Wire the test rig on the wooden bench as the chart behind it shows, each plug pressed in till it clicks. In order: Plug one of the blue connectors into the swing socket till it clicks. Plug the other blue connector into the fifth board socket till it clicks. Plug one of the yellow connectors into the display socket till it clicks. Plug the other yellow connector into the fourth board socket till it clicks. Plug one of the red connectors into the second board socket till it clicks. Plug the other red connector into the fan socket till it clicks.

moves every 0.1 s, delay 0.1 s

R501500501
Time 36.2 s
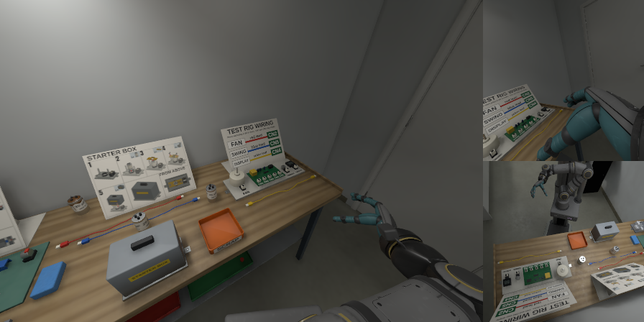C533 R570585323451548573576482563081t513490603i518589604m503590605e500565250

B502499505
B506495517
B512491532
B517487547
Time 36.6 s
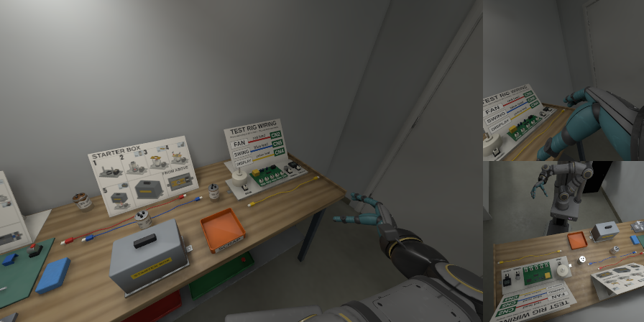C534 R571586325449548572574482565081t513490603i518589604m503590605e503566250

B522484559
B525482567
B527481571
B526482570
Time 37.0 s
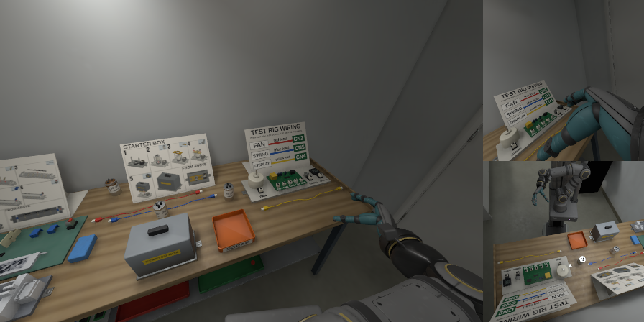C534 R572587326449548571574482565081t513490603i518589604m503590605e503566250

R500500501 B524483564
B520485554
B515489541
B509493526
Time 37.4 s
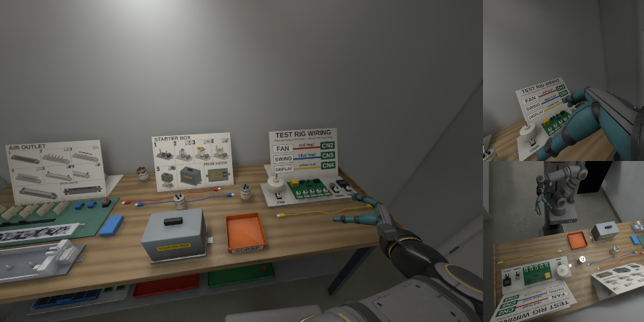C534 R569587324450548572575482564081t513490603i518589604m503590605e500566249

hold
hold
hold
hold
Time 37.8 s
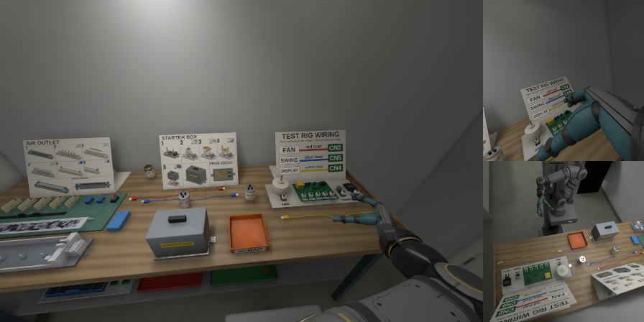C534 R570587323451548573576482563081t513490603i518589604m503590605e500566249

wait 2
Ri499500500m500492500
Ri497500500m500471494
Ri496500500m501454476
Ri496500500m502459464
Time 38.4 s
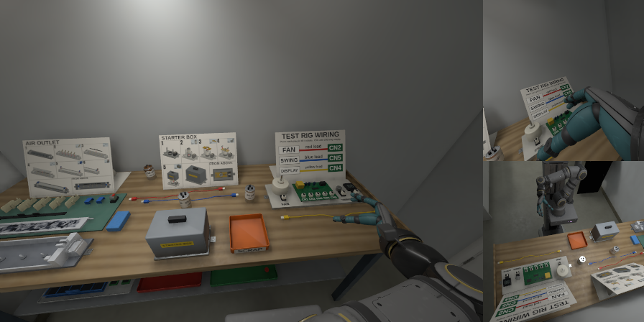C534 R570587323451548573576482563076t513490603i516589604m503568602e500566249

Rm503478468
hold
Rm500498493
Rm500500495
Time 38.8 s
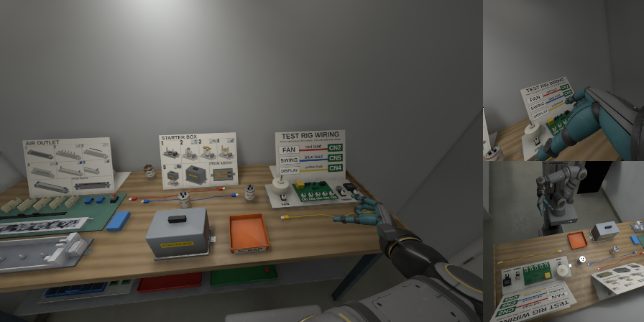C534 R570587323451548573576482563061t513490603i513589604m505537566e500566249

R500500502499500499500t500503501i500492501m500500497
R499501504497499497500t500509501i500486501
R497503509494497494500t500511501i500485501
R494506516490494489500t500512500i500487500
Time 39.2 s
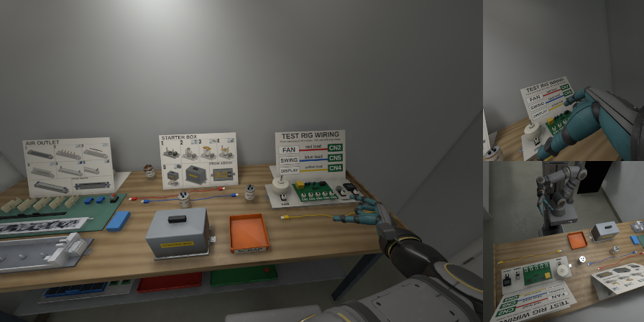C534 R570587323451550572575482564049t513495605i513578605m505537563e500566249

R491509523485491485500t500511500i500487500
R486513532480488480500t500512500i500488500
R483516539477486476500t500512500i500495500
R479519546477484474500t500510500i500496500e511491512
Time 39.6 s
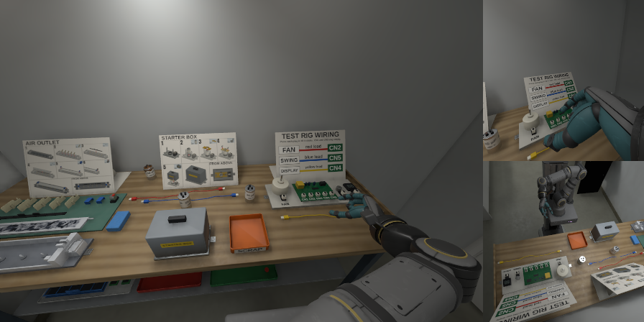C534 R567591330455569557565482574027t513510605i513562605m505536563e502564250

R476521550477482473500t500499500e513490515
R474523554478481472500t501509498i502485497m500500498e516489519
R472525557479480472500t500502500i500499500m499500500e519488521
R471527558482479471500t500502500i500501500m500500501e522487525
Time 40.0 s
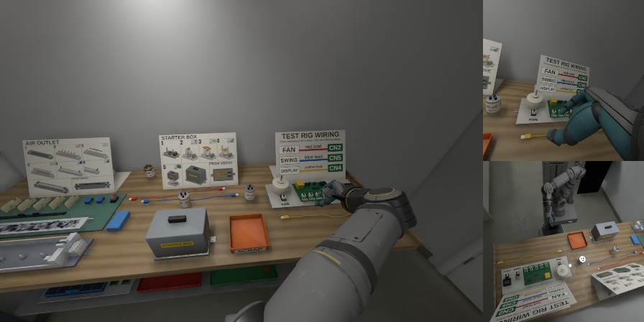C534 R561597342468589532547486587019t513515604i513557605m505536562e506562254

R470529559484478471500t499501500i499506501m500500501e523488528
R470531558487478470500
R470533556490478469500t500501500
R472533551494478469500
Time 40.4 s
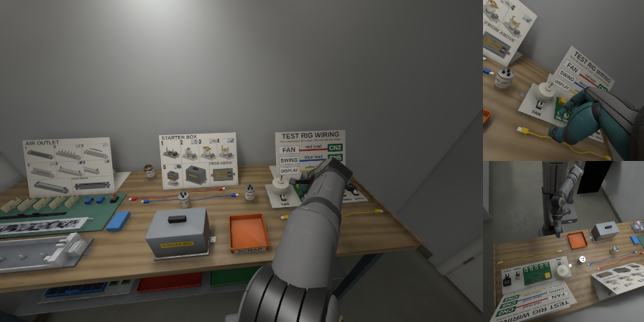C534 R553607359494600508522494597016t513519604i513558605m505536563e513558263

R475533544496479470500
R480531535498482474500
R485529526499486479500
R491524517500491485500
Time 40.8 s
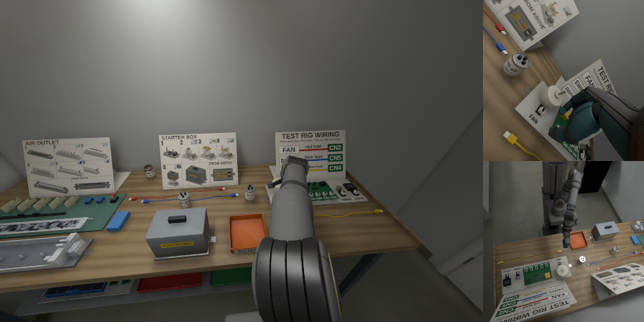C534 R545617374526597503498497600016t513519604i513559605m505536563e515558272

R495518510500495491500
hold
R500505502
hold
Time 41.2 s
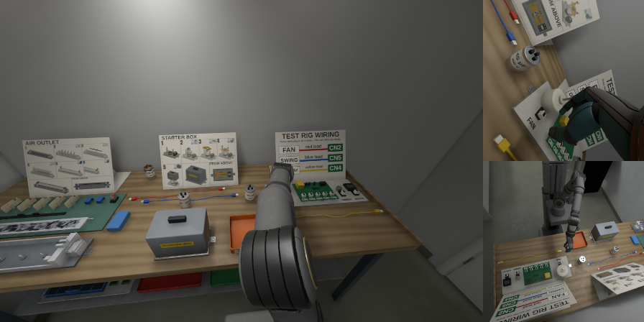C534 R544624380538592505490499600016t513519604i513559605m505536563e512561279

hold
hold
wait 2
R495499502500499499500
R488499506
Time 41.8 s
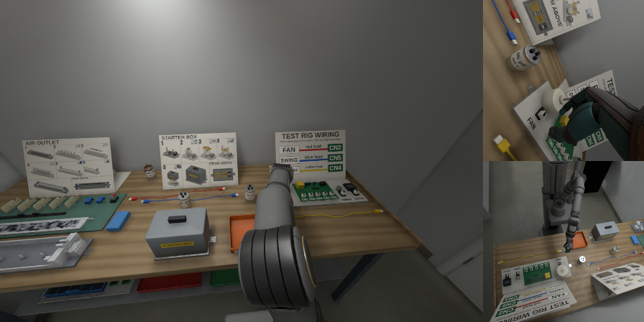C534 R543624378538592505490498599016t513519604i513559605m505536563e512560277

R474498511500499497500
R461498517500500497500
R446498523501499495500
R434501528501499495500
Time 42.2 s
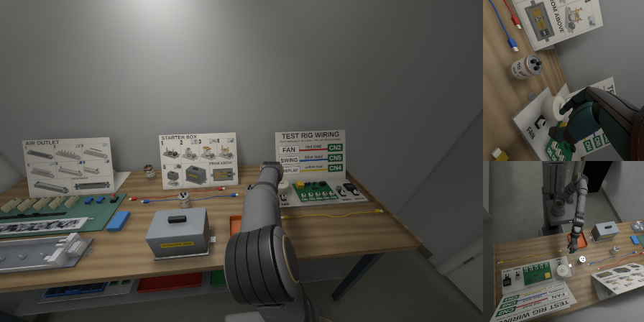C534 R532623383541591506489499599016t513519604i513559605m505536563e504565279

R426505531501499494500
R422510533501499494500
R423519532501499494500
R427529531501498495500
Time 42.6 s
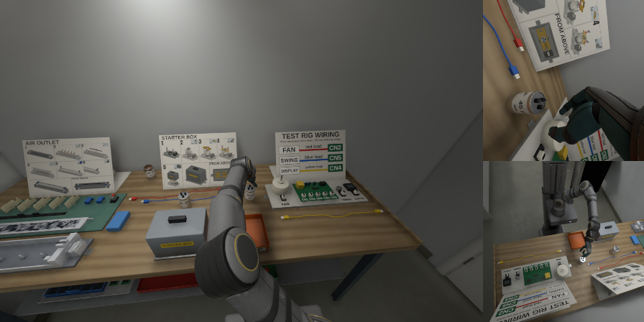C534 R513625394547588507489499599016t513519604i513559605m505536563e494575286

R438539527501498495500
R450546523501498495500
R465547517
R478543512500499498500
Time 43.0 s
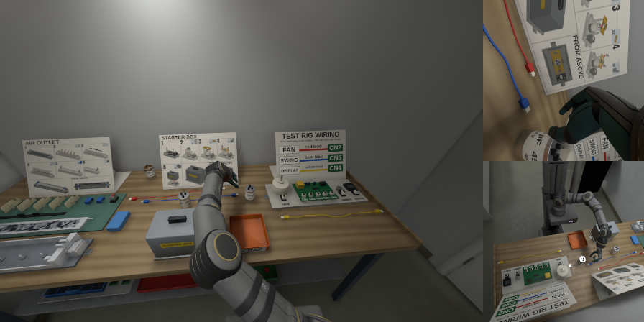C534 R493637403552585508487499599016t513519604i513559605m505536563e487591295

R489533508
R496522504
R500512502501500500500
hold
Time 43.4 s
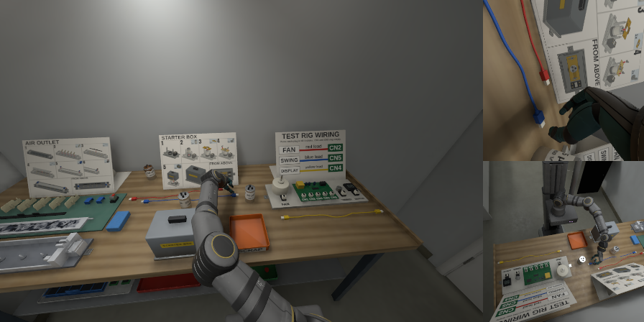C534 R489647405553584508486499599016t513519604i513559605m505536563e485600299

hold
hold
R501500500
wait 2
R500502501499501499500t500501500
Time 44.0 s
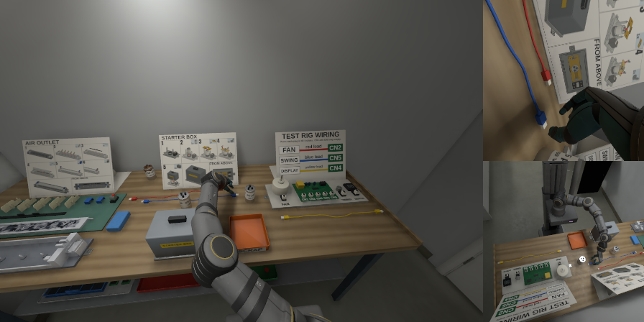C534 R489648405553584509487498599016t513519604i513559605m505536563e485600299

R500506501499502498500t501509498i501491498m500500499
R500510501499503497500t500502500i500499500m500500499
R500513501499503497500t500507499i500494499
R500516501t501516495i502485495m500500498
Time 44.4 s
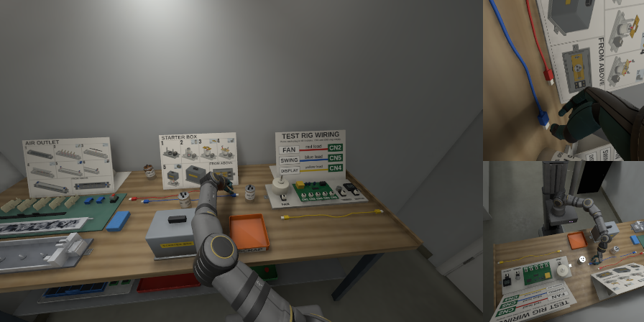C534 R489650406556583507489500599010t513523604i513555605m505536562e485602300

R501517502499502498500t500501500i500499500m500500501
R502515501t499493502i499507502
R503512501e501505503
R503509500e501500501
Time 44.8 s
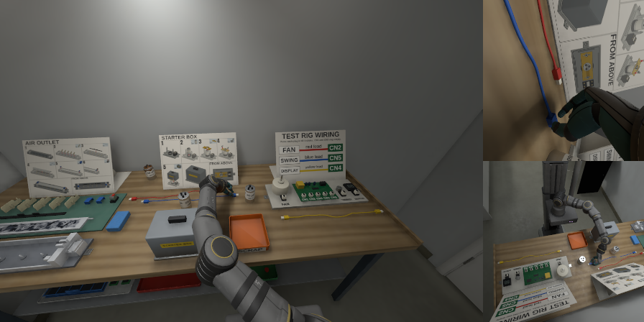C534 R489656406558582505491501600009t513524604i513555605m505536563e485607302

R502506500
hold
hold
hold
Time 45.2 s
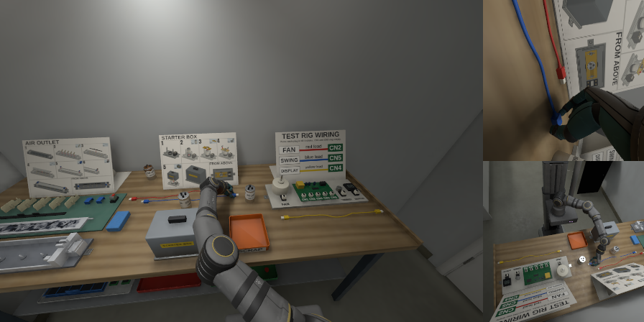C534 R489657406558582505491501600012t512522605i513556605m505536563e485607302

R501500500
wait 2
Rt500506500i500496500
hold
Ri500495500
Rt500505500i500495500
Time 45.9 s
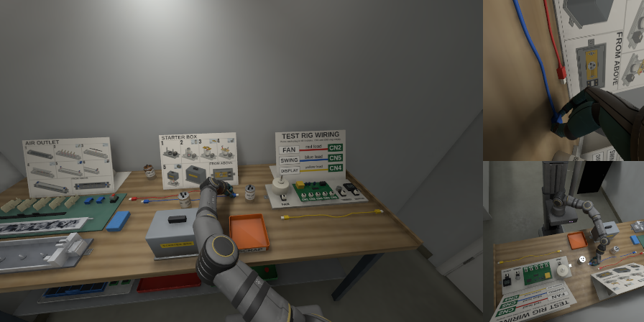C534 R489657406558582505491501600006t512527605i513553606m505536563e485607302

Rt500503499i500497499m500500499
Rt501508497i501493497m500500498
Rt501512496i502489496m500500497
hold
R501498500t501512496i502489496m500500497
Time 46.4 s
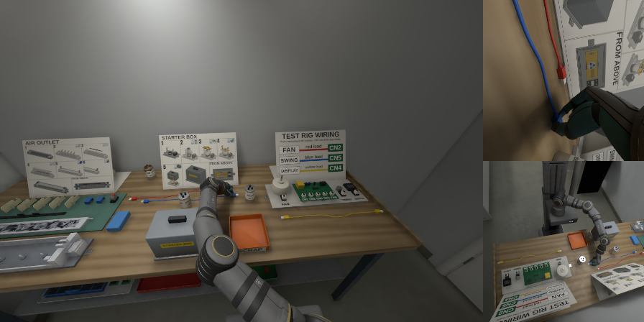C534 R489657406558582505491501600004t513528604i513552605m505537561e485607302

R501496500
R501490500501500500500m500500497
R502483500
R503472500502500500500
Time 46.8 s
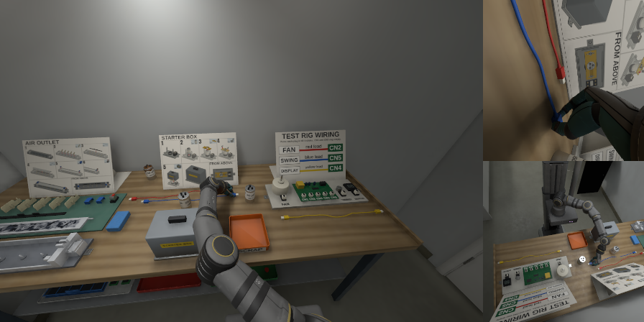C534 R489656406558582505491501600003t512528604i513552605m505537557e485606302

R504460500503500500500m500500497
R505448500504500501500
R506438499505500501500
R508432498506501501500
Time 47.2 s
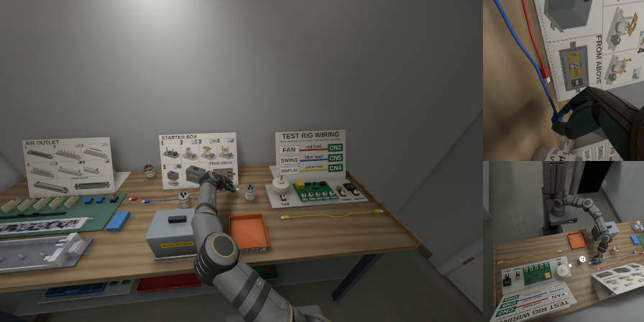C534 R490646406558581507491498600003t512528604i513552605m505537555e486601300

R510428497508501501500m500501499
R511426497509500501500
R512425495509500501500
R512425494510500501500
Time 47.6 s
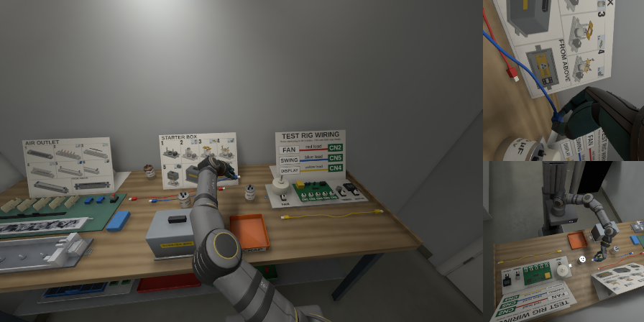C534 R493621405556581514491489599004t512528604i513552605m505538553e488590296

R513426493510500500500
R512427491510500500500
R511428489510500501500
R510430486509500501500
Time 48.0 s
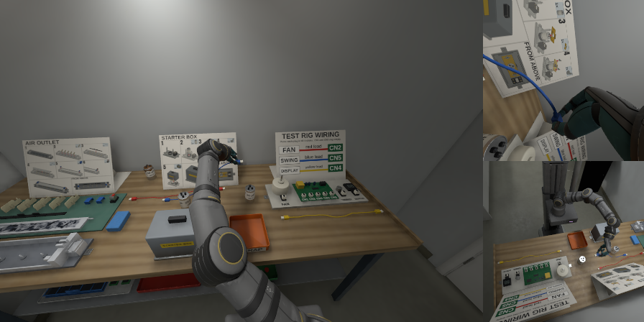C534 R496600404556580522491479597004t512528604i513552605m505538553e490584293

R508432484508501501500
R507435482508501500500
R505438480507500500500
R503442477506500500500
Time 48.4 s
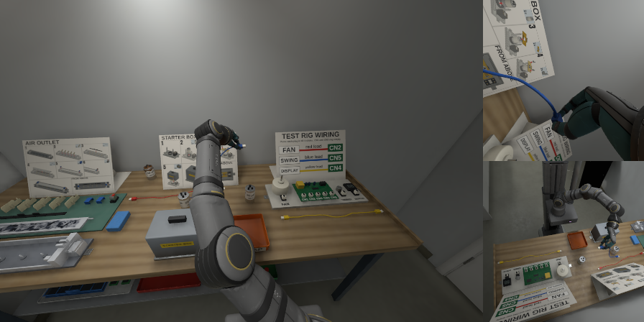C534 R498576398555578530492469595004t512528604i513552605m505538553e494577289

R502446475
R502450473503500501500
R502454471
R501459470502500500500
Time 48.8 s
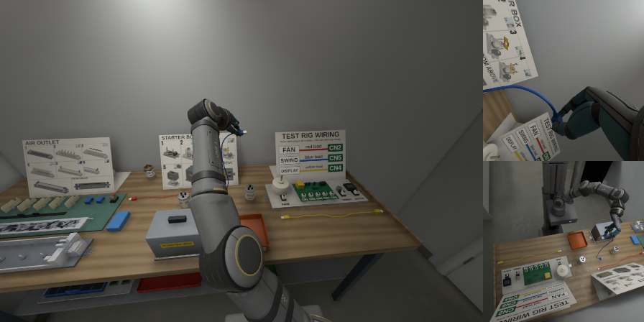C534 R497560389555576534491465593004t512528604i513552605m505538553e496573284

R501463470
R501469472
R501475475
R501481480
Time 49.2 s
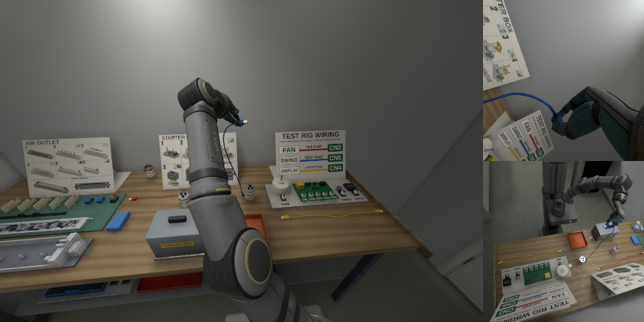C534 R497547379555576536491463592004t512528604i513552605m505538553e500569281

R501486486
R501491491
hold
hold
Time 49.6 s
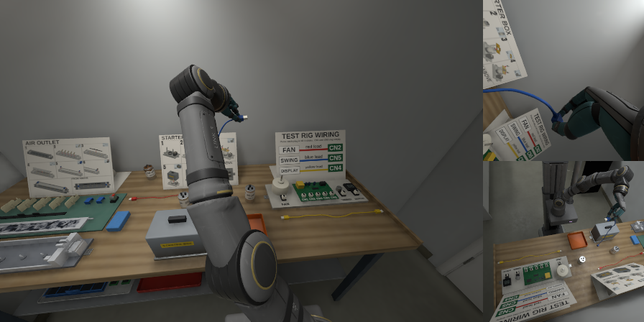C534 R497543374555576536491463592004t512528604i513552605m505538553e500568280

hold
Rt503511497
hold
hold
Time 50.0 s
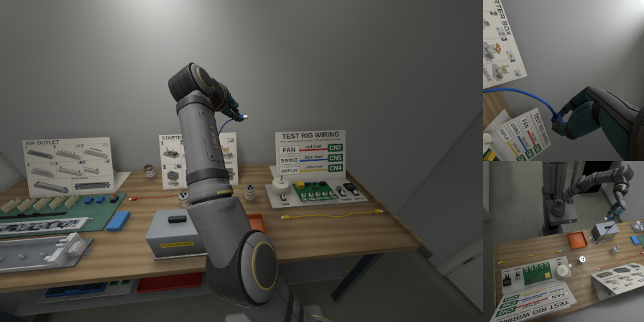C534 R497542373555576536491463592004t512528604i513552605m505538553e500568280

hold
hold
R502499501
hold
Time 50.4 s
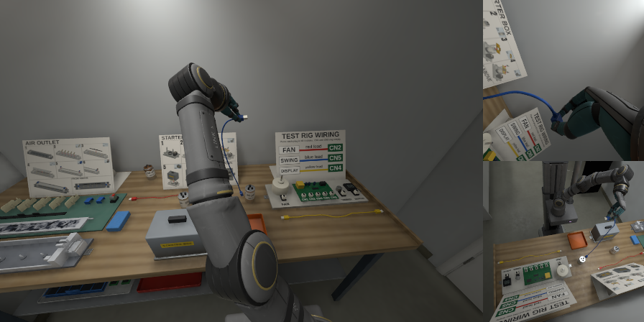C534 R497542373555576536491463593004t513528604i513552605m505538553e500568280

hold
hold
hold
hold
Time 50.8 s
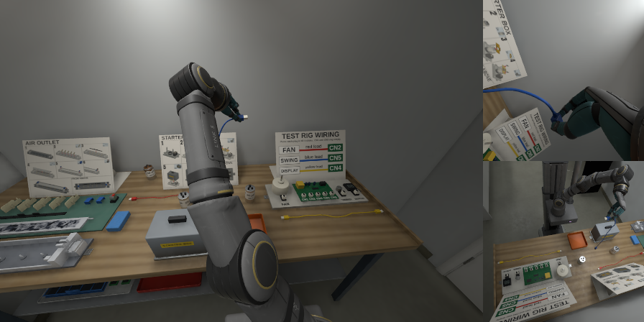C534 R497542374555576536491463593004t513528604i513552605m505538553e501568280

hold
hold
hold
hold
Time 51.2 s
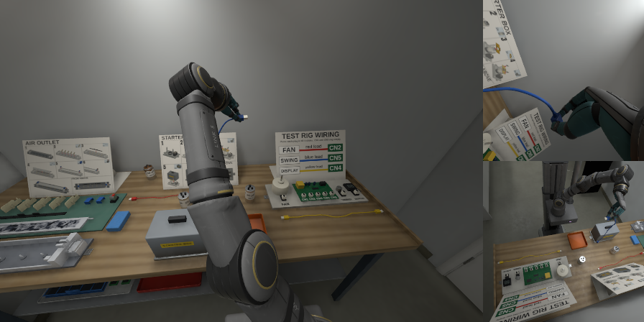C534 R497542374555576536491463593004t513528604i513552605m505538553e501568280

Rt500512496
hold
hold
hold
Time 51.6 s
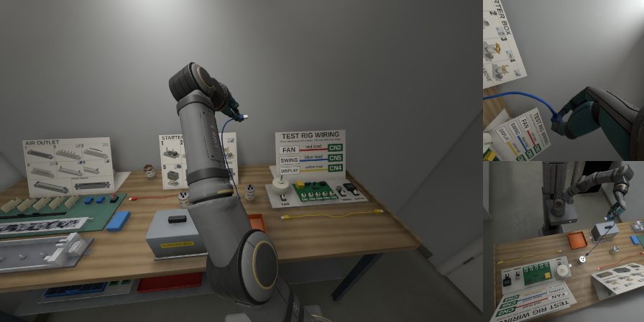C534 R497542374555576536491463593004t513528604i513552605m505538553e501568280

hold
hold
hold
hold
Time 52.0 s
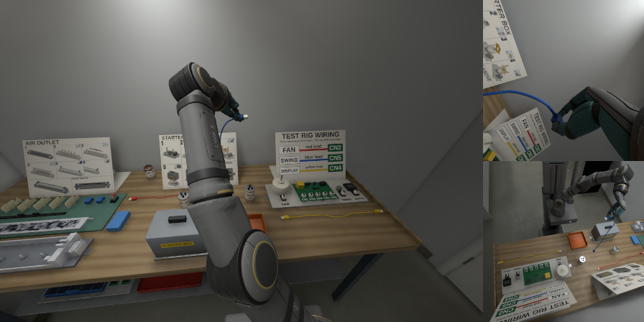C534 R497542374555576536491463593004t512528604i513552605m505538553e501568280

hold
hold
hold
hold
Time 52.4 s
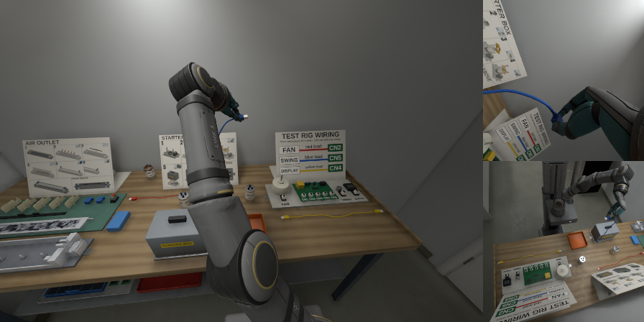C534 R497542374555576536491463593004t512528604i513552605m505538553e501568280

hold
Rt503512496i501490497
hold
hold
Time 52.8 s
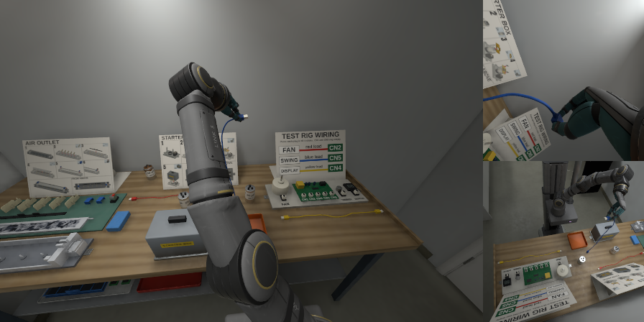C534 R497542374555576536491463593004t512528604i513552605m505538553e501568280

hold
hold
hold
hold
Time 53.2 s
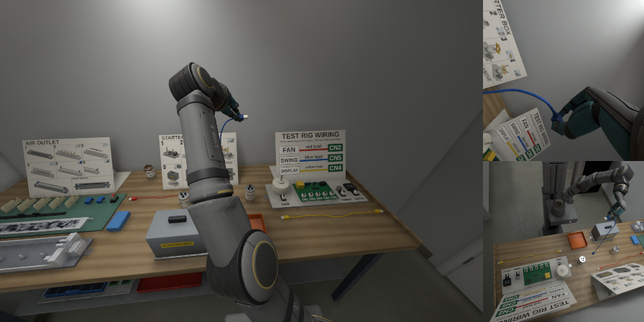C534 R497542374555576536491463593004t513529604i513552605m506538553e501568280

hold
hold
hold
hold
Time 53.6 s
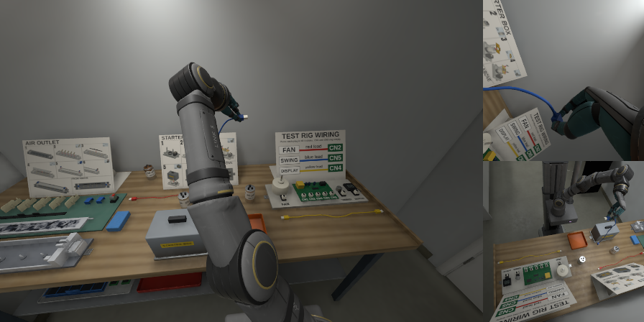C534 R497542374555576536491463593004t513529604i513552605m506538553e501568280

hold
Rt501511496i502488496
hold
hold
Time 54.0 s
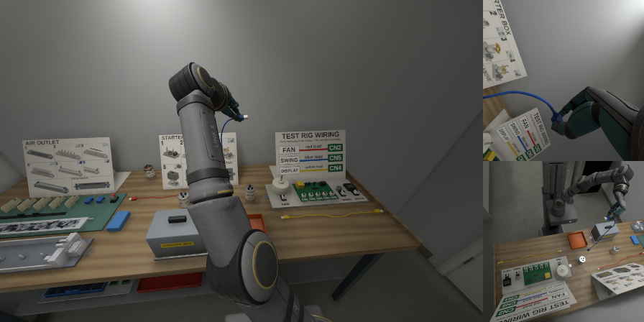C534 R497542374555576536491463593004t513529604i513552605m506538553e501568280

hold
hold
hold
hold
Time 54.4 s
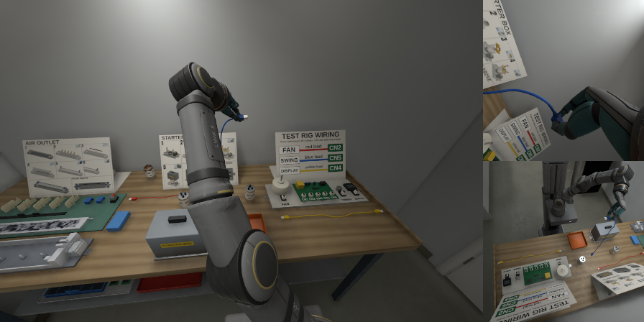C534 R497542374555576536491463593004t513529604i513552605m506538553e501568280

hold
hold
Rt500511496
hold
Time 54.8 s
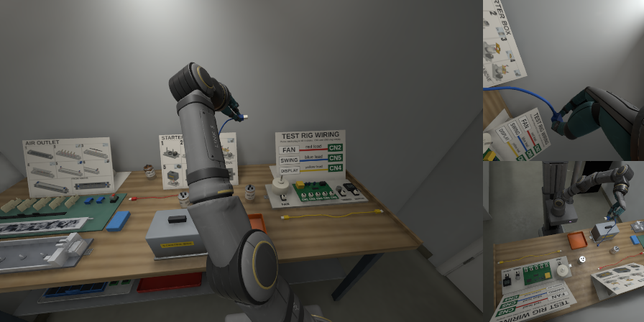C534 R497542374555576536491463593004t513529604i513552605m506538553e501568280

hold
hold
hold
hold
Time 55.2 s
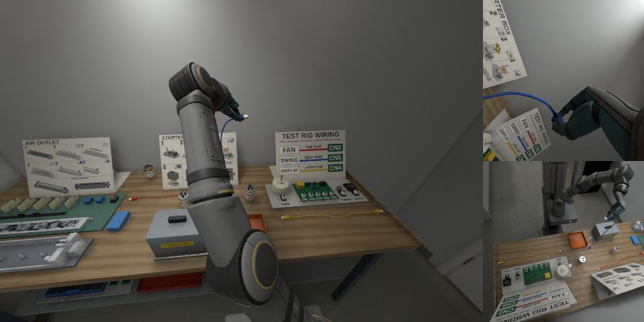C534 R497542374555576536491463593004t512529604i513552605m506538553e501568280

hold
hold
hold
hold
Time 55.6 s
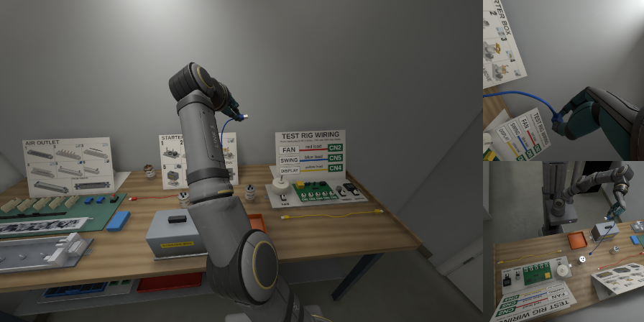C534 R497542374555576536491463593004t512529604i513552605m506538553e501568280

hold
hold
hold
hold
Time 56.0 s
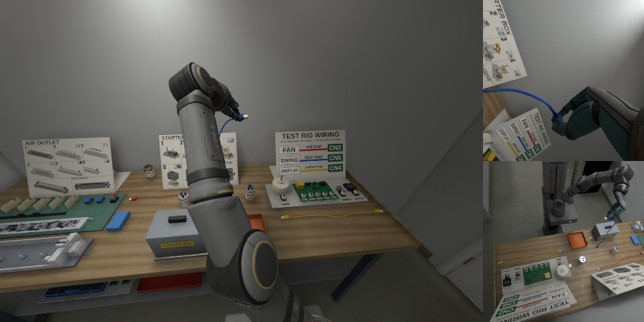C534 R497542374555576536491463593004t512529604i513552605m506538553e501568280

hold
hold
hold
hold
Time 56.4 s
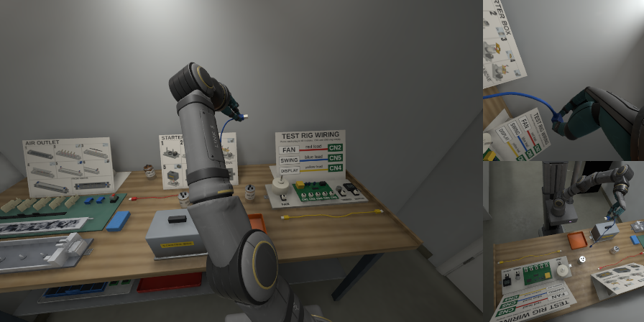C534 R497542374555576536491463593004t512529604i513552605m506538553e501568280

hold
hold
hold
hold
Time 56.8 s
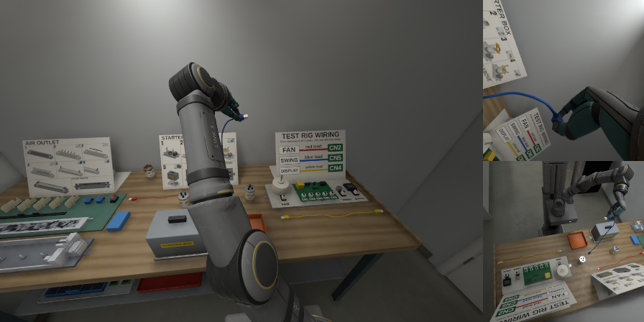C534 R497542374555576536491463593004t512529604i513552605m506538553e501568280

hold
hold
hold
hold
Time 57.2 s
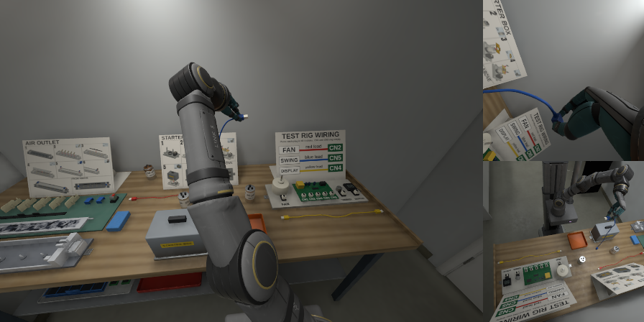C534 R497542374555576536491463593004t512529604i513552605m506538553e501568280

hold
hold
hold
hold
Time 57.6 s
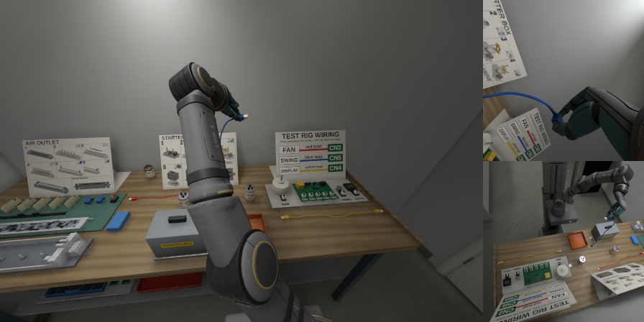C534 R497542374555576536491463593004t512529604i513552605m506538553e501568280

hold
hold
Rt502510497
hold
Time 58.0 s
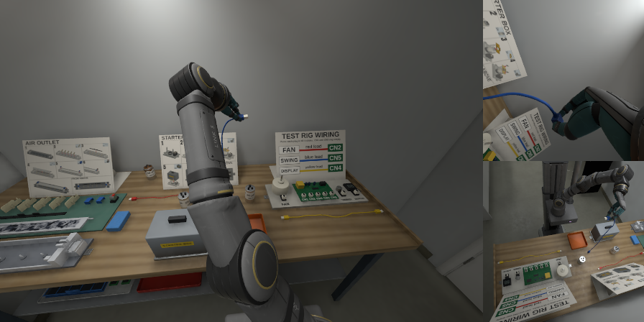C534 R497542374555576536491463593004t512529604i513552605m506538553e501568280

hold
hold
hold
hold
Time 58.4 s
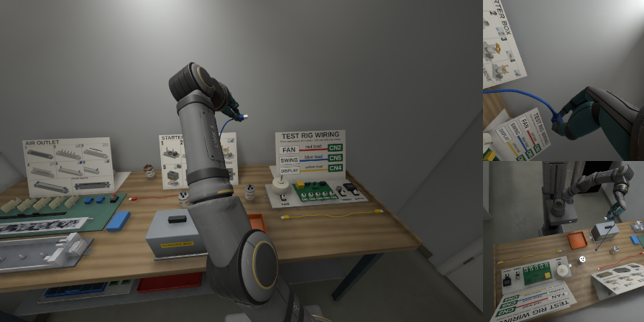C534 R497542374555576536491463593004t512528604i513552605m506538553e501568280

hold
hold
hold
hold
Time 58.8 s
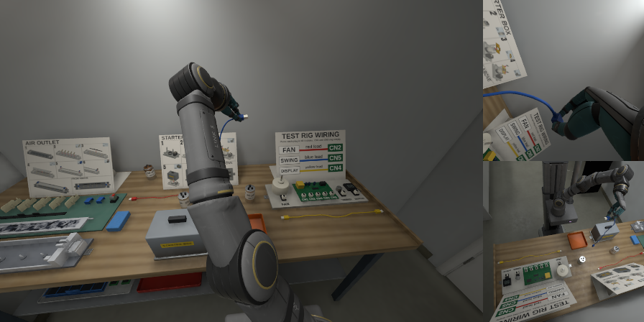C534 R497542374555576536491463593004t512528604i513552605m506538553e501568280

hold
hold
hold
hold
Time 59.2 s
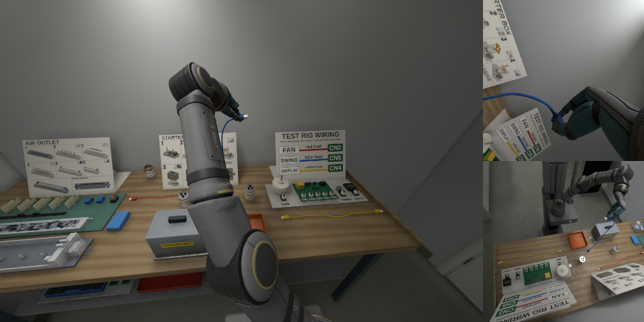C534 R497542374555576536491463593004t512528604i513552605m506538553e501568280

hold
hold
hold
hold
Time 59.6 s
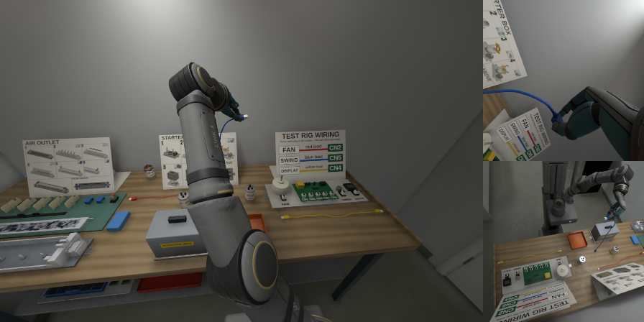C534 R497542374555576536491463593004t512528604i513552605m506538553e501568280

hold
hold
hold
hold
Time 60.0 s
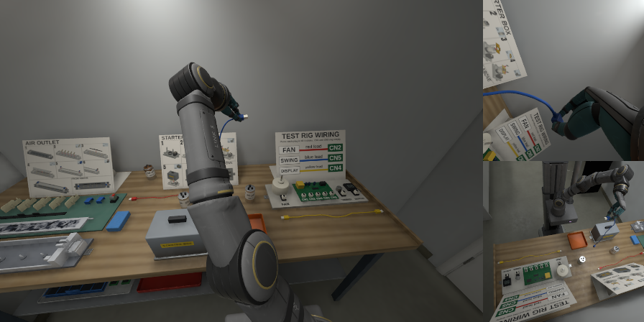C534 R497542374555576536491463593004t512528604i513552605m506538553e501568280

hold
hold
hold
hold
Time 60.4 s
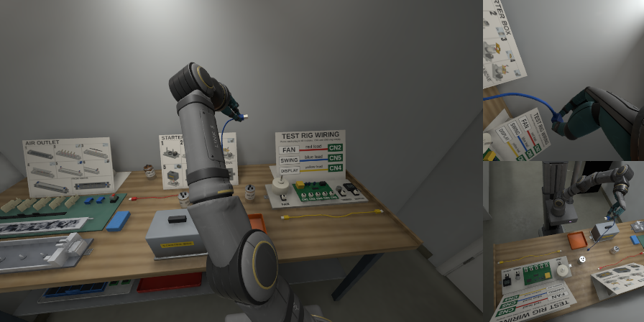C534 R497542374555576536491463593004t512528604i513552605m506538553e501568280

hold
hold
hold
hold
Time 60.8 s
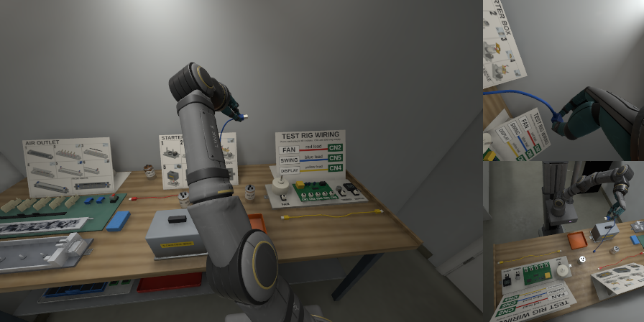C534 R497542374555576536491463593004t512528604i513552605m506538553e501568280

hold
hold
hold
hold
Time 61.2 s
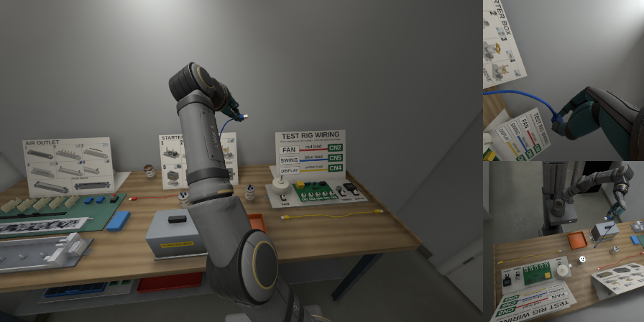C534 R497542374555576536491463593004t512528604i513552605m506538553e501568280

hold
hold
hold
hold
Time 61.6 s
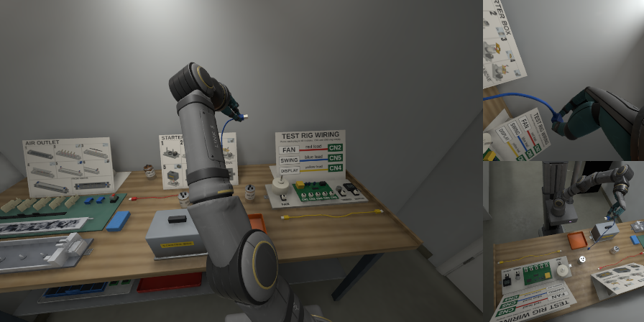C534 R497542374555576536491463593004t512528604i513552605m506538553e501568280

hold
hold
hold
hold
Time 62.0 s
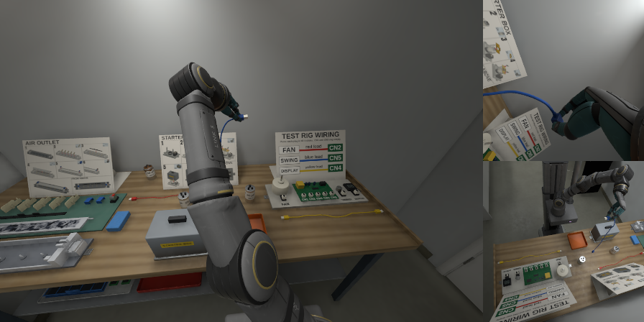C534 R497542374555576536491463593004t512528604i513552605m506538553e501568280

hold
hold
hold
hold
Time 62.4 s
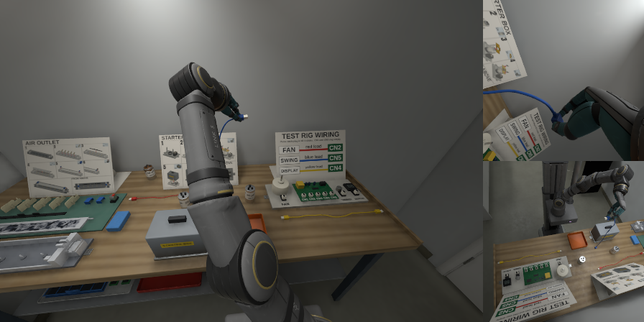C534 R497542374555576536491463593004t512528604i513552605m506538553e501568280

hold
hold
hold
hold
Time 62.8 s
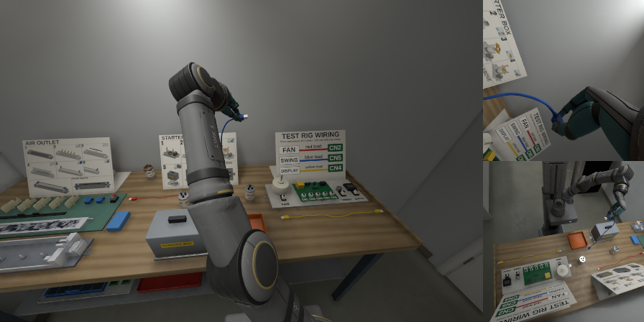C534 R497542374555576536491463593004t512528604i513552605m506538553e501568280

B499494502
B497485504
B495473507
B494463509
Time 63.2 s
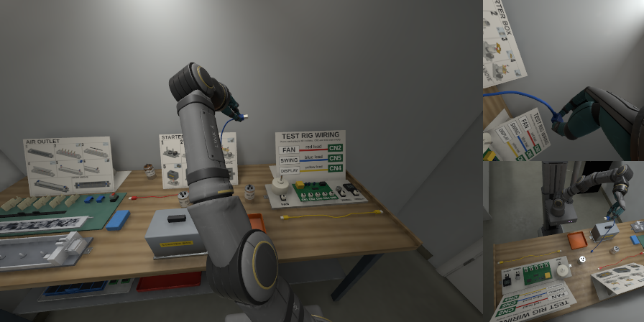C534 R500542373555576536490463593004t512528604i513552605m506538553e506567279

B492454511
R502500501 B491446513
B490440515
B489436516
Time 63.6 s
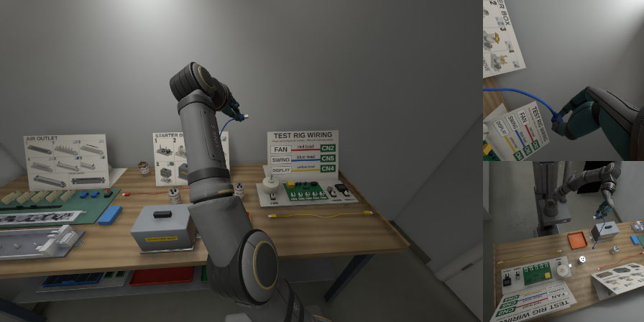C534 R500542369555576536490463592004t512528604i513552605m506538553e508568275

B489433517
B489432517
B489434516
B489438515
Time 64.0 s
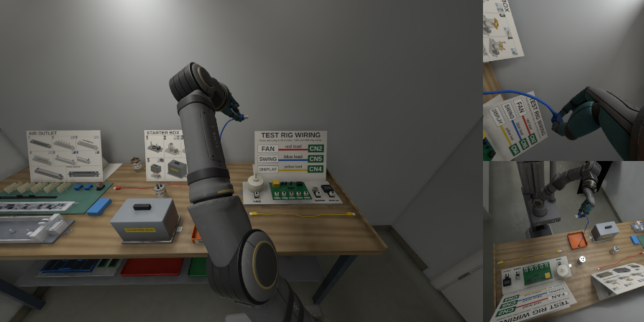C534 R499542375555576536490463592004t512528604i513552605m506538553e503567281

B490443514
B492449513
B493458511
B494468508
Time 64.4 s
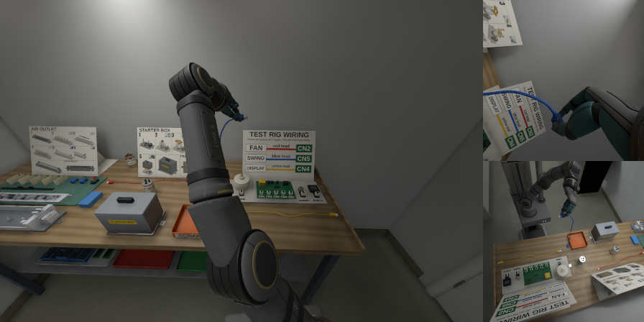C534 R500540375555576536490463592004t512528604i513552605m506538553e504565281

B496479505
B498490502
hold
hold
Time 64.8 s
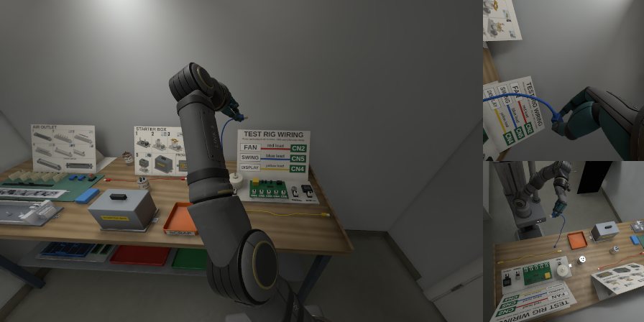C534 R498540373554576536489463592004t512528604i513552605m506538553e502565279

hold
hold
hold
hold
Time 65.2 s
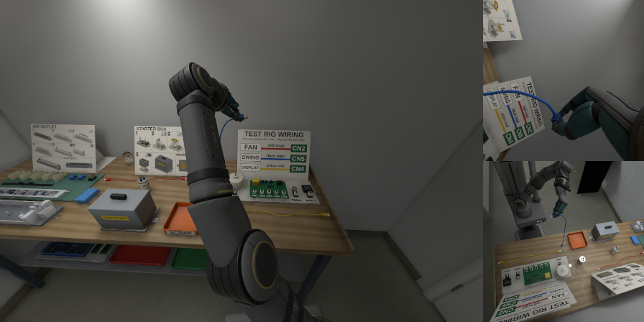C533 R501541372555576536491463593004t512528604i513552605m506538553e504566278

hold
hold
hold
hold
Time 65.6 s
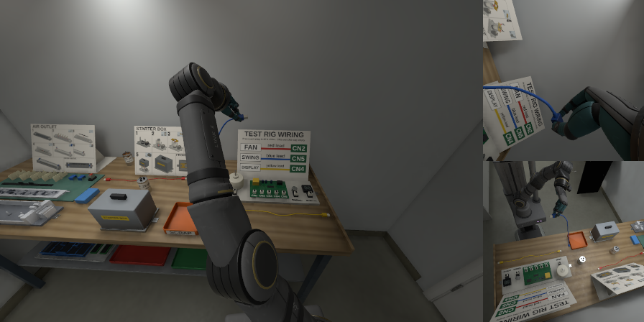C533 R501541372555576536491463593004t512528604i513552605m506538553e504566278

hold
hold
hold
hold
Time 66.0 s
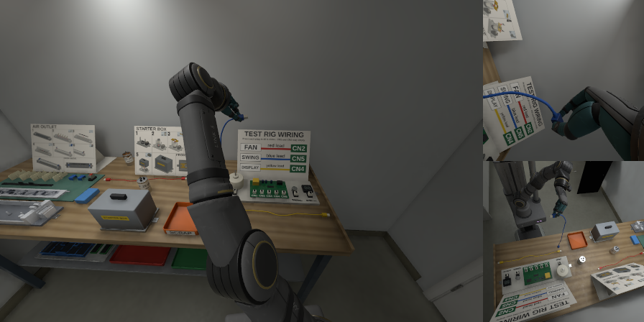C533 R501541372555576536491463593004t512528604i513552605m506538553e504566278

hold
hold
hold
hold
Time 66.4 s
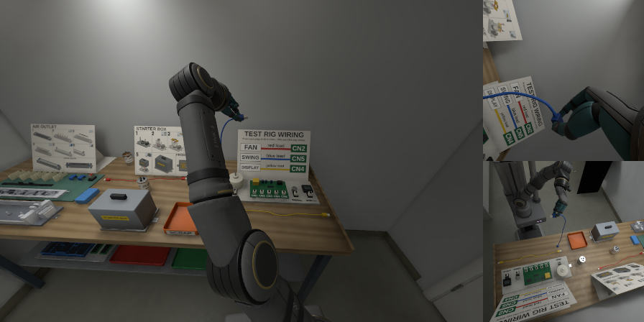C533 R501541372555576536491463593004t512528604i513552605m506538553e504566278

hold
hold
hold
hold
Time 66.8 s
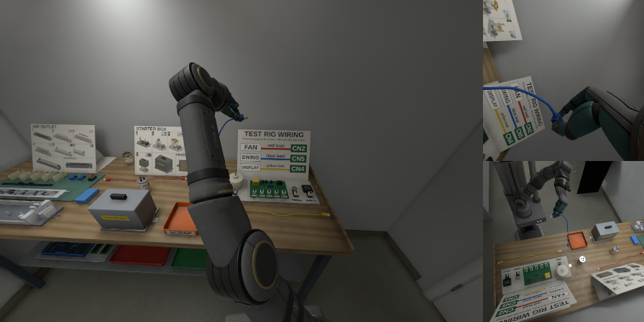C533 R501541372555576536491463593004t512528604i513552605m506538553e504566278

hold
hold
hold
hold
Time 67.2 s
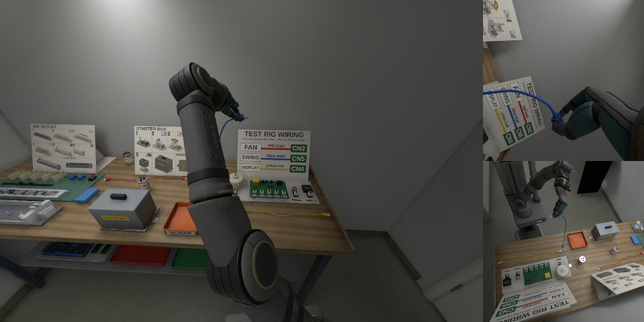C533 R501541372555576536491463593004t512528604i513552605m506538553e504566278

hold
hold
hold
hold
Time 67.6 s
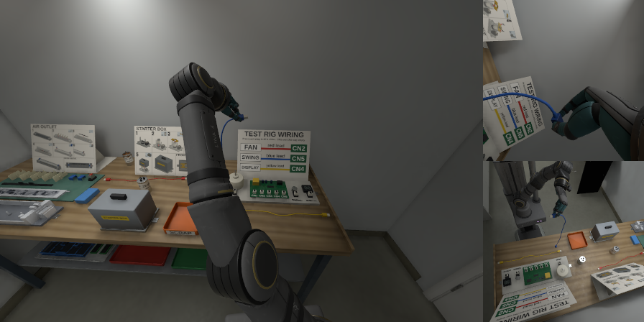C533 R501541372555576536491463593004t512528604i513552605m506538553e504566278

hold
hold
hold
hold
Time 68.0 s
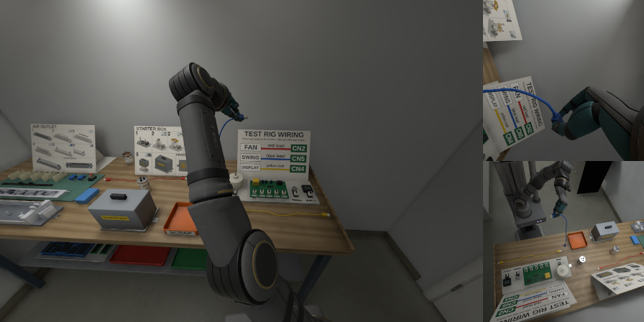C533 R501541372555576536491463593004t512528604i513552605m506538553e504566278

hold
hold
hold
hold
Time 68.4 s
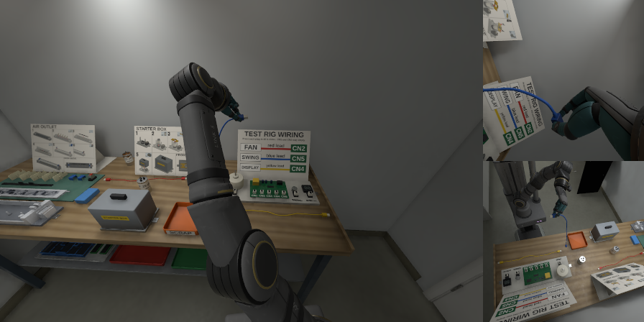C533 R501541372555576536491463593004t512528604i513552605m506538553e504566278

hold
hold
hold
hold
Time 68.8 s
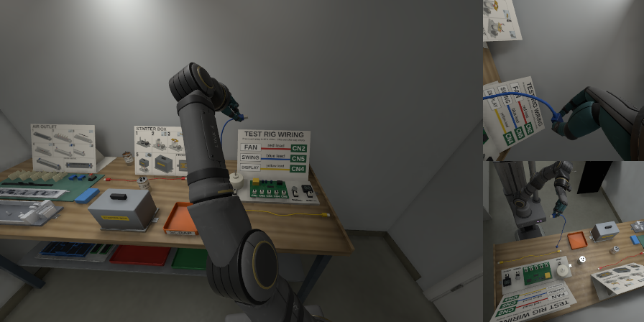C533 R501541372555576536491463593004t512528604i513552605m506538553e504566278

hold
hold
hold
hold
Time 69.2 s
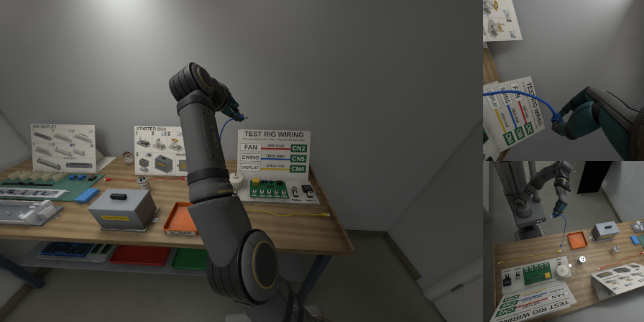C533 R501541372555576536491463593004t512528604i513552605m506538553e504566278

hold
hold
hold
hold
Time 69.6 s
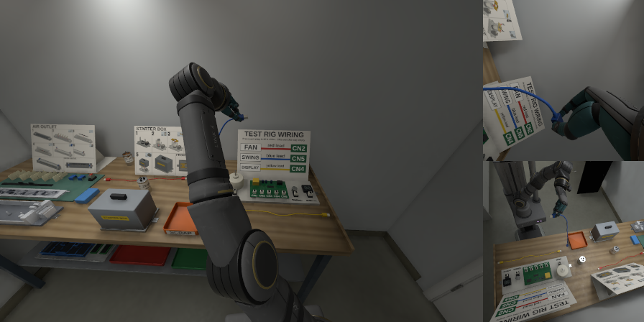C533 R501541372555576536491463593004t512528604i513552605m506538553e504566278

hold
hold
hold
hold
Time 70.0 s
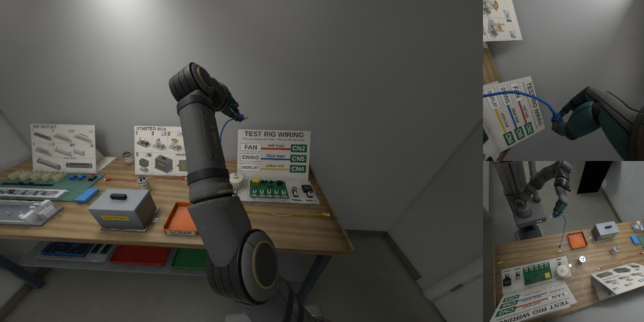C533 R501541372555576536491463593004t512528604i513552605m506538553e504566278

hold
hold
hold
hold
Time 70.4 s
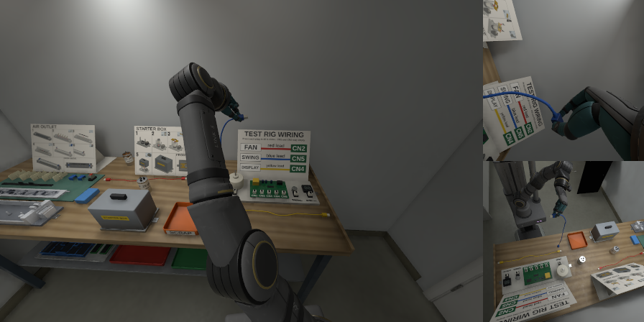C533 R501541372555576536491463593004t512528604i513552605m506538553e504566278

hold
hold
hold
hold
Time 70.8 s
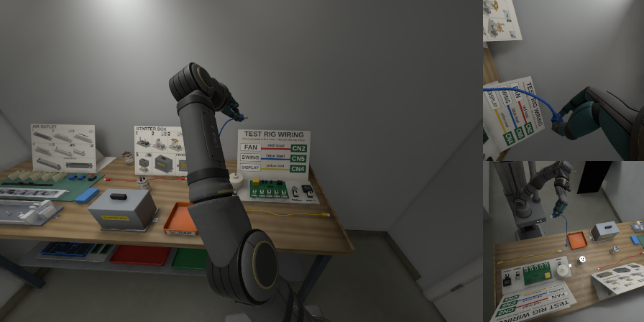C533 R501541372555576536491463593004t512528604i513552605m506538553e504566278

hold
hold
hold
hold
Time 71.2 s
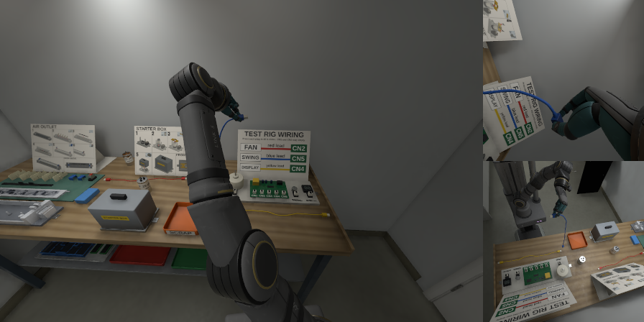C533 R501541372555576536491463593004t512528604i513552605m506538553e504566278

hold
hold
hold
hold
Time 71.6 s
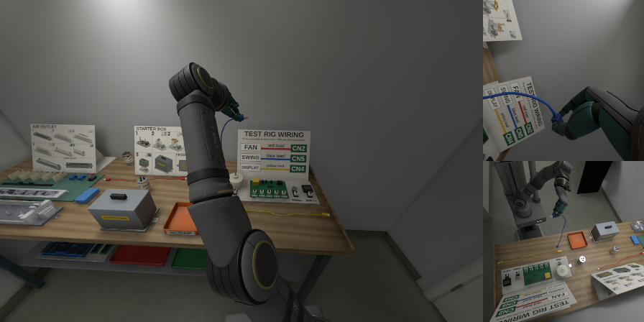C533 R501541372555576536491463593004t512528604i513552605m506538553e504566278

hold
hold
hold
hold
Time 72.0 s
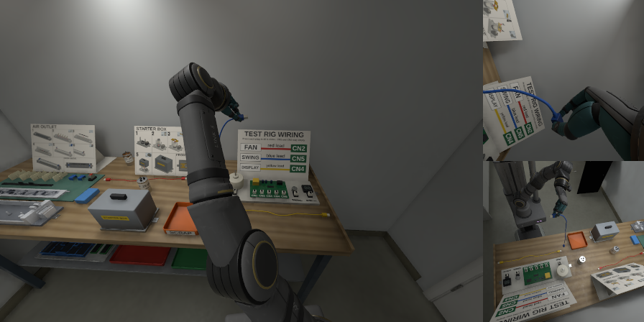C533 R501541372555576536491463593004t512528604i513552605m506538553e504566278

hold
hold
hold
hold
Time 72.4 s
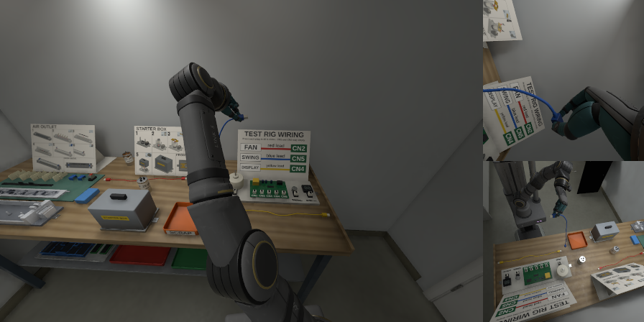C533 R501541372555576536491463593004t512528604i513552605m506538553e504566278

hold
hold
hold
hold
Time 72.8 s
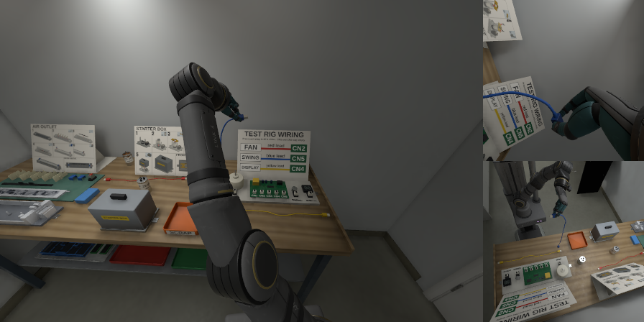C533 R501541372555576536491463593004t512528604i513552605m506538553e504566278

hold
hold
hold
hold
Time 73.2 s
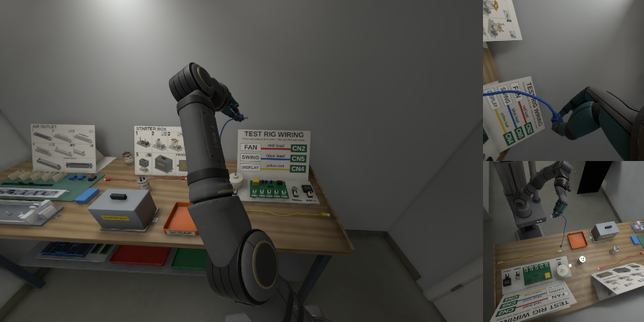C533 R501541372555576536491463593004t512528604i513552605m506538553e504566278

hold
hold
hold
hold
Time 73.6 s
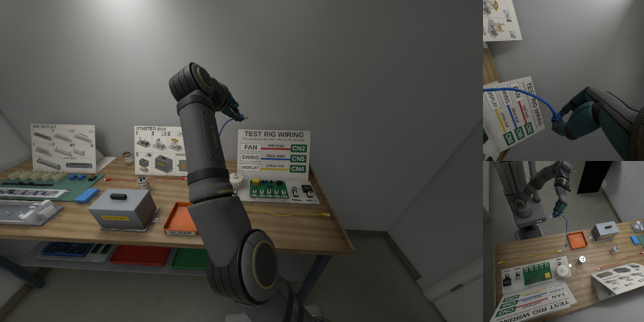C533 R501541372555576536491463593004t512528604i513552605m506538553e504566278

hold
hold
Rt503510497i502488496
hold
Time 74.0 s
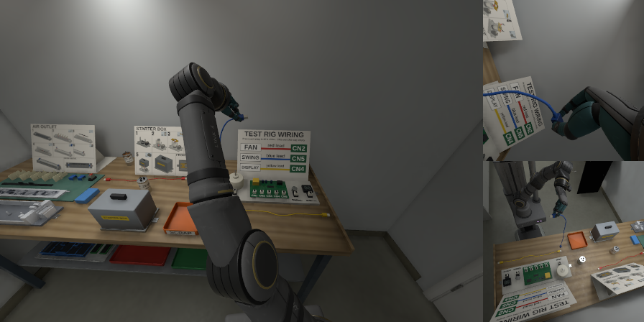C533 R501541372555576536491463593004t512528604i513552605m506538553e504566278

hold
hold
hold
hold
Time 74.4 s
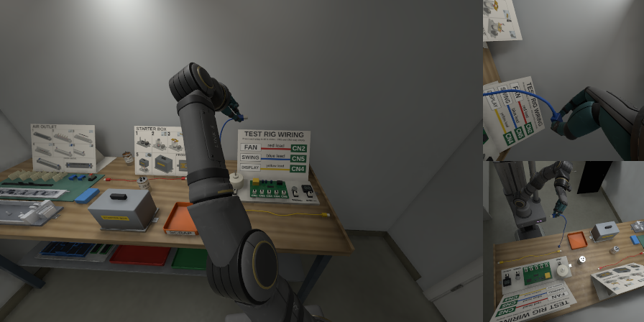C533 R501541372555576536491463593004t514528604i513552605m506538553e504566278

Rt500510497
hold
hold
hold
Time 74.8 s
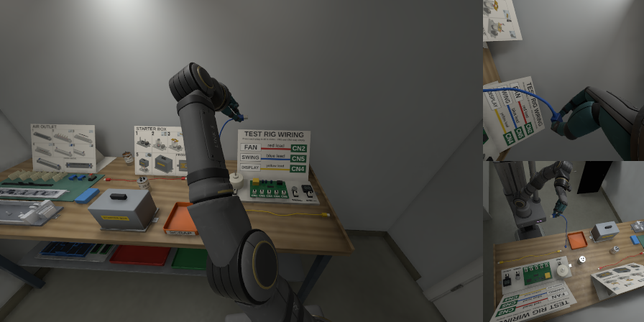C533 R501541372555576536491463593004t513528604i513551605m506538553e504566278

hold
hold
hold
hold
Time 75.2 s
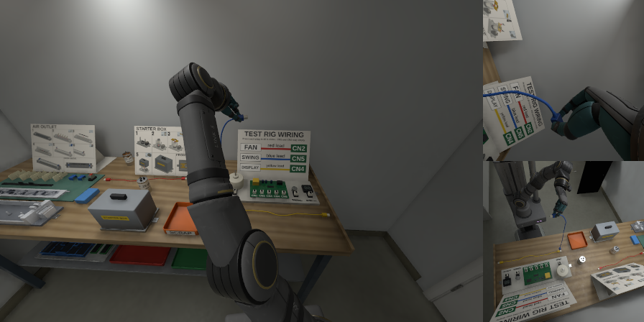C533 R501541372555576536491463593004t513528604i513551605m506538553e504566278

hold
hold
hold
hold
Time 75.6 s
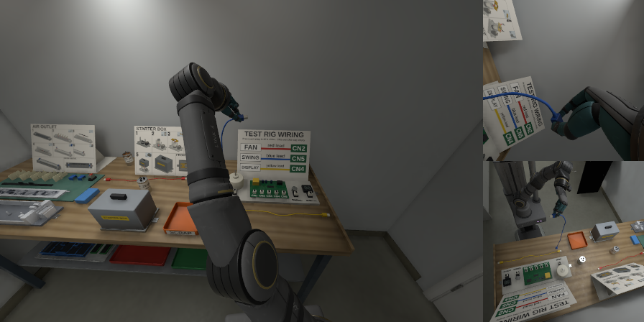C533 R501541372555576536491463593004t513528604i513551605m506538553e504566278

hold
hold
hold
hold
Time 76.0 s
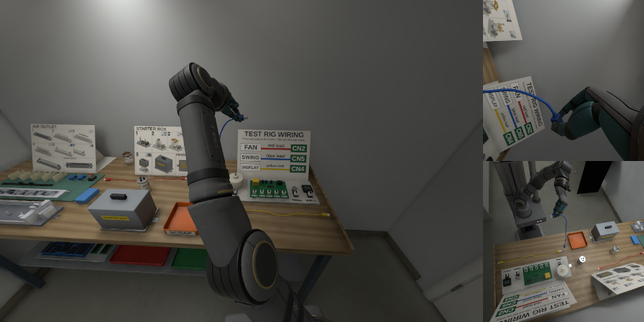C533 R501541372555576536491463593004t513528604i513551605m506538553e504566278

hold
hold
hold
hold
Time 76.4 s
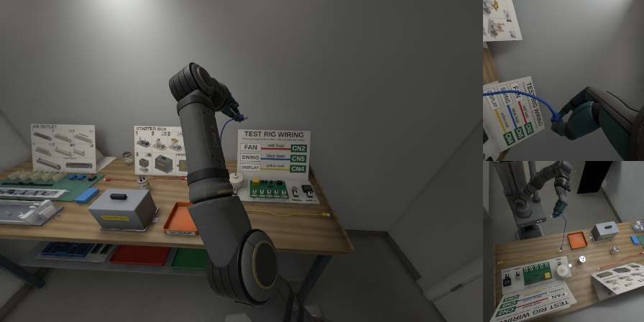C533 R501541372555576536491463593004t513528604i513551605m506538553e504566278

hold
hold
hold
hold
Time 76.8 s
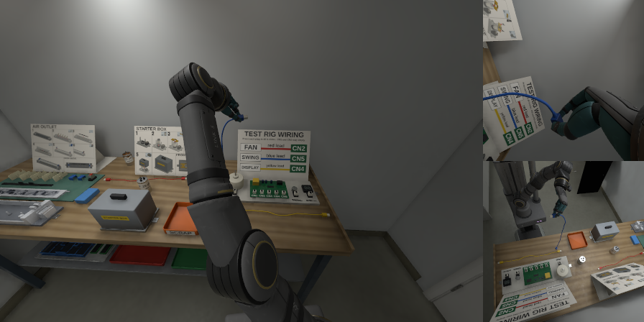C533 R501541372555576536491463593004t513528604i513551605m506538553e504566278

hold
hold
hold
hold
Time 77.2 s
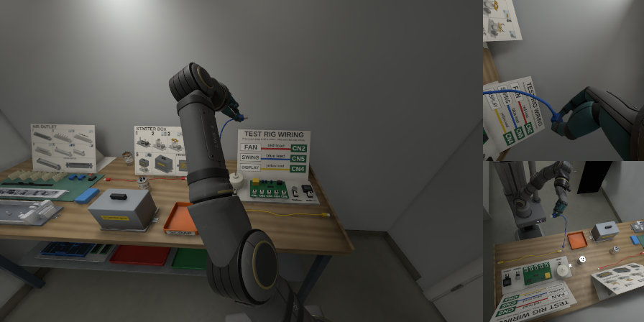C533 R501541372555576536491463593004t513528604i513551605m506538553e504566278

hold
hold
R501502498
R501505495
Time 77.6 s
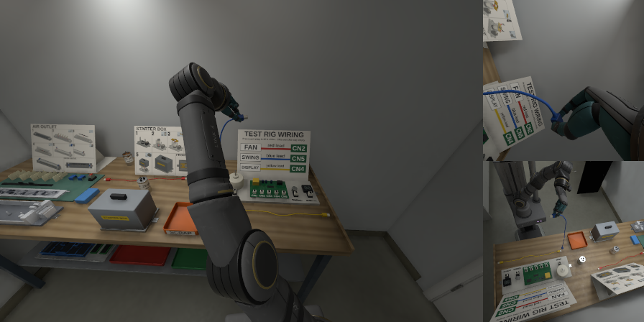C533 R501541372555576536491463593004t513528604i513551605m506538553e504566278

R502511489
R504517483
R509525477
R515531472
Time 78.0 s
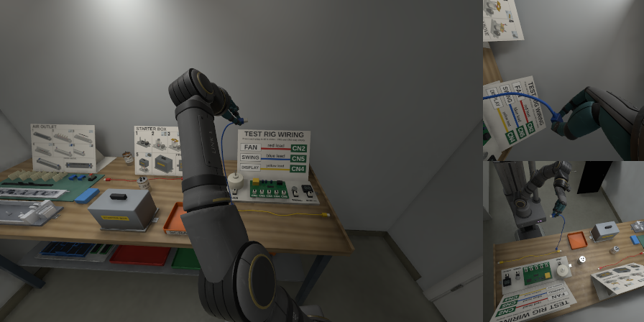C533 R501544368555576536491463592004t513528604i513551605m506538553e501565267

R526535472499500502500
R536536474498500504500
R548535480496499508500
R557534486493499513500
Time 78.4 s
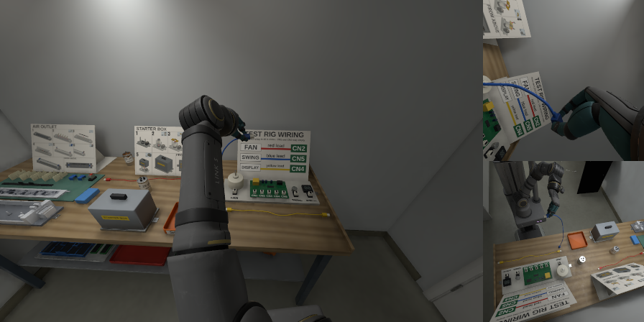C535 R506557362553577536491463593004t513528604i513551605m506538553e499567252

R565531493490499519500
R568530498488498525500e541478498
R570530504487498529500t500511497i502488496
R570531508487499531500
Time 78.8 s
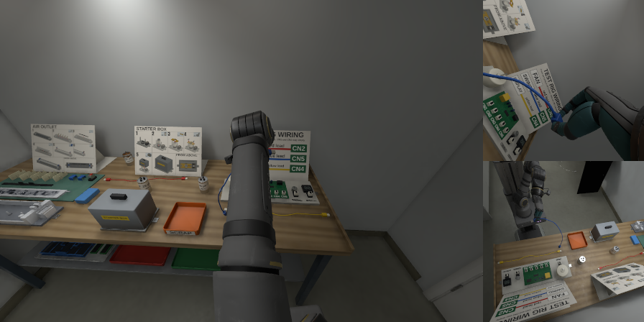C533 R528565357535589528496471596004t513528604i513551605m506538553e514559247

R568534512488499532500
R566537515489500532500
R563540518491500532500
R560543520492500532500
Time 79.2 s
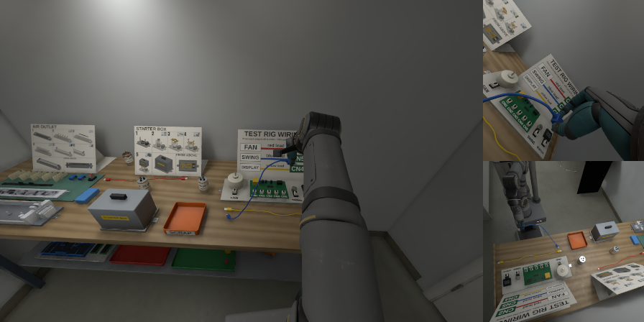C533 R548576360501599516503484599004t512527604i513551605m506538553e530553256

R556547522494500532500
R552551524496501532500
R546555526497501531500
R541557529499501531500
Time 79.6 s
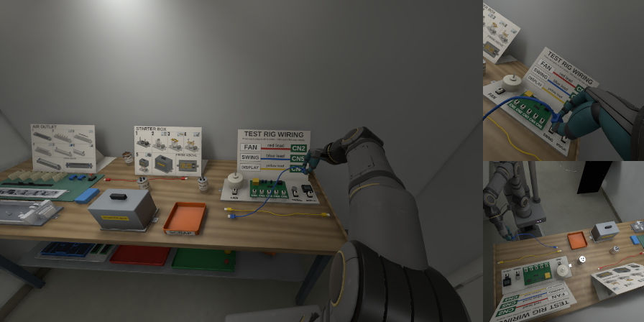C533 R564591366467594509507493599004t512527604i513551605m506538553e546553269

R535558533500500531500
R530557537502500531500e564533544
R522556542503499531500
R516555545504499530500
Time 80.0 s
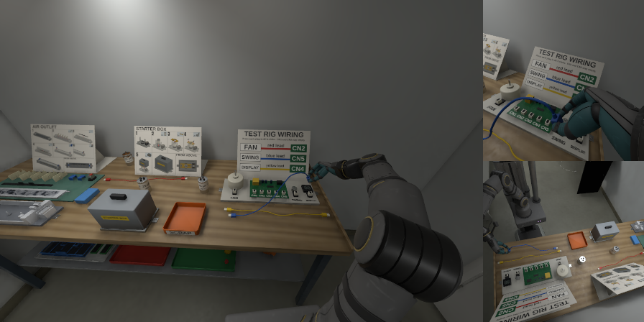C533 R574608377437577508509496600004t512527604i513551605m506538553e566562283

R510552545505499528500
R505550542505499524500
R501545536504499519500t503512496
R498540529503499513500
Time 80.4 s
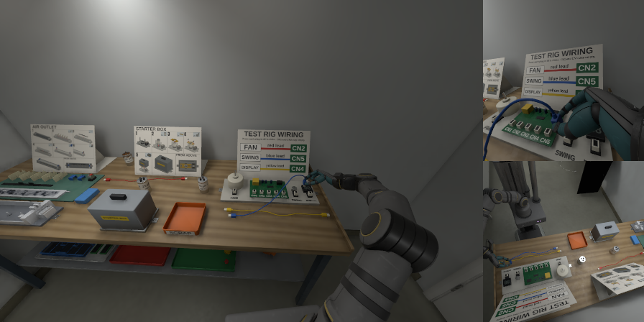C534 R574624392417555509507494600004t511527604i513551605m506538553e578580298

R498533521
R498525514501500504500
R498517508
R498511505
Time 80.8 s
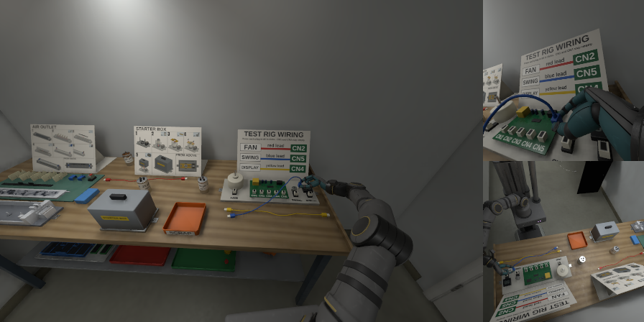C534 R573634399412547509506493600004t512528604i513551605m506538553e581590304

hold
hold
hold
R500500500
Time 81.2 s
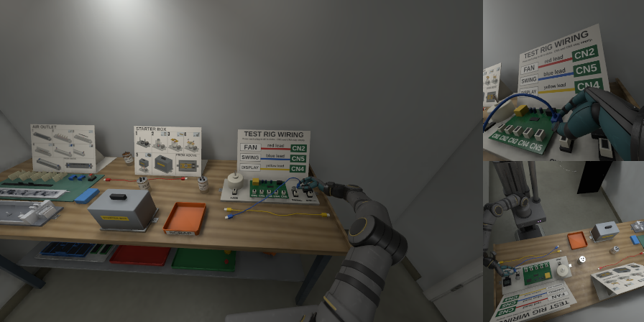C534 R573636400412546509506493600004t512528604i513551605m506538553e581591304

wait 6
R499499500
hold
hold
hold
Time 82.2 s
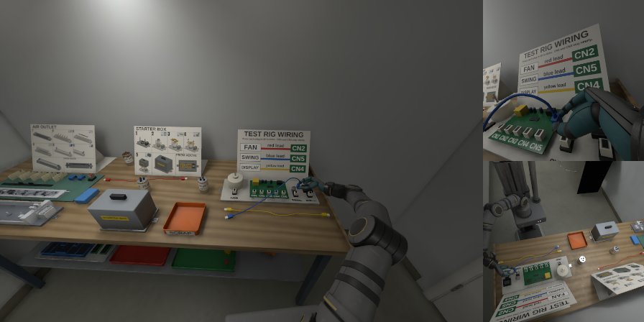C534 R573636400412547509506493600004t512528604i513551605m506538553e581591304

hold
R500500500
hold
R500501500
R500503500499499499500
R500505501498498499500
R499508502497497498500
R499509502
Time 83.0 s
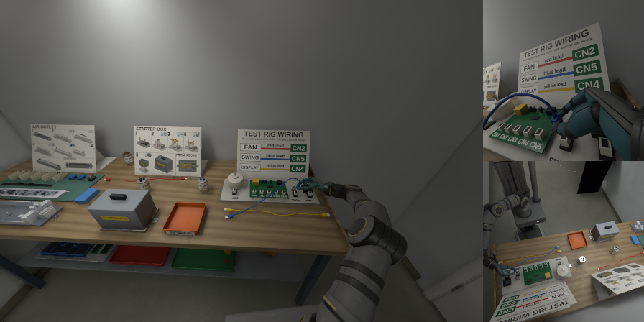C534 R573637400412547507505494600004t512528604i513551605m506538553e580592305

R500510502497498499500
R500509501498498499500
R500509501
R500507501
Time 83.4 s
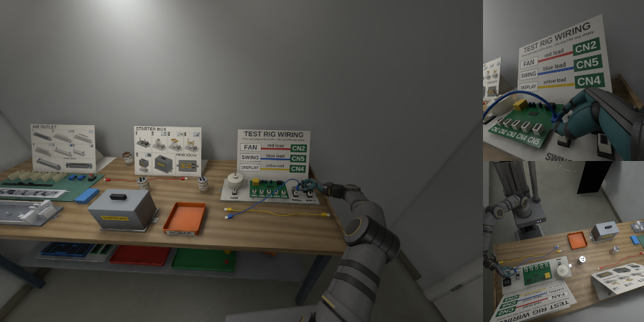C534 R573640400413548504503497600004t513528604i513551605m506538553e580595307

R500506500
R500505500
hold
hold
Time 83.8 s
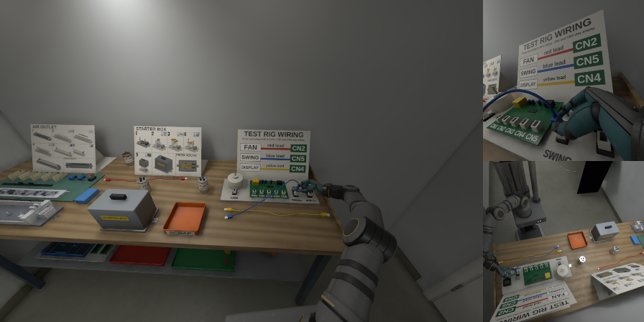C534 R573642400413549503502497600004t513528604i514551605m506538553e580596307

hold
hold
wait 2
Rt502515495i502485494
R499502500499500500500t504527488i505474487m500500501
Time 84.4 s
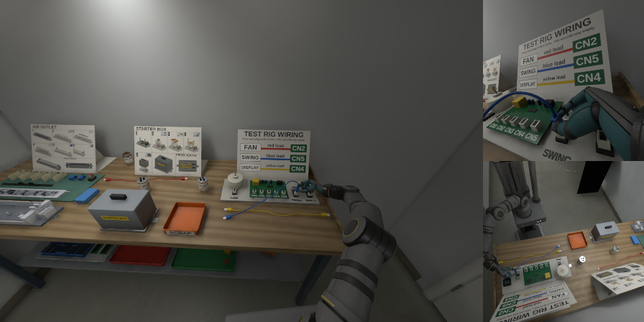C534 R573642401413549503502497600004t513528604i513551605m506538553e580596308

Rt506537478i508465477
Rt506537478
R500503500i508465477m500500499
R500504500
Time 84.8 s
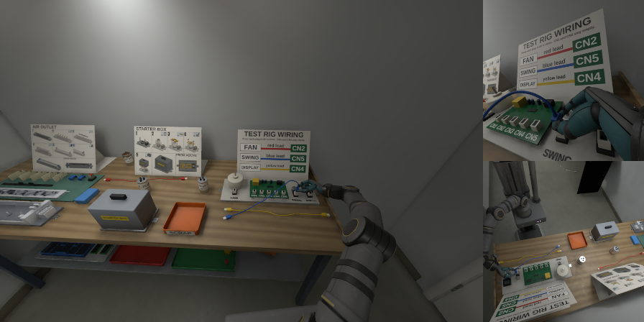C534 R573642401413549503502497600002t513529604i513551605m506538554e580597308

R500505499501500500500
R499507499502500500500
R499509498503500500500
R499509498503500500500
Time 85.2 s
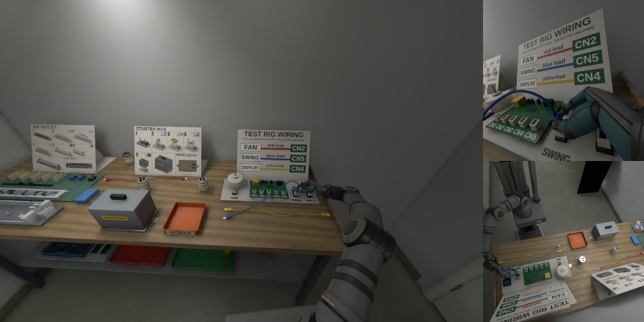C534 R573643401413549504502495600002t514530604i513551605m506538553e581597307

R499510498
R499510499
R499511499
R499512499t503535479i508464476
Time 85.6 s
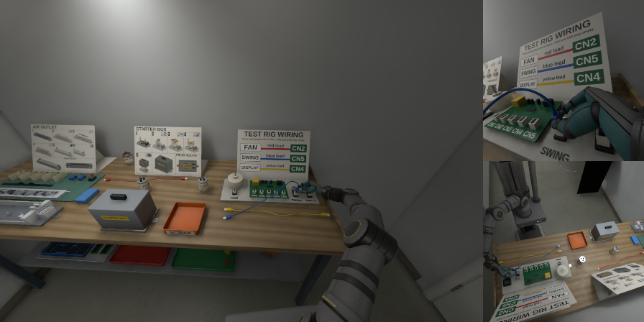C534 R573644401413548506502492600002t516530604i514552605m506538553e581598307

R498513499t503536478i507464477
R498513499
hold
hold
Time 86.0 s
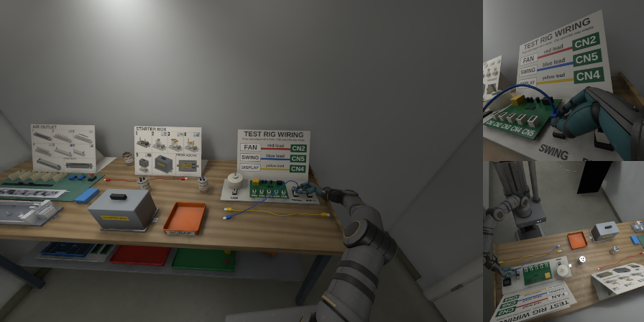C534 R573646401413548506502492600001t518532603i514553605m506538553e582599308

R499505499498500499500
R499502500497500499500
R498500500496500499500
R498498500496500500500
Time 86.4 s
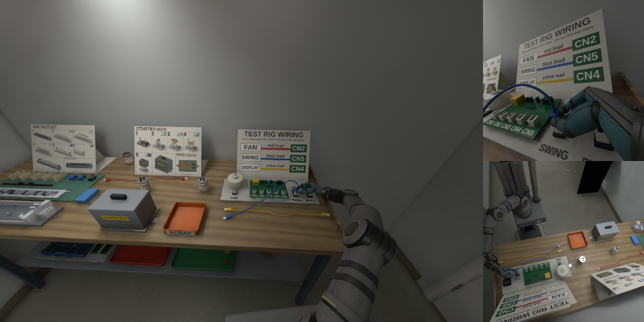C534 R573645401413549505502493600001t518532603i514553605m506538553e581598308

R499497500
R499497500497500500500
R499497500
hold
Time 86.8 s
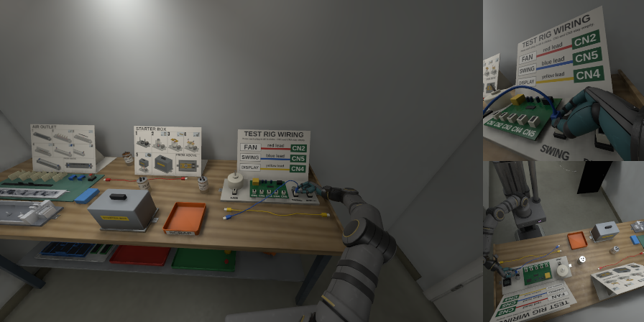C533 R576646398413549505504497600001t516532603i513553605m506538553e583598305

hold
hold
Rt502519491i504479491
Rt501500500i500499500
Rt500499500i500501500
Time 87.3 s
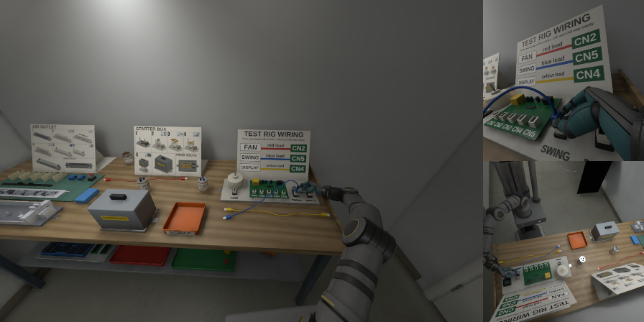C533 R576645398413549505504497600002t515531603i513553605m506538553e582598305

R500499500t500499500i500501500
Rt500499500i500501500
Rt500498500i500502500
Rt499491500i500506500m500499504
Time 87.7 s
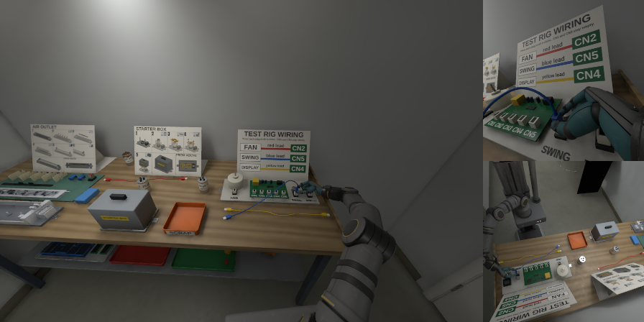C534 R573644400413549503502497600006t515528604i512556606m506538553e580597308

Rt499491500m500499506
Rt498494501i500502500m500499506
Ri500499500m500500505
Rm500500504
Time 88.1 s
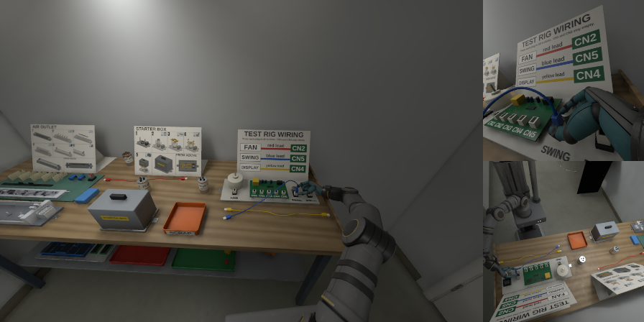C534 R573644400413549503502497600016t513520604i512561606m506536559e580597308

R501500500m500500502
R502499500m500500501
R503498500
R505496499
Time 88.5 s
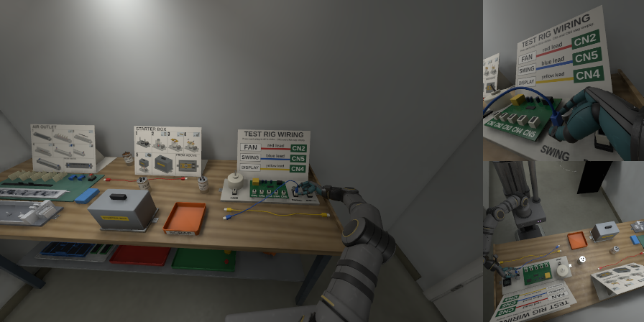C534 R573644400413549503502497600016t513520605i513560606m506536562e581597308

R509493497
R511488493500499500500
R511482488
R505475482500498499500
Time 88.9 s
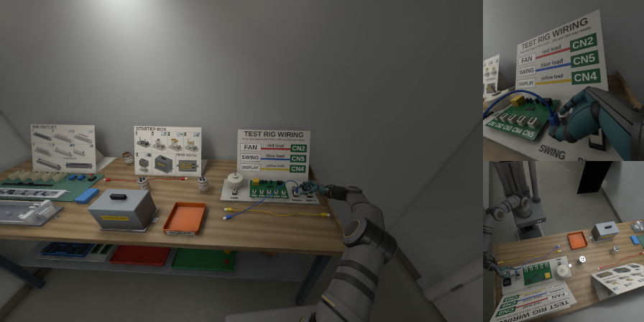C534 R576642399413549503502497600016t513520605i513560606m506536562e581597307

R494469475500496497500
R478466470500494495500
R461467467501491494500
R444473468501490493500
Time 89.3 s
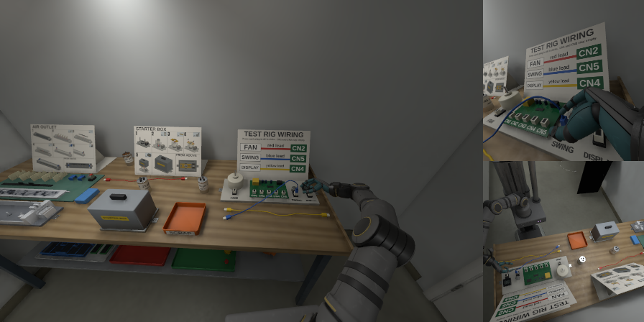C534 R574633392415552500498497600016t513520605i513560606m506536562e581587302

R430480471500489492500
R421489475500489492500
R415497478500489492500
R414505482500489492500
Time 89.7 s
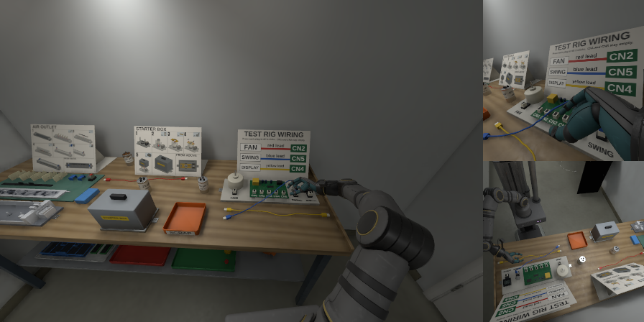C534 R552627382420559491487497599016t513520605i513560606m506536562e572571295

R413510484500489492500
R415516487500490492500
R416521489500490492500
R420526490501490492500
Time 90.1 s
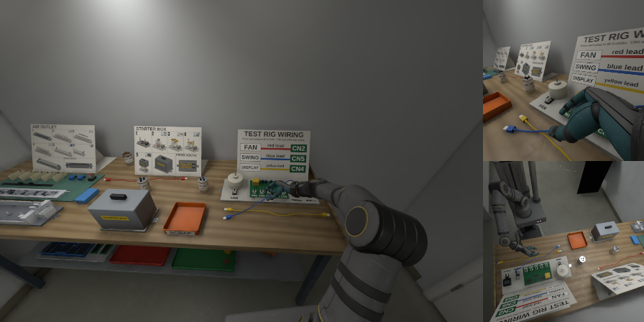C533 R525632375427566483476498597016t513520605i513560606m506536562e562564291

R426531491501490493500
R437532492501492494500
R451532494500493495500
R465527496500495496500
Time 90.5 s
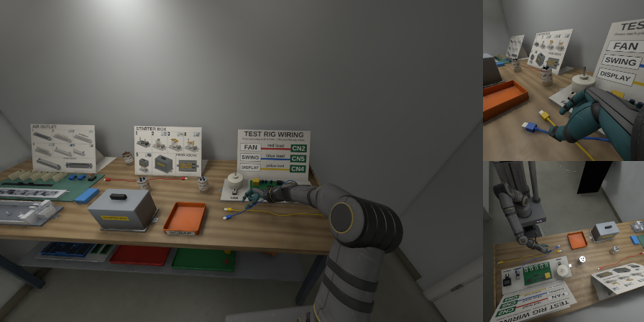C533 R504642372434571477466500594016t513520605i513560606m506536562e558566296

R478521497
R488513498
hold
hold
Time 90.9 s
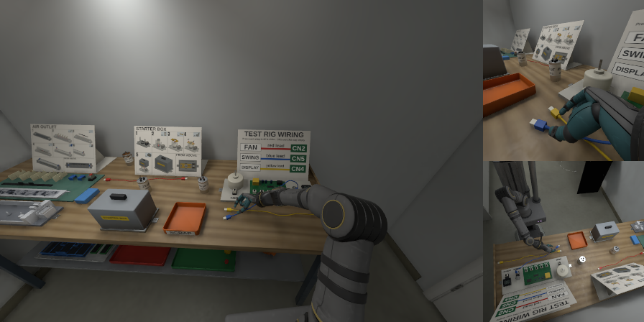C533 R498648371436573475464500593016t513520605i513560606m506536562e558569300

R500501500
hold
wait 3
R498500499t500503499i500497499
R495501498t500511498i501490498m500500499
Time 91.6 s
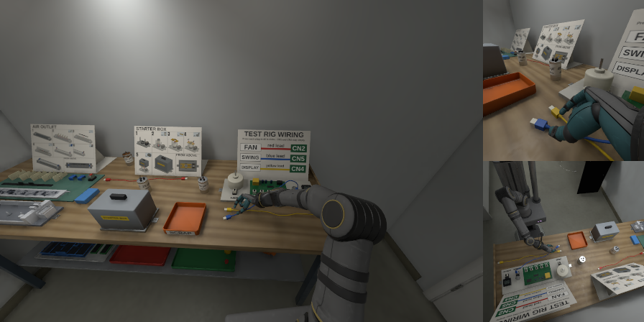C533 R498648371436573475464500593015t513520605i513560606m506536562e558569300

R490504496500499501500t500503499i500497499m500501501
R487506495t501510498i502491498m500500499
R485508494500498501500t500497501i500502501m500500501
R485510494t500503500i500497500m499500500
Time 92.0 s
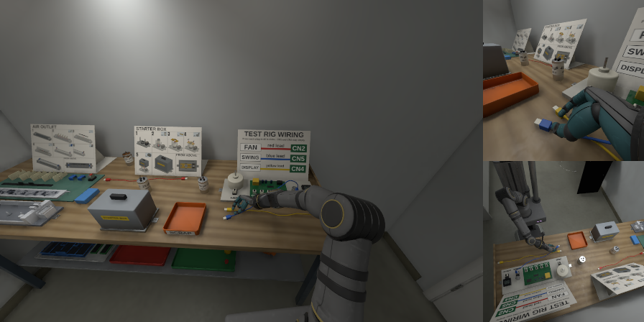C533 R494650370436572474463500593003t513528603i514551604m506536561e558569301

R486511494499498501500t500494501i499505501m500500501
R489512496t500496501i499503501m500500501
R493511497
R496510498
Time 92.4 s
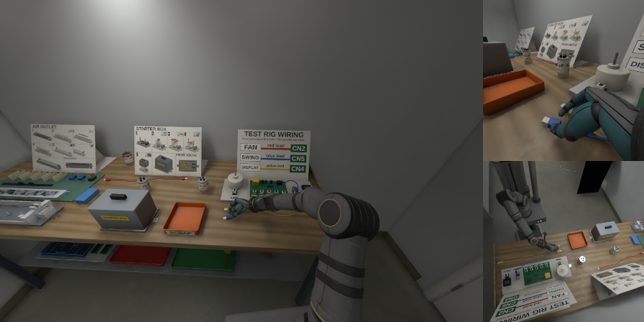C533 R491653368436572472461501592010t513524605i513555605m505536563e558572303

R498508499
hold
R500503500
R500501500
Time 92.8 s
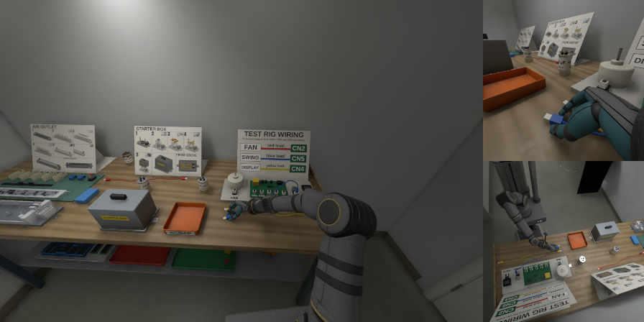C533 R490655368436572472461501592010t513523605i513556606m505536563e558573304

hold
hold
Rt500505500i500496500
Rt500507500i501494500
Ri501494500
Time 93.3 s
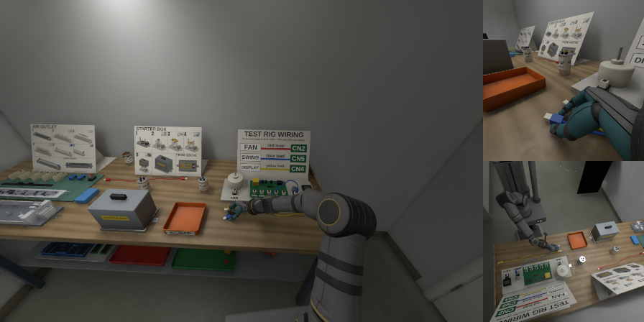C533 R490656368436572472461501592006t513526605i513553606m505536563e558573304

Rt500502499i500497499
Rt500506498i500493498m500500499
Rt501511496i502489496m500500497
Rt501514495i502487495
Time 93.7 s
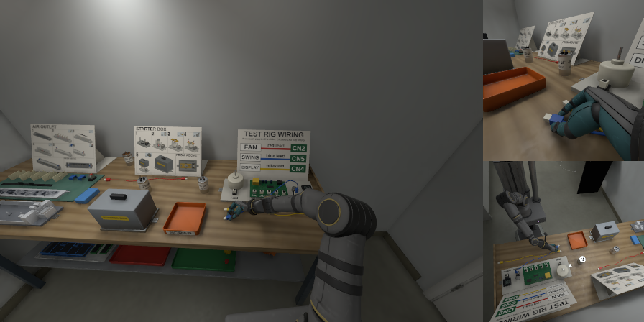C533 R490656368436572473461501592004t513527605i513552606m505536562e558573304

R501497500t501513496m500500497
R502493501501501499500i502488496m500500497
R505485502501501496500
R509478503501502491500m500500497
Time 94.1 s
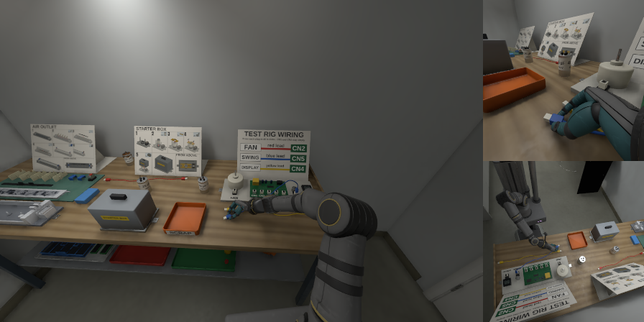C533 R490654368437573473462500592004t513528604i513551605m506536558e558572303

R516471506502504484500
R523465509503506477500
R534462514504507471500m500500498
R542461518505508467500
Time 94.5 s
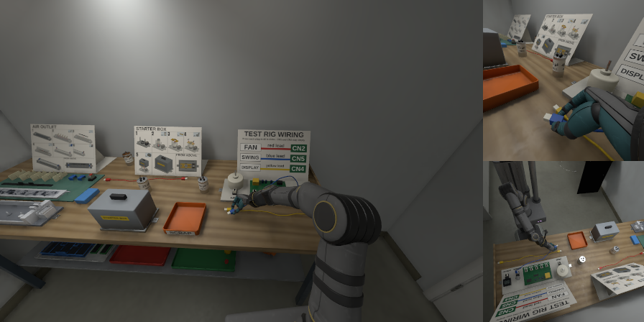C533 R496646370449583477466505594003t513528604i513551605m506537556e551565297

R552464522506509464500
R558469525507509463500t502512496m500501498
R563474527507509463500
R565480529508509463500
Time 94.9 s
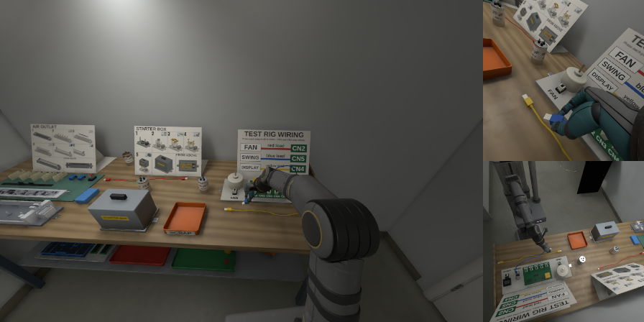C533 R513637377482597486477510597004t513528604i513551605m506537553e541558288

R566485530508509463500
R565491530509509463500
R562496530510509463500
R558501530510508463500
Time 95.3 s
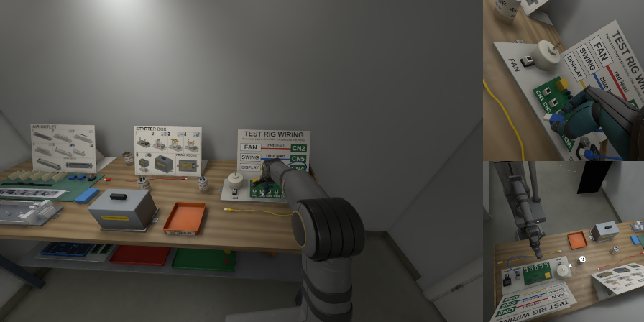C533 R537632387524597495492507599004t513528604i513551605m506538553e536559290

R551505529511508463500
R543509526511508464500
R533511523510507468500
R523511519508505474500
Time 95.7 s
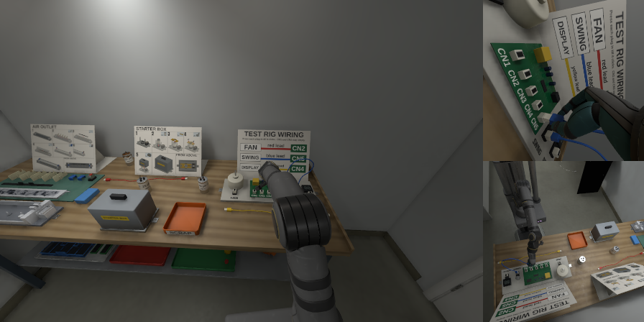C533 R551634395554584500502499600004t513528604i513551605m506538553e529563295

R515509514506503482500
R509508509504502488500
R505505505
hold
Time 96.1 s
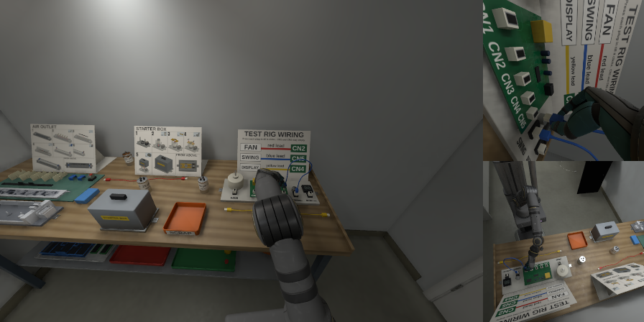C533 R557636399570572502505492600004t513528604i513551605m506538553e521570300

hold
hold
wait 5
R501500500
hold
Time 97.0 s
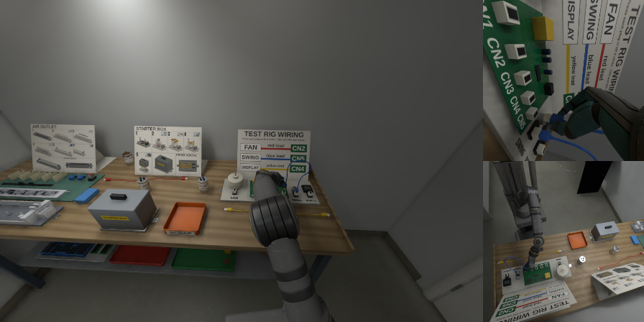C533 R557636400571570503505491599004t513528604i513551605m506538553e520571301

hold
R501501500
R501503500
R501505500501500501500
R501507500502499501500
R501509499
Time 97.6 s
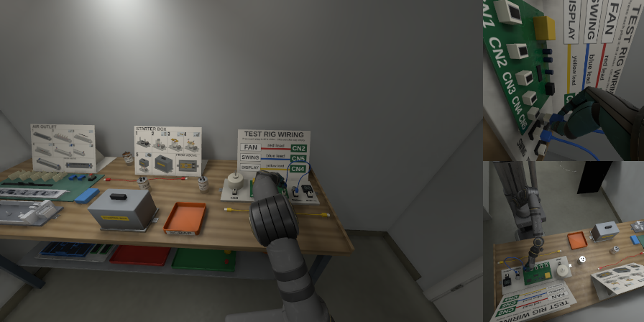C533 R557638400571571503505490599004t513528604i513551605m506538553e519571301

R501510499502499501500
R501510499
R501509500
R501507500
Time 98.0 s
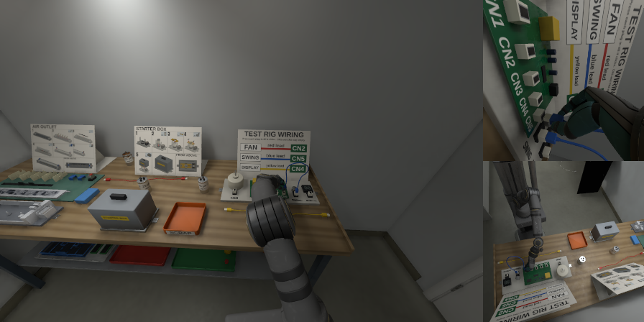C533 R557641399570571505504489599004t513528604i513551605m506538553e518572301

R500506500
R500505500
hold
hold
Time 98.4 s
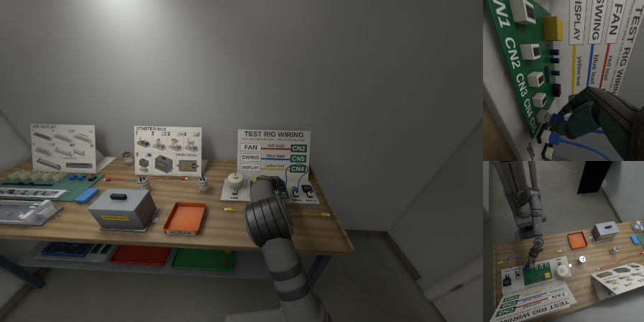C533 R557642399570571505504489599004t513528604i513551605m506538553e517573302

hold
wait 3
Rt503521491i504478490m500500501
Rt505533482i507467480
Rt506537478i509463476
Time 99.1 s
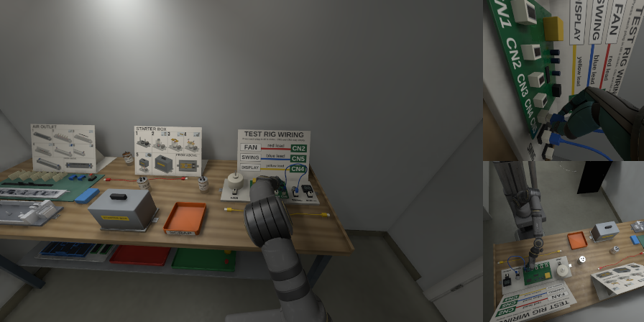C533 R557642400570571505504488599003t513529604i513551605m506538553e517573302

R501502500
R501503500i509463476m500500499
R501504500
R502506500501500500500
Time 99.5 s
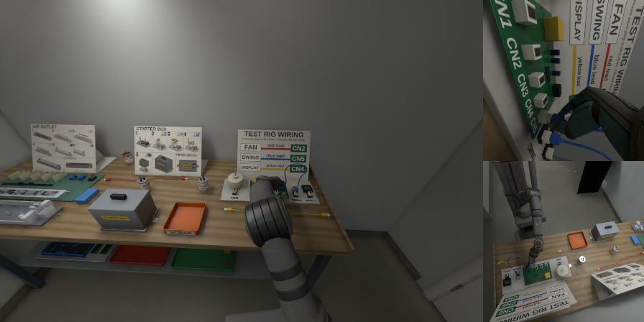C533 R557643400570571505504488599002t513530604i513551605m506538553e517573302

R502507499503500500500
R502508499504500500500
R501509499504500500500
R501510499
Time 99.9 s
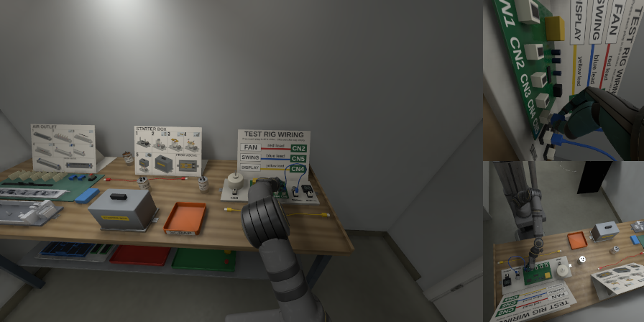C533 R557644399570571507504486599002t512530604i513551605m506537553e515574302

R501511499
R502511499
R502512500
R503512500t509533480i509461475
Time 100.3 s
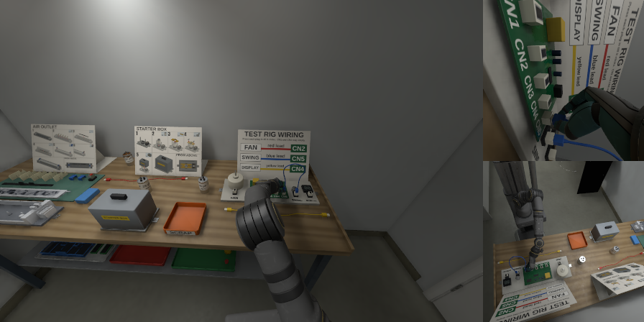C534 R554644401570570511502483598001t510532603i513553606m506537553e511575303

R503510500t508534479
hold
hold
R503505500498500500500
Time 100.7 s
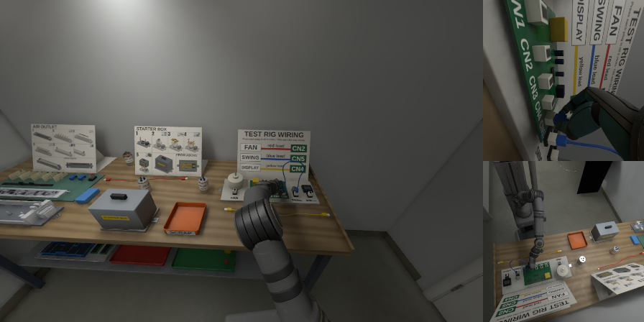C534 R554645401570570511502483598000t508533602i513554606m506537553e511575304

R503502501497500500500
R503500501496500501500
R503498501496500501500
R503497501
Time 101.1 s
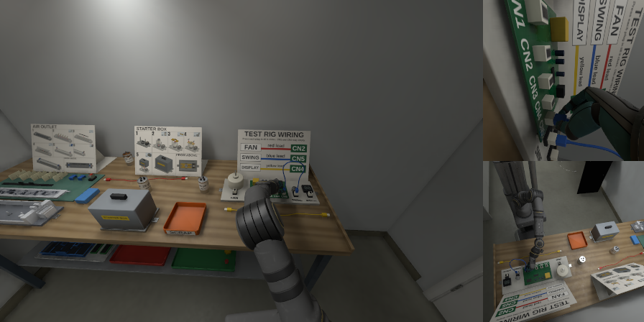C533 R557646400570570508504484599000t508533602i513554606m506537553e514576303

R502497501497500500500
R502497501
hold
hold
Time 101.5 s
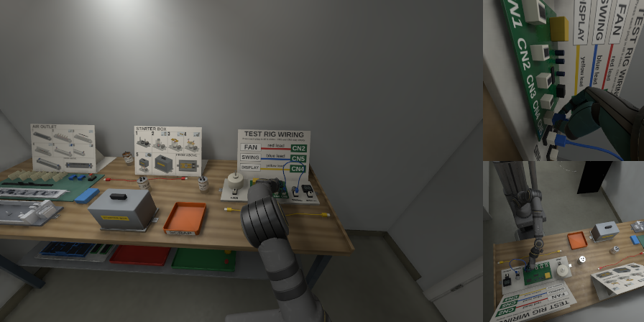C533 R557645399570571506504488599001t510532603i513553606m506537553e516574303

hold
hold
R501500500
hold
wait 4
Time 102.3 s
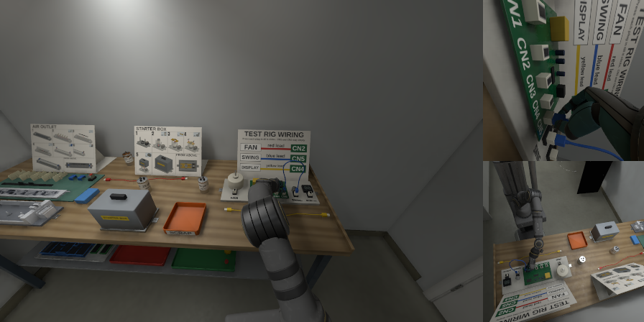C533 R557645399570571506504488599001t510532603i513553606m506537553e516574303

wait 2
Rt506525488i506470485
R501499500t501508497i501490497
R501498500t500499500i500501500
Ri500502500
Rt500499500i500502500
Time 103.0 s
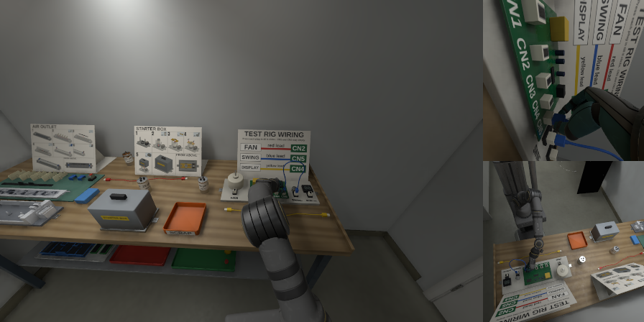C533 R557645399570571506504488599004t510530603i513555606m506537553e516574303

Rt500499500i500502500
Rt500493500i500505500m500500502
Rt501490501m500500505
Rt502492501i500502499m500498506
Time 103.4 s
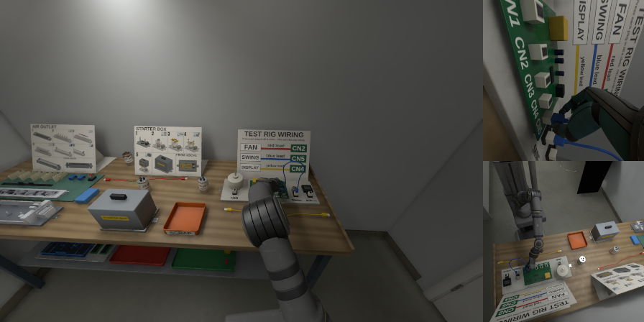C533 R557645399570571506504488599010t510526603i513559606m506537554e516574303

R501500500m500499506
Ri500499500m499500505
hold
R500500500i500499500
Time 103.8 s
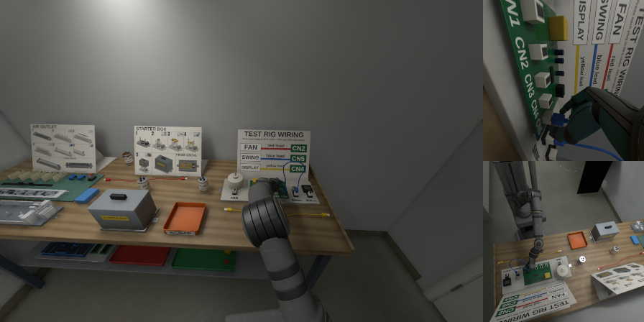C533 R557645399570571506504488599016t512520604i513560605m505536561e516574303

R498498500m500500501
R496496499
R493492498
R491488494
R491480488
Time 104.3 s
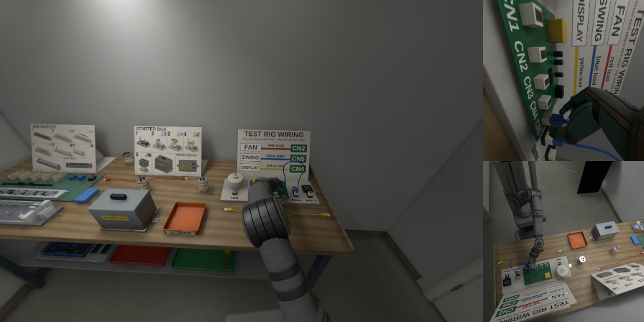C533 R556644399570571506504488599016t512520604i513559605m505536562e516574302

R495473481499500500500
R506468472498500500500
R519467464497501501500
R537473459496501501500
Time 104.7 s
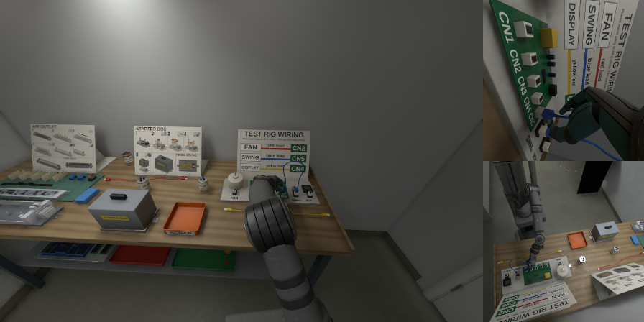C533 R555635393570571505504489599016t512520604i513559605m505536562e519565293

R554483457495501501500
R567497460494501501500
R574511464494501501500
R574523471495501501500
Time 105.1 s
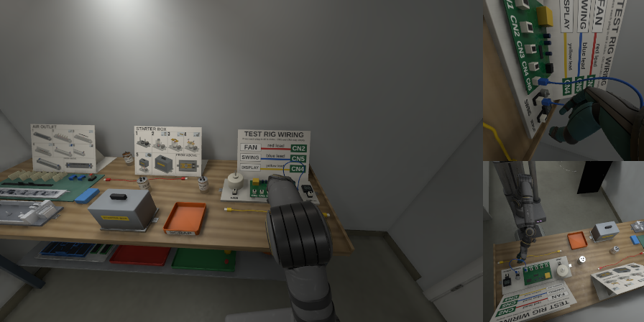C533 R568630381570572502504493600016t512520604i513559605m505536562e526559286

R569532477495501501500
R557535483e496514527
R544534488496500500500e501514526
R529528491e507510519
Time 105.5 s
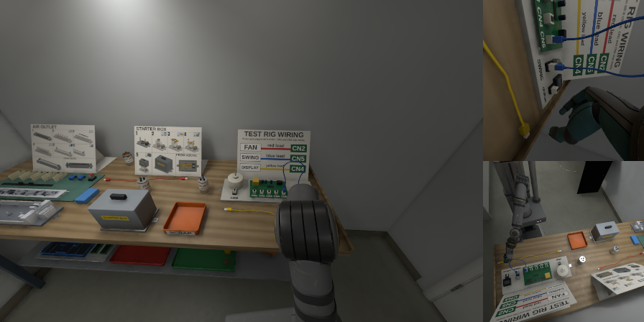C533 R590638373569572498505498600016t512520604i513559605m505536562e529560289

R518520495
hold
R504505500500500501500
R501501500
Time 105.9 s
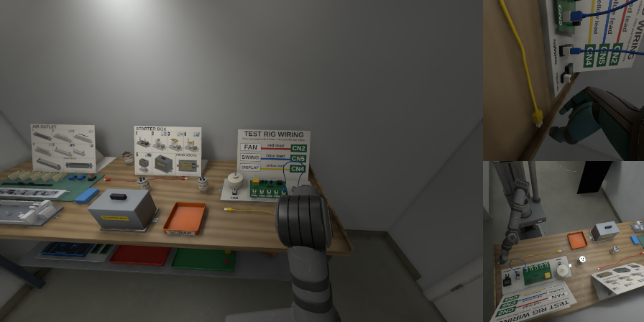C533 R598646371569572496505501600016t512520604i513559605m505536562e531563294

hold
hold
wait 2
R500503501500501499500t501502500i500497500
R500506501t501507499i501493499
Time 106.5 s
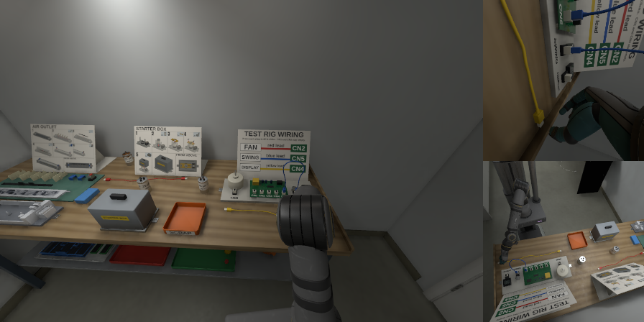C533 R598646371569573496505501600015t512520604i513559605m505536562e532563295

R500511500501501498500t501501500i500498500
R501514500501501498500t501507498i501493498m500500499
R501517500t500499501i499502501m500501500
R502517500500501499500i499502501
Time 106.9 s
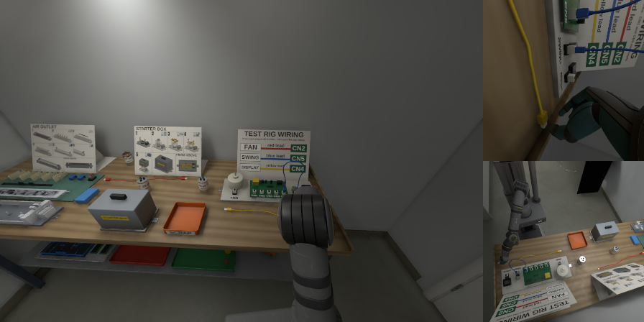C533 R598649371570571496506500600009t513524604i514554605m505536562e533563296

R502516500m500500501
R502513500
R502510500
R502506500
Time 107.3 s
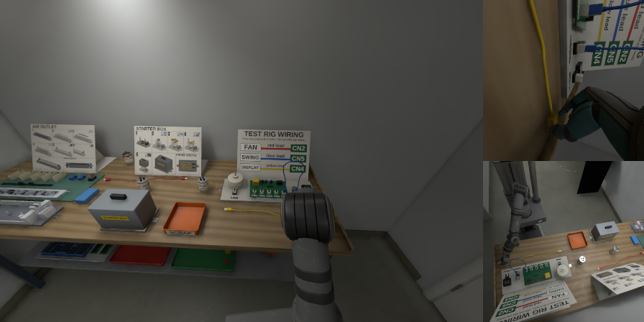C533 R599654371570571495507500600011t513522605i513556606m505537563e535565299

hold
hold
hold
hold
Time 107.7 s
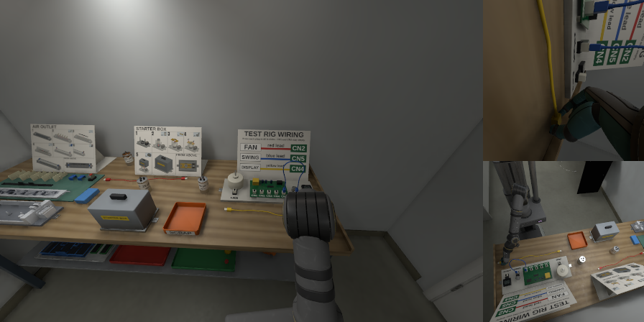C533 R599655370570571495507500600011t513522605i513556606m505536563e536566299

Rt500507500i501494500
hold
Rt500506500i501493500
Rt500502499i500497499
Rt500507498i500493498m500500499
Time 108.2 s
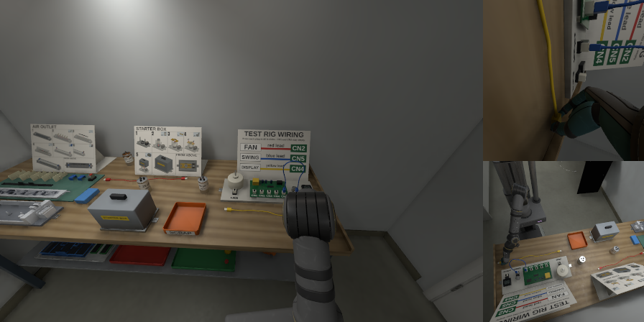C533 R599655370570571495507500600005t513526605i513552606m505536563e536565299

Rt501512496i501489496m500500497
Rt501514495i502487495
Rm500500497
R500499501i502487496m500500497
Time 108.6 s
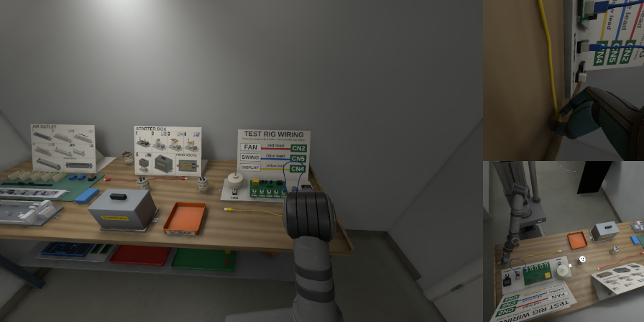C533 R599655370570571495507500600004t513528604i513551605m505537560e536566299

R500496501
R500491501501500502500t501513496m500500497
R500483502502500506500
R501475503504499511500
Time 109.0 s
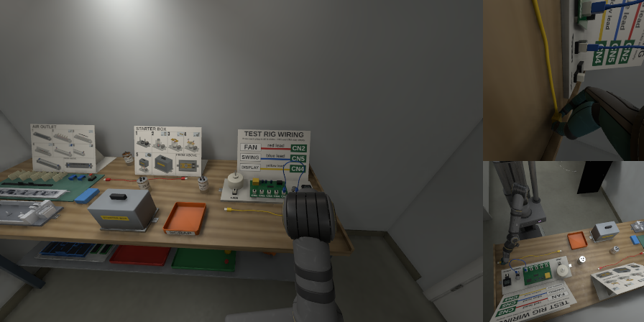C533 R599654371570572495507500600004t513528604i513551606m505537557e535565299

R501468506506499518500i502486495m500500498
R501465509507498524500
R500464512508497530500e513490485
R500465515509496533500m500501498e517494491
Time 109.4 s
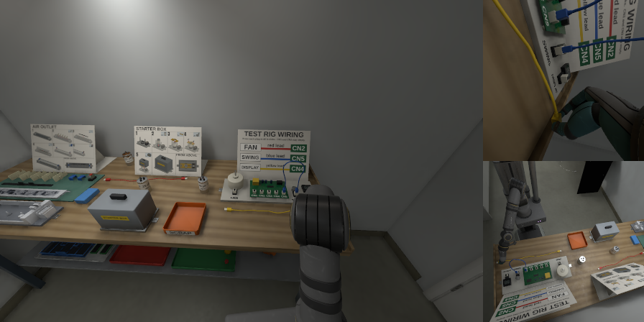C533 R598644373551586502506494600004t513528604i513551606m505537554e538561292

R500468517509496536500e521499499
R500472520508495537500e522506509
R499477523506494537500
R499483525505494537500
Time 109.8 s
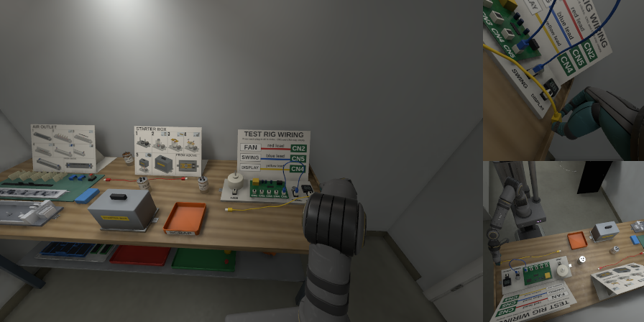C534 R594635381519598511504488599004t513528604i513551606m505538553e541560294

R499488526504494537500
R500494526503495538500
R500499526501495538500
R500504526500496538500
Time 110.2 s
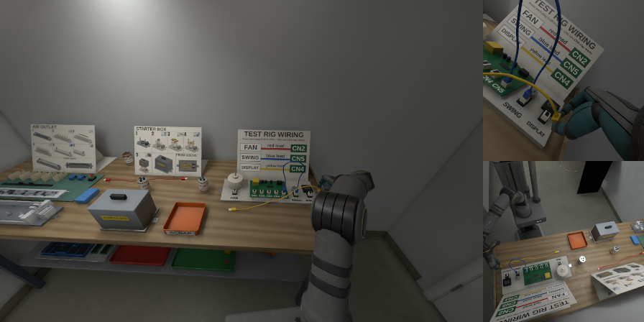C534 R592631389478597514503486599004t512528604i513551606m505538553e550567302

R500509525499496537500
R501512522499497533500
R501513518498497529500
R501512513499498522500
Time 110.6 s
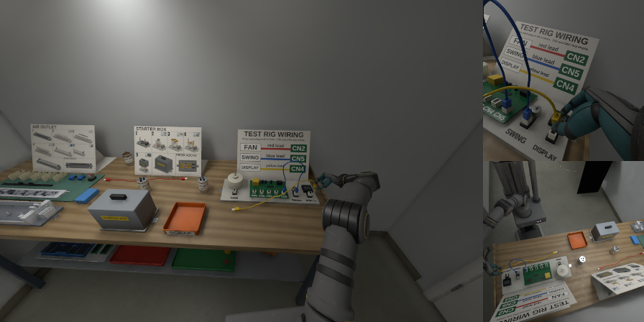C534 R591634398440579510504490599004t512528604i513551606m505538553e566587312

R500510509499499515500
R500507505
R500503503500500504500
hold
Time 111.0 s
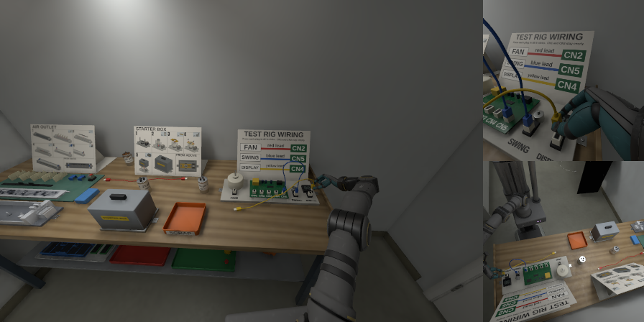C534 R590636400430571508504492600004t512528604i513551606m505538553e571594313

hold
hold
hold
hold
R500500500
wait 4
R499500501
hold
hold
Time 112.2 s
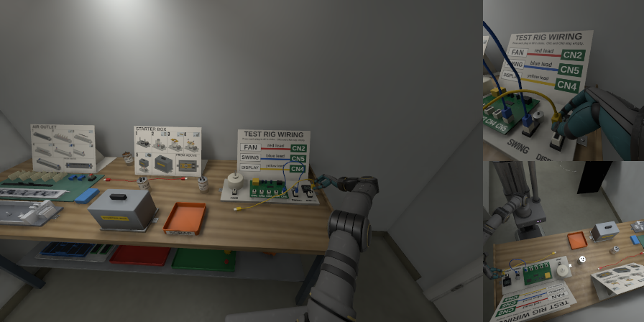C534 R591636400430571509504492600004t512528604i513551606m505538553e572596314

R499499500
hold
hold
hold
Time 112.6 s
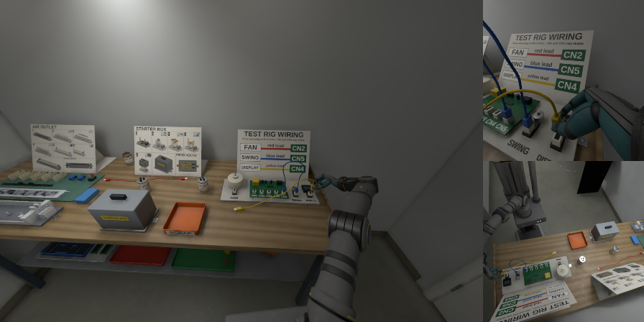C534 R590636400430571509504492600004t512528604i513551606m505538553e572596314

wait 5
R500501500
R500503500501501502500
R501505500501501503500
R501507499501502504500
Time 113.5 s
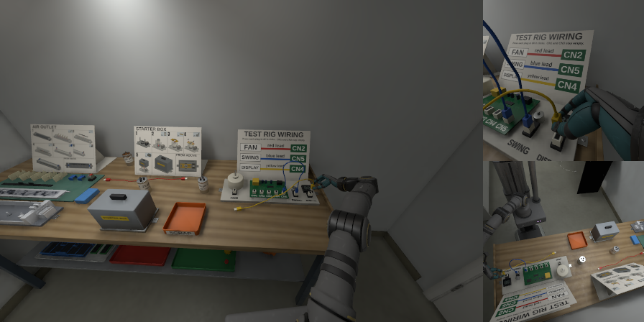C534 R590637400429570509504491600004t512528604i513551606m505538553e572596314

R501509499501502504500
R500510499501502504500
R500510500501501503500
R500509500
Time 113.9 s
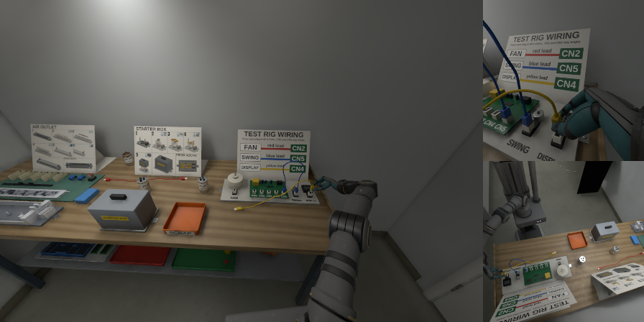C534 R591639400427567511506491599004t512528604i513551606m505538553e572596314

R500508500
R500506500500500501500
R500505500
hold
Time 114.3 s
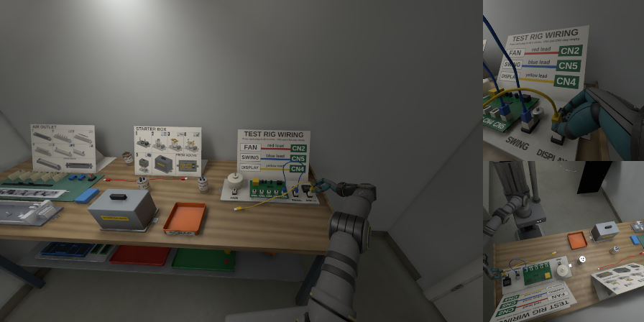C534 R590642400426566512507490599004t512528604i513551606m505538553e573598314

hold
R500502500
hold
hold
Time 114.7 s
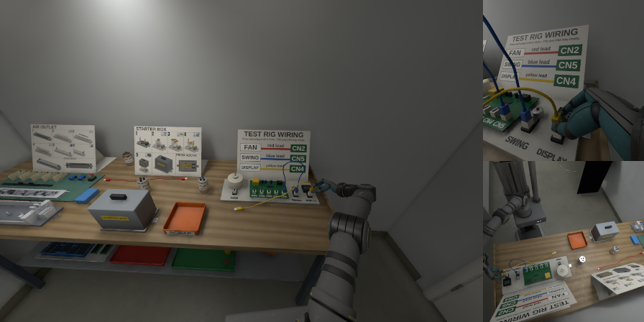C534 R591642400425565512507490599004t513528604i513551606m505538553e573598314

hold
Rt502523491i504477489m500500501
Rt505534482i508466479
Rt506539477i509463474
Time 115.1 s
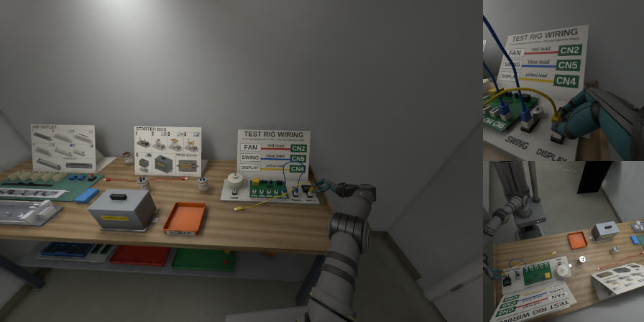C534 R591642400425565512507490599003t513528604i514550605m505538554e573598314

R499502500i508463474
R499503500501500500500m500500499
R500504499
R500505499502500500500
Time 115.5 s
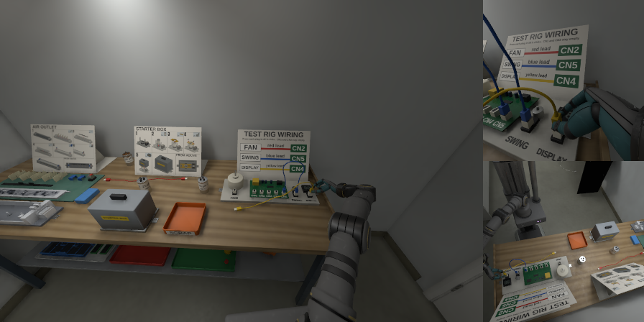C534 R591642400425565512507489599003t513529604i513550605m505538553e573598314

R500507499503500499500
R499509499503500499500
R499509498503500499500
R499510499502500500500
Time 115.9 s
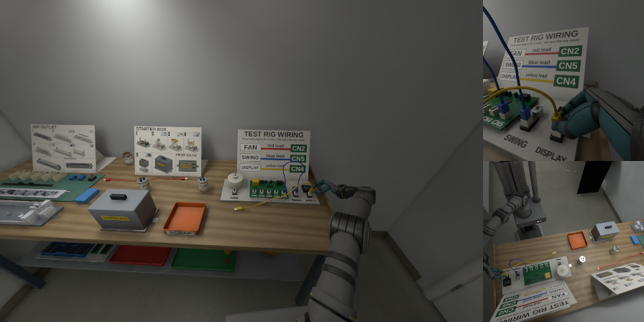C534 R591643400425565515507486599003t513529604i513550605m505538553e573598314

R500511499
R500512499
R499513499t504536479
R499513500t503536478
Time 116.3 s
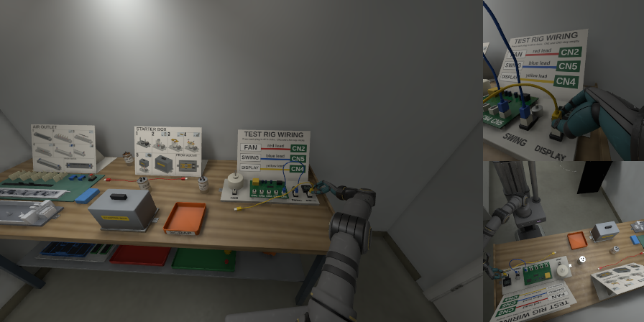C534 R591644400425564516507483598001t516531603i513552606m505538553e573598314

R498513500
hold
hold
R499505501498500500500
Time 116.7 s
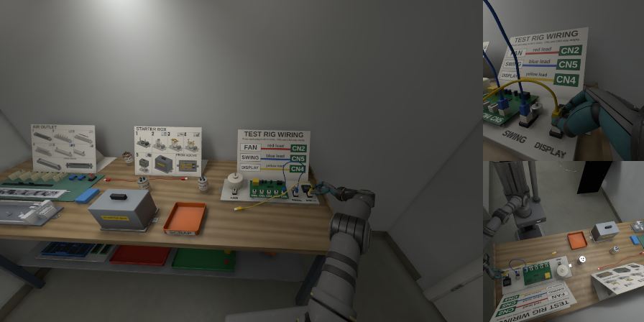C534 R591646400425564516507483598000t517533603i513554606m505538553e573599314

R499503501497500500500
R499500501496500500500
R499498501496500500500
R499497501496500500500
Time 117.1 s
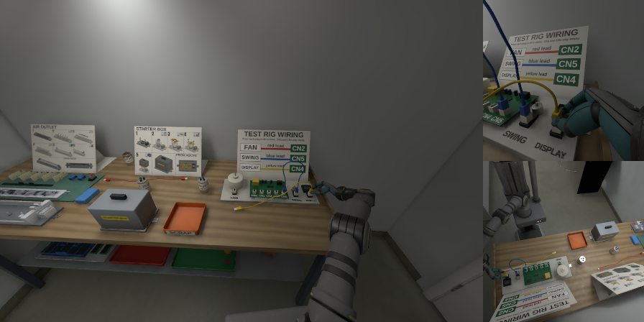C534 R591645400425565515507486599000t517533603i513554606m505538553e573599314

R499497501
R499497501
hold
hold
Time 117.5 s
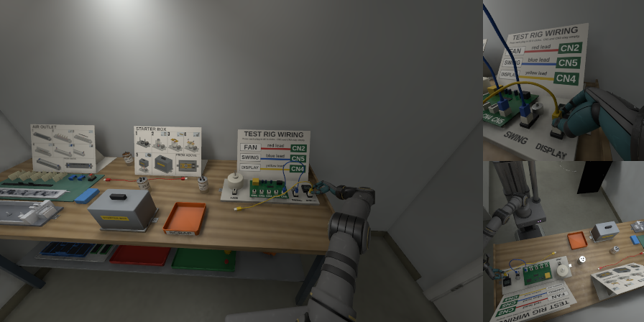C534 R591645400425565513507489599001t515533603i513554606m505538553e573599314

hold
R500500500
hold
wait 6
Rt502526487i506469485
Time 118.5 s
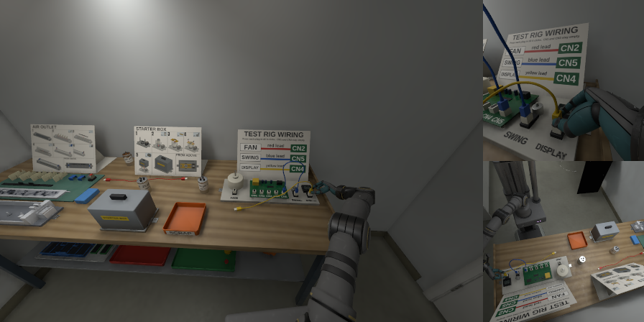C534 R591645400425565513507488599001t515533603i513554606m505538553e573599314

R500499500t501508497i502490497
R500498501t500499500i500501500
Ri500501500
Rt500499500i500502500
R500499500t500499500i500502500
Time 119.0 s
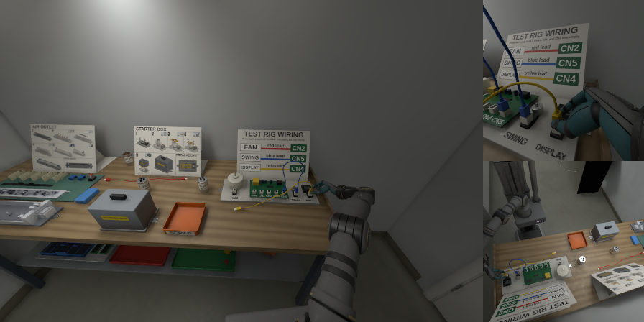C534 R591645400425565513507488599005t515530604i513556606m505538553e573599314

Rt500493500i500505500m500500502
Rt499489500i500504499m500499505
Rt498492500i500502499m500500505
Rm500500505
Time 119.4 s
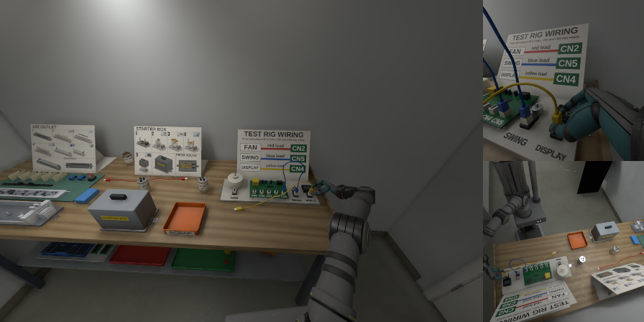C534 R591644400425565513507488599016t514520604i513560605m505537557e573599314

Ri500499500m500500504
Rm500500502
R501500500m500500502
R502499500
R504497499
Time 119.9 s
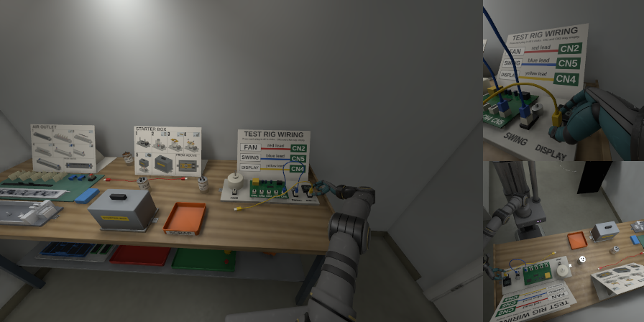C534 R591644400425565513507488599016t513519604i513559605m505537560e573599314

R507493497m500500501
R509488494
R509482489
R505475484
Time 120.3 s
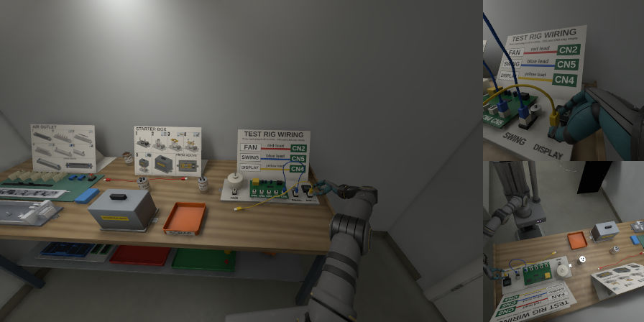C534 R593642399425565513507488599016t513519604i513559605m505537562e574598313

R495468478499498499500
R481464474498496498500
R462464472498495497500
R445468473497494497500
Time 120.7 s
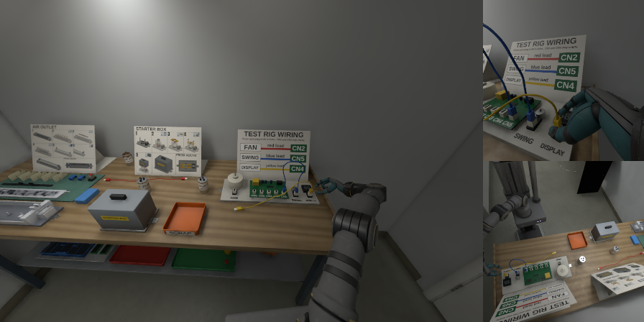C534 R591633392426566511505489599016t513519604i513559605m505537562e568585310

R429477478497493497500
R420486483497492497500
R414496488497492497500
R411503492497492497500
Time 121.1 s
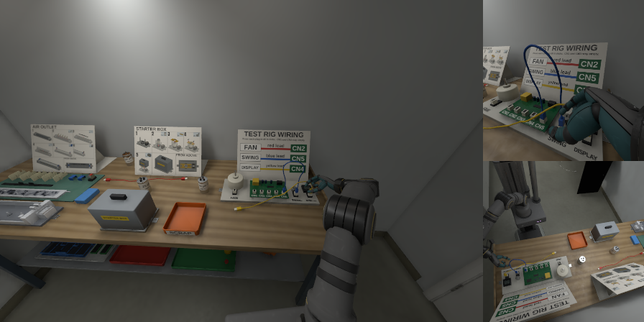C534 R570626385428569504498492600016t513519604i513559605m505537562e554569303

R410510495497493498500
R411516498497493498500
R414522500497493497500
R417527501497493497500
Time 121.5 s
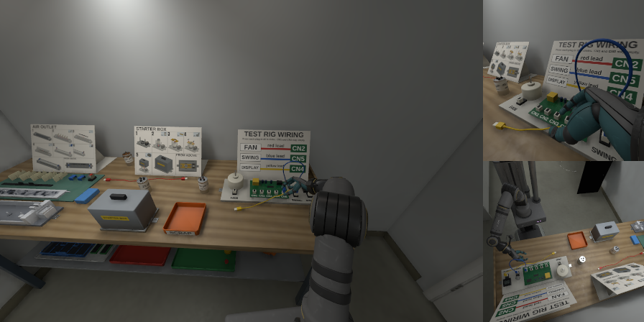C534 R542629383429571497490495599016t513519604i513559605m505537562e544563298

R423531501497493497500
R431534501498494497500
R444534501498495498500
R457531501499497498500
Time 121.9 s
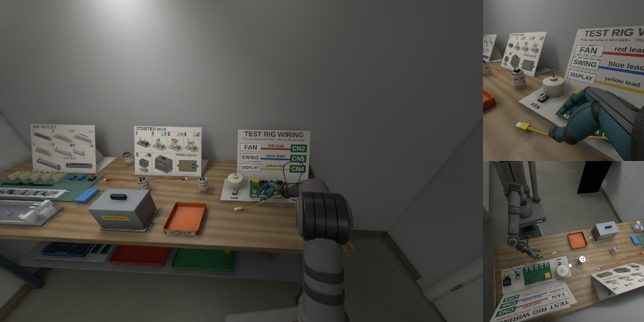C534 R520637383432573490484498599016t513519604i513559605m505537562e539564299

R472525500499498499500
R483517500
R493510500
hold
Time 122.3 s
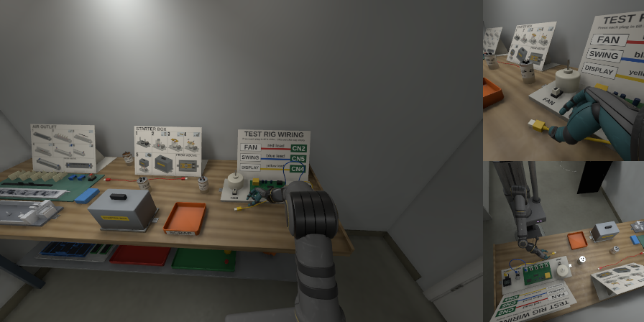C534 R509647383433574487481499598016t513519604i513559605m505537562e535566303

hold
R500500500
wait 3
R498500500t499502500i500497500
R495502500499499501500t500504500i501495499
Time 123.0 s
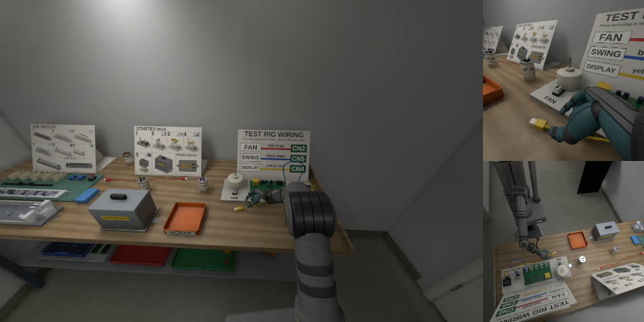C534 R508647383433574487480499598016t513519604i513559605m505537562e535567303

R490504499t501514497i502485496m500500498
R486506498499498502500t500501500i500499500m500500501
R484508497t501508498i501492498m500500499
R483510496499498502500t499494502i499507502m500500501
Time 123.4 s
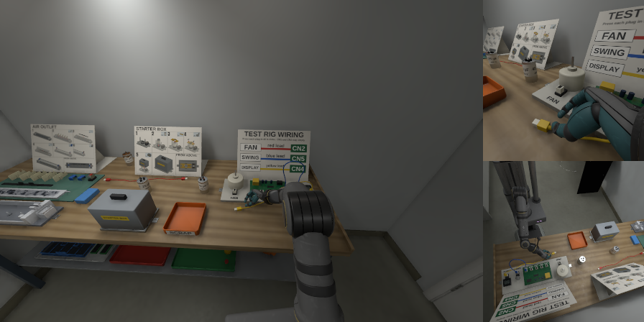C534 R505649382433573486479500598005t513527603i514551604m505537562e534567304

R485511497
R488512498
R493511498
R496510499t500499500
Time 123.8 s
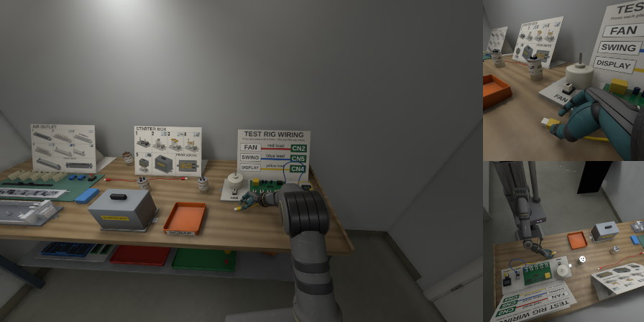C534 R500652381432572484478500597011t513523605i513556605m506537562e533569305

R498507499
R499505500
R499503500
hold
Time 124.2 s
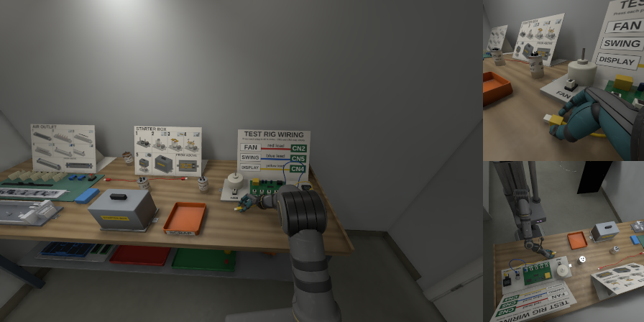C534 R499655381432572484478500597012t513522605i513556605m506537562e533570306

hold
hold
Rt500504500i500497500
Rt500506500i500495500
Ri500495500
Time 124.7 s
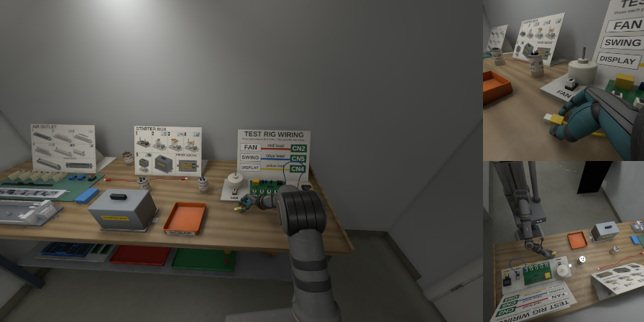C534 R499655381432572484478500597010t513524605i513555605m506537562e533570306

Rt500505500i500495500
Rt500502499i500497499
Rt501507498i501493498m500500499
Rt501511496i502489496m500500497
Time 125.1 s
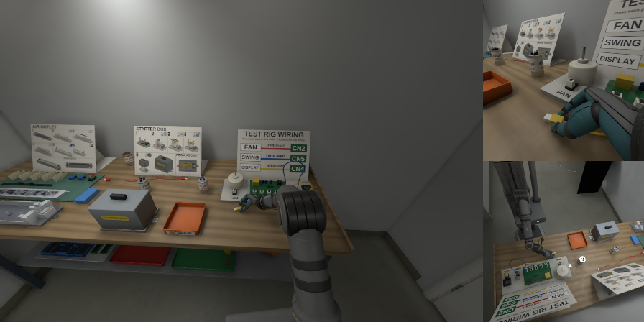C534 R499655381432572484478500598005t513527605i513552605m506537562e533570306

Rt501513496i502489496
R501499500t501513496i502488496m500500497
R501497500m500500497
R502494500
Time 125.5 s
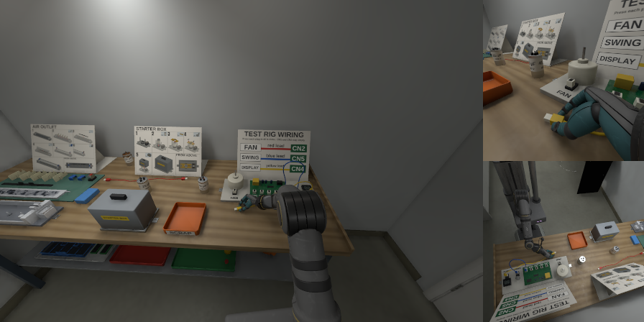C534 R499655381432572484478500598004t513528604i513551605m506537558e533570306

R503488500502501497500m500500497
R504481501505502494500
R507474501510503488500
R510470502514504483500m500500498
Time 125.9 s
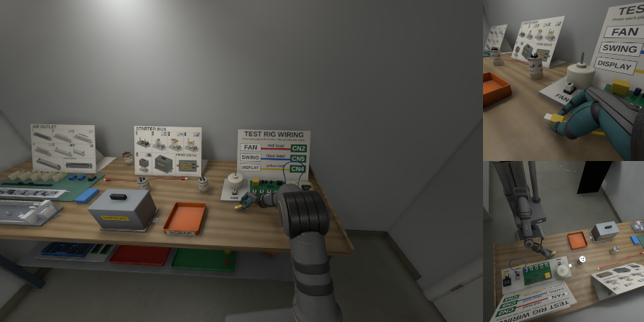C534 R500651381434574487479498598004t513528604i513551605m506537555e533568304

R515468503517506478500
R519468505519508475500
R523470506520510472500
R527472508519512471500
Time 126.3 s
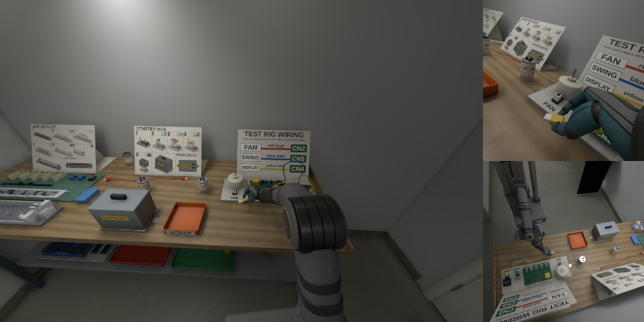C534 R506641383457590510484481597004t513528604i513551605m506537554e532559291

R531476509517513471500
R534480510513514471500
R538486511509515471500
R540489514505516470500
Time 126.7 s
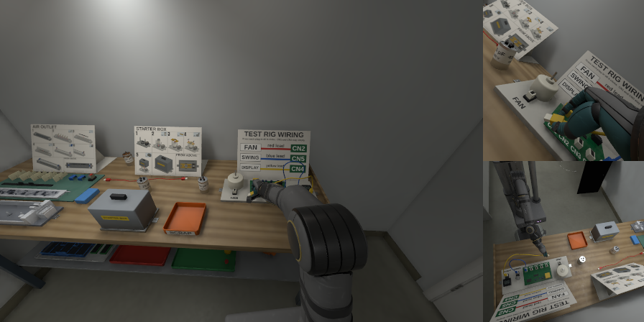C534 R516635387485594529490469595004t513528604i513551605m506537554e532556284

R541490517502516468500
R541489520500516467500
R538491521496515467500
R535495522493514467500
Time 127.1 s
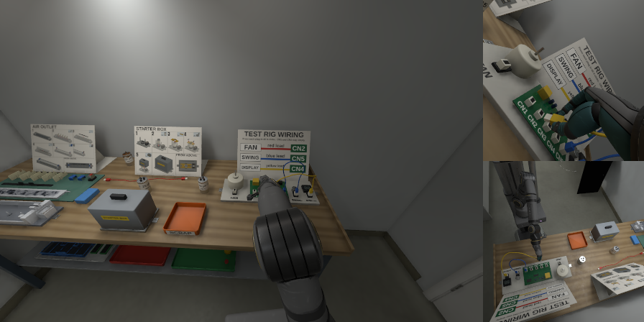C534 R530633392522593530496470595004t513528604i513551605m506537554e519559284

R530501522490513468500
R526507521487512469500
R520510519487509473500
R516512516488507477500
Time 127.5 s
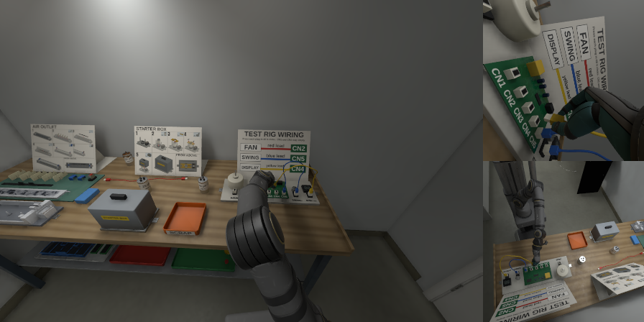C534 R541633399559580512502484599004t513528604i513551605m506537554e507570294

R511511512491504484500
R506509509494503490500
R504505505497501495500
hold
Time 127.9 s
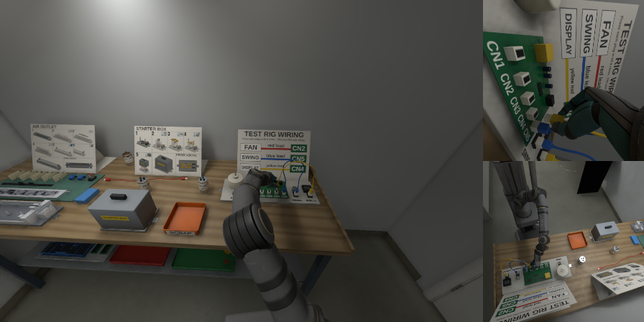C534 R544635401570572504504491600004t513528604i513551605m506537554e505575299

R501500501500500499500
hold
hold
hold
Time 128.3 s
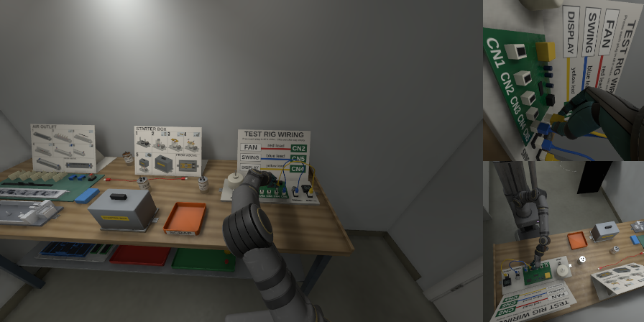C534 R544636402571571503504491600004t513528604i513551605m506537554e505577300

hold
hold
R501500500
hold
R502500500
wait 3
R500501500
R500502500501500500500
R500504500502500500500
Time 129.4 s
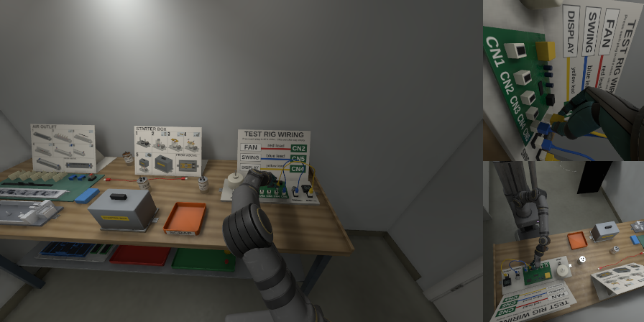C534 R545636402571571503504491600004t513528604i513551605m506537554e505577300

R501507499
R501509499502500500500
R501510499502500500500
R501509500
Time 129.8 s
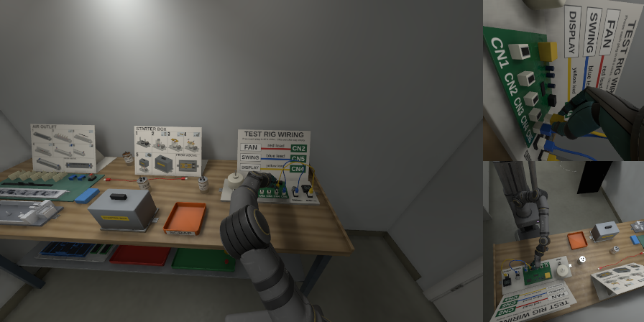C534 R545638401571570505504489599004t513528604i513551605m506537554e503578300

R500509500502499500500
R500507500
R500506500
R501505500500500500500
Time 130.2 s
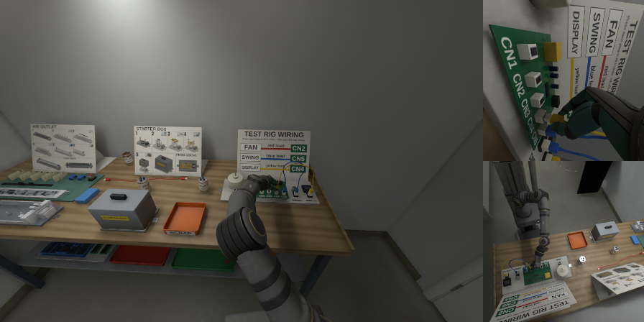C534 R544641402571570507503487599004t513528604i513551605m506537554e501580300

hold
hold
hold
hold
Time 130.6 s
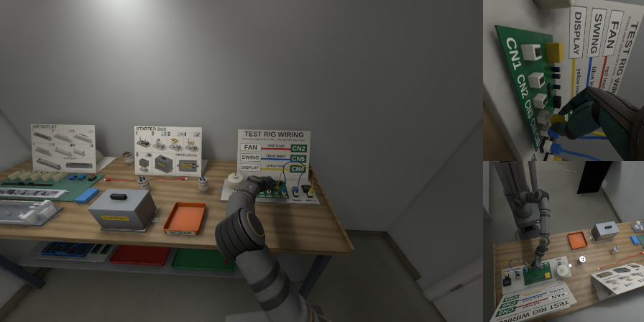C534 R544642402571570507503487599004t512528604i513551605m506537554e501581301

Rt503512496m500501499
hold
hold
Rt504521492i504478491m500499501
Rt506533482i507467481
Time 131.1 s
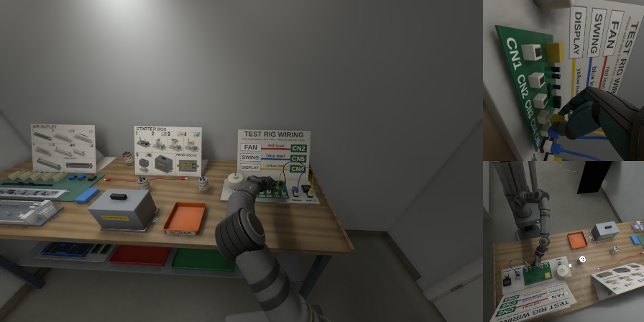C534 R544642402571570507503487599004t512528604i513551605m506538553e501581301

R502502500t507538477i509464476
Rm500500499
R501502500501500500500i509464476
R501503499
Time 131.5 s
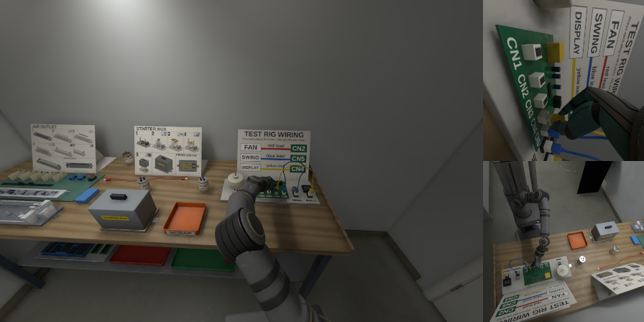C534 R545642402571570507503487599002t513529604i513551605m506537554e501581301

R501505499502500500500
R501507499503500500500
R501509499504500500500
R501509499
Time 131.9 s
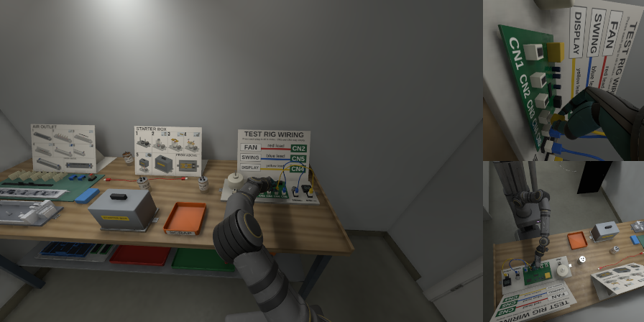C534 R544643402571570508503485599002t513529604i513551605m506537553e500582300

R501510499502500500500
R502510499
R502511499t508535479
R502512500
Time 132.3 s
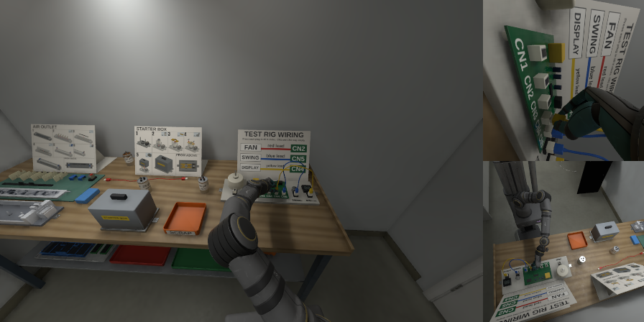C534 R544644402571569511503482598001t511531603i513552605m506537553e497584300

R502512500
R503512500t508534479i509461475
hold
hold
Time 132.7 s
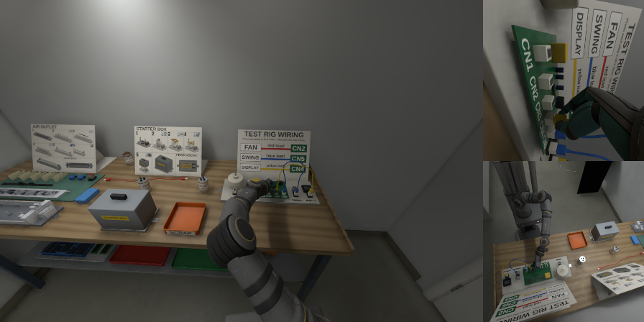C534 R544645402571569511503481598000t508533602i513553606m506537553e496586300

R503505500498501501500
R503502500497501501500
R503499501496500501500
R503497501
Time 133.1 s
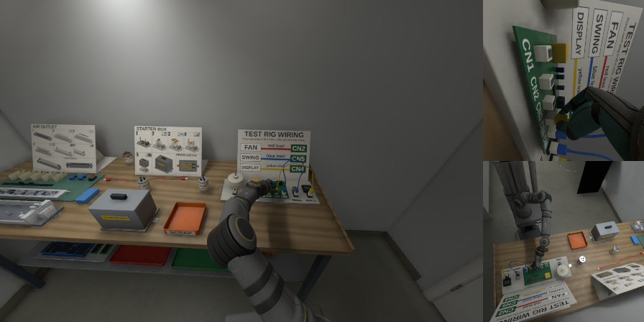C534 R545646402571570510503482598000t507533602i513554606m506537553e498586301

R502496501497500500500
R502496501
R502497500498500500500
R502497500
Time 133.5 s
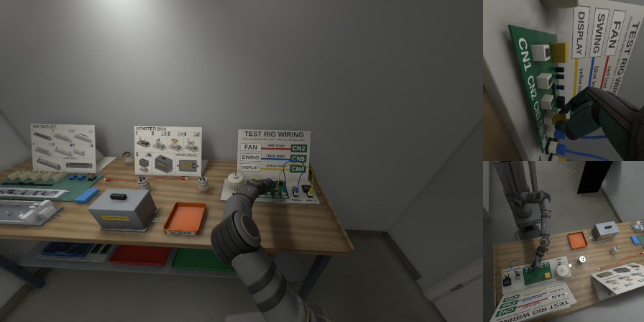C533 R548645400571570507505485599000t510532603i513553606m506537553e501584300

hold
hold
hold
R501499500
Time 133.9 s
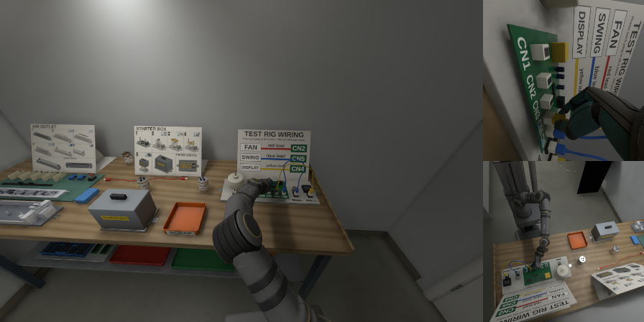C533 R548645400571570506505486599001t510532603i513553606m506537553e501583300

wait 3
Rt505522490i504474488
Rt501504499i501495499
R501498500t500499500i500501500
Ri499502500
Rt500499499
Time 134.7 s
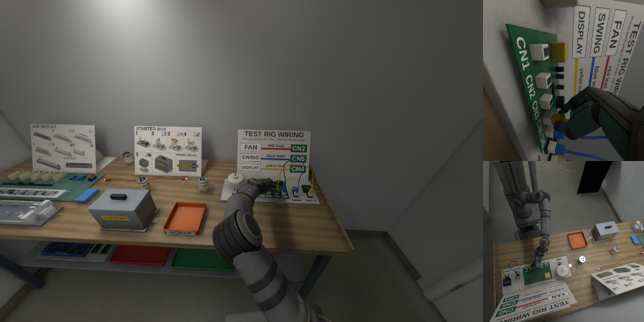C534 R545644401571570507503486599004t511530603i514555606m506537553e500582301

Rt500498500i500502500
R500500500t500491500i500506499m500499503
Rt502490501m500500505
Rt502493501i500502500m500500505
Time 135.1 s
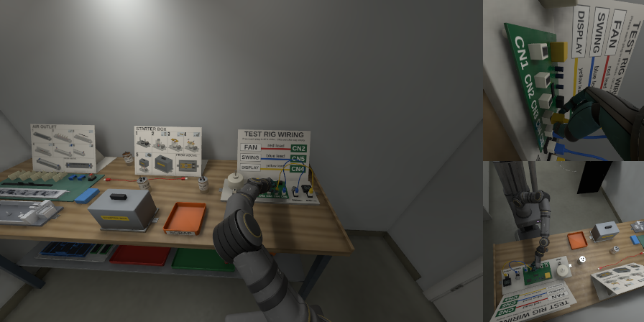C534 R545644401571570508503486599011t511524603i513559605m506537554e500582301

Ri499499500m499500505
Rm499500505
hold
R500499500i500499500m500500502
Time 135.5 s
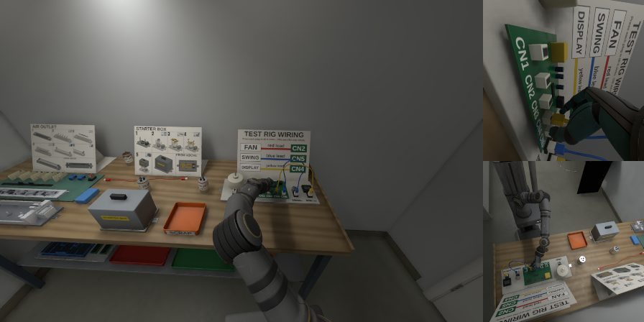C534 R544644401571570508503486599016t512520604i513560605m505536560e500582301

R498498500
R496496499
R492492497
R488487494
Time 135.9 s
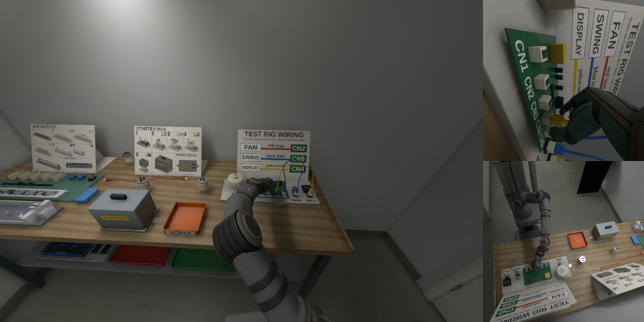C534 R543643401571570508503486599016t512519604i513559605m505536562e500582300

R484480490
R480472485500498500500
R474463480499496501500
R465456477498492501500
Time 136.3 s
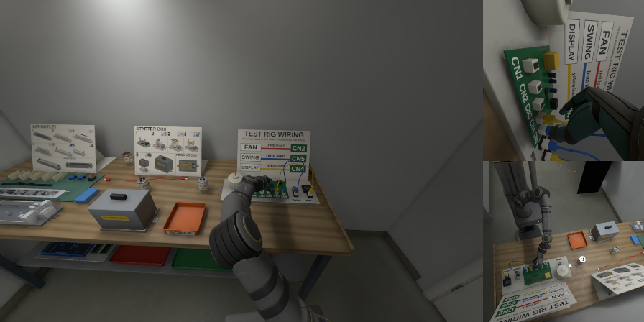C534 R537635397571570509501486599016t512519604i513559605m505536562e499576293

R455453476497487501500
R444454479497483501500
R434458485496479502500
R427464491495476502500
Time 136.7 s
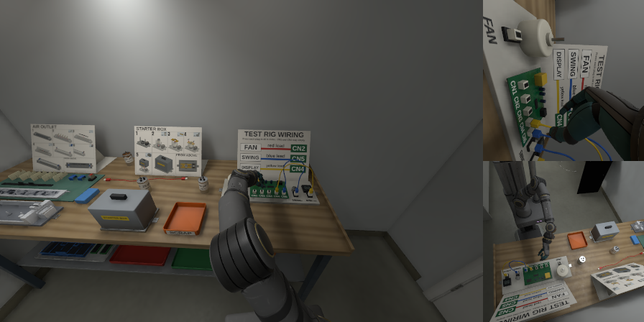C534 R523623391568571517488488599016t512519604i513559605m505536562e502568284

R424470498495475502500
R428475502495476502500
R437480503496479502500
R450485503497484502500
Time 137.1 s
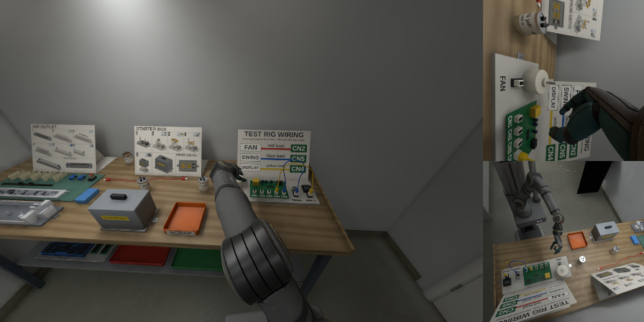C534 R499613390561574530463493593016t512519604i513559605m505536562e507562280

R465489502498489502500
R478493501
hold
hold
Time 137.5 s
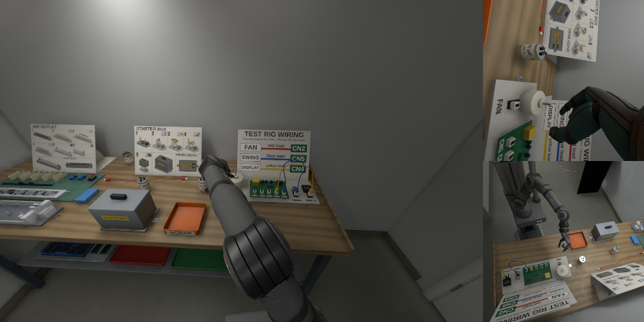C534 R487610390556575535452495588016t512519604i513559605m505536562e508563281

R500499501500499500500
hold
hold
R501500500
B500502500
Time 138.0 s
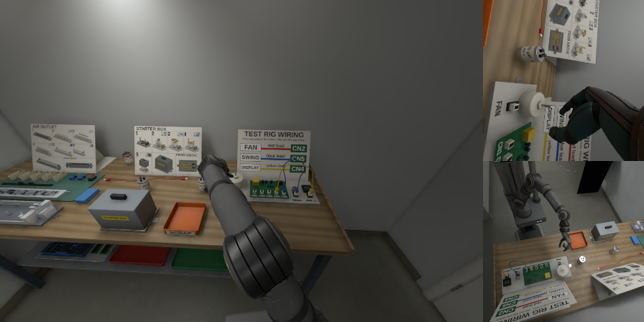C534 R487610391555575535451495587016t512519604i513559605m505536562e508563282

B502509498
B505519495
B507531492
B509542490
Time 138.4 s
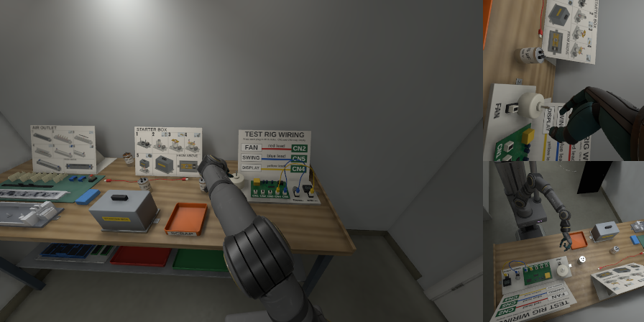C534 R485611392555575535451495587016t512519604i513559605m505536562e503564283

B511551488
B513558486
B515562484
B516564484
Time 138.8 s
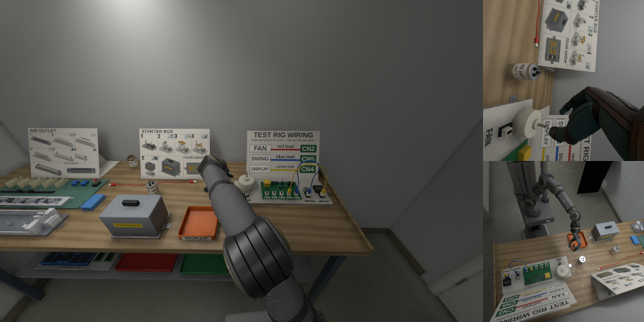C533 R480611392556575535452495587016t512519604i513559605m505536562e500564283

B515565484
B514563485
B513558486
B512551487
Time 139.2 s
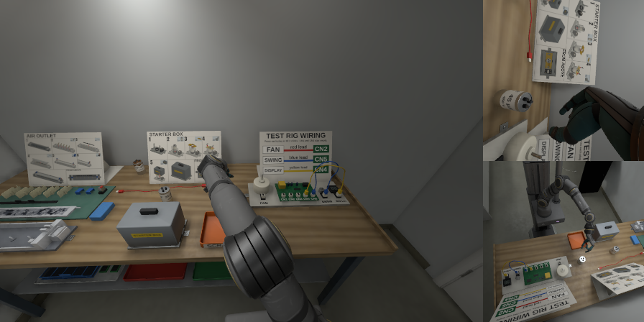C534 R485611391556575535453495588016t512519604i513559605m505536562e505564281

B510543489
B508533492
B505521495
B502509498
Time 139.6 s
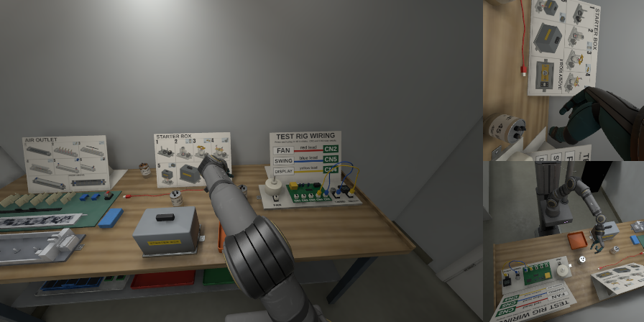C534 R483610391556575534453495588016t512519604i513559605m505536562e501562281

hold
hold
hold
hold
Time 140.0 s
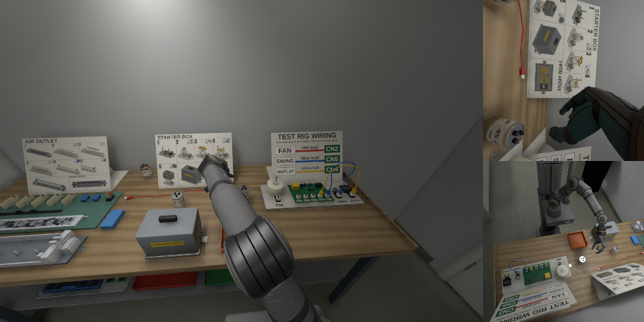C534 R491612393556575535452495588016t512519604i513559605m505536562e510565284

hold
hold
R497504503500499500500
R492509508500498500500
R482519515499496501500
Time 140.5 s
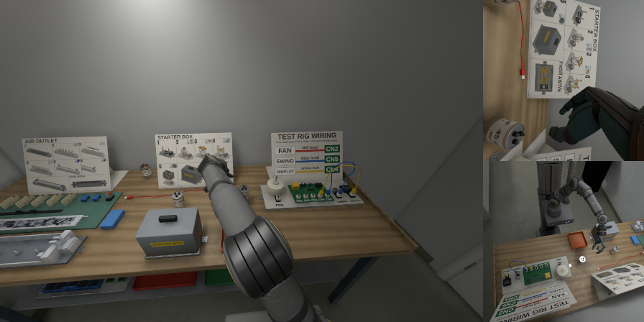C534 R491612393556575535452495588016t512519604i513559605m505536562e510565284

R473528523499495501500
R463539532498493501500
R456548538498492501500
R456555539498491501500
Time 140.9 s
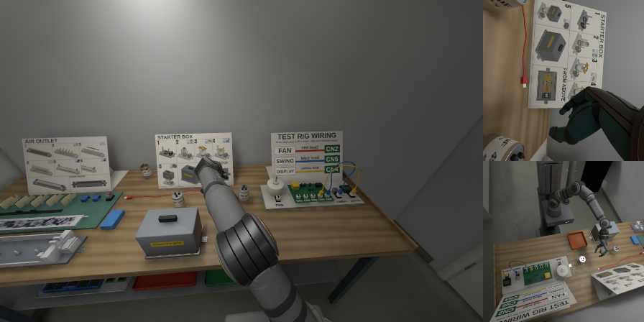C534 R481622401554576537447496585016t512519604i513559605m505536562e504575294

R461558537498491502500
R471555531499492502500
R480549524499493502500
R489537516
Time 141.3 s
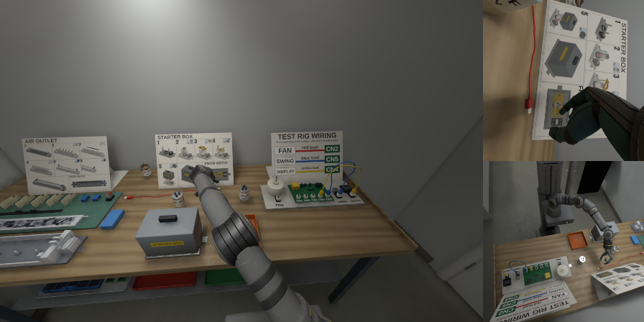C534 R470637411550577539441498581016t512519604i513559605m505536562e501589304

R495526510
hold
hold
hold
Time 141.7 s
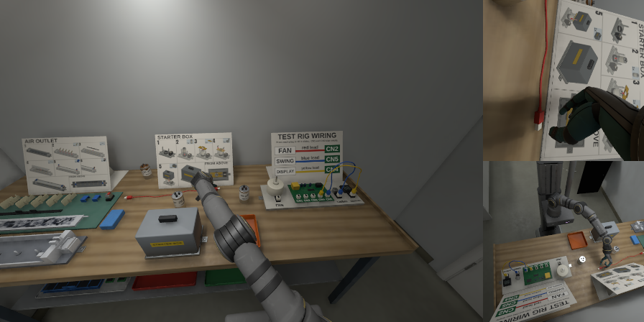C534 R467648415548578541438497578016t512519604i513559605m505536562e501598309

hold
R501500500
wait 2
R501502501t500501500i500498500
R501505501500501499500t501507499i501492499m500500499
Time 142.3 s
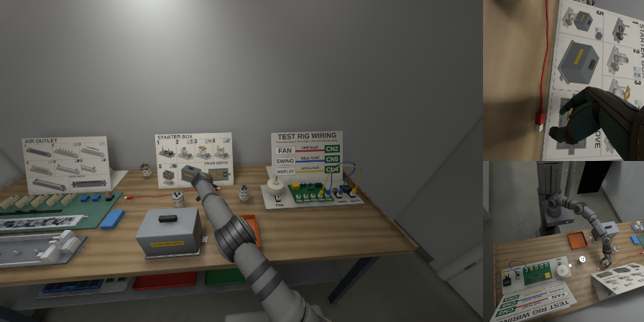C534 R467648415548578541438497578016t512520604i513559605m505536562e500598309

R502510501t500502500i500497500m500500501
R502513502500502498500t500499500i500501500m500500501
R502516502t500497501
R503517502500502499500
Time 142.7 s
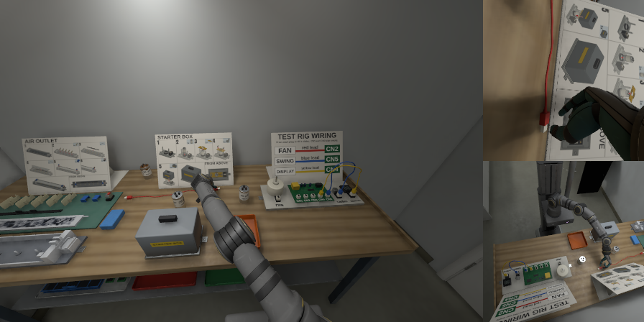C534 R467652416550577540439498579013t513521604i513557605m505536563e500601310

R503516502
R503512502
R503509502
R503506501
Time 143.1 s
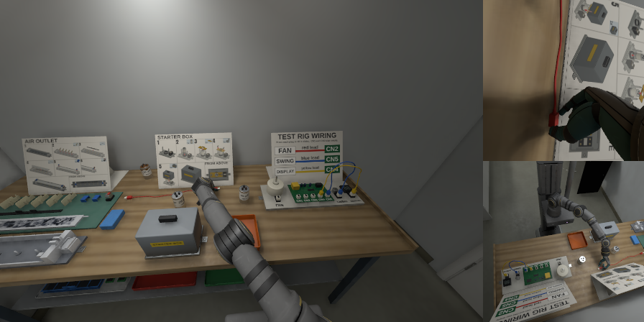C534 R468656416550577539440499580014t513520605i513558605m505536563e500604311

hold
R501501500
hold
hold
hold
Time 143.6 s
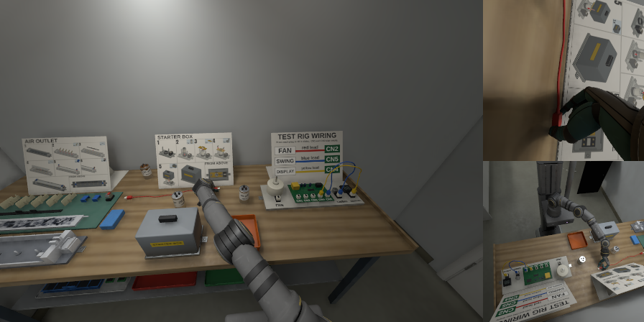C534 R468657416550577539440499580014t513520605i513558605m505536563e500605311

Rt500504500i500498500
Rt500507500i500496500
Ri500496500
Rt500505500i500495500
Rt500501500i500499500
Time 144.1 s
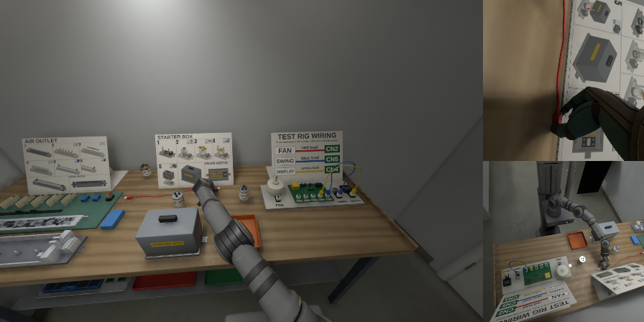C534 R468657416550577539440499580008t513526605i513555605m505536563e500605311

Rt500505498i500495498m500500499
Rt501510497i501491497m500500497
Rt501512496i501489497
Ri502490497m500500497
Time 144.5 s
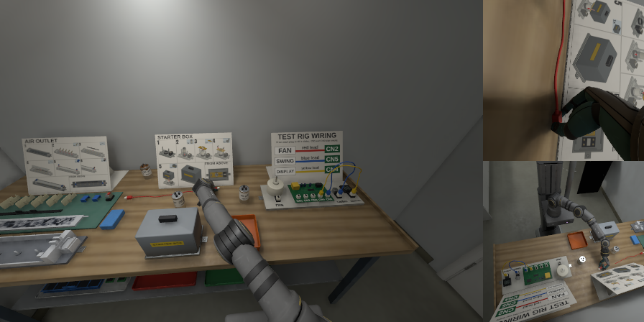C534 R468657416550577539440499580004t513528604i513552605m505537560e500605311

Rt501511497i502490497m500500497
hold
R501495500m500500497
R502490500
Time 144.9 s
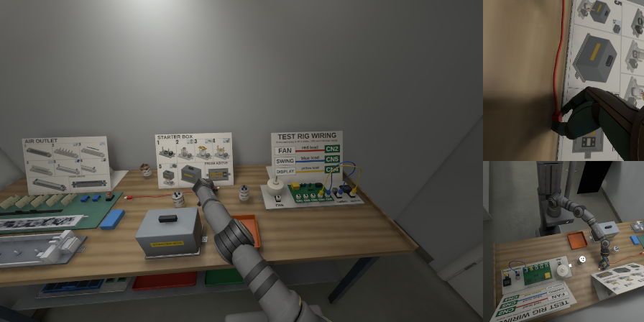C534 R468657416550577539440499580004t513528604i514552605m505537558e500605311

R504480499
R506470499499501501500t501511496m500500498
R508457497497502504500
R512447496495503506500
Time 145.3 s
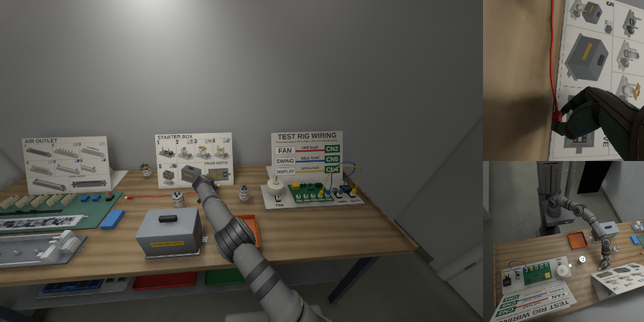C534 R469651416550577539440498580004t513528604i514552605m505537555e500602311

R517438495492504508500m500501498
R523434493491505510500
R528433491490505512500
R532434488489505513500
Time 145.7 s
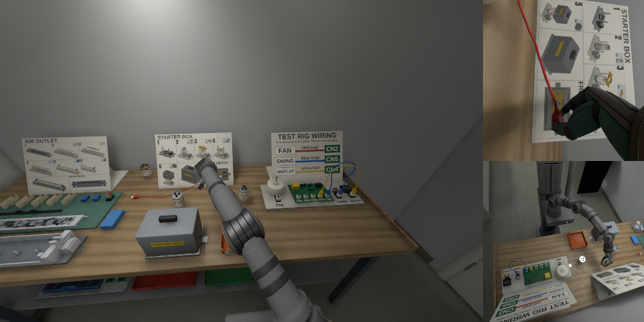C534 R475630414543585529445500583004t513528604i514552605m505538553e508589310

R536437485489506513500
R539440483488506512500
R542443480488506512500
R545447477489506512500
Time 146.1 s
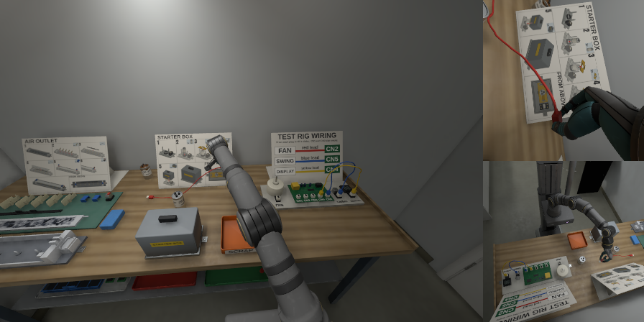C534 R484613409534592517449502586004t512528604i514552605m505538553e514582309

R548452473489506513500
R550458468488506513500
R551465463488506513500
R551471459488506513500
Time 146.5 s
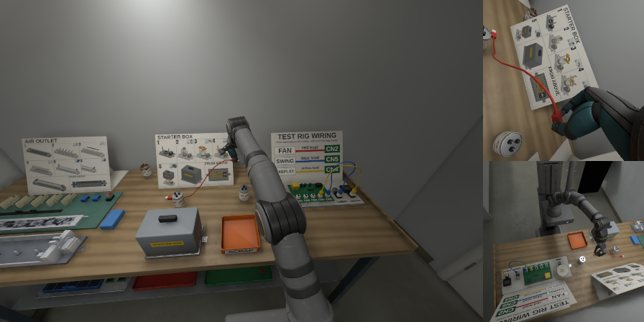C534 R500597399519598502455507589004t512528604i514552605m505538553e527570303

R551479454488506513500
R550486451488506513500
R547493450489505512500
R544498452489505511500
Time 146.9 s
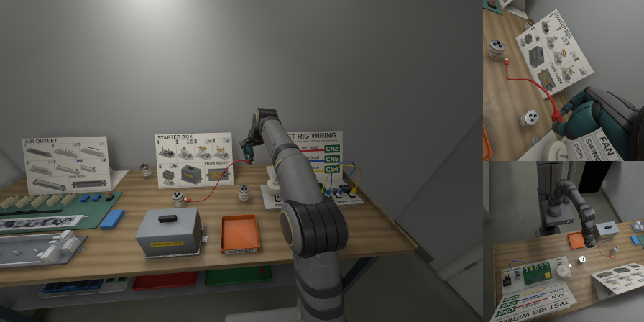C534 R515592384505599490459511590004t512528604i514552605m505538553e536560290

R537501457491505510500
R530503465492504508500
R522503474494503506500
R515502483t503511497
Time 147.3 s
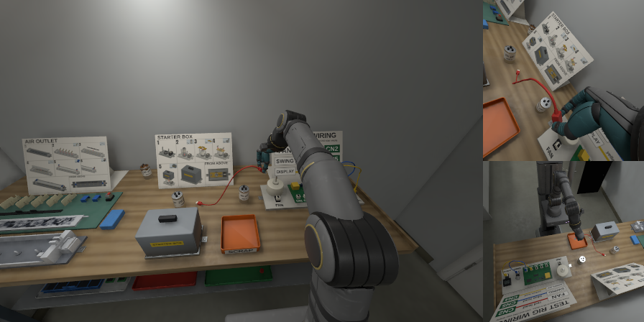C534 R525592371495598481462515591004t512528604i514552605m505538553e540556280

R508501491
hold
R502500499
R501500500499500500500
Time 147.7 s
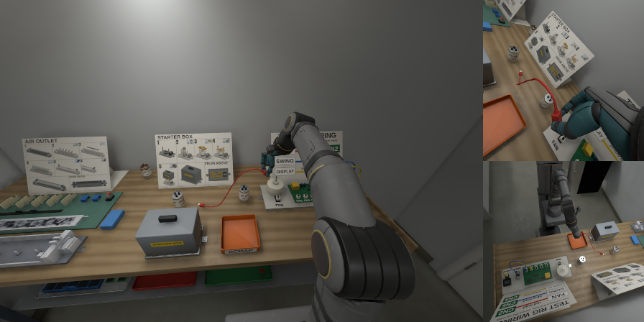C534 R527592369493598480462516591004t514528604i514552605m505538553e541555278

hold
hold
hold
hold
hold
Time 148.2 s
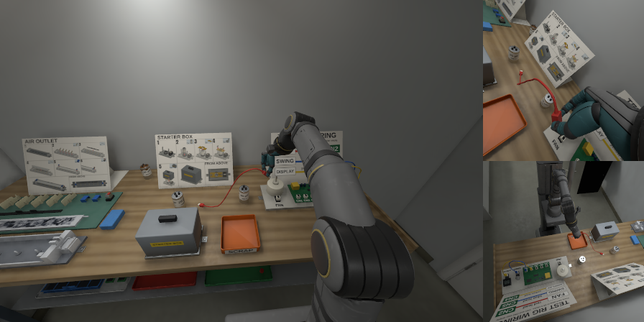C534 R527592369493598479462517591004t514528604i514552605m505538553e540556279

hold
hold
hold
hold
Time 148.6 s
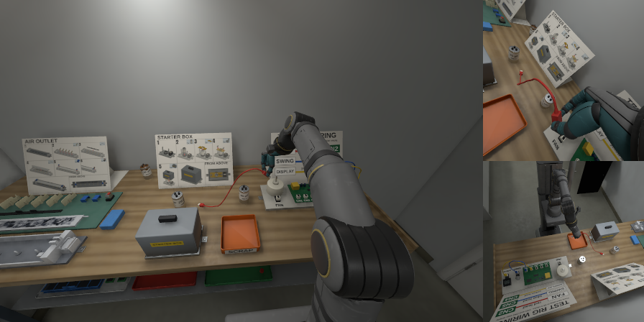C534 R527592369493598479462517591004t514528604i514552605m505538553e540556279

hold
hold
hold
hold
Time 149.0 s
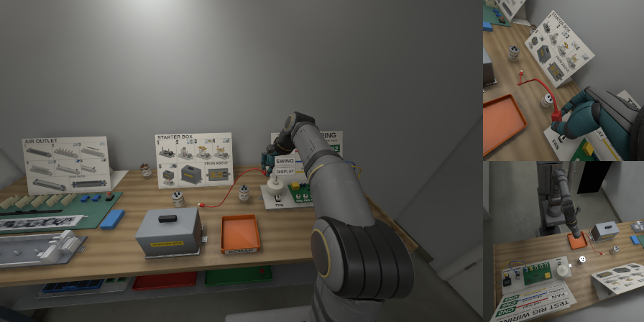C534 R527592369493598479462517591004t514528604i514552605m505538553e540556279

hold
hold
hold
Rt500511496i501489496
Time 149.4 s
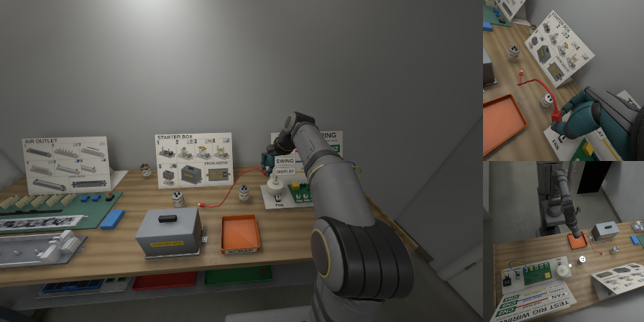C534 R527592369493598479462517591004t514528604i514552605m505538553e540556279

hold
R503501500500500501500
R507502500500501503500
R515505498500502505500
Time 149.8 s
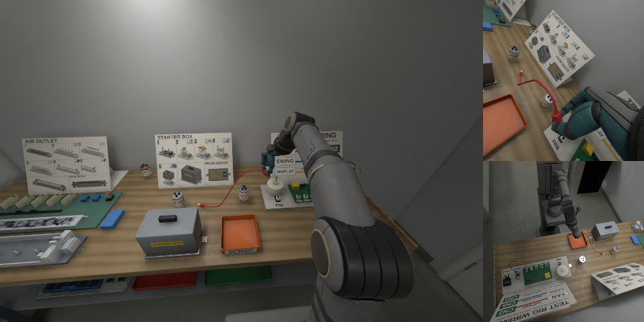C534 R527592369493598479462517591004t513528604i513552605m505538553e540556279

R525510497499504509500
R537517495499506513500
R550523495498507517500
R559529495498509520500
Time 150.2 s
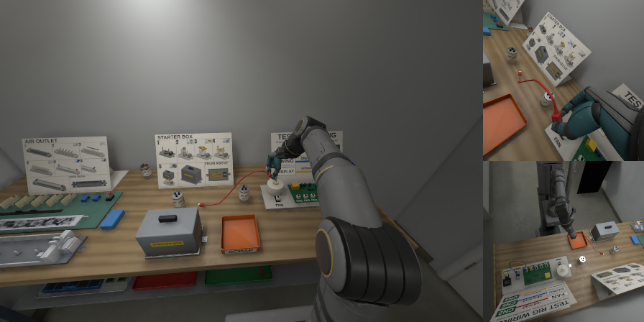C534 R535596367482596479465514592004t513528604i513552605m505538553e543555278

R563534496498509522500
R563539499499510523500
R562542503502509523500
R560544509505509523500
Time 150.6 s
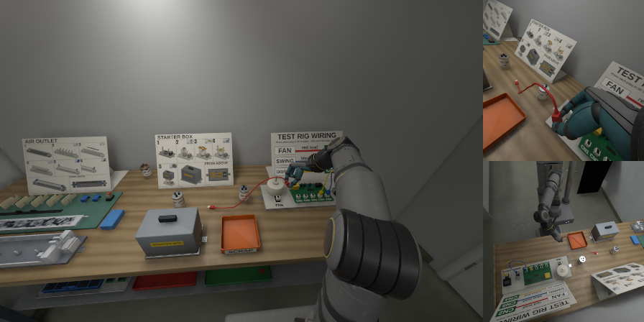C534 R551605366461590479470509595004t513528604i513552605m505538553e546557282

R558545516508509522500
R554545523511509521500
R549545531513509521500
R544543537514508520500e541548541
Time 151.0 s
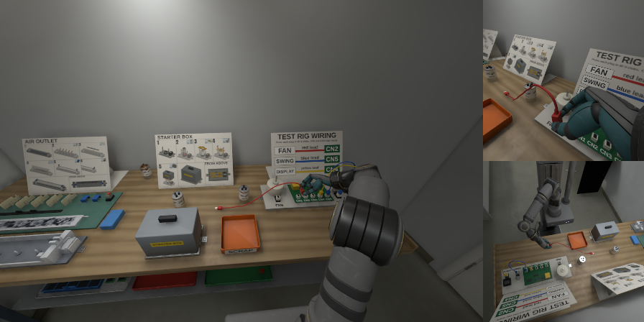C534 R571620372436577491480494598004t512528604i513552605m505538553e560567297

R538540541513508518500
R531537542511506515500
R524532541508505511500
R519526537506504508500
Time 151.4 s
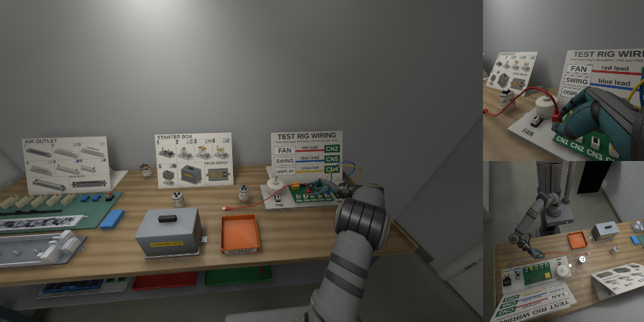C533 R577627386423563505489478597004t512528604i513552605m505538553e567578309

R513519530
R508514523
R504508516
R502505510
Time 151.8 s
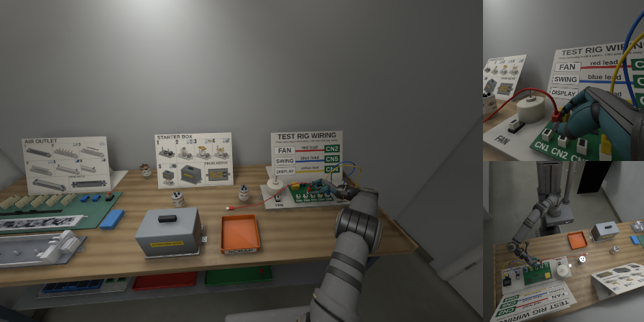C533 R581633395420559509492474596004t512528604i513552605m505538553e572590313

hold
hold
R500500501
hold
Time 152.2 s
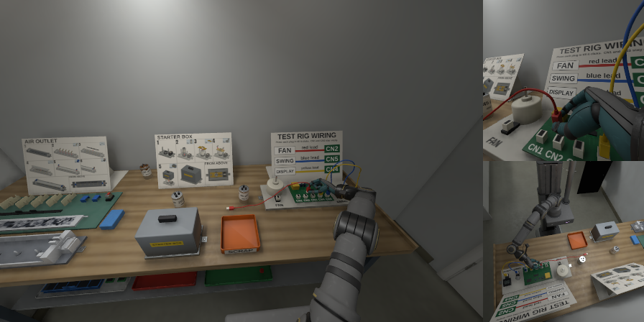C533 R582634397420559510493474596004t512528604i513552605m505538553e573592313

hold
hold
hold
hold
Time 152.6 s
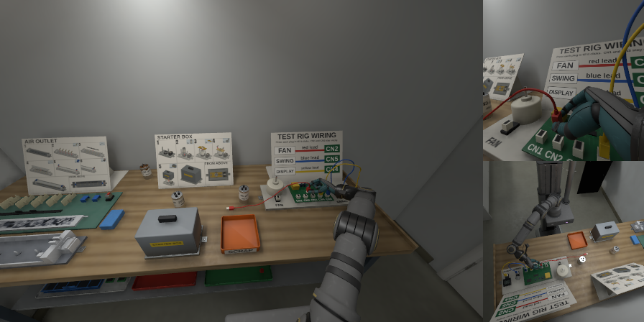C533 R582634397420559510493474596004t512528604i513552605m505538553e573592313

hold
hold
R499500500
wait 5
Rt503512496i502490497
hold
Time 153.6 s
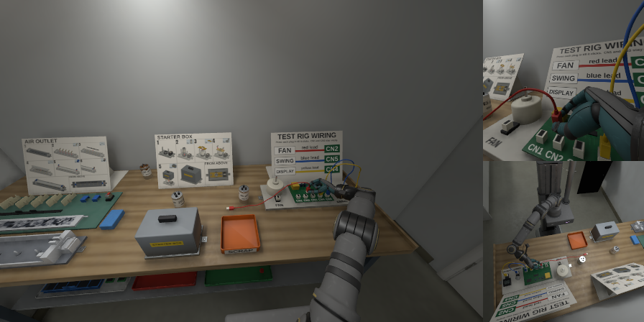C533 R582634397420559510493474596004t512528604i513552605m505538553e572591313

hold
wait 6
R500500500
R500502500
R500505500501501501500
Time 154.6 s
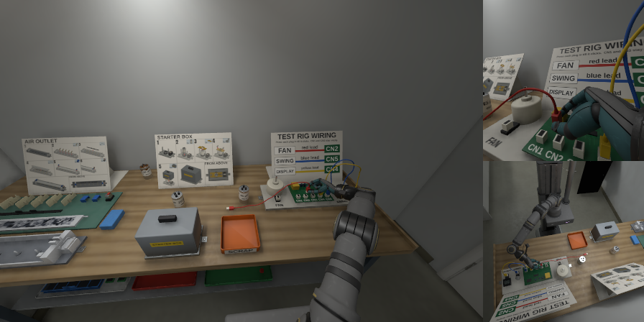C533 R582634397420559510493474596004t513528604i514552605m505538553e572592313

R500507500
R500509500
R499509500500501501500
R499510500500501501500
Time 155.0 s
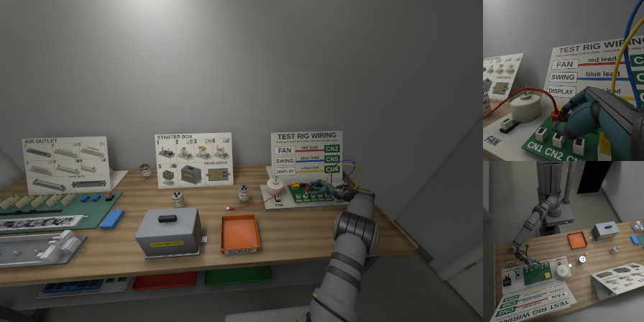C533 R582636397419558511494473596004t513528604i514552605m505538553e573592313

R499509500
R500508500
R500506500
R500504500
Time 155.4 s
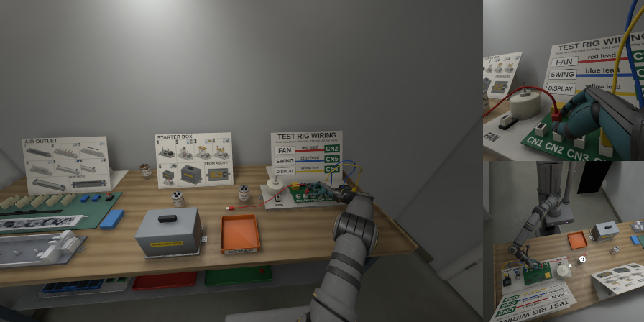C533 R582639397419557512495473596004t513528604i514552605m505538553e573593314

R500503500
hold
hold
Rt501511497
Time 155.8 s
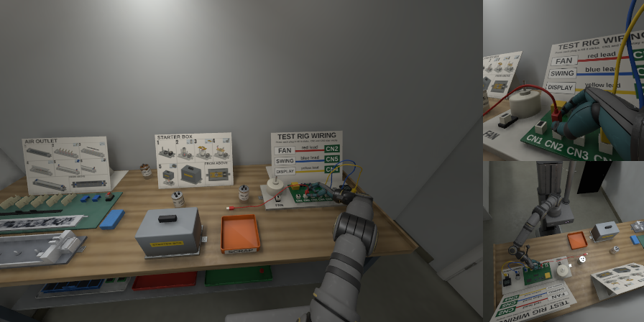C533 R582640397419557512495473596004t514528604i514552605m505538553e573594314

hold
hold
Rt502520492i503480492m500500501
Rt504532483i506469483
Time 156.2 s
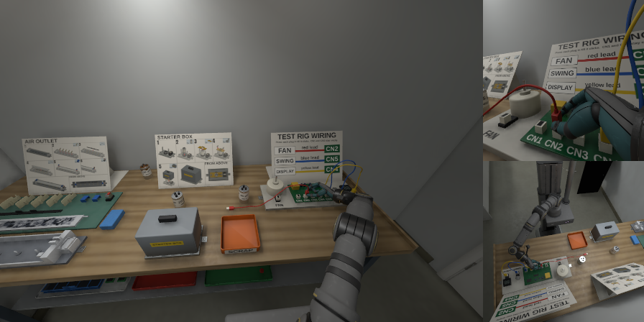C533 R582640397419557512495473596004t514528604i515552605m505538553e573594314

R500502501499500500500t505537478i505465477
R500501501498500500500
R500502501m500500499
R500503501i507466478
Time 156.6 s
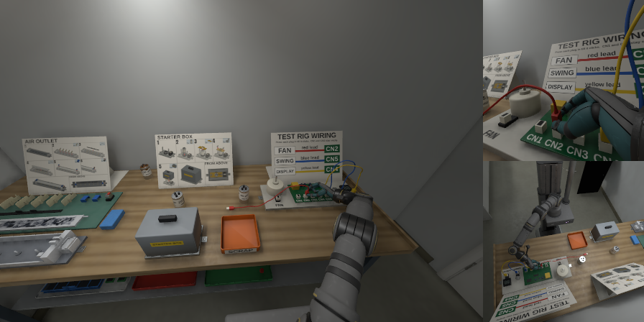C533 R582640397419558511495474596002t514529604i514551605m505538553e573594314

R500506500501500501500
R500508500502500501500
R499509499503500501500
R499510499503500500500
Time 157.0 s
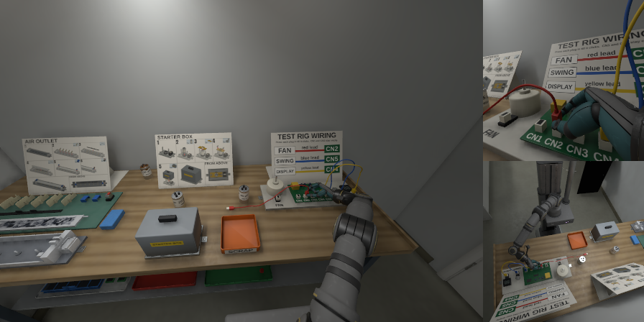C533 R582641397419557512495473596002t514529604i513551605m505538553e574595314

R499510499
R500512500
R499512500
R499512500t502533480i508464477
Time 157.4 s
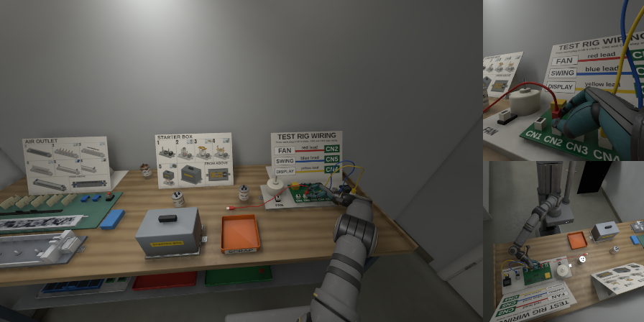C534 R587648396419557514496470595001t517532603i513553605m505538553e579601313

R499512500
R499512500t499531482
Rt500532480
hold
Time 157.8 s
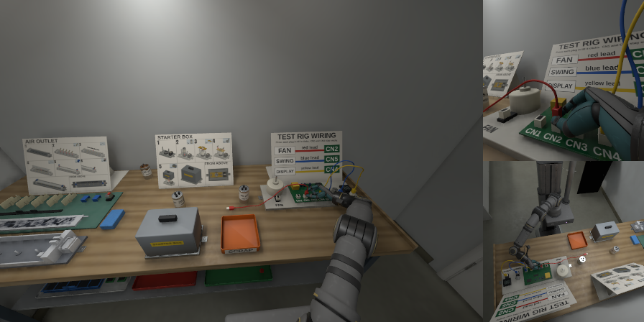C533 R582643397419557514495469595000t520535602i513555605m505538553e574596315

R499507501498501501500
R499504501497501501500
R499501502496501501500
R499499502495500500500
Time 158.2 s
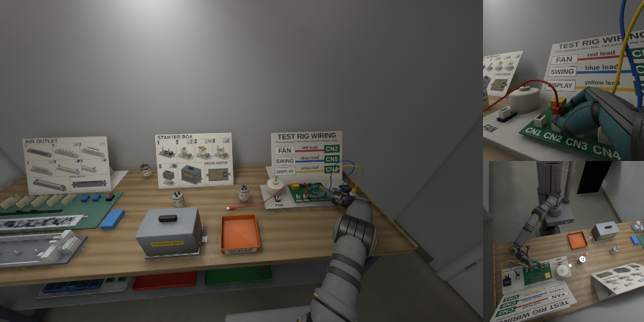C533 R582643397419557514495470595000t520535602i513555605m505538553e574596314

R499498502
R499497502497500500500
hold
hold
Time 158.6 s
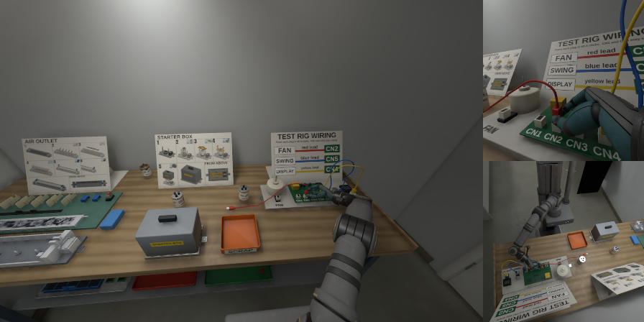C533 R582643397419558512495474596000t519535602i513555605m505538553e574595314

hold
hold
R500500500
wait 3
Rt500527484i507466482
R499499501t500512495i503484495
R499498502t500499500i500501500
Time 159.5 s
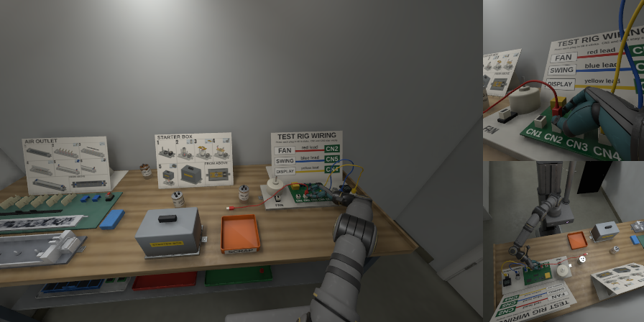C533 R582643397419558511495474596000t519534602i512555605m505538552e574595314

Rt500499500
Rt500499500i500501500
Rt500499500i500502500
hold
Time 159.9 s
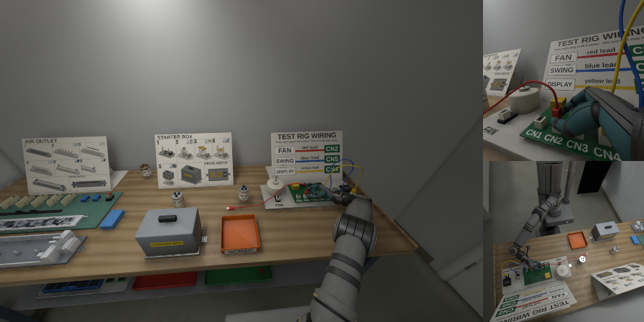C533 R582642397419557511495474596003t519531603i512557606m505538553e574595314

Rt500500499i500501500
R500498501i500498500
R500498501498500500500t500501499i500497500
R500497501497499500500
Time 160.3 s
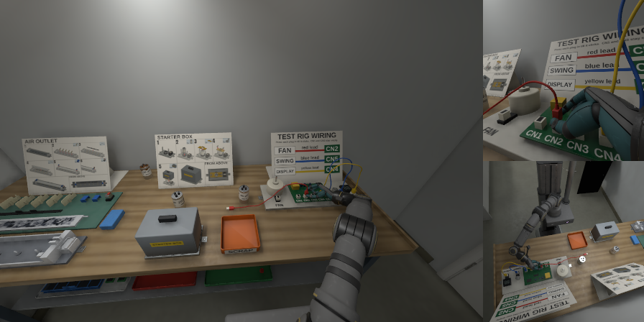C533 R582642397419557512495474596005t519530602i512558606m505538553e574595314

R499496502493499499500
R499495503490498499500t500502499
R498493503488498499500
R498493504487498499500
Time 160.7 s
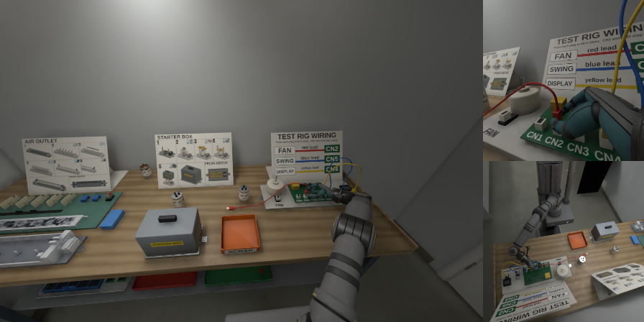C533 R581641397419558506494481598004t519530602i512556606m505538552e573596315

R498494503488498499500t500503499
R498495503490498499500t500504499
R499497502t501505498
Rt501506498
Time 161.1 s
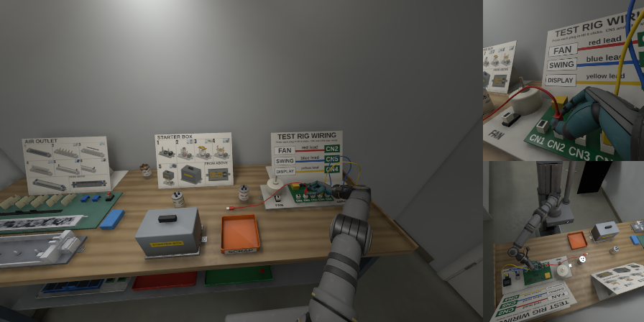C533 R581639398420560497492494599005t518530602i512556606m505538552e573598316

hold
Rt501507497
Rt502507497
Rt502508497
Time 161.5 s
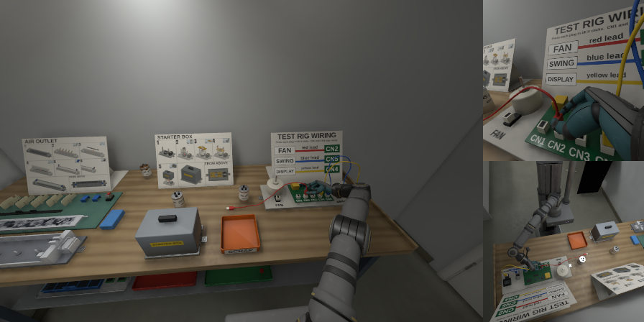C533 R581639398420560496492495600004t518530602i512556606m505538552e573598316

Rt502508497
Rt497501501i500497500m500499507
Rt494494503i501494500m500499510
Rt494494502i501493500
Rt497501500i501495499
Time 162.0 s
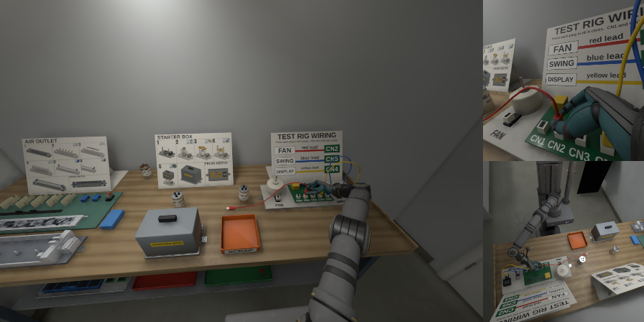C533 R581639398420560496492495600006t515527604i513553606m505536560e573599316

Rt502521492i503482492m500500499
Rt505535482i506471483m500500497
Rt506539477i508466478
Rm500500497
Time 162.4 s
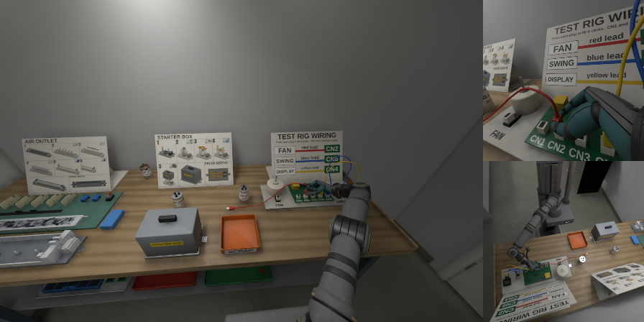C533 R581639398420560496492495600003t514528604i513550605m505536561e573599316

Rm500500497
R500500499502500500500
R500501499503500501500m500500497
R500502498505500501500
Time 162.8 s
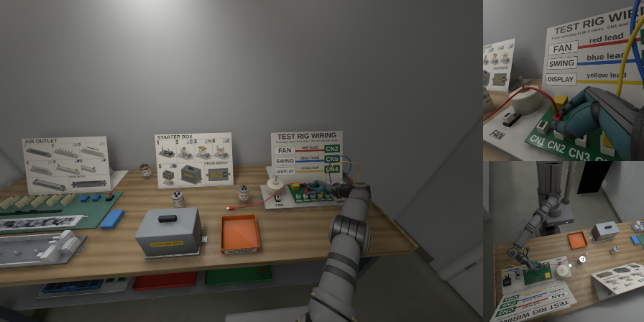C533 R581639398420560497492495600002t515529603i513550605m506537557e573598316

R500503498507500501500
R500504498508500500500t505537477m500500498
R500505498508500500500
R500506499507500500500
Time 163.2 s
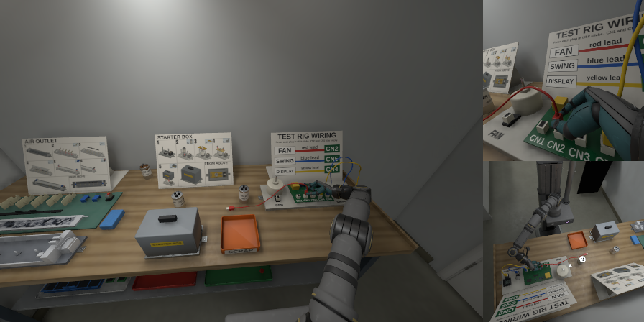C533 R581640398420559501492488599002t516529603i513551605m506537555e573597315

R500507499505500501500t504535478m500501499
R500508499
R500509499
R500509499500500500500t502533480i509463477
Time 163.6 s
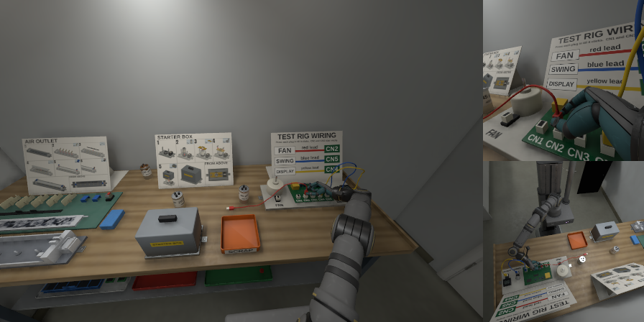C533 R581640398419559505492480598000t519532602i513552605m506538553e574597315

R499509499
R499509500
R499510500t499530481i509462475
hold
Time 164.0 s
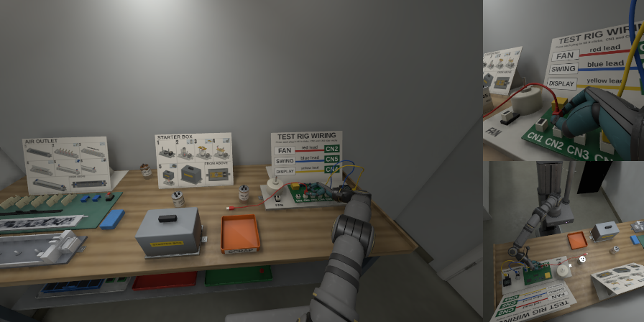C533 R581641398419559505492479597000t522534602i513553606m506538553e574597315

hold
R499506501496500500500
R499503501494500500500t496529483
R498500502492500500500
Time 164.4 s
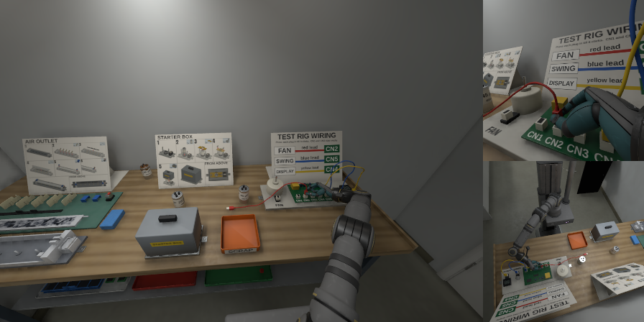C533 R581641398419559505491480598000t522534601i513553606m506538553e574598315

R498498502491501499500
R499498502492501499500
R499497502
R499498501496500500500
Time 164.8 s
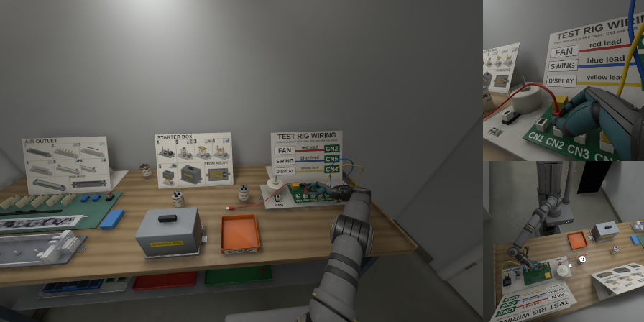C533 R581641398420559501492487599000t520533602i513553606m506538553e573598315

Rt499531481
R499499501
hold
hold
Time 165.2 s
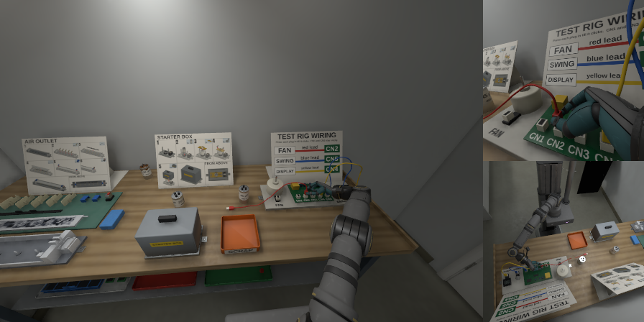C533 R581640398420559499492491599000t519532603i513553606m506538553e573598315

hold
Rt499521490i505474488
Rt500504499i501495499
R499498501t500499500i500501500
Rt500499500i500501500
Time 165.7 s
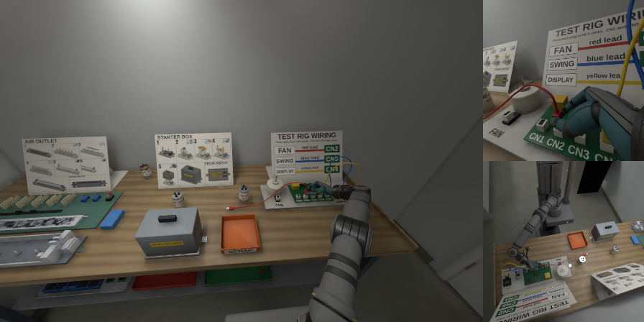C533 R581640398420559499492491599002t519531603i513554606m506538553e573598315

Rt500499499i500502499
Rt500499499
Rt500498500i500503500
R500500500t500498500i500502501
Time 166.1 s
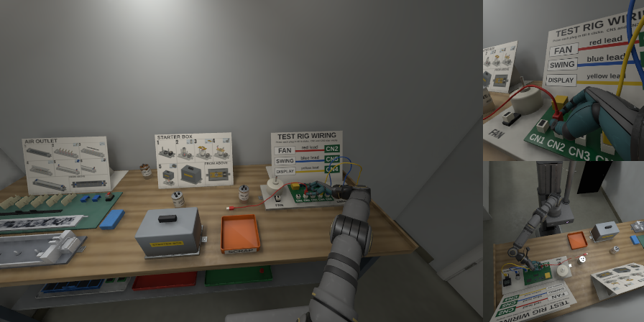C533 R581640398420559499492491599006t519528603i513556605m506538553e573598315

Ri500501500
Rt499498500i500499500m500500501
R500499500t497498501m500499505
Rt496497502i500499500m500500505
R500498500499500500500t496498501m500500503
R500497501498500500500t497499501m500499504
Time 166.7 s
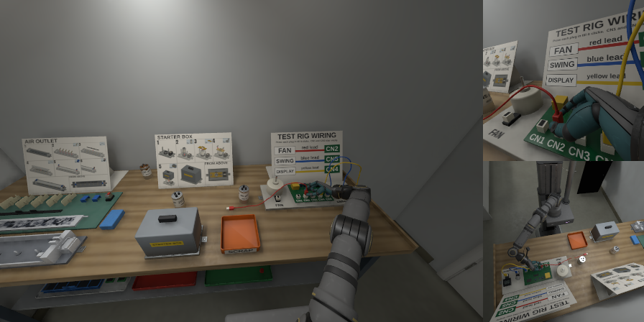C533 R581640398420559499492491599010t516524604i513557606m506537557e573598315

R500497501497500499500
R500497501497500499500i500499500m500499503
hold
R500498500498500500500t499500500m500501501
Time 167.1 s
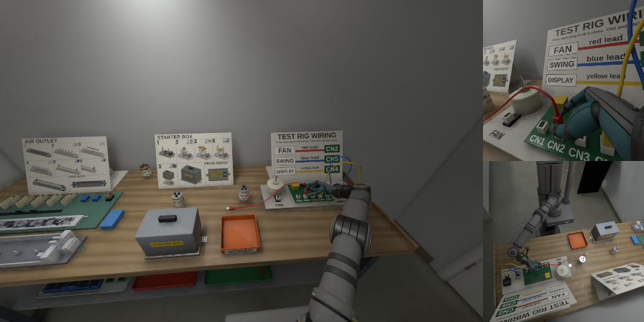C533 R581639398420560498492493599010t513523605i513556606m506536561e573598316

hold
Rm499501501
hold
Rm500500501
hold
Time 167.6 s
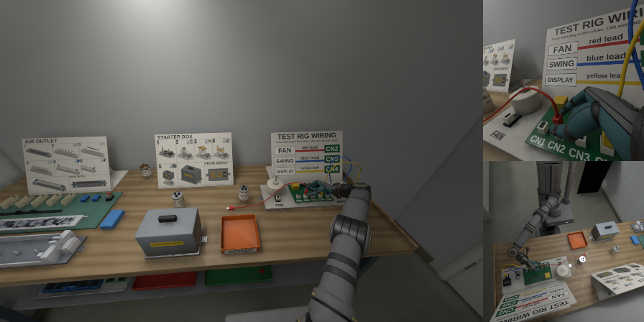C533 R581639398420560497492495600010t513524605i513556606m505537562e573598316

Rt500505500i500494500
Rt500506500
Rt500506500i501493500
Rt500504498i501494498
Rt502520492i504478491m500500498
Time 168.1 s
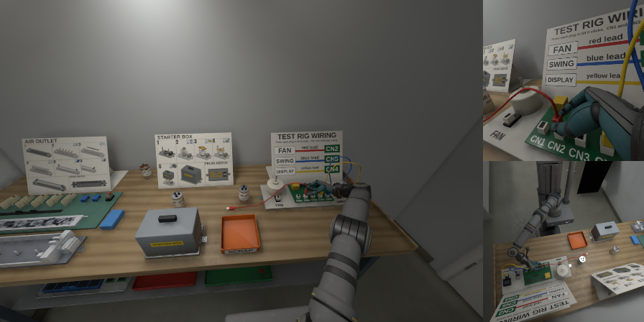C533 R581639398420560497492495600005t513527605i513552607m506537562e573598316

Rt504534482i507467480m500500497
Rt506539476i509463475
R500500500501499500500m500500497
R500500499502499500500
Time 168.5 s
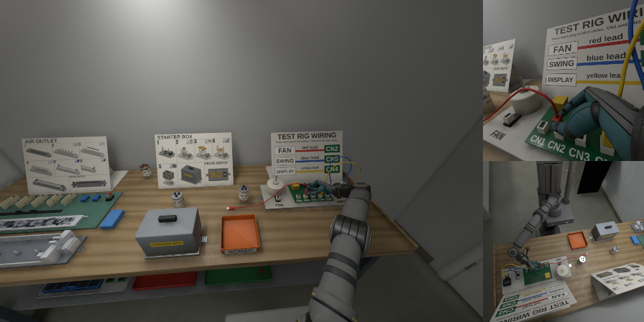C533 R581639398420560497492495600002t513528604i513550605m506537559e573598316

R500501499504500500500m500500497
R500503499505500501500t505538477
R500504498507500501500
R500505498508500501500m500500497
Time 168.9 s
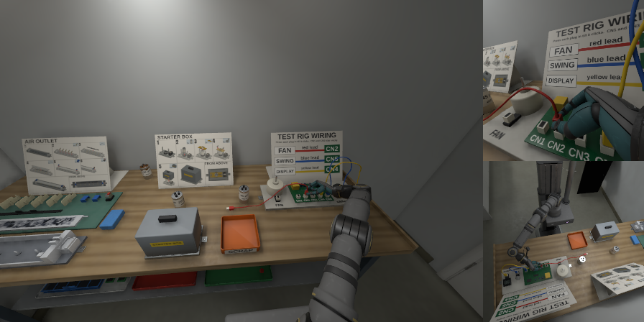C533 R581639398420560499492491599002t513529604i513550605m506537557e573597315

R500506498508500500500
R500507499506500500500
R500508499505500500500m500501498
R500508500
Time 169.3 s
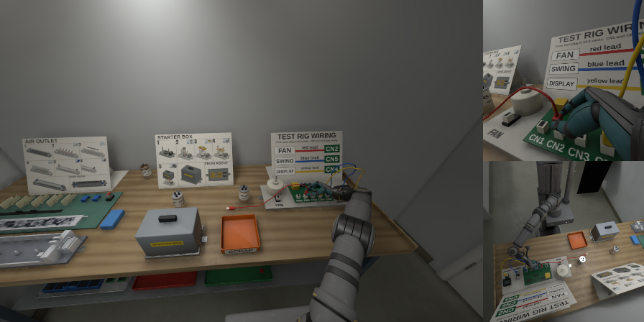C533 R581640398420559504491482598002t514529604i513550605m506537554e573596315

R500509500
R500510500
R500511500
R499512500
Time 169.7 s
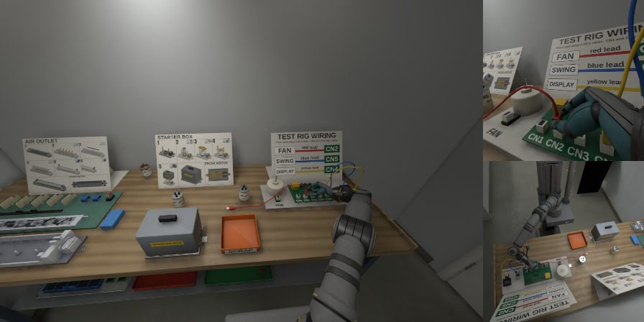C533 R581640398419559505491480598002t516529604i513550605m506538553e574596315

R499512500
R499512500
hold
R499507501
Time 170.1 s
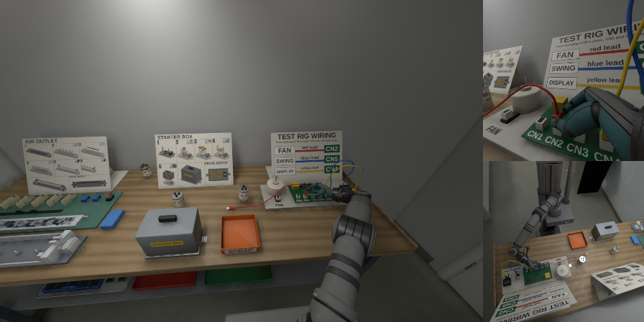C533 R581642398420559505491479598001t517531603i513552606m506538553e574597315

R499504501496500500500t501534479i509461474
R499501502494500500500
R498499502492500500500
R498497502492500500500
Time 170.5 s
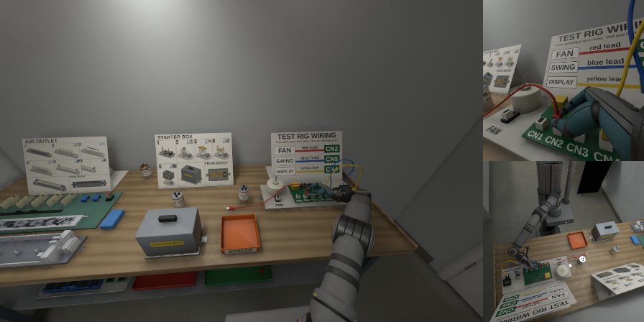C533 R581641398420560503491484598001t517531603i513552606m506538553e574597315

R498496502494500500500
R499496502495500500500
hold
R499497501
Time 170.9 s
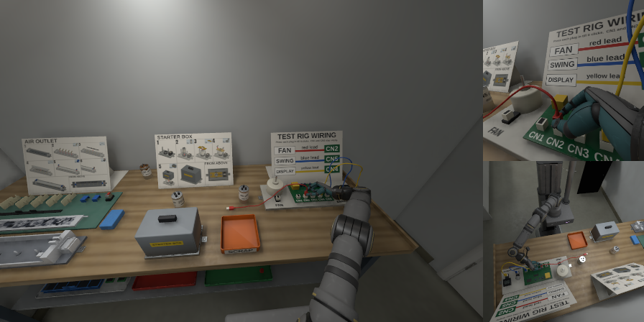C533 R581641397420560500492489599002t515531603i513552606m506538553e573598315

hold
hold
hold
hold
Rt502523489i505473487
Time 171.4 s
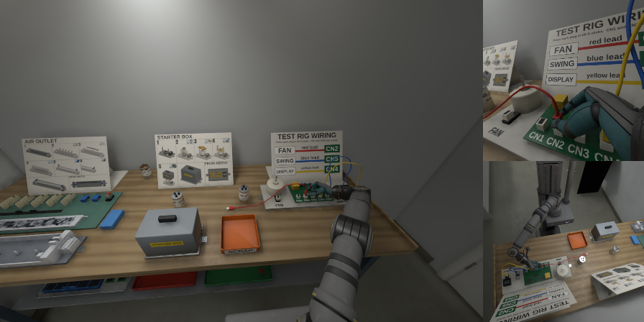C533 R581641397420560499492490599002t515531603i513552606m506538553e573598315

Rt500504499i501495499
Rt500499500i500501500
R500498500i499502500
Rt501499499i500502499
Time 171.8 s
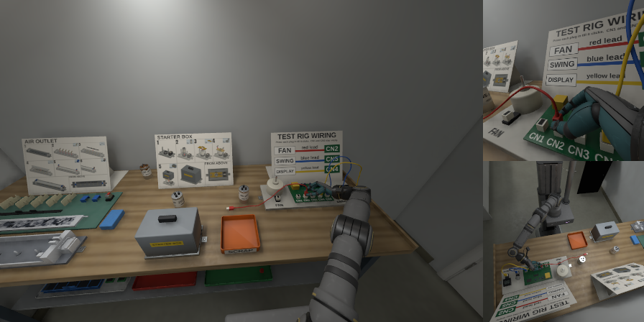C533 R581640398420560499492490599006t514528604i513554606m506538553e573598315

Rt501499499i500502499
Rt500493500i500506500m500499502
Rt498491500m500498504
Rt498494501i500503500m500500505
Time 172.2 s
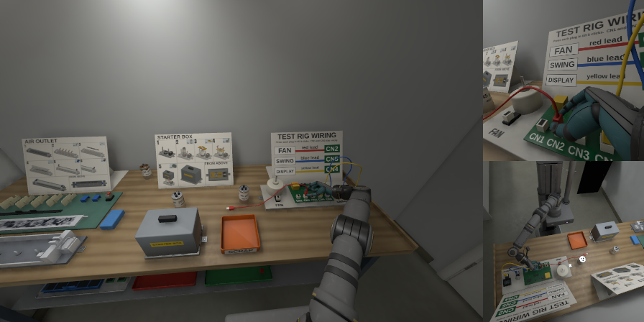C533 R581640398420560499492490599013t514522604i513559606m506537555e573598315

Rm500500505
Rm500500505
Rm499500504
R501499500
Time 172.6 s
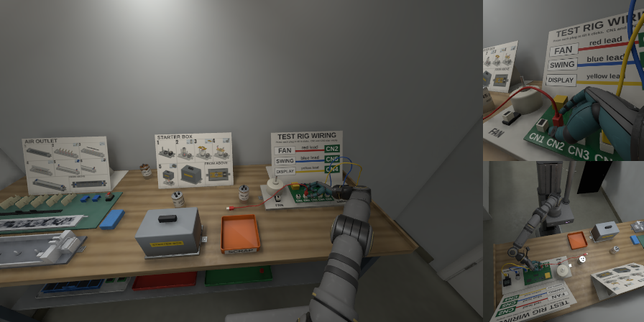C533 R581640398420560499492490599016t513519604i513560605m505536561e573598315

R502498500
R505497499m500500501
R509493498i500499500
R511489494
R511483488500501500500
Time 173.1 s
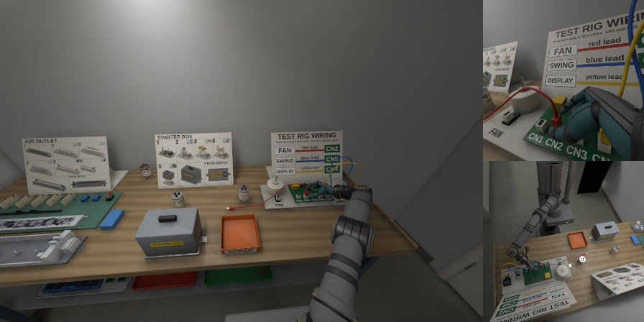C533 R582639397420560499492490599016t513519605i513560605m505537562e574599315

R504477481500502499500
R491473474499503497500e478442488
R474471469498505496500
R454473466498507494500
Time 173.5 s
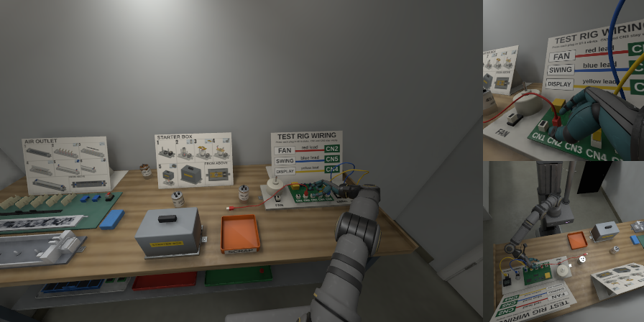C533 R583632392421561501494491599016t513519605i513559605m505536562e570584311

R438478466497508494500
R425486469497508493500
R416493473497507494500
R412499478497507494500
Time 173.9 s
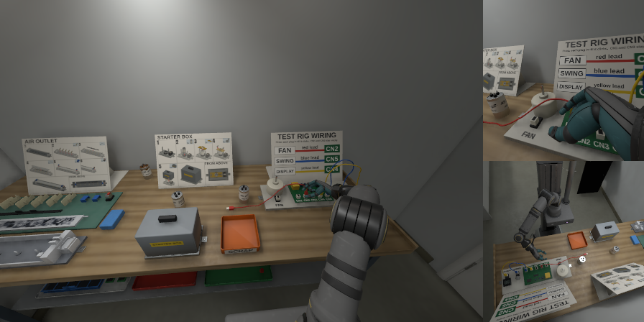C533 R568626383425565506502492600016t513519605i513559605m505536562e557565303

R411504483497507494500
R411508487497507494500
R411512490497507494500
R412516493497507494500
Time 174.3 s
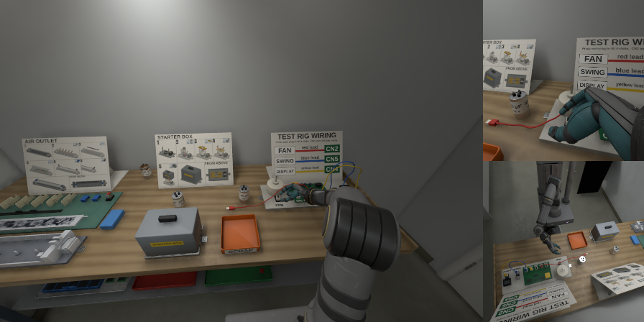C533 R541627377430570511510494599016t513519605i513559605m505536562e544553288

R415519496497507494500
R421523500497507494500
R430525502497507494500
R442526504497506495500
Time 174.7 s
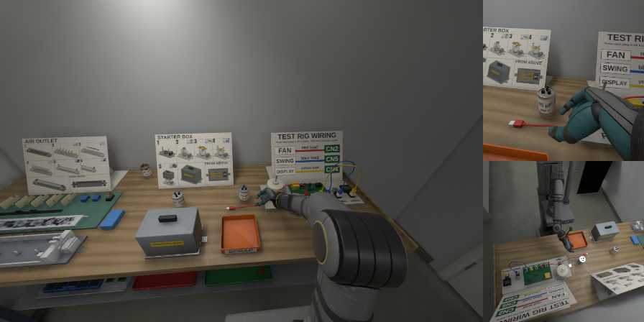C533 R511633376436575515518496598016t513519605i513559605m505536562e536551283

R456524504497505496500
R471518505
R483512505
hold
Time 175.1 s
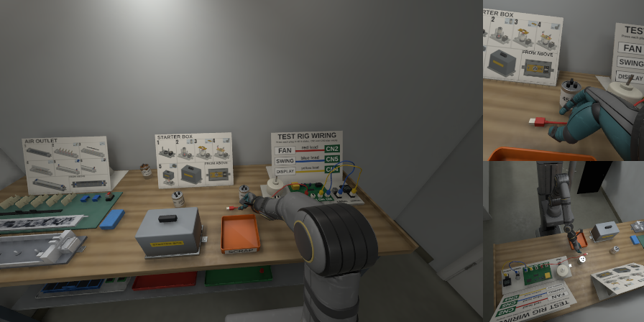C533 R497640377440578516523498597016t513519605i513559605m505536562e532553288

hold
hold
hold
hold
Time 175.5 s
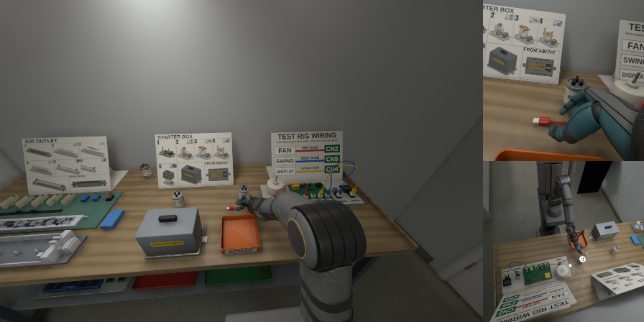C533 R496642378440579516523498597016t513519605i513559605m505536562e531553288

R500500500
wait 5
R501499501
hold
hold
hold
R499502501t500502500i500499500
R497504502t500507499i501494499m500500499
R494508505501501500500t499503500i500497500m501500500
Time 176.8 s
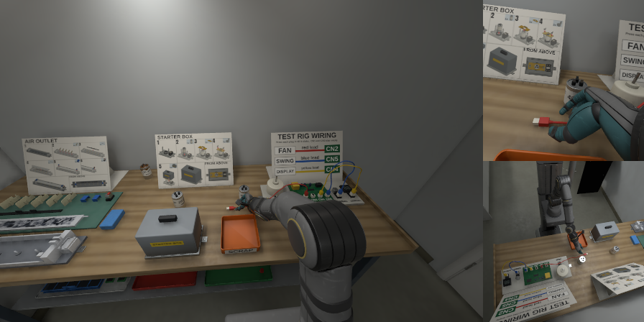C533 R495642378440579516523498597015t513520604i513559605m505536562e531554289

R491511507t500499500i499500500m500500501
R489515508t500497500m500500501
R488516509501501501500t500498500i500502500
R489516509
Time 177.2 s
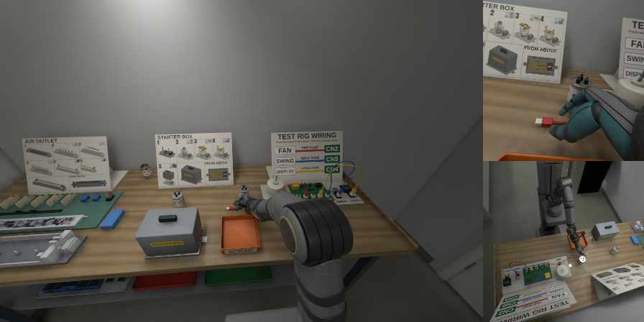C533 R493645380440578517524497597013t513521604i512557605m505536563e527556293

R490514508
R493512507
R494509506
R497507504
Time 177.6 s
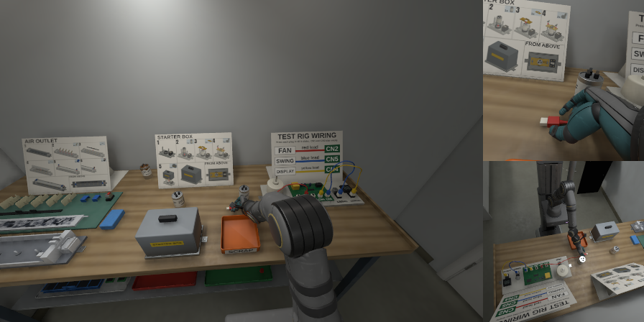C533 R489650382440578518525497597014t513521604i513558605m505536563e524559296

R498504503
R499502502
hold
hold
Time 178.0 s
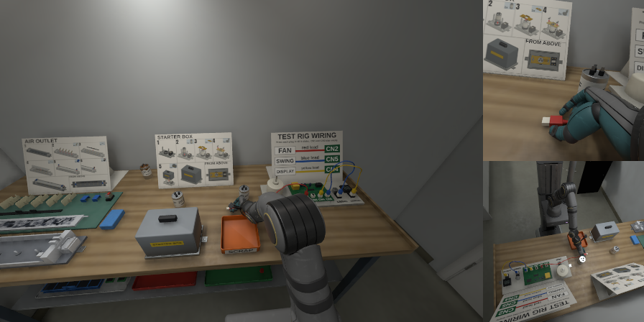C533 R488651383440578518525497597014t513521604i513558605m505536563e523560297

hold
Rt500505500i500496500
hold
Ri500496500
Rt500504500i500496500
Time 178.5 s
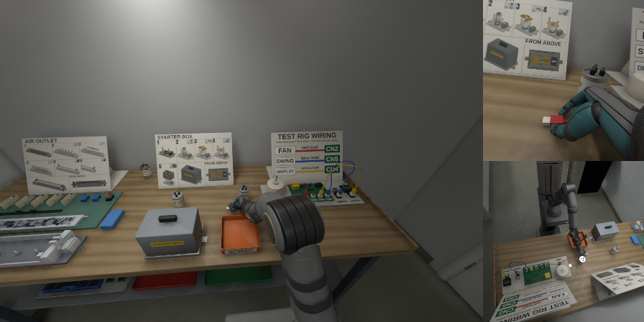C533 R488651383440578518525497597008t513525604i513555605m505536563e523560297

Ri500495500
Rt500501500i500498500
Rt500505498i501494498m500500498
Rt501510496i502490496m500500497
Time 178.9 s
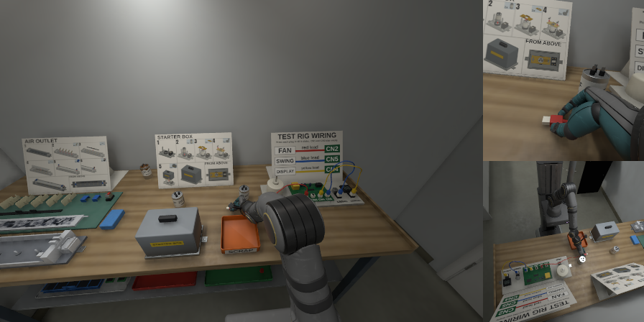C533 R488651383440578518525497597006t513526604i513553605m505537562e523560297

Rt501512496i502490496
Ri501490497m500500497
R501498500
R501494499m500500497
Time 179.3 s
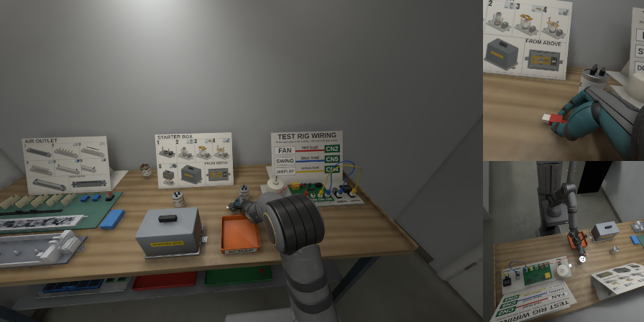C533 R488651383440578518525497597004t513527604i513551605m505537559e523560297

R502487496500500498500
R504478493500499494500
R507471490499498488500m500500497
R511465487499497482500
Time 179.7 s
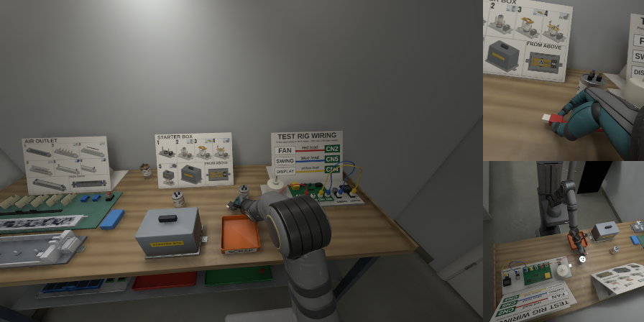C533 R489647382442580518524496597004t513527604i513551605m506537557e524558295

R516464486499497475500
R520464487499496469500m500501498
R524467492499496465500e506490474
R527470500499496463500
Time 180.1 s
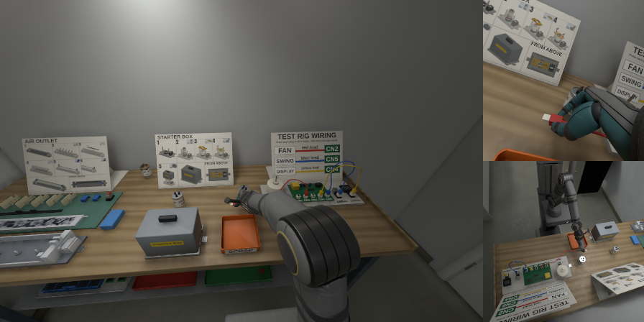C533 R495636377470594515517490598005t513527604i513551605m506538553e526552282

R531474508499496462500
R533477515499496462500
R537480518499496462500
R543482518498496463500
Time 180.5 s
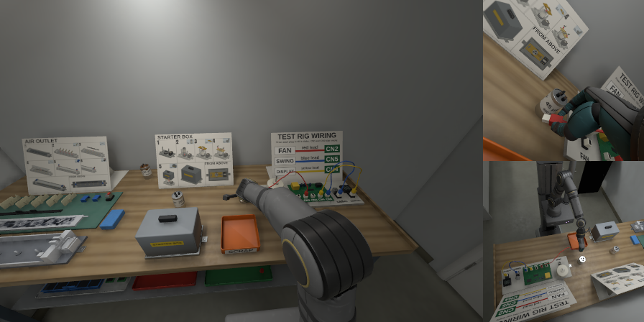C533 R505629380504599514509486599005t513527604i513551605m506538553e527551281

R550484517498497464500
R557487515498497465500
R560492514497498465500
R561499515497498466500
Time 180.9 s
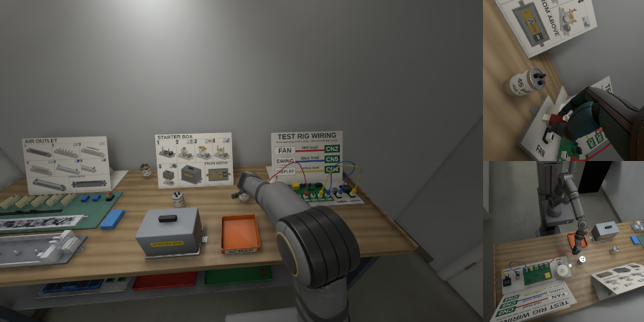C533 R525624386546588513498486599005t513527604i513551605m506538553e526553285

R555508516497499469500
R545517519498499473500e483516525
R532521518498499479500e481518525
R520523515499499485500
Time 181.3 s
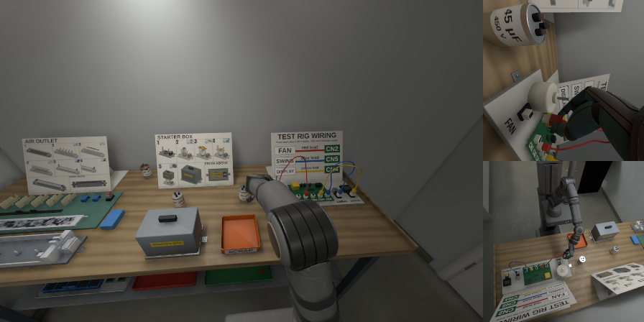C533 R541627391570570511494490599005t513527604i513551605m506538553e521557292

R511520511499499490500
R505515507
R502509503
R501505501
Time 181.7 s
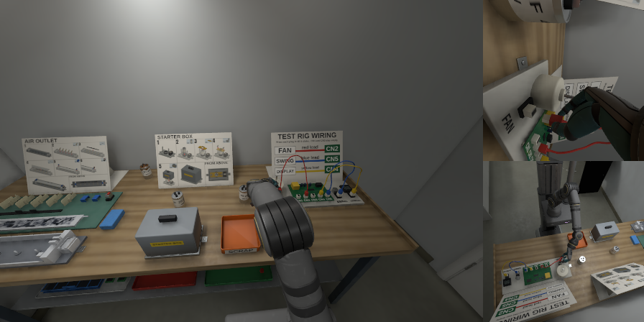C533 R544632394576564511492492599005t513527604i513551605m506538553e518560296

hold
hold
hold
hold
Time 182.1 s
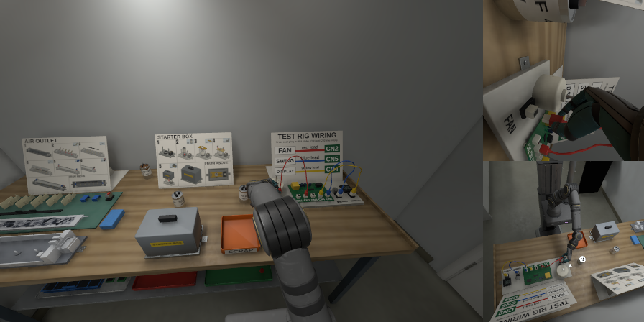C533 R544633394576564512492492599005t513527604i513551605m506538553e518561297

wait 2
R501501500502500500500
R501502500504500501500
R501504500507500501500
R500506500509500501500
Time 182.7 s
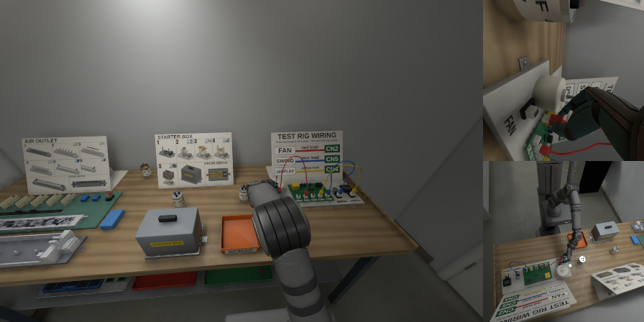C533 R544633394576564514492488599005t513527604i513551605m506538553e517561296

R500508499510500501500
R500509499510500501500
R500509500508499501500
R501509500
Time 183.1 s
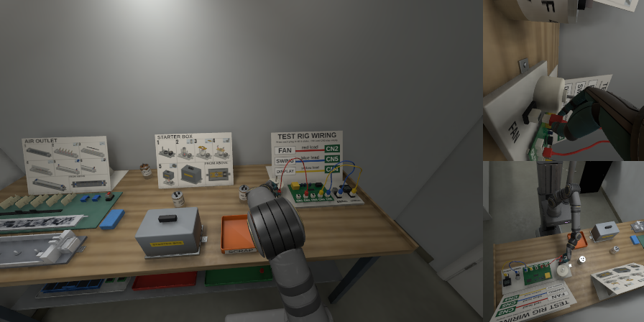C533 R544636394575563520492478597005t513527604i513551605m506538553e515562297

R500507500
R501506500501500500500
R501504500
R501503500
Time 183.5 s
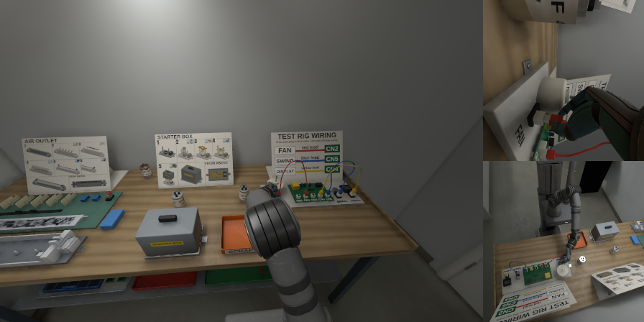C533 R543638394575562522492476597005t513527604i513551605m506538553e514563297

hold
hold
hold
hold
hold
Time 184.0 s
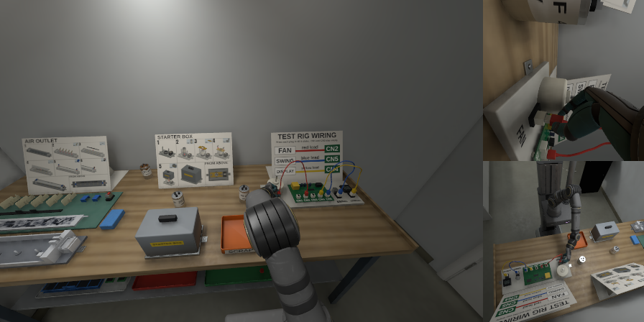C533 R543638394575562522492475597005t513528604i513551605m506538553e514563298

Rt502520493i503480492m500500501
R501502500t505532484i507469482
Rt506536479i507465477
Ri506464476
R501502500500500500500t507535479m500500499
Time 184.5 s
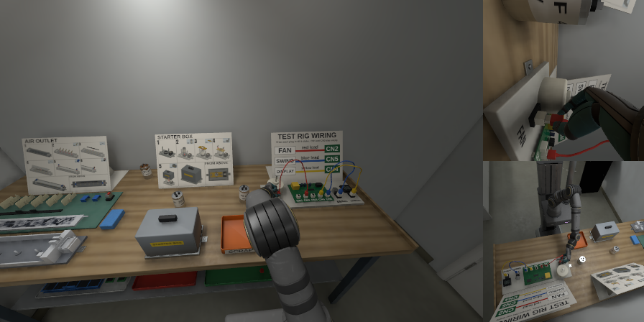C533 R543638394575562522492475597002t511530603i513551605m506538554e513563298

R501503500501500500500
R501505500502500500500
R502507500503500500500
R502508499503500501500
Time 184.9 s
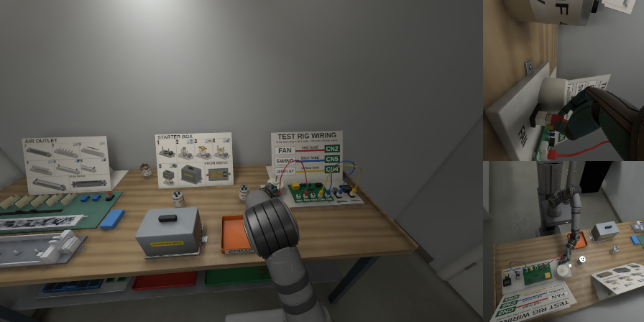C533 R543639394575562523492474596002t511530603i513551605m506538553e513564298

R502509499504500501500
R502509499
R502510500
R502510500
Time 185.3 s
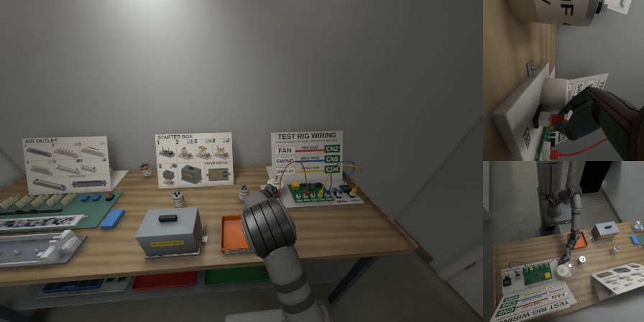C533 R543640394575561526492470595001t509531603i513552605m506538553e512564299

R502511500t511533480
R502511500
R502511500
Rt510532480
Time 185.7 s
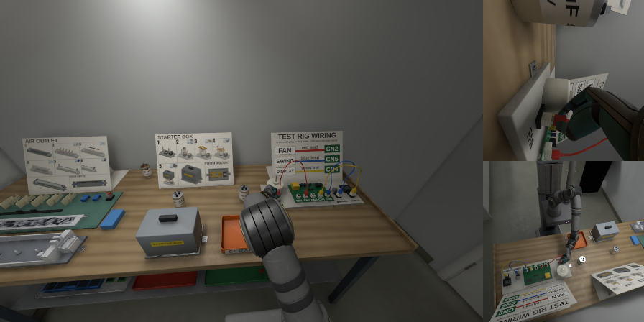C533 R543641394575561526492469595000t507532602i513553605m506538553e512565299

R503509501498500500500
R503506501497500500500
R502501501497500500500
R503498501496500500500
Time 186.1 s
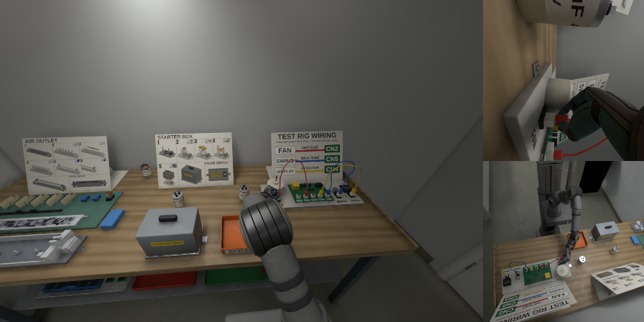C533 R543642394575561526492470595000t505534601i513553605m506538553e512565300

R502496501496500500500
R502495501
R502495501497500500500
R502496501
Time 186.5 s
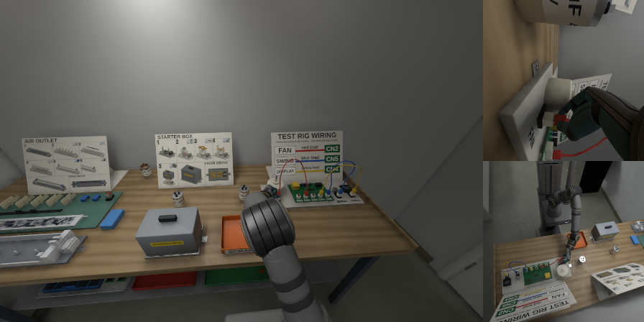C533 R543641394575562523492473596000t507533602i514553605m506538553e512564299

hold
hold
hold
hold
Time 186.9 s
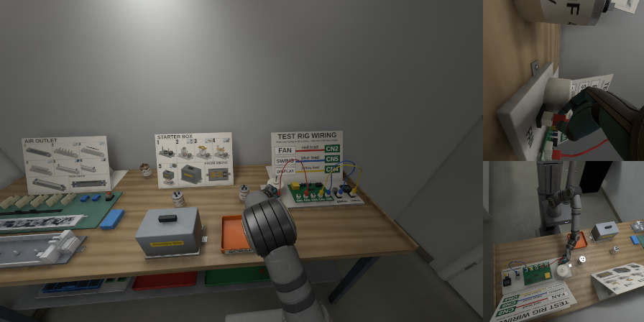C533 R543641394575562522492475596000t508532602i514553605m506538553e513564299

R501499500
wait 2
R501499500
Rt508528484i506467481
R501498500t503513495i502485494
R501497500t500499500i500501500
Rt500499500i500501500
R502497500t500499500i500502500
Rt500499500i500502500
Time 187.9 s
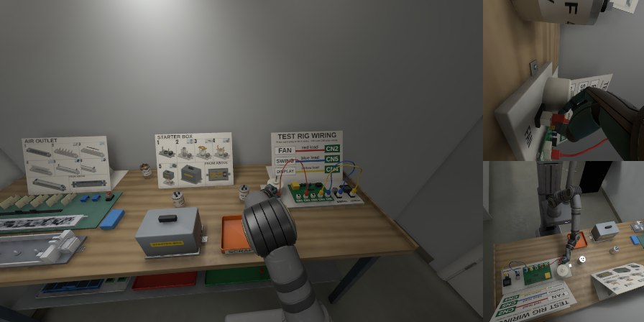C533 R544640394575562523492475596004t508530602i514555606m506538553e513564299

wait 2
Ri500499500
R500499501499500500500i500498500
R500499501497500500500
R501499502494500500500
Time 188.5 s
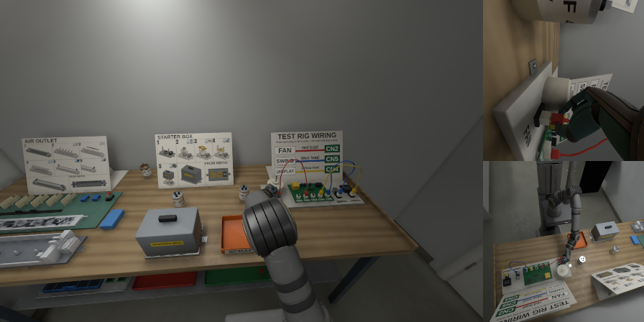C533 R544640394575562522492475596005t508529602i514556606m506538553e513564299

R502499502491500500500
R502498502489500499500t500500499
R502498503488500499500
R502498502489500499500
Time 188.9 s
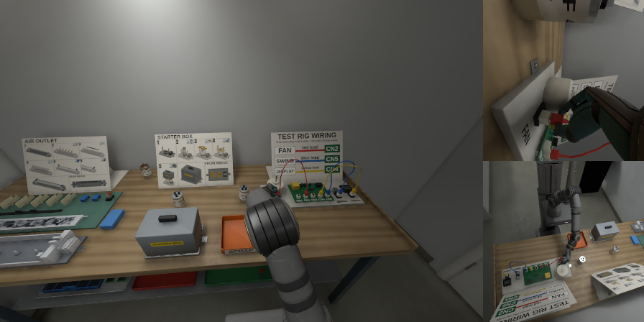C533 R544640394576563516492484598005t508528602i514555606m506538553e515564299

R502499502491500500500
R502499502494500500500
hold
Rt500502499
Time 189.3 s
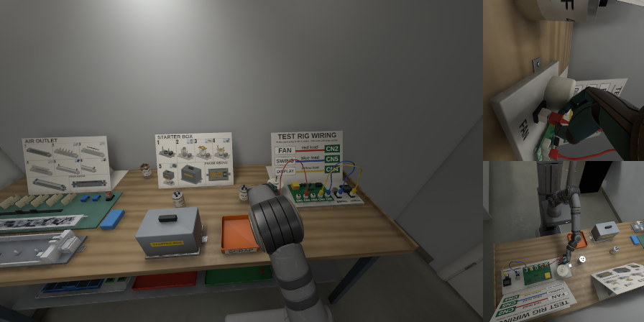C533 R544639395576564511491494599005t508528602i514553605m506538553e516563300

hold
Rt500503499i499502500
Rt500504498
Rt503502500i499498499m500499507
Rt506513497i502482493m500499508
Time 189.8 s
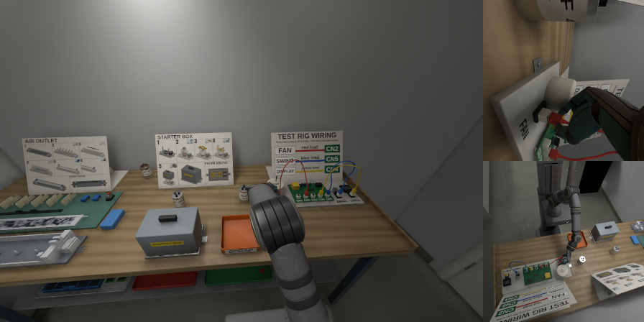C533 R544639395576564510491494599005t508528601i514553605m506538553e516563300

Rt508526490i506470484m500500504
Rt508533483i508466478m500500498
Rt507533482i507467479
Rt507534481i508466479
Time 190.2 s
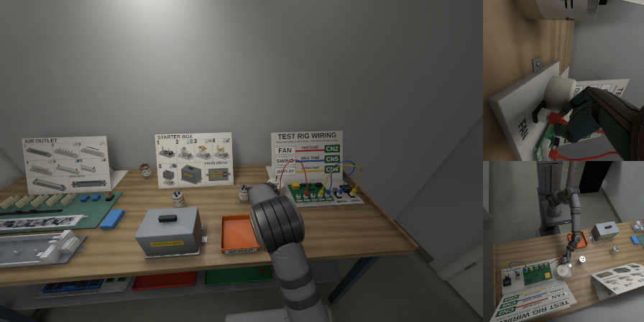C533 R544639395576564510492494599002t510529602i513550604m506537557e516563300

R501501500m500500497
Ri507466478
R501502500
R501503500501500500500
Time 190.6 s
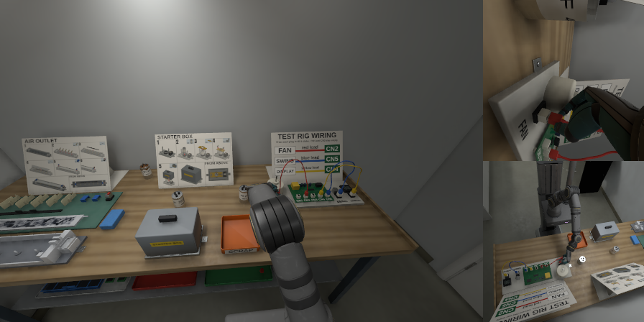C533 R544639395576564510492494599002t509529602i513550605m506537554e516563300

R501505500m500501499
R502506499502499500500
R502507499502500501500
hold
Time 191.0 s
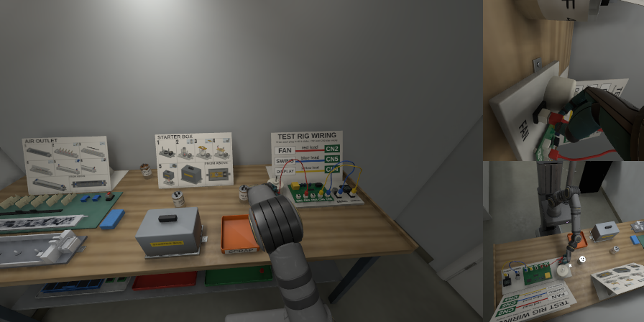C533 R544640395576564511492492599002t508530602i513551605m506538553e516564300

hold
R502505500
R502503500498499500500
R502501500
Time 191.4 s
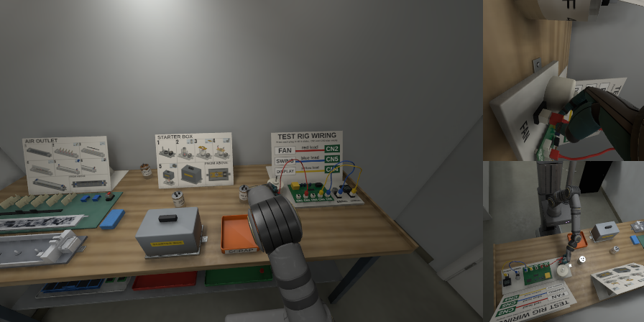C533 R544640395576564512492491599002t507530602i513551605m506538553e516564300

R502500500497499500500
hold
hold
hold
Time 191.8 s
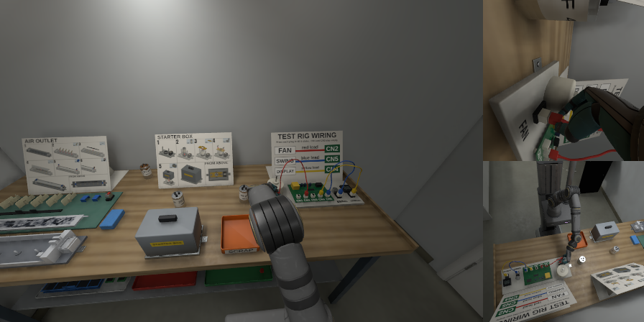C533 R544639395576564511491493599002t509530602i514551605m506538553e516563300

hold
R501501500500500500500
R501502499501500500500
R501502499503500500500
R501503498504500501500
R501504498505500501500
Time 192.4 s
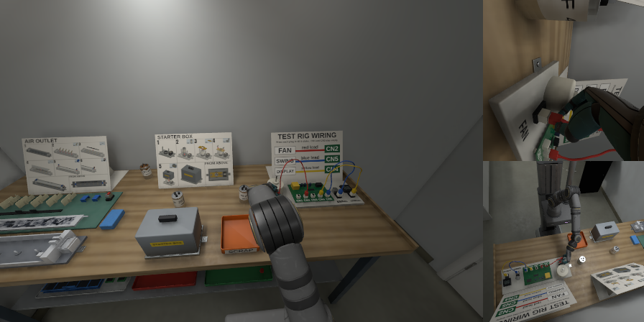C533 R544639395576564512492491599002t508530602i514551605m506538553e516563299

R501505497506500501500
R502506497506500501500
R502507497506500501500
R502508498
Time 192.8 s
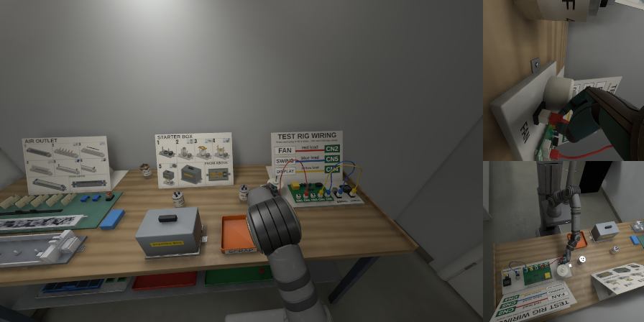C533 R544640394576564516492485599002t507530602i514551605m506538553e515564299

R502509498503500500500
R502509498
R502509498
hold
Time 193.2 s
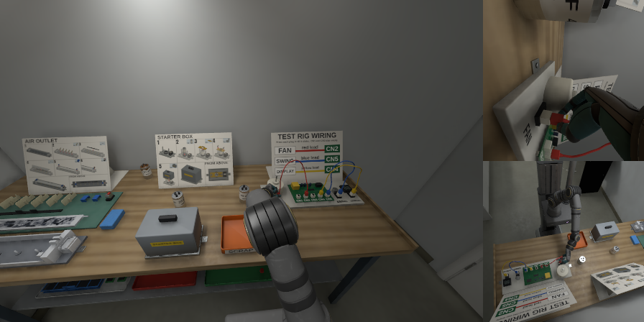C533 R544641394576563519492480598001t506532601i513552605m506538553e514564299

hold
R503505500497499501500
R502502500495499501500
R502500501494500500500
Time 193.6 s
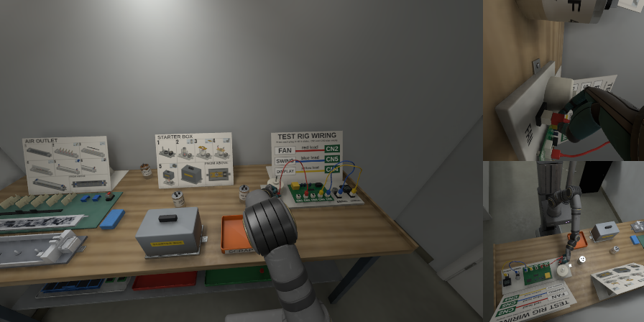C533 R544641394575563519492480598000t505532601i513552605m506538553e514564299

R502499501494500500500
R502499501495500500500
R502499501496500500500
R502499500
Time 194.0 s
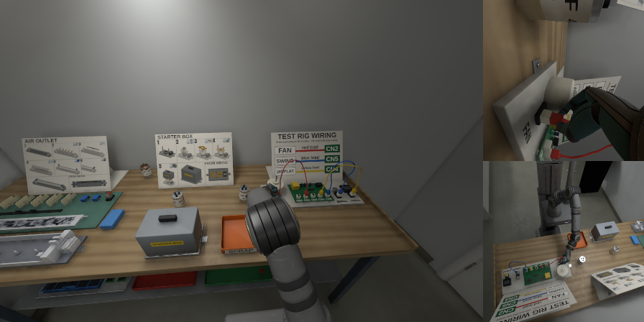C533 R544640394576564516492485599001t507531602i514552605m506538553e515564299

hold
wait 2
Rt507524489i505471485
Rt502509497i501489497
R501500500t500499500i500501500
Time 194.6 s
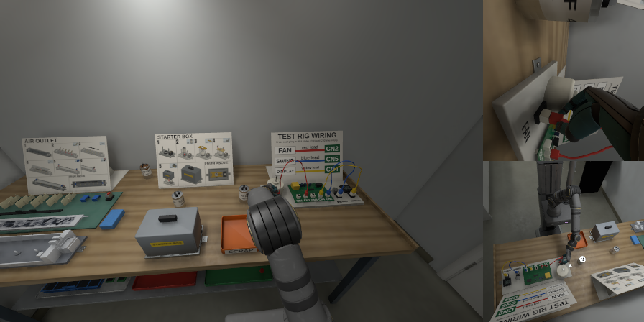C533 R544640394576564515491487599002t508530602i514552605m506538553e515563299

Ri500501500
Rt500499500i500501500
Rt500498500i500501500
Rt501493500i500505499m500500501
Rt504485501i500513499m500499505
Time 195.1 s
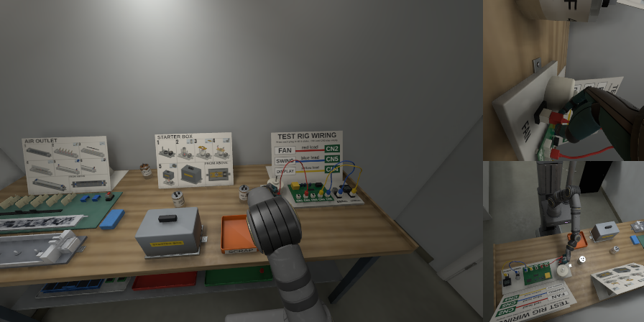C533 R544640394576564515492487599006t507528602i514555606m506538553e515563299

Rt504482502i500521499m500500505
Rt503481502i499530499m499500505
Rt502481501i500538496m499500505
Rt501482500i500542492
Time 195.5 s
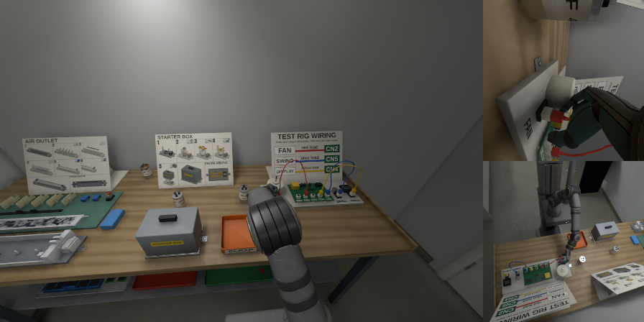C533 R545640393576564515492487599030t511507604i514563606m505537559e515563299

Rt501485499i501543487
Ri501543483
Ri501544481
Ri500545479
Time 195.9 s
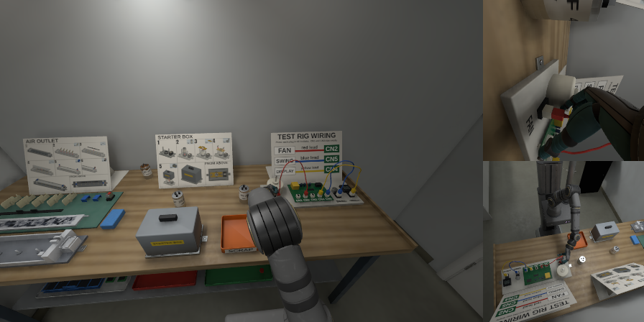C533 R545640393576564514492488599050t512491604i514569608m505537562e515563300

Ri500546478
Ri500548476
hold
hold
hold
Ri501548476
Ri501548476
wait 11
Ri500548476
hold
hold
hold
hold
hold
Ri501548476
Ri501548476
Ri501548476
hold
hold
hold
hold
hold
hold
hold
hold
hold
R498499509
R497498509
R495496508
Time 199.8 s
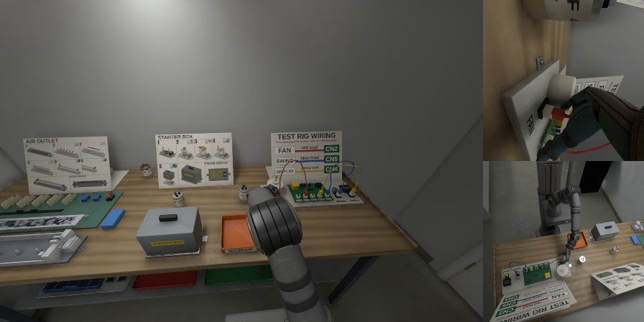C533 R545640393576564514492488599052t513489603i513570608m505537562e515563300

R491492506
R486487503
R482478496i500547476
R479469488i500546476
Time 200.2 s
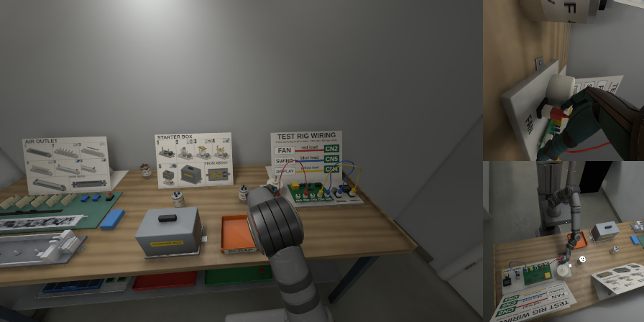C533 R542638391576564513493488599055t513489603i514576607m505537562e515562297

R484461478i500542476
R489457464i499507495
R496452450i499482511
R500451445i499479513
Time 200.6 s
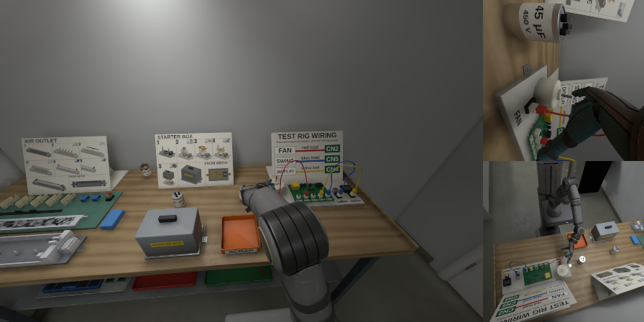C533 R538628383576564514493487599070t513489603i513608593m505537562e518557288

R504457447i500486507
R506464453
R506475465
R504483476
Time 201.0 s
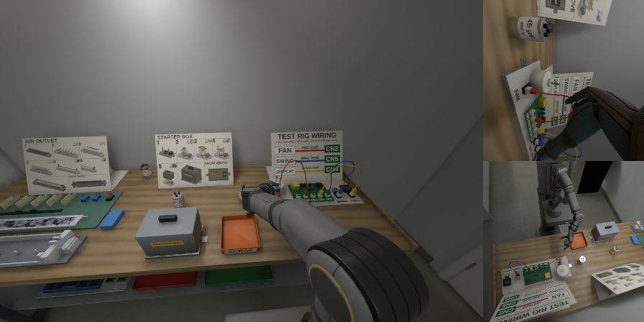C533 R539613368575564516491487599061t513489603i513589604m505537562e533549272

R503491487
hold
hold
hold
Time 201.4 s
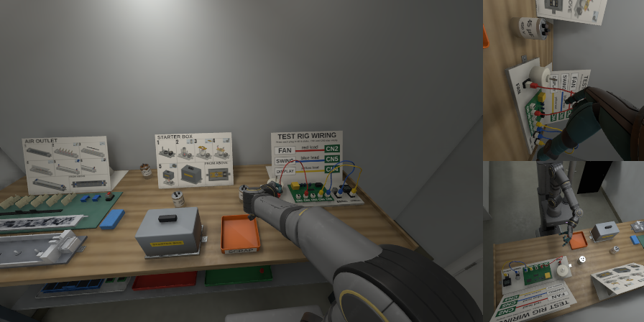C533 R540610363576564515491487599061t513489603i513589604m505537562e539548266

hold
hold
hold
hold
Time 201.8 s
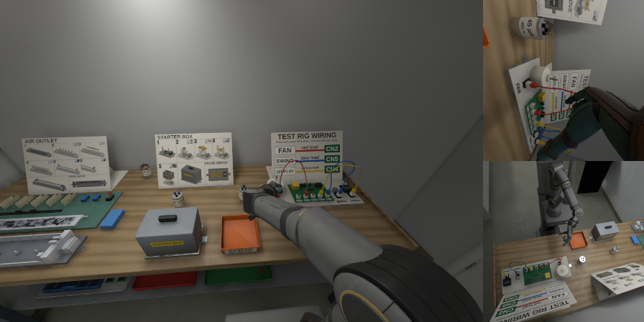C533 R540610363576564515492487599061t513489603i513589604m505537562e539548266

hold
hold
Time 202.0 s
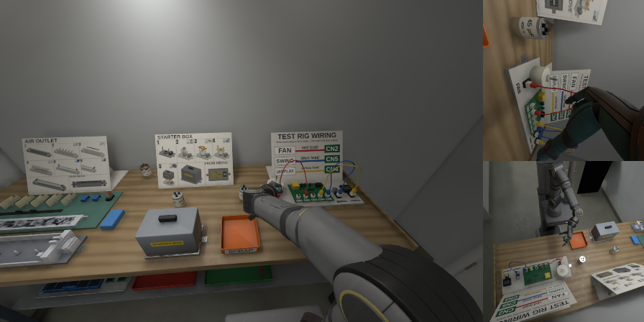C533 R540610363576564515492487599061t513489603i513589604m505537562e539548266

hold
hold
hold
hold
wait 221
done
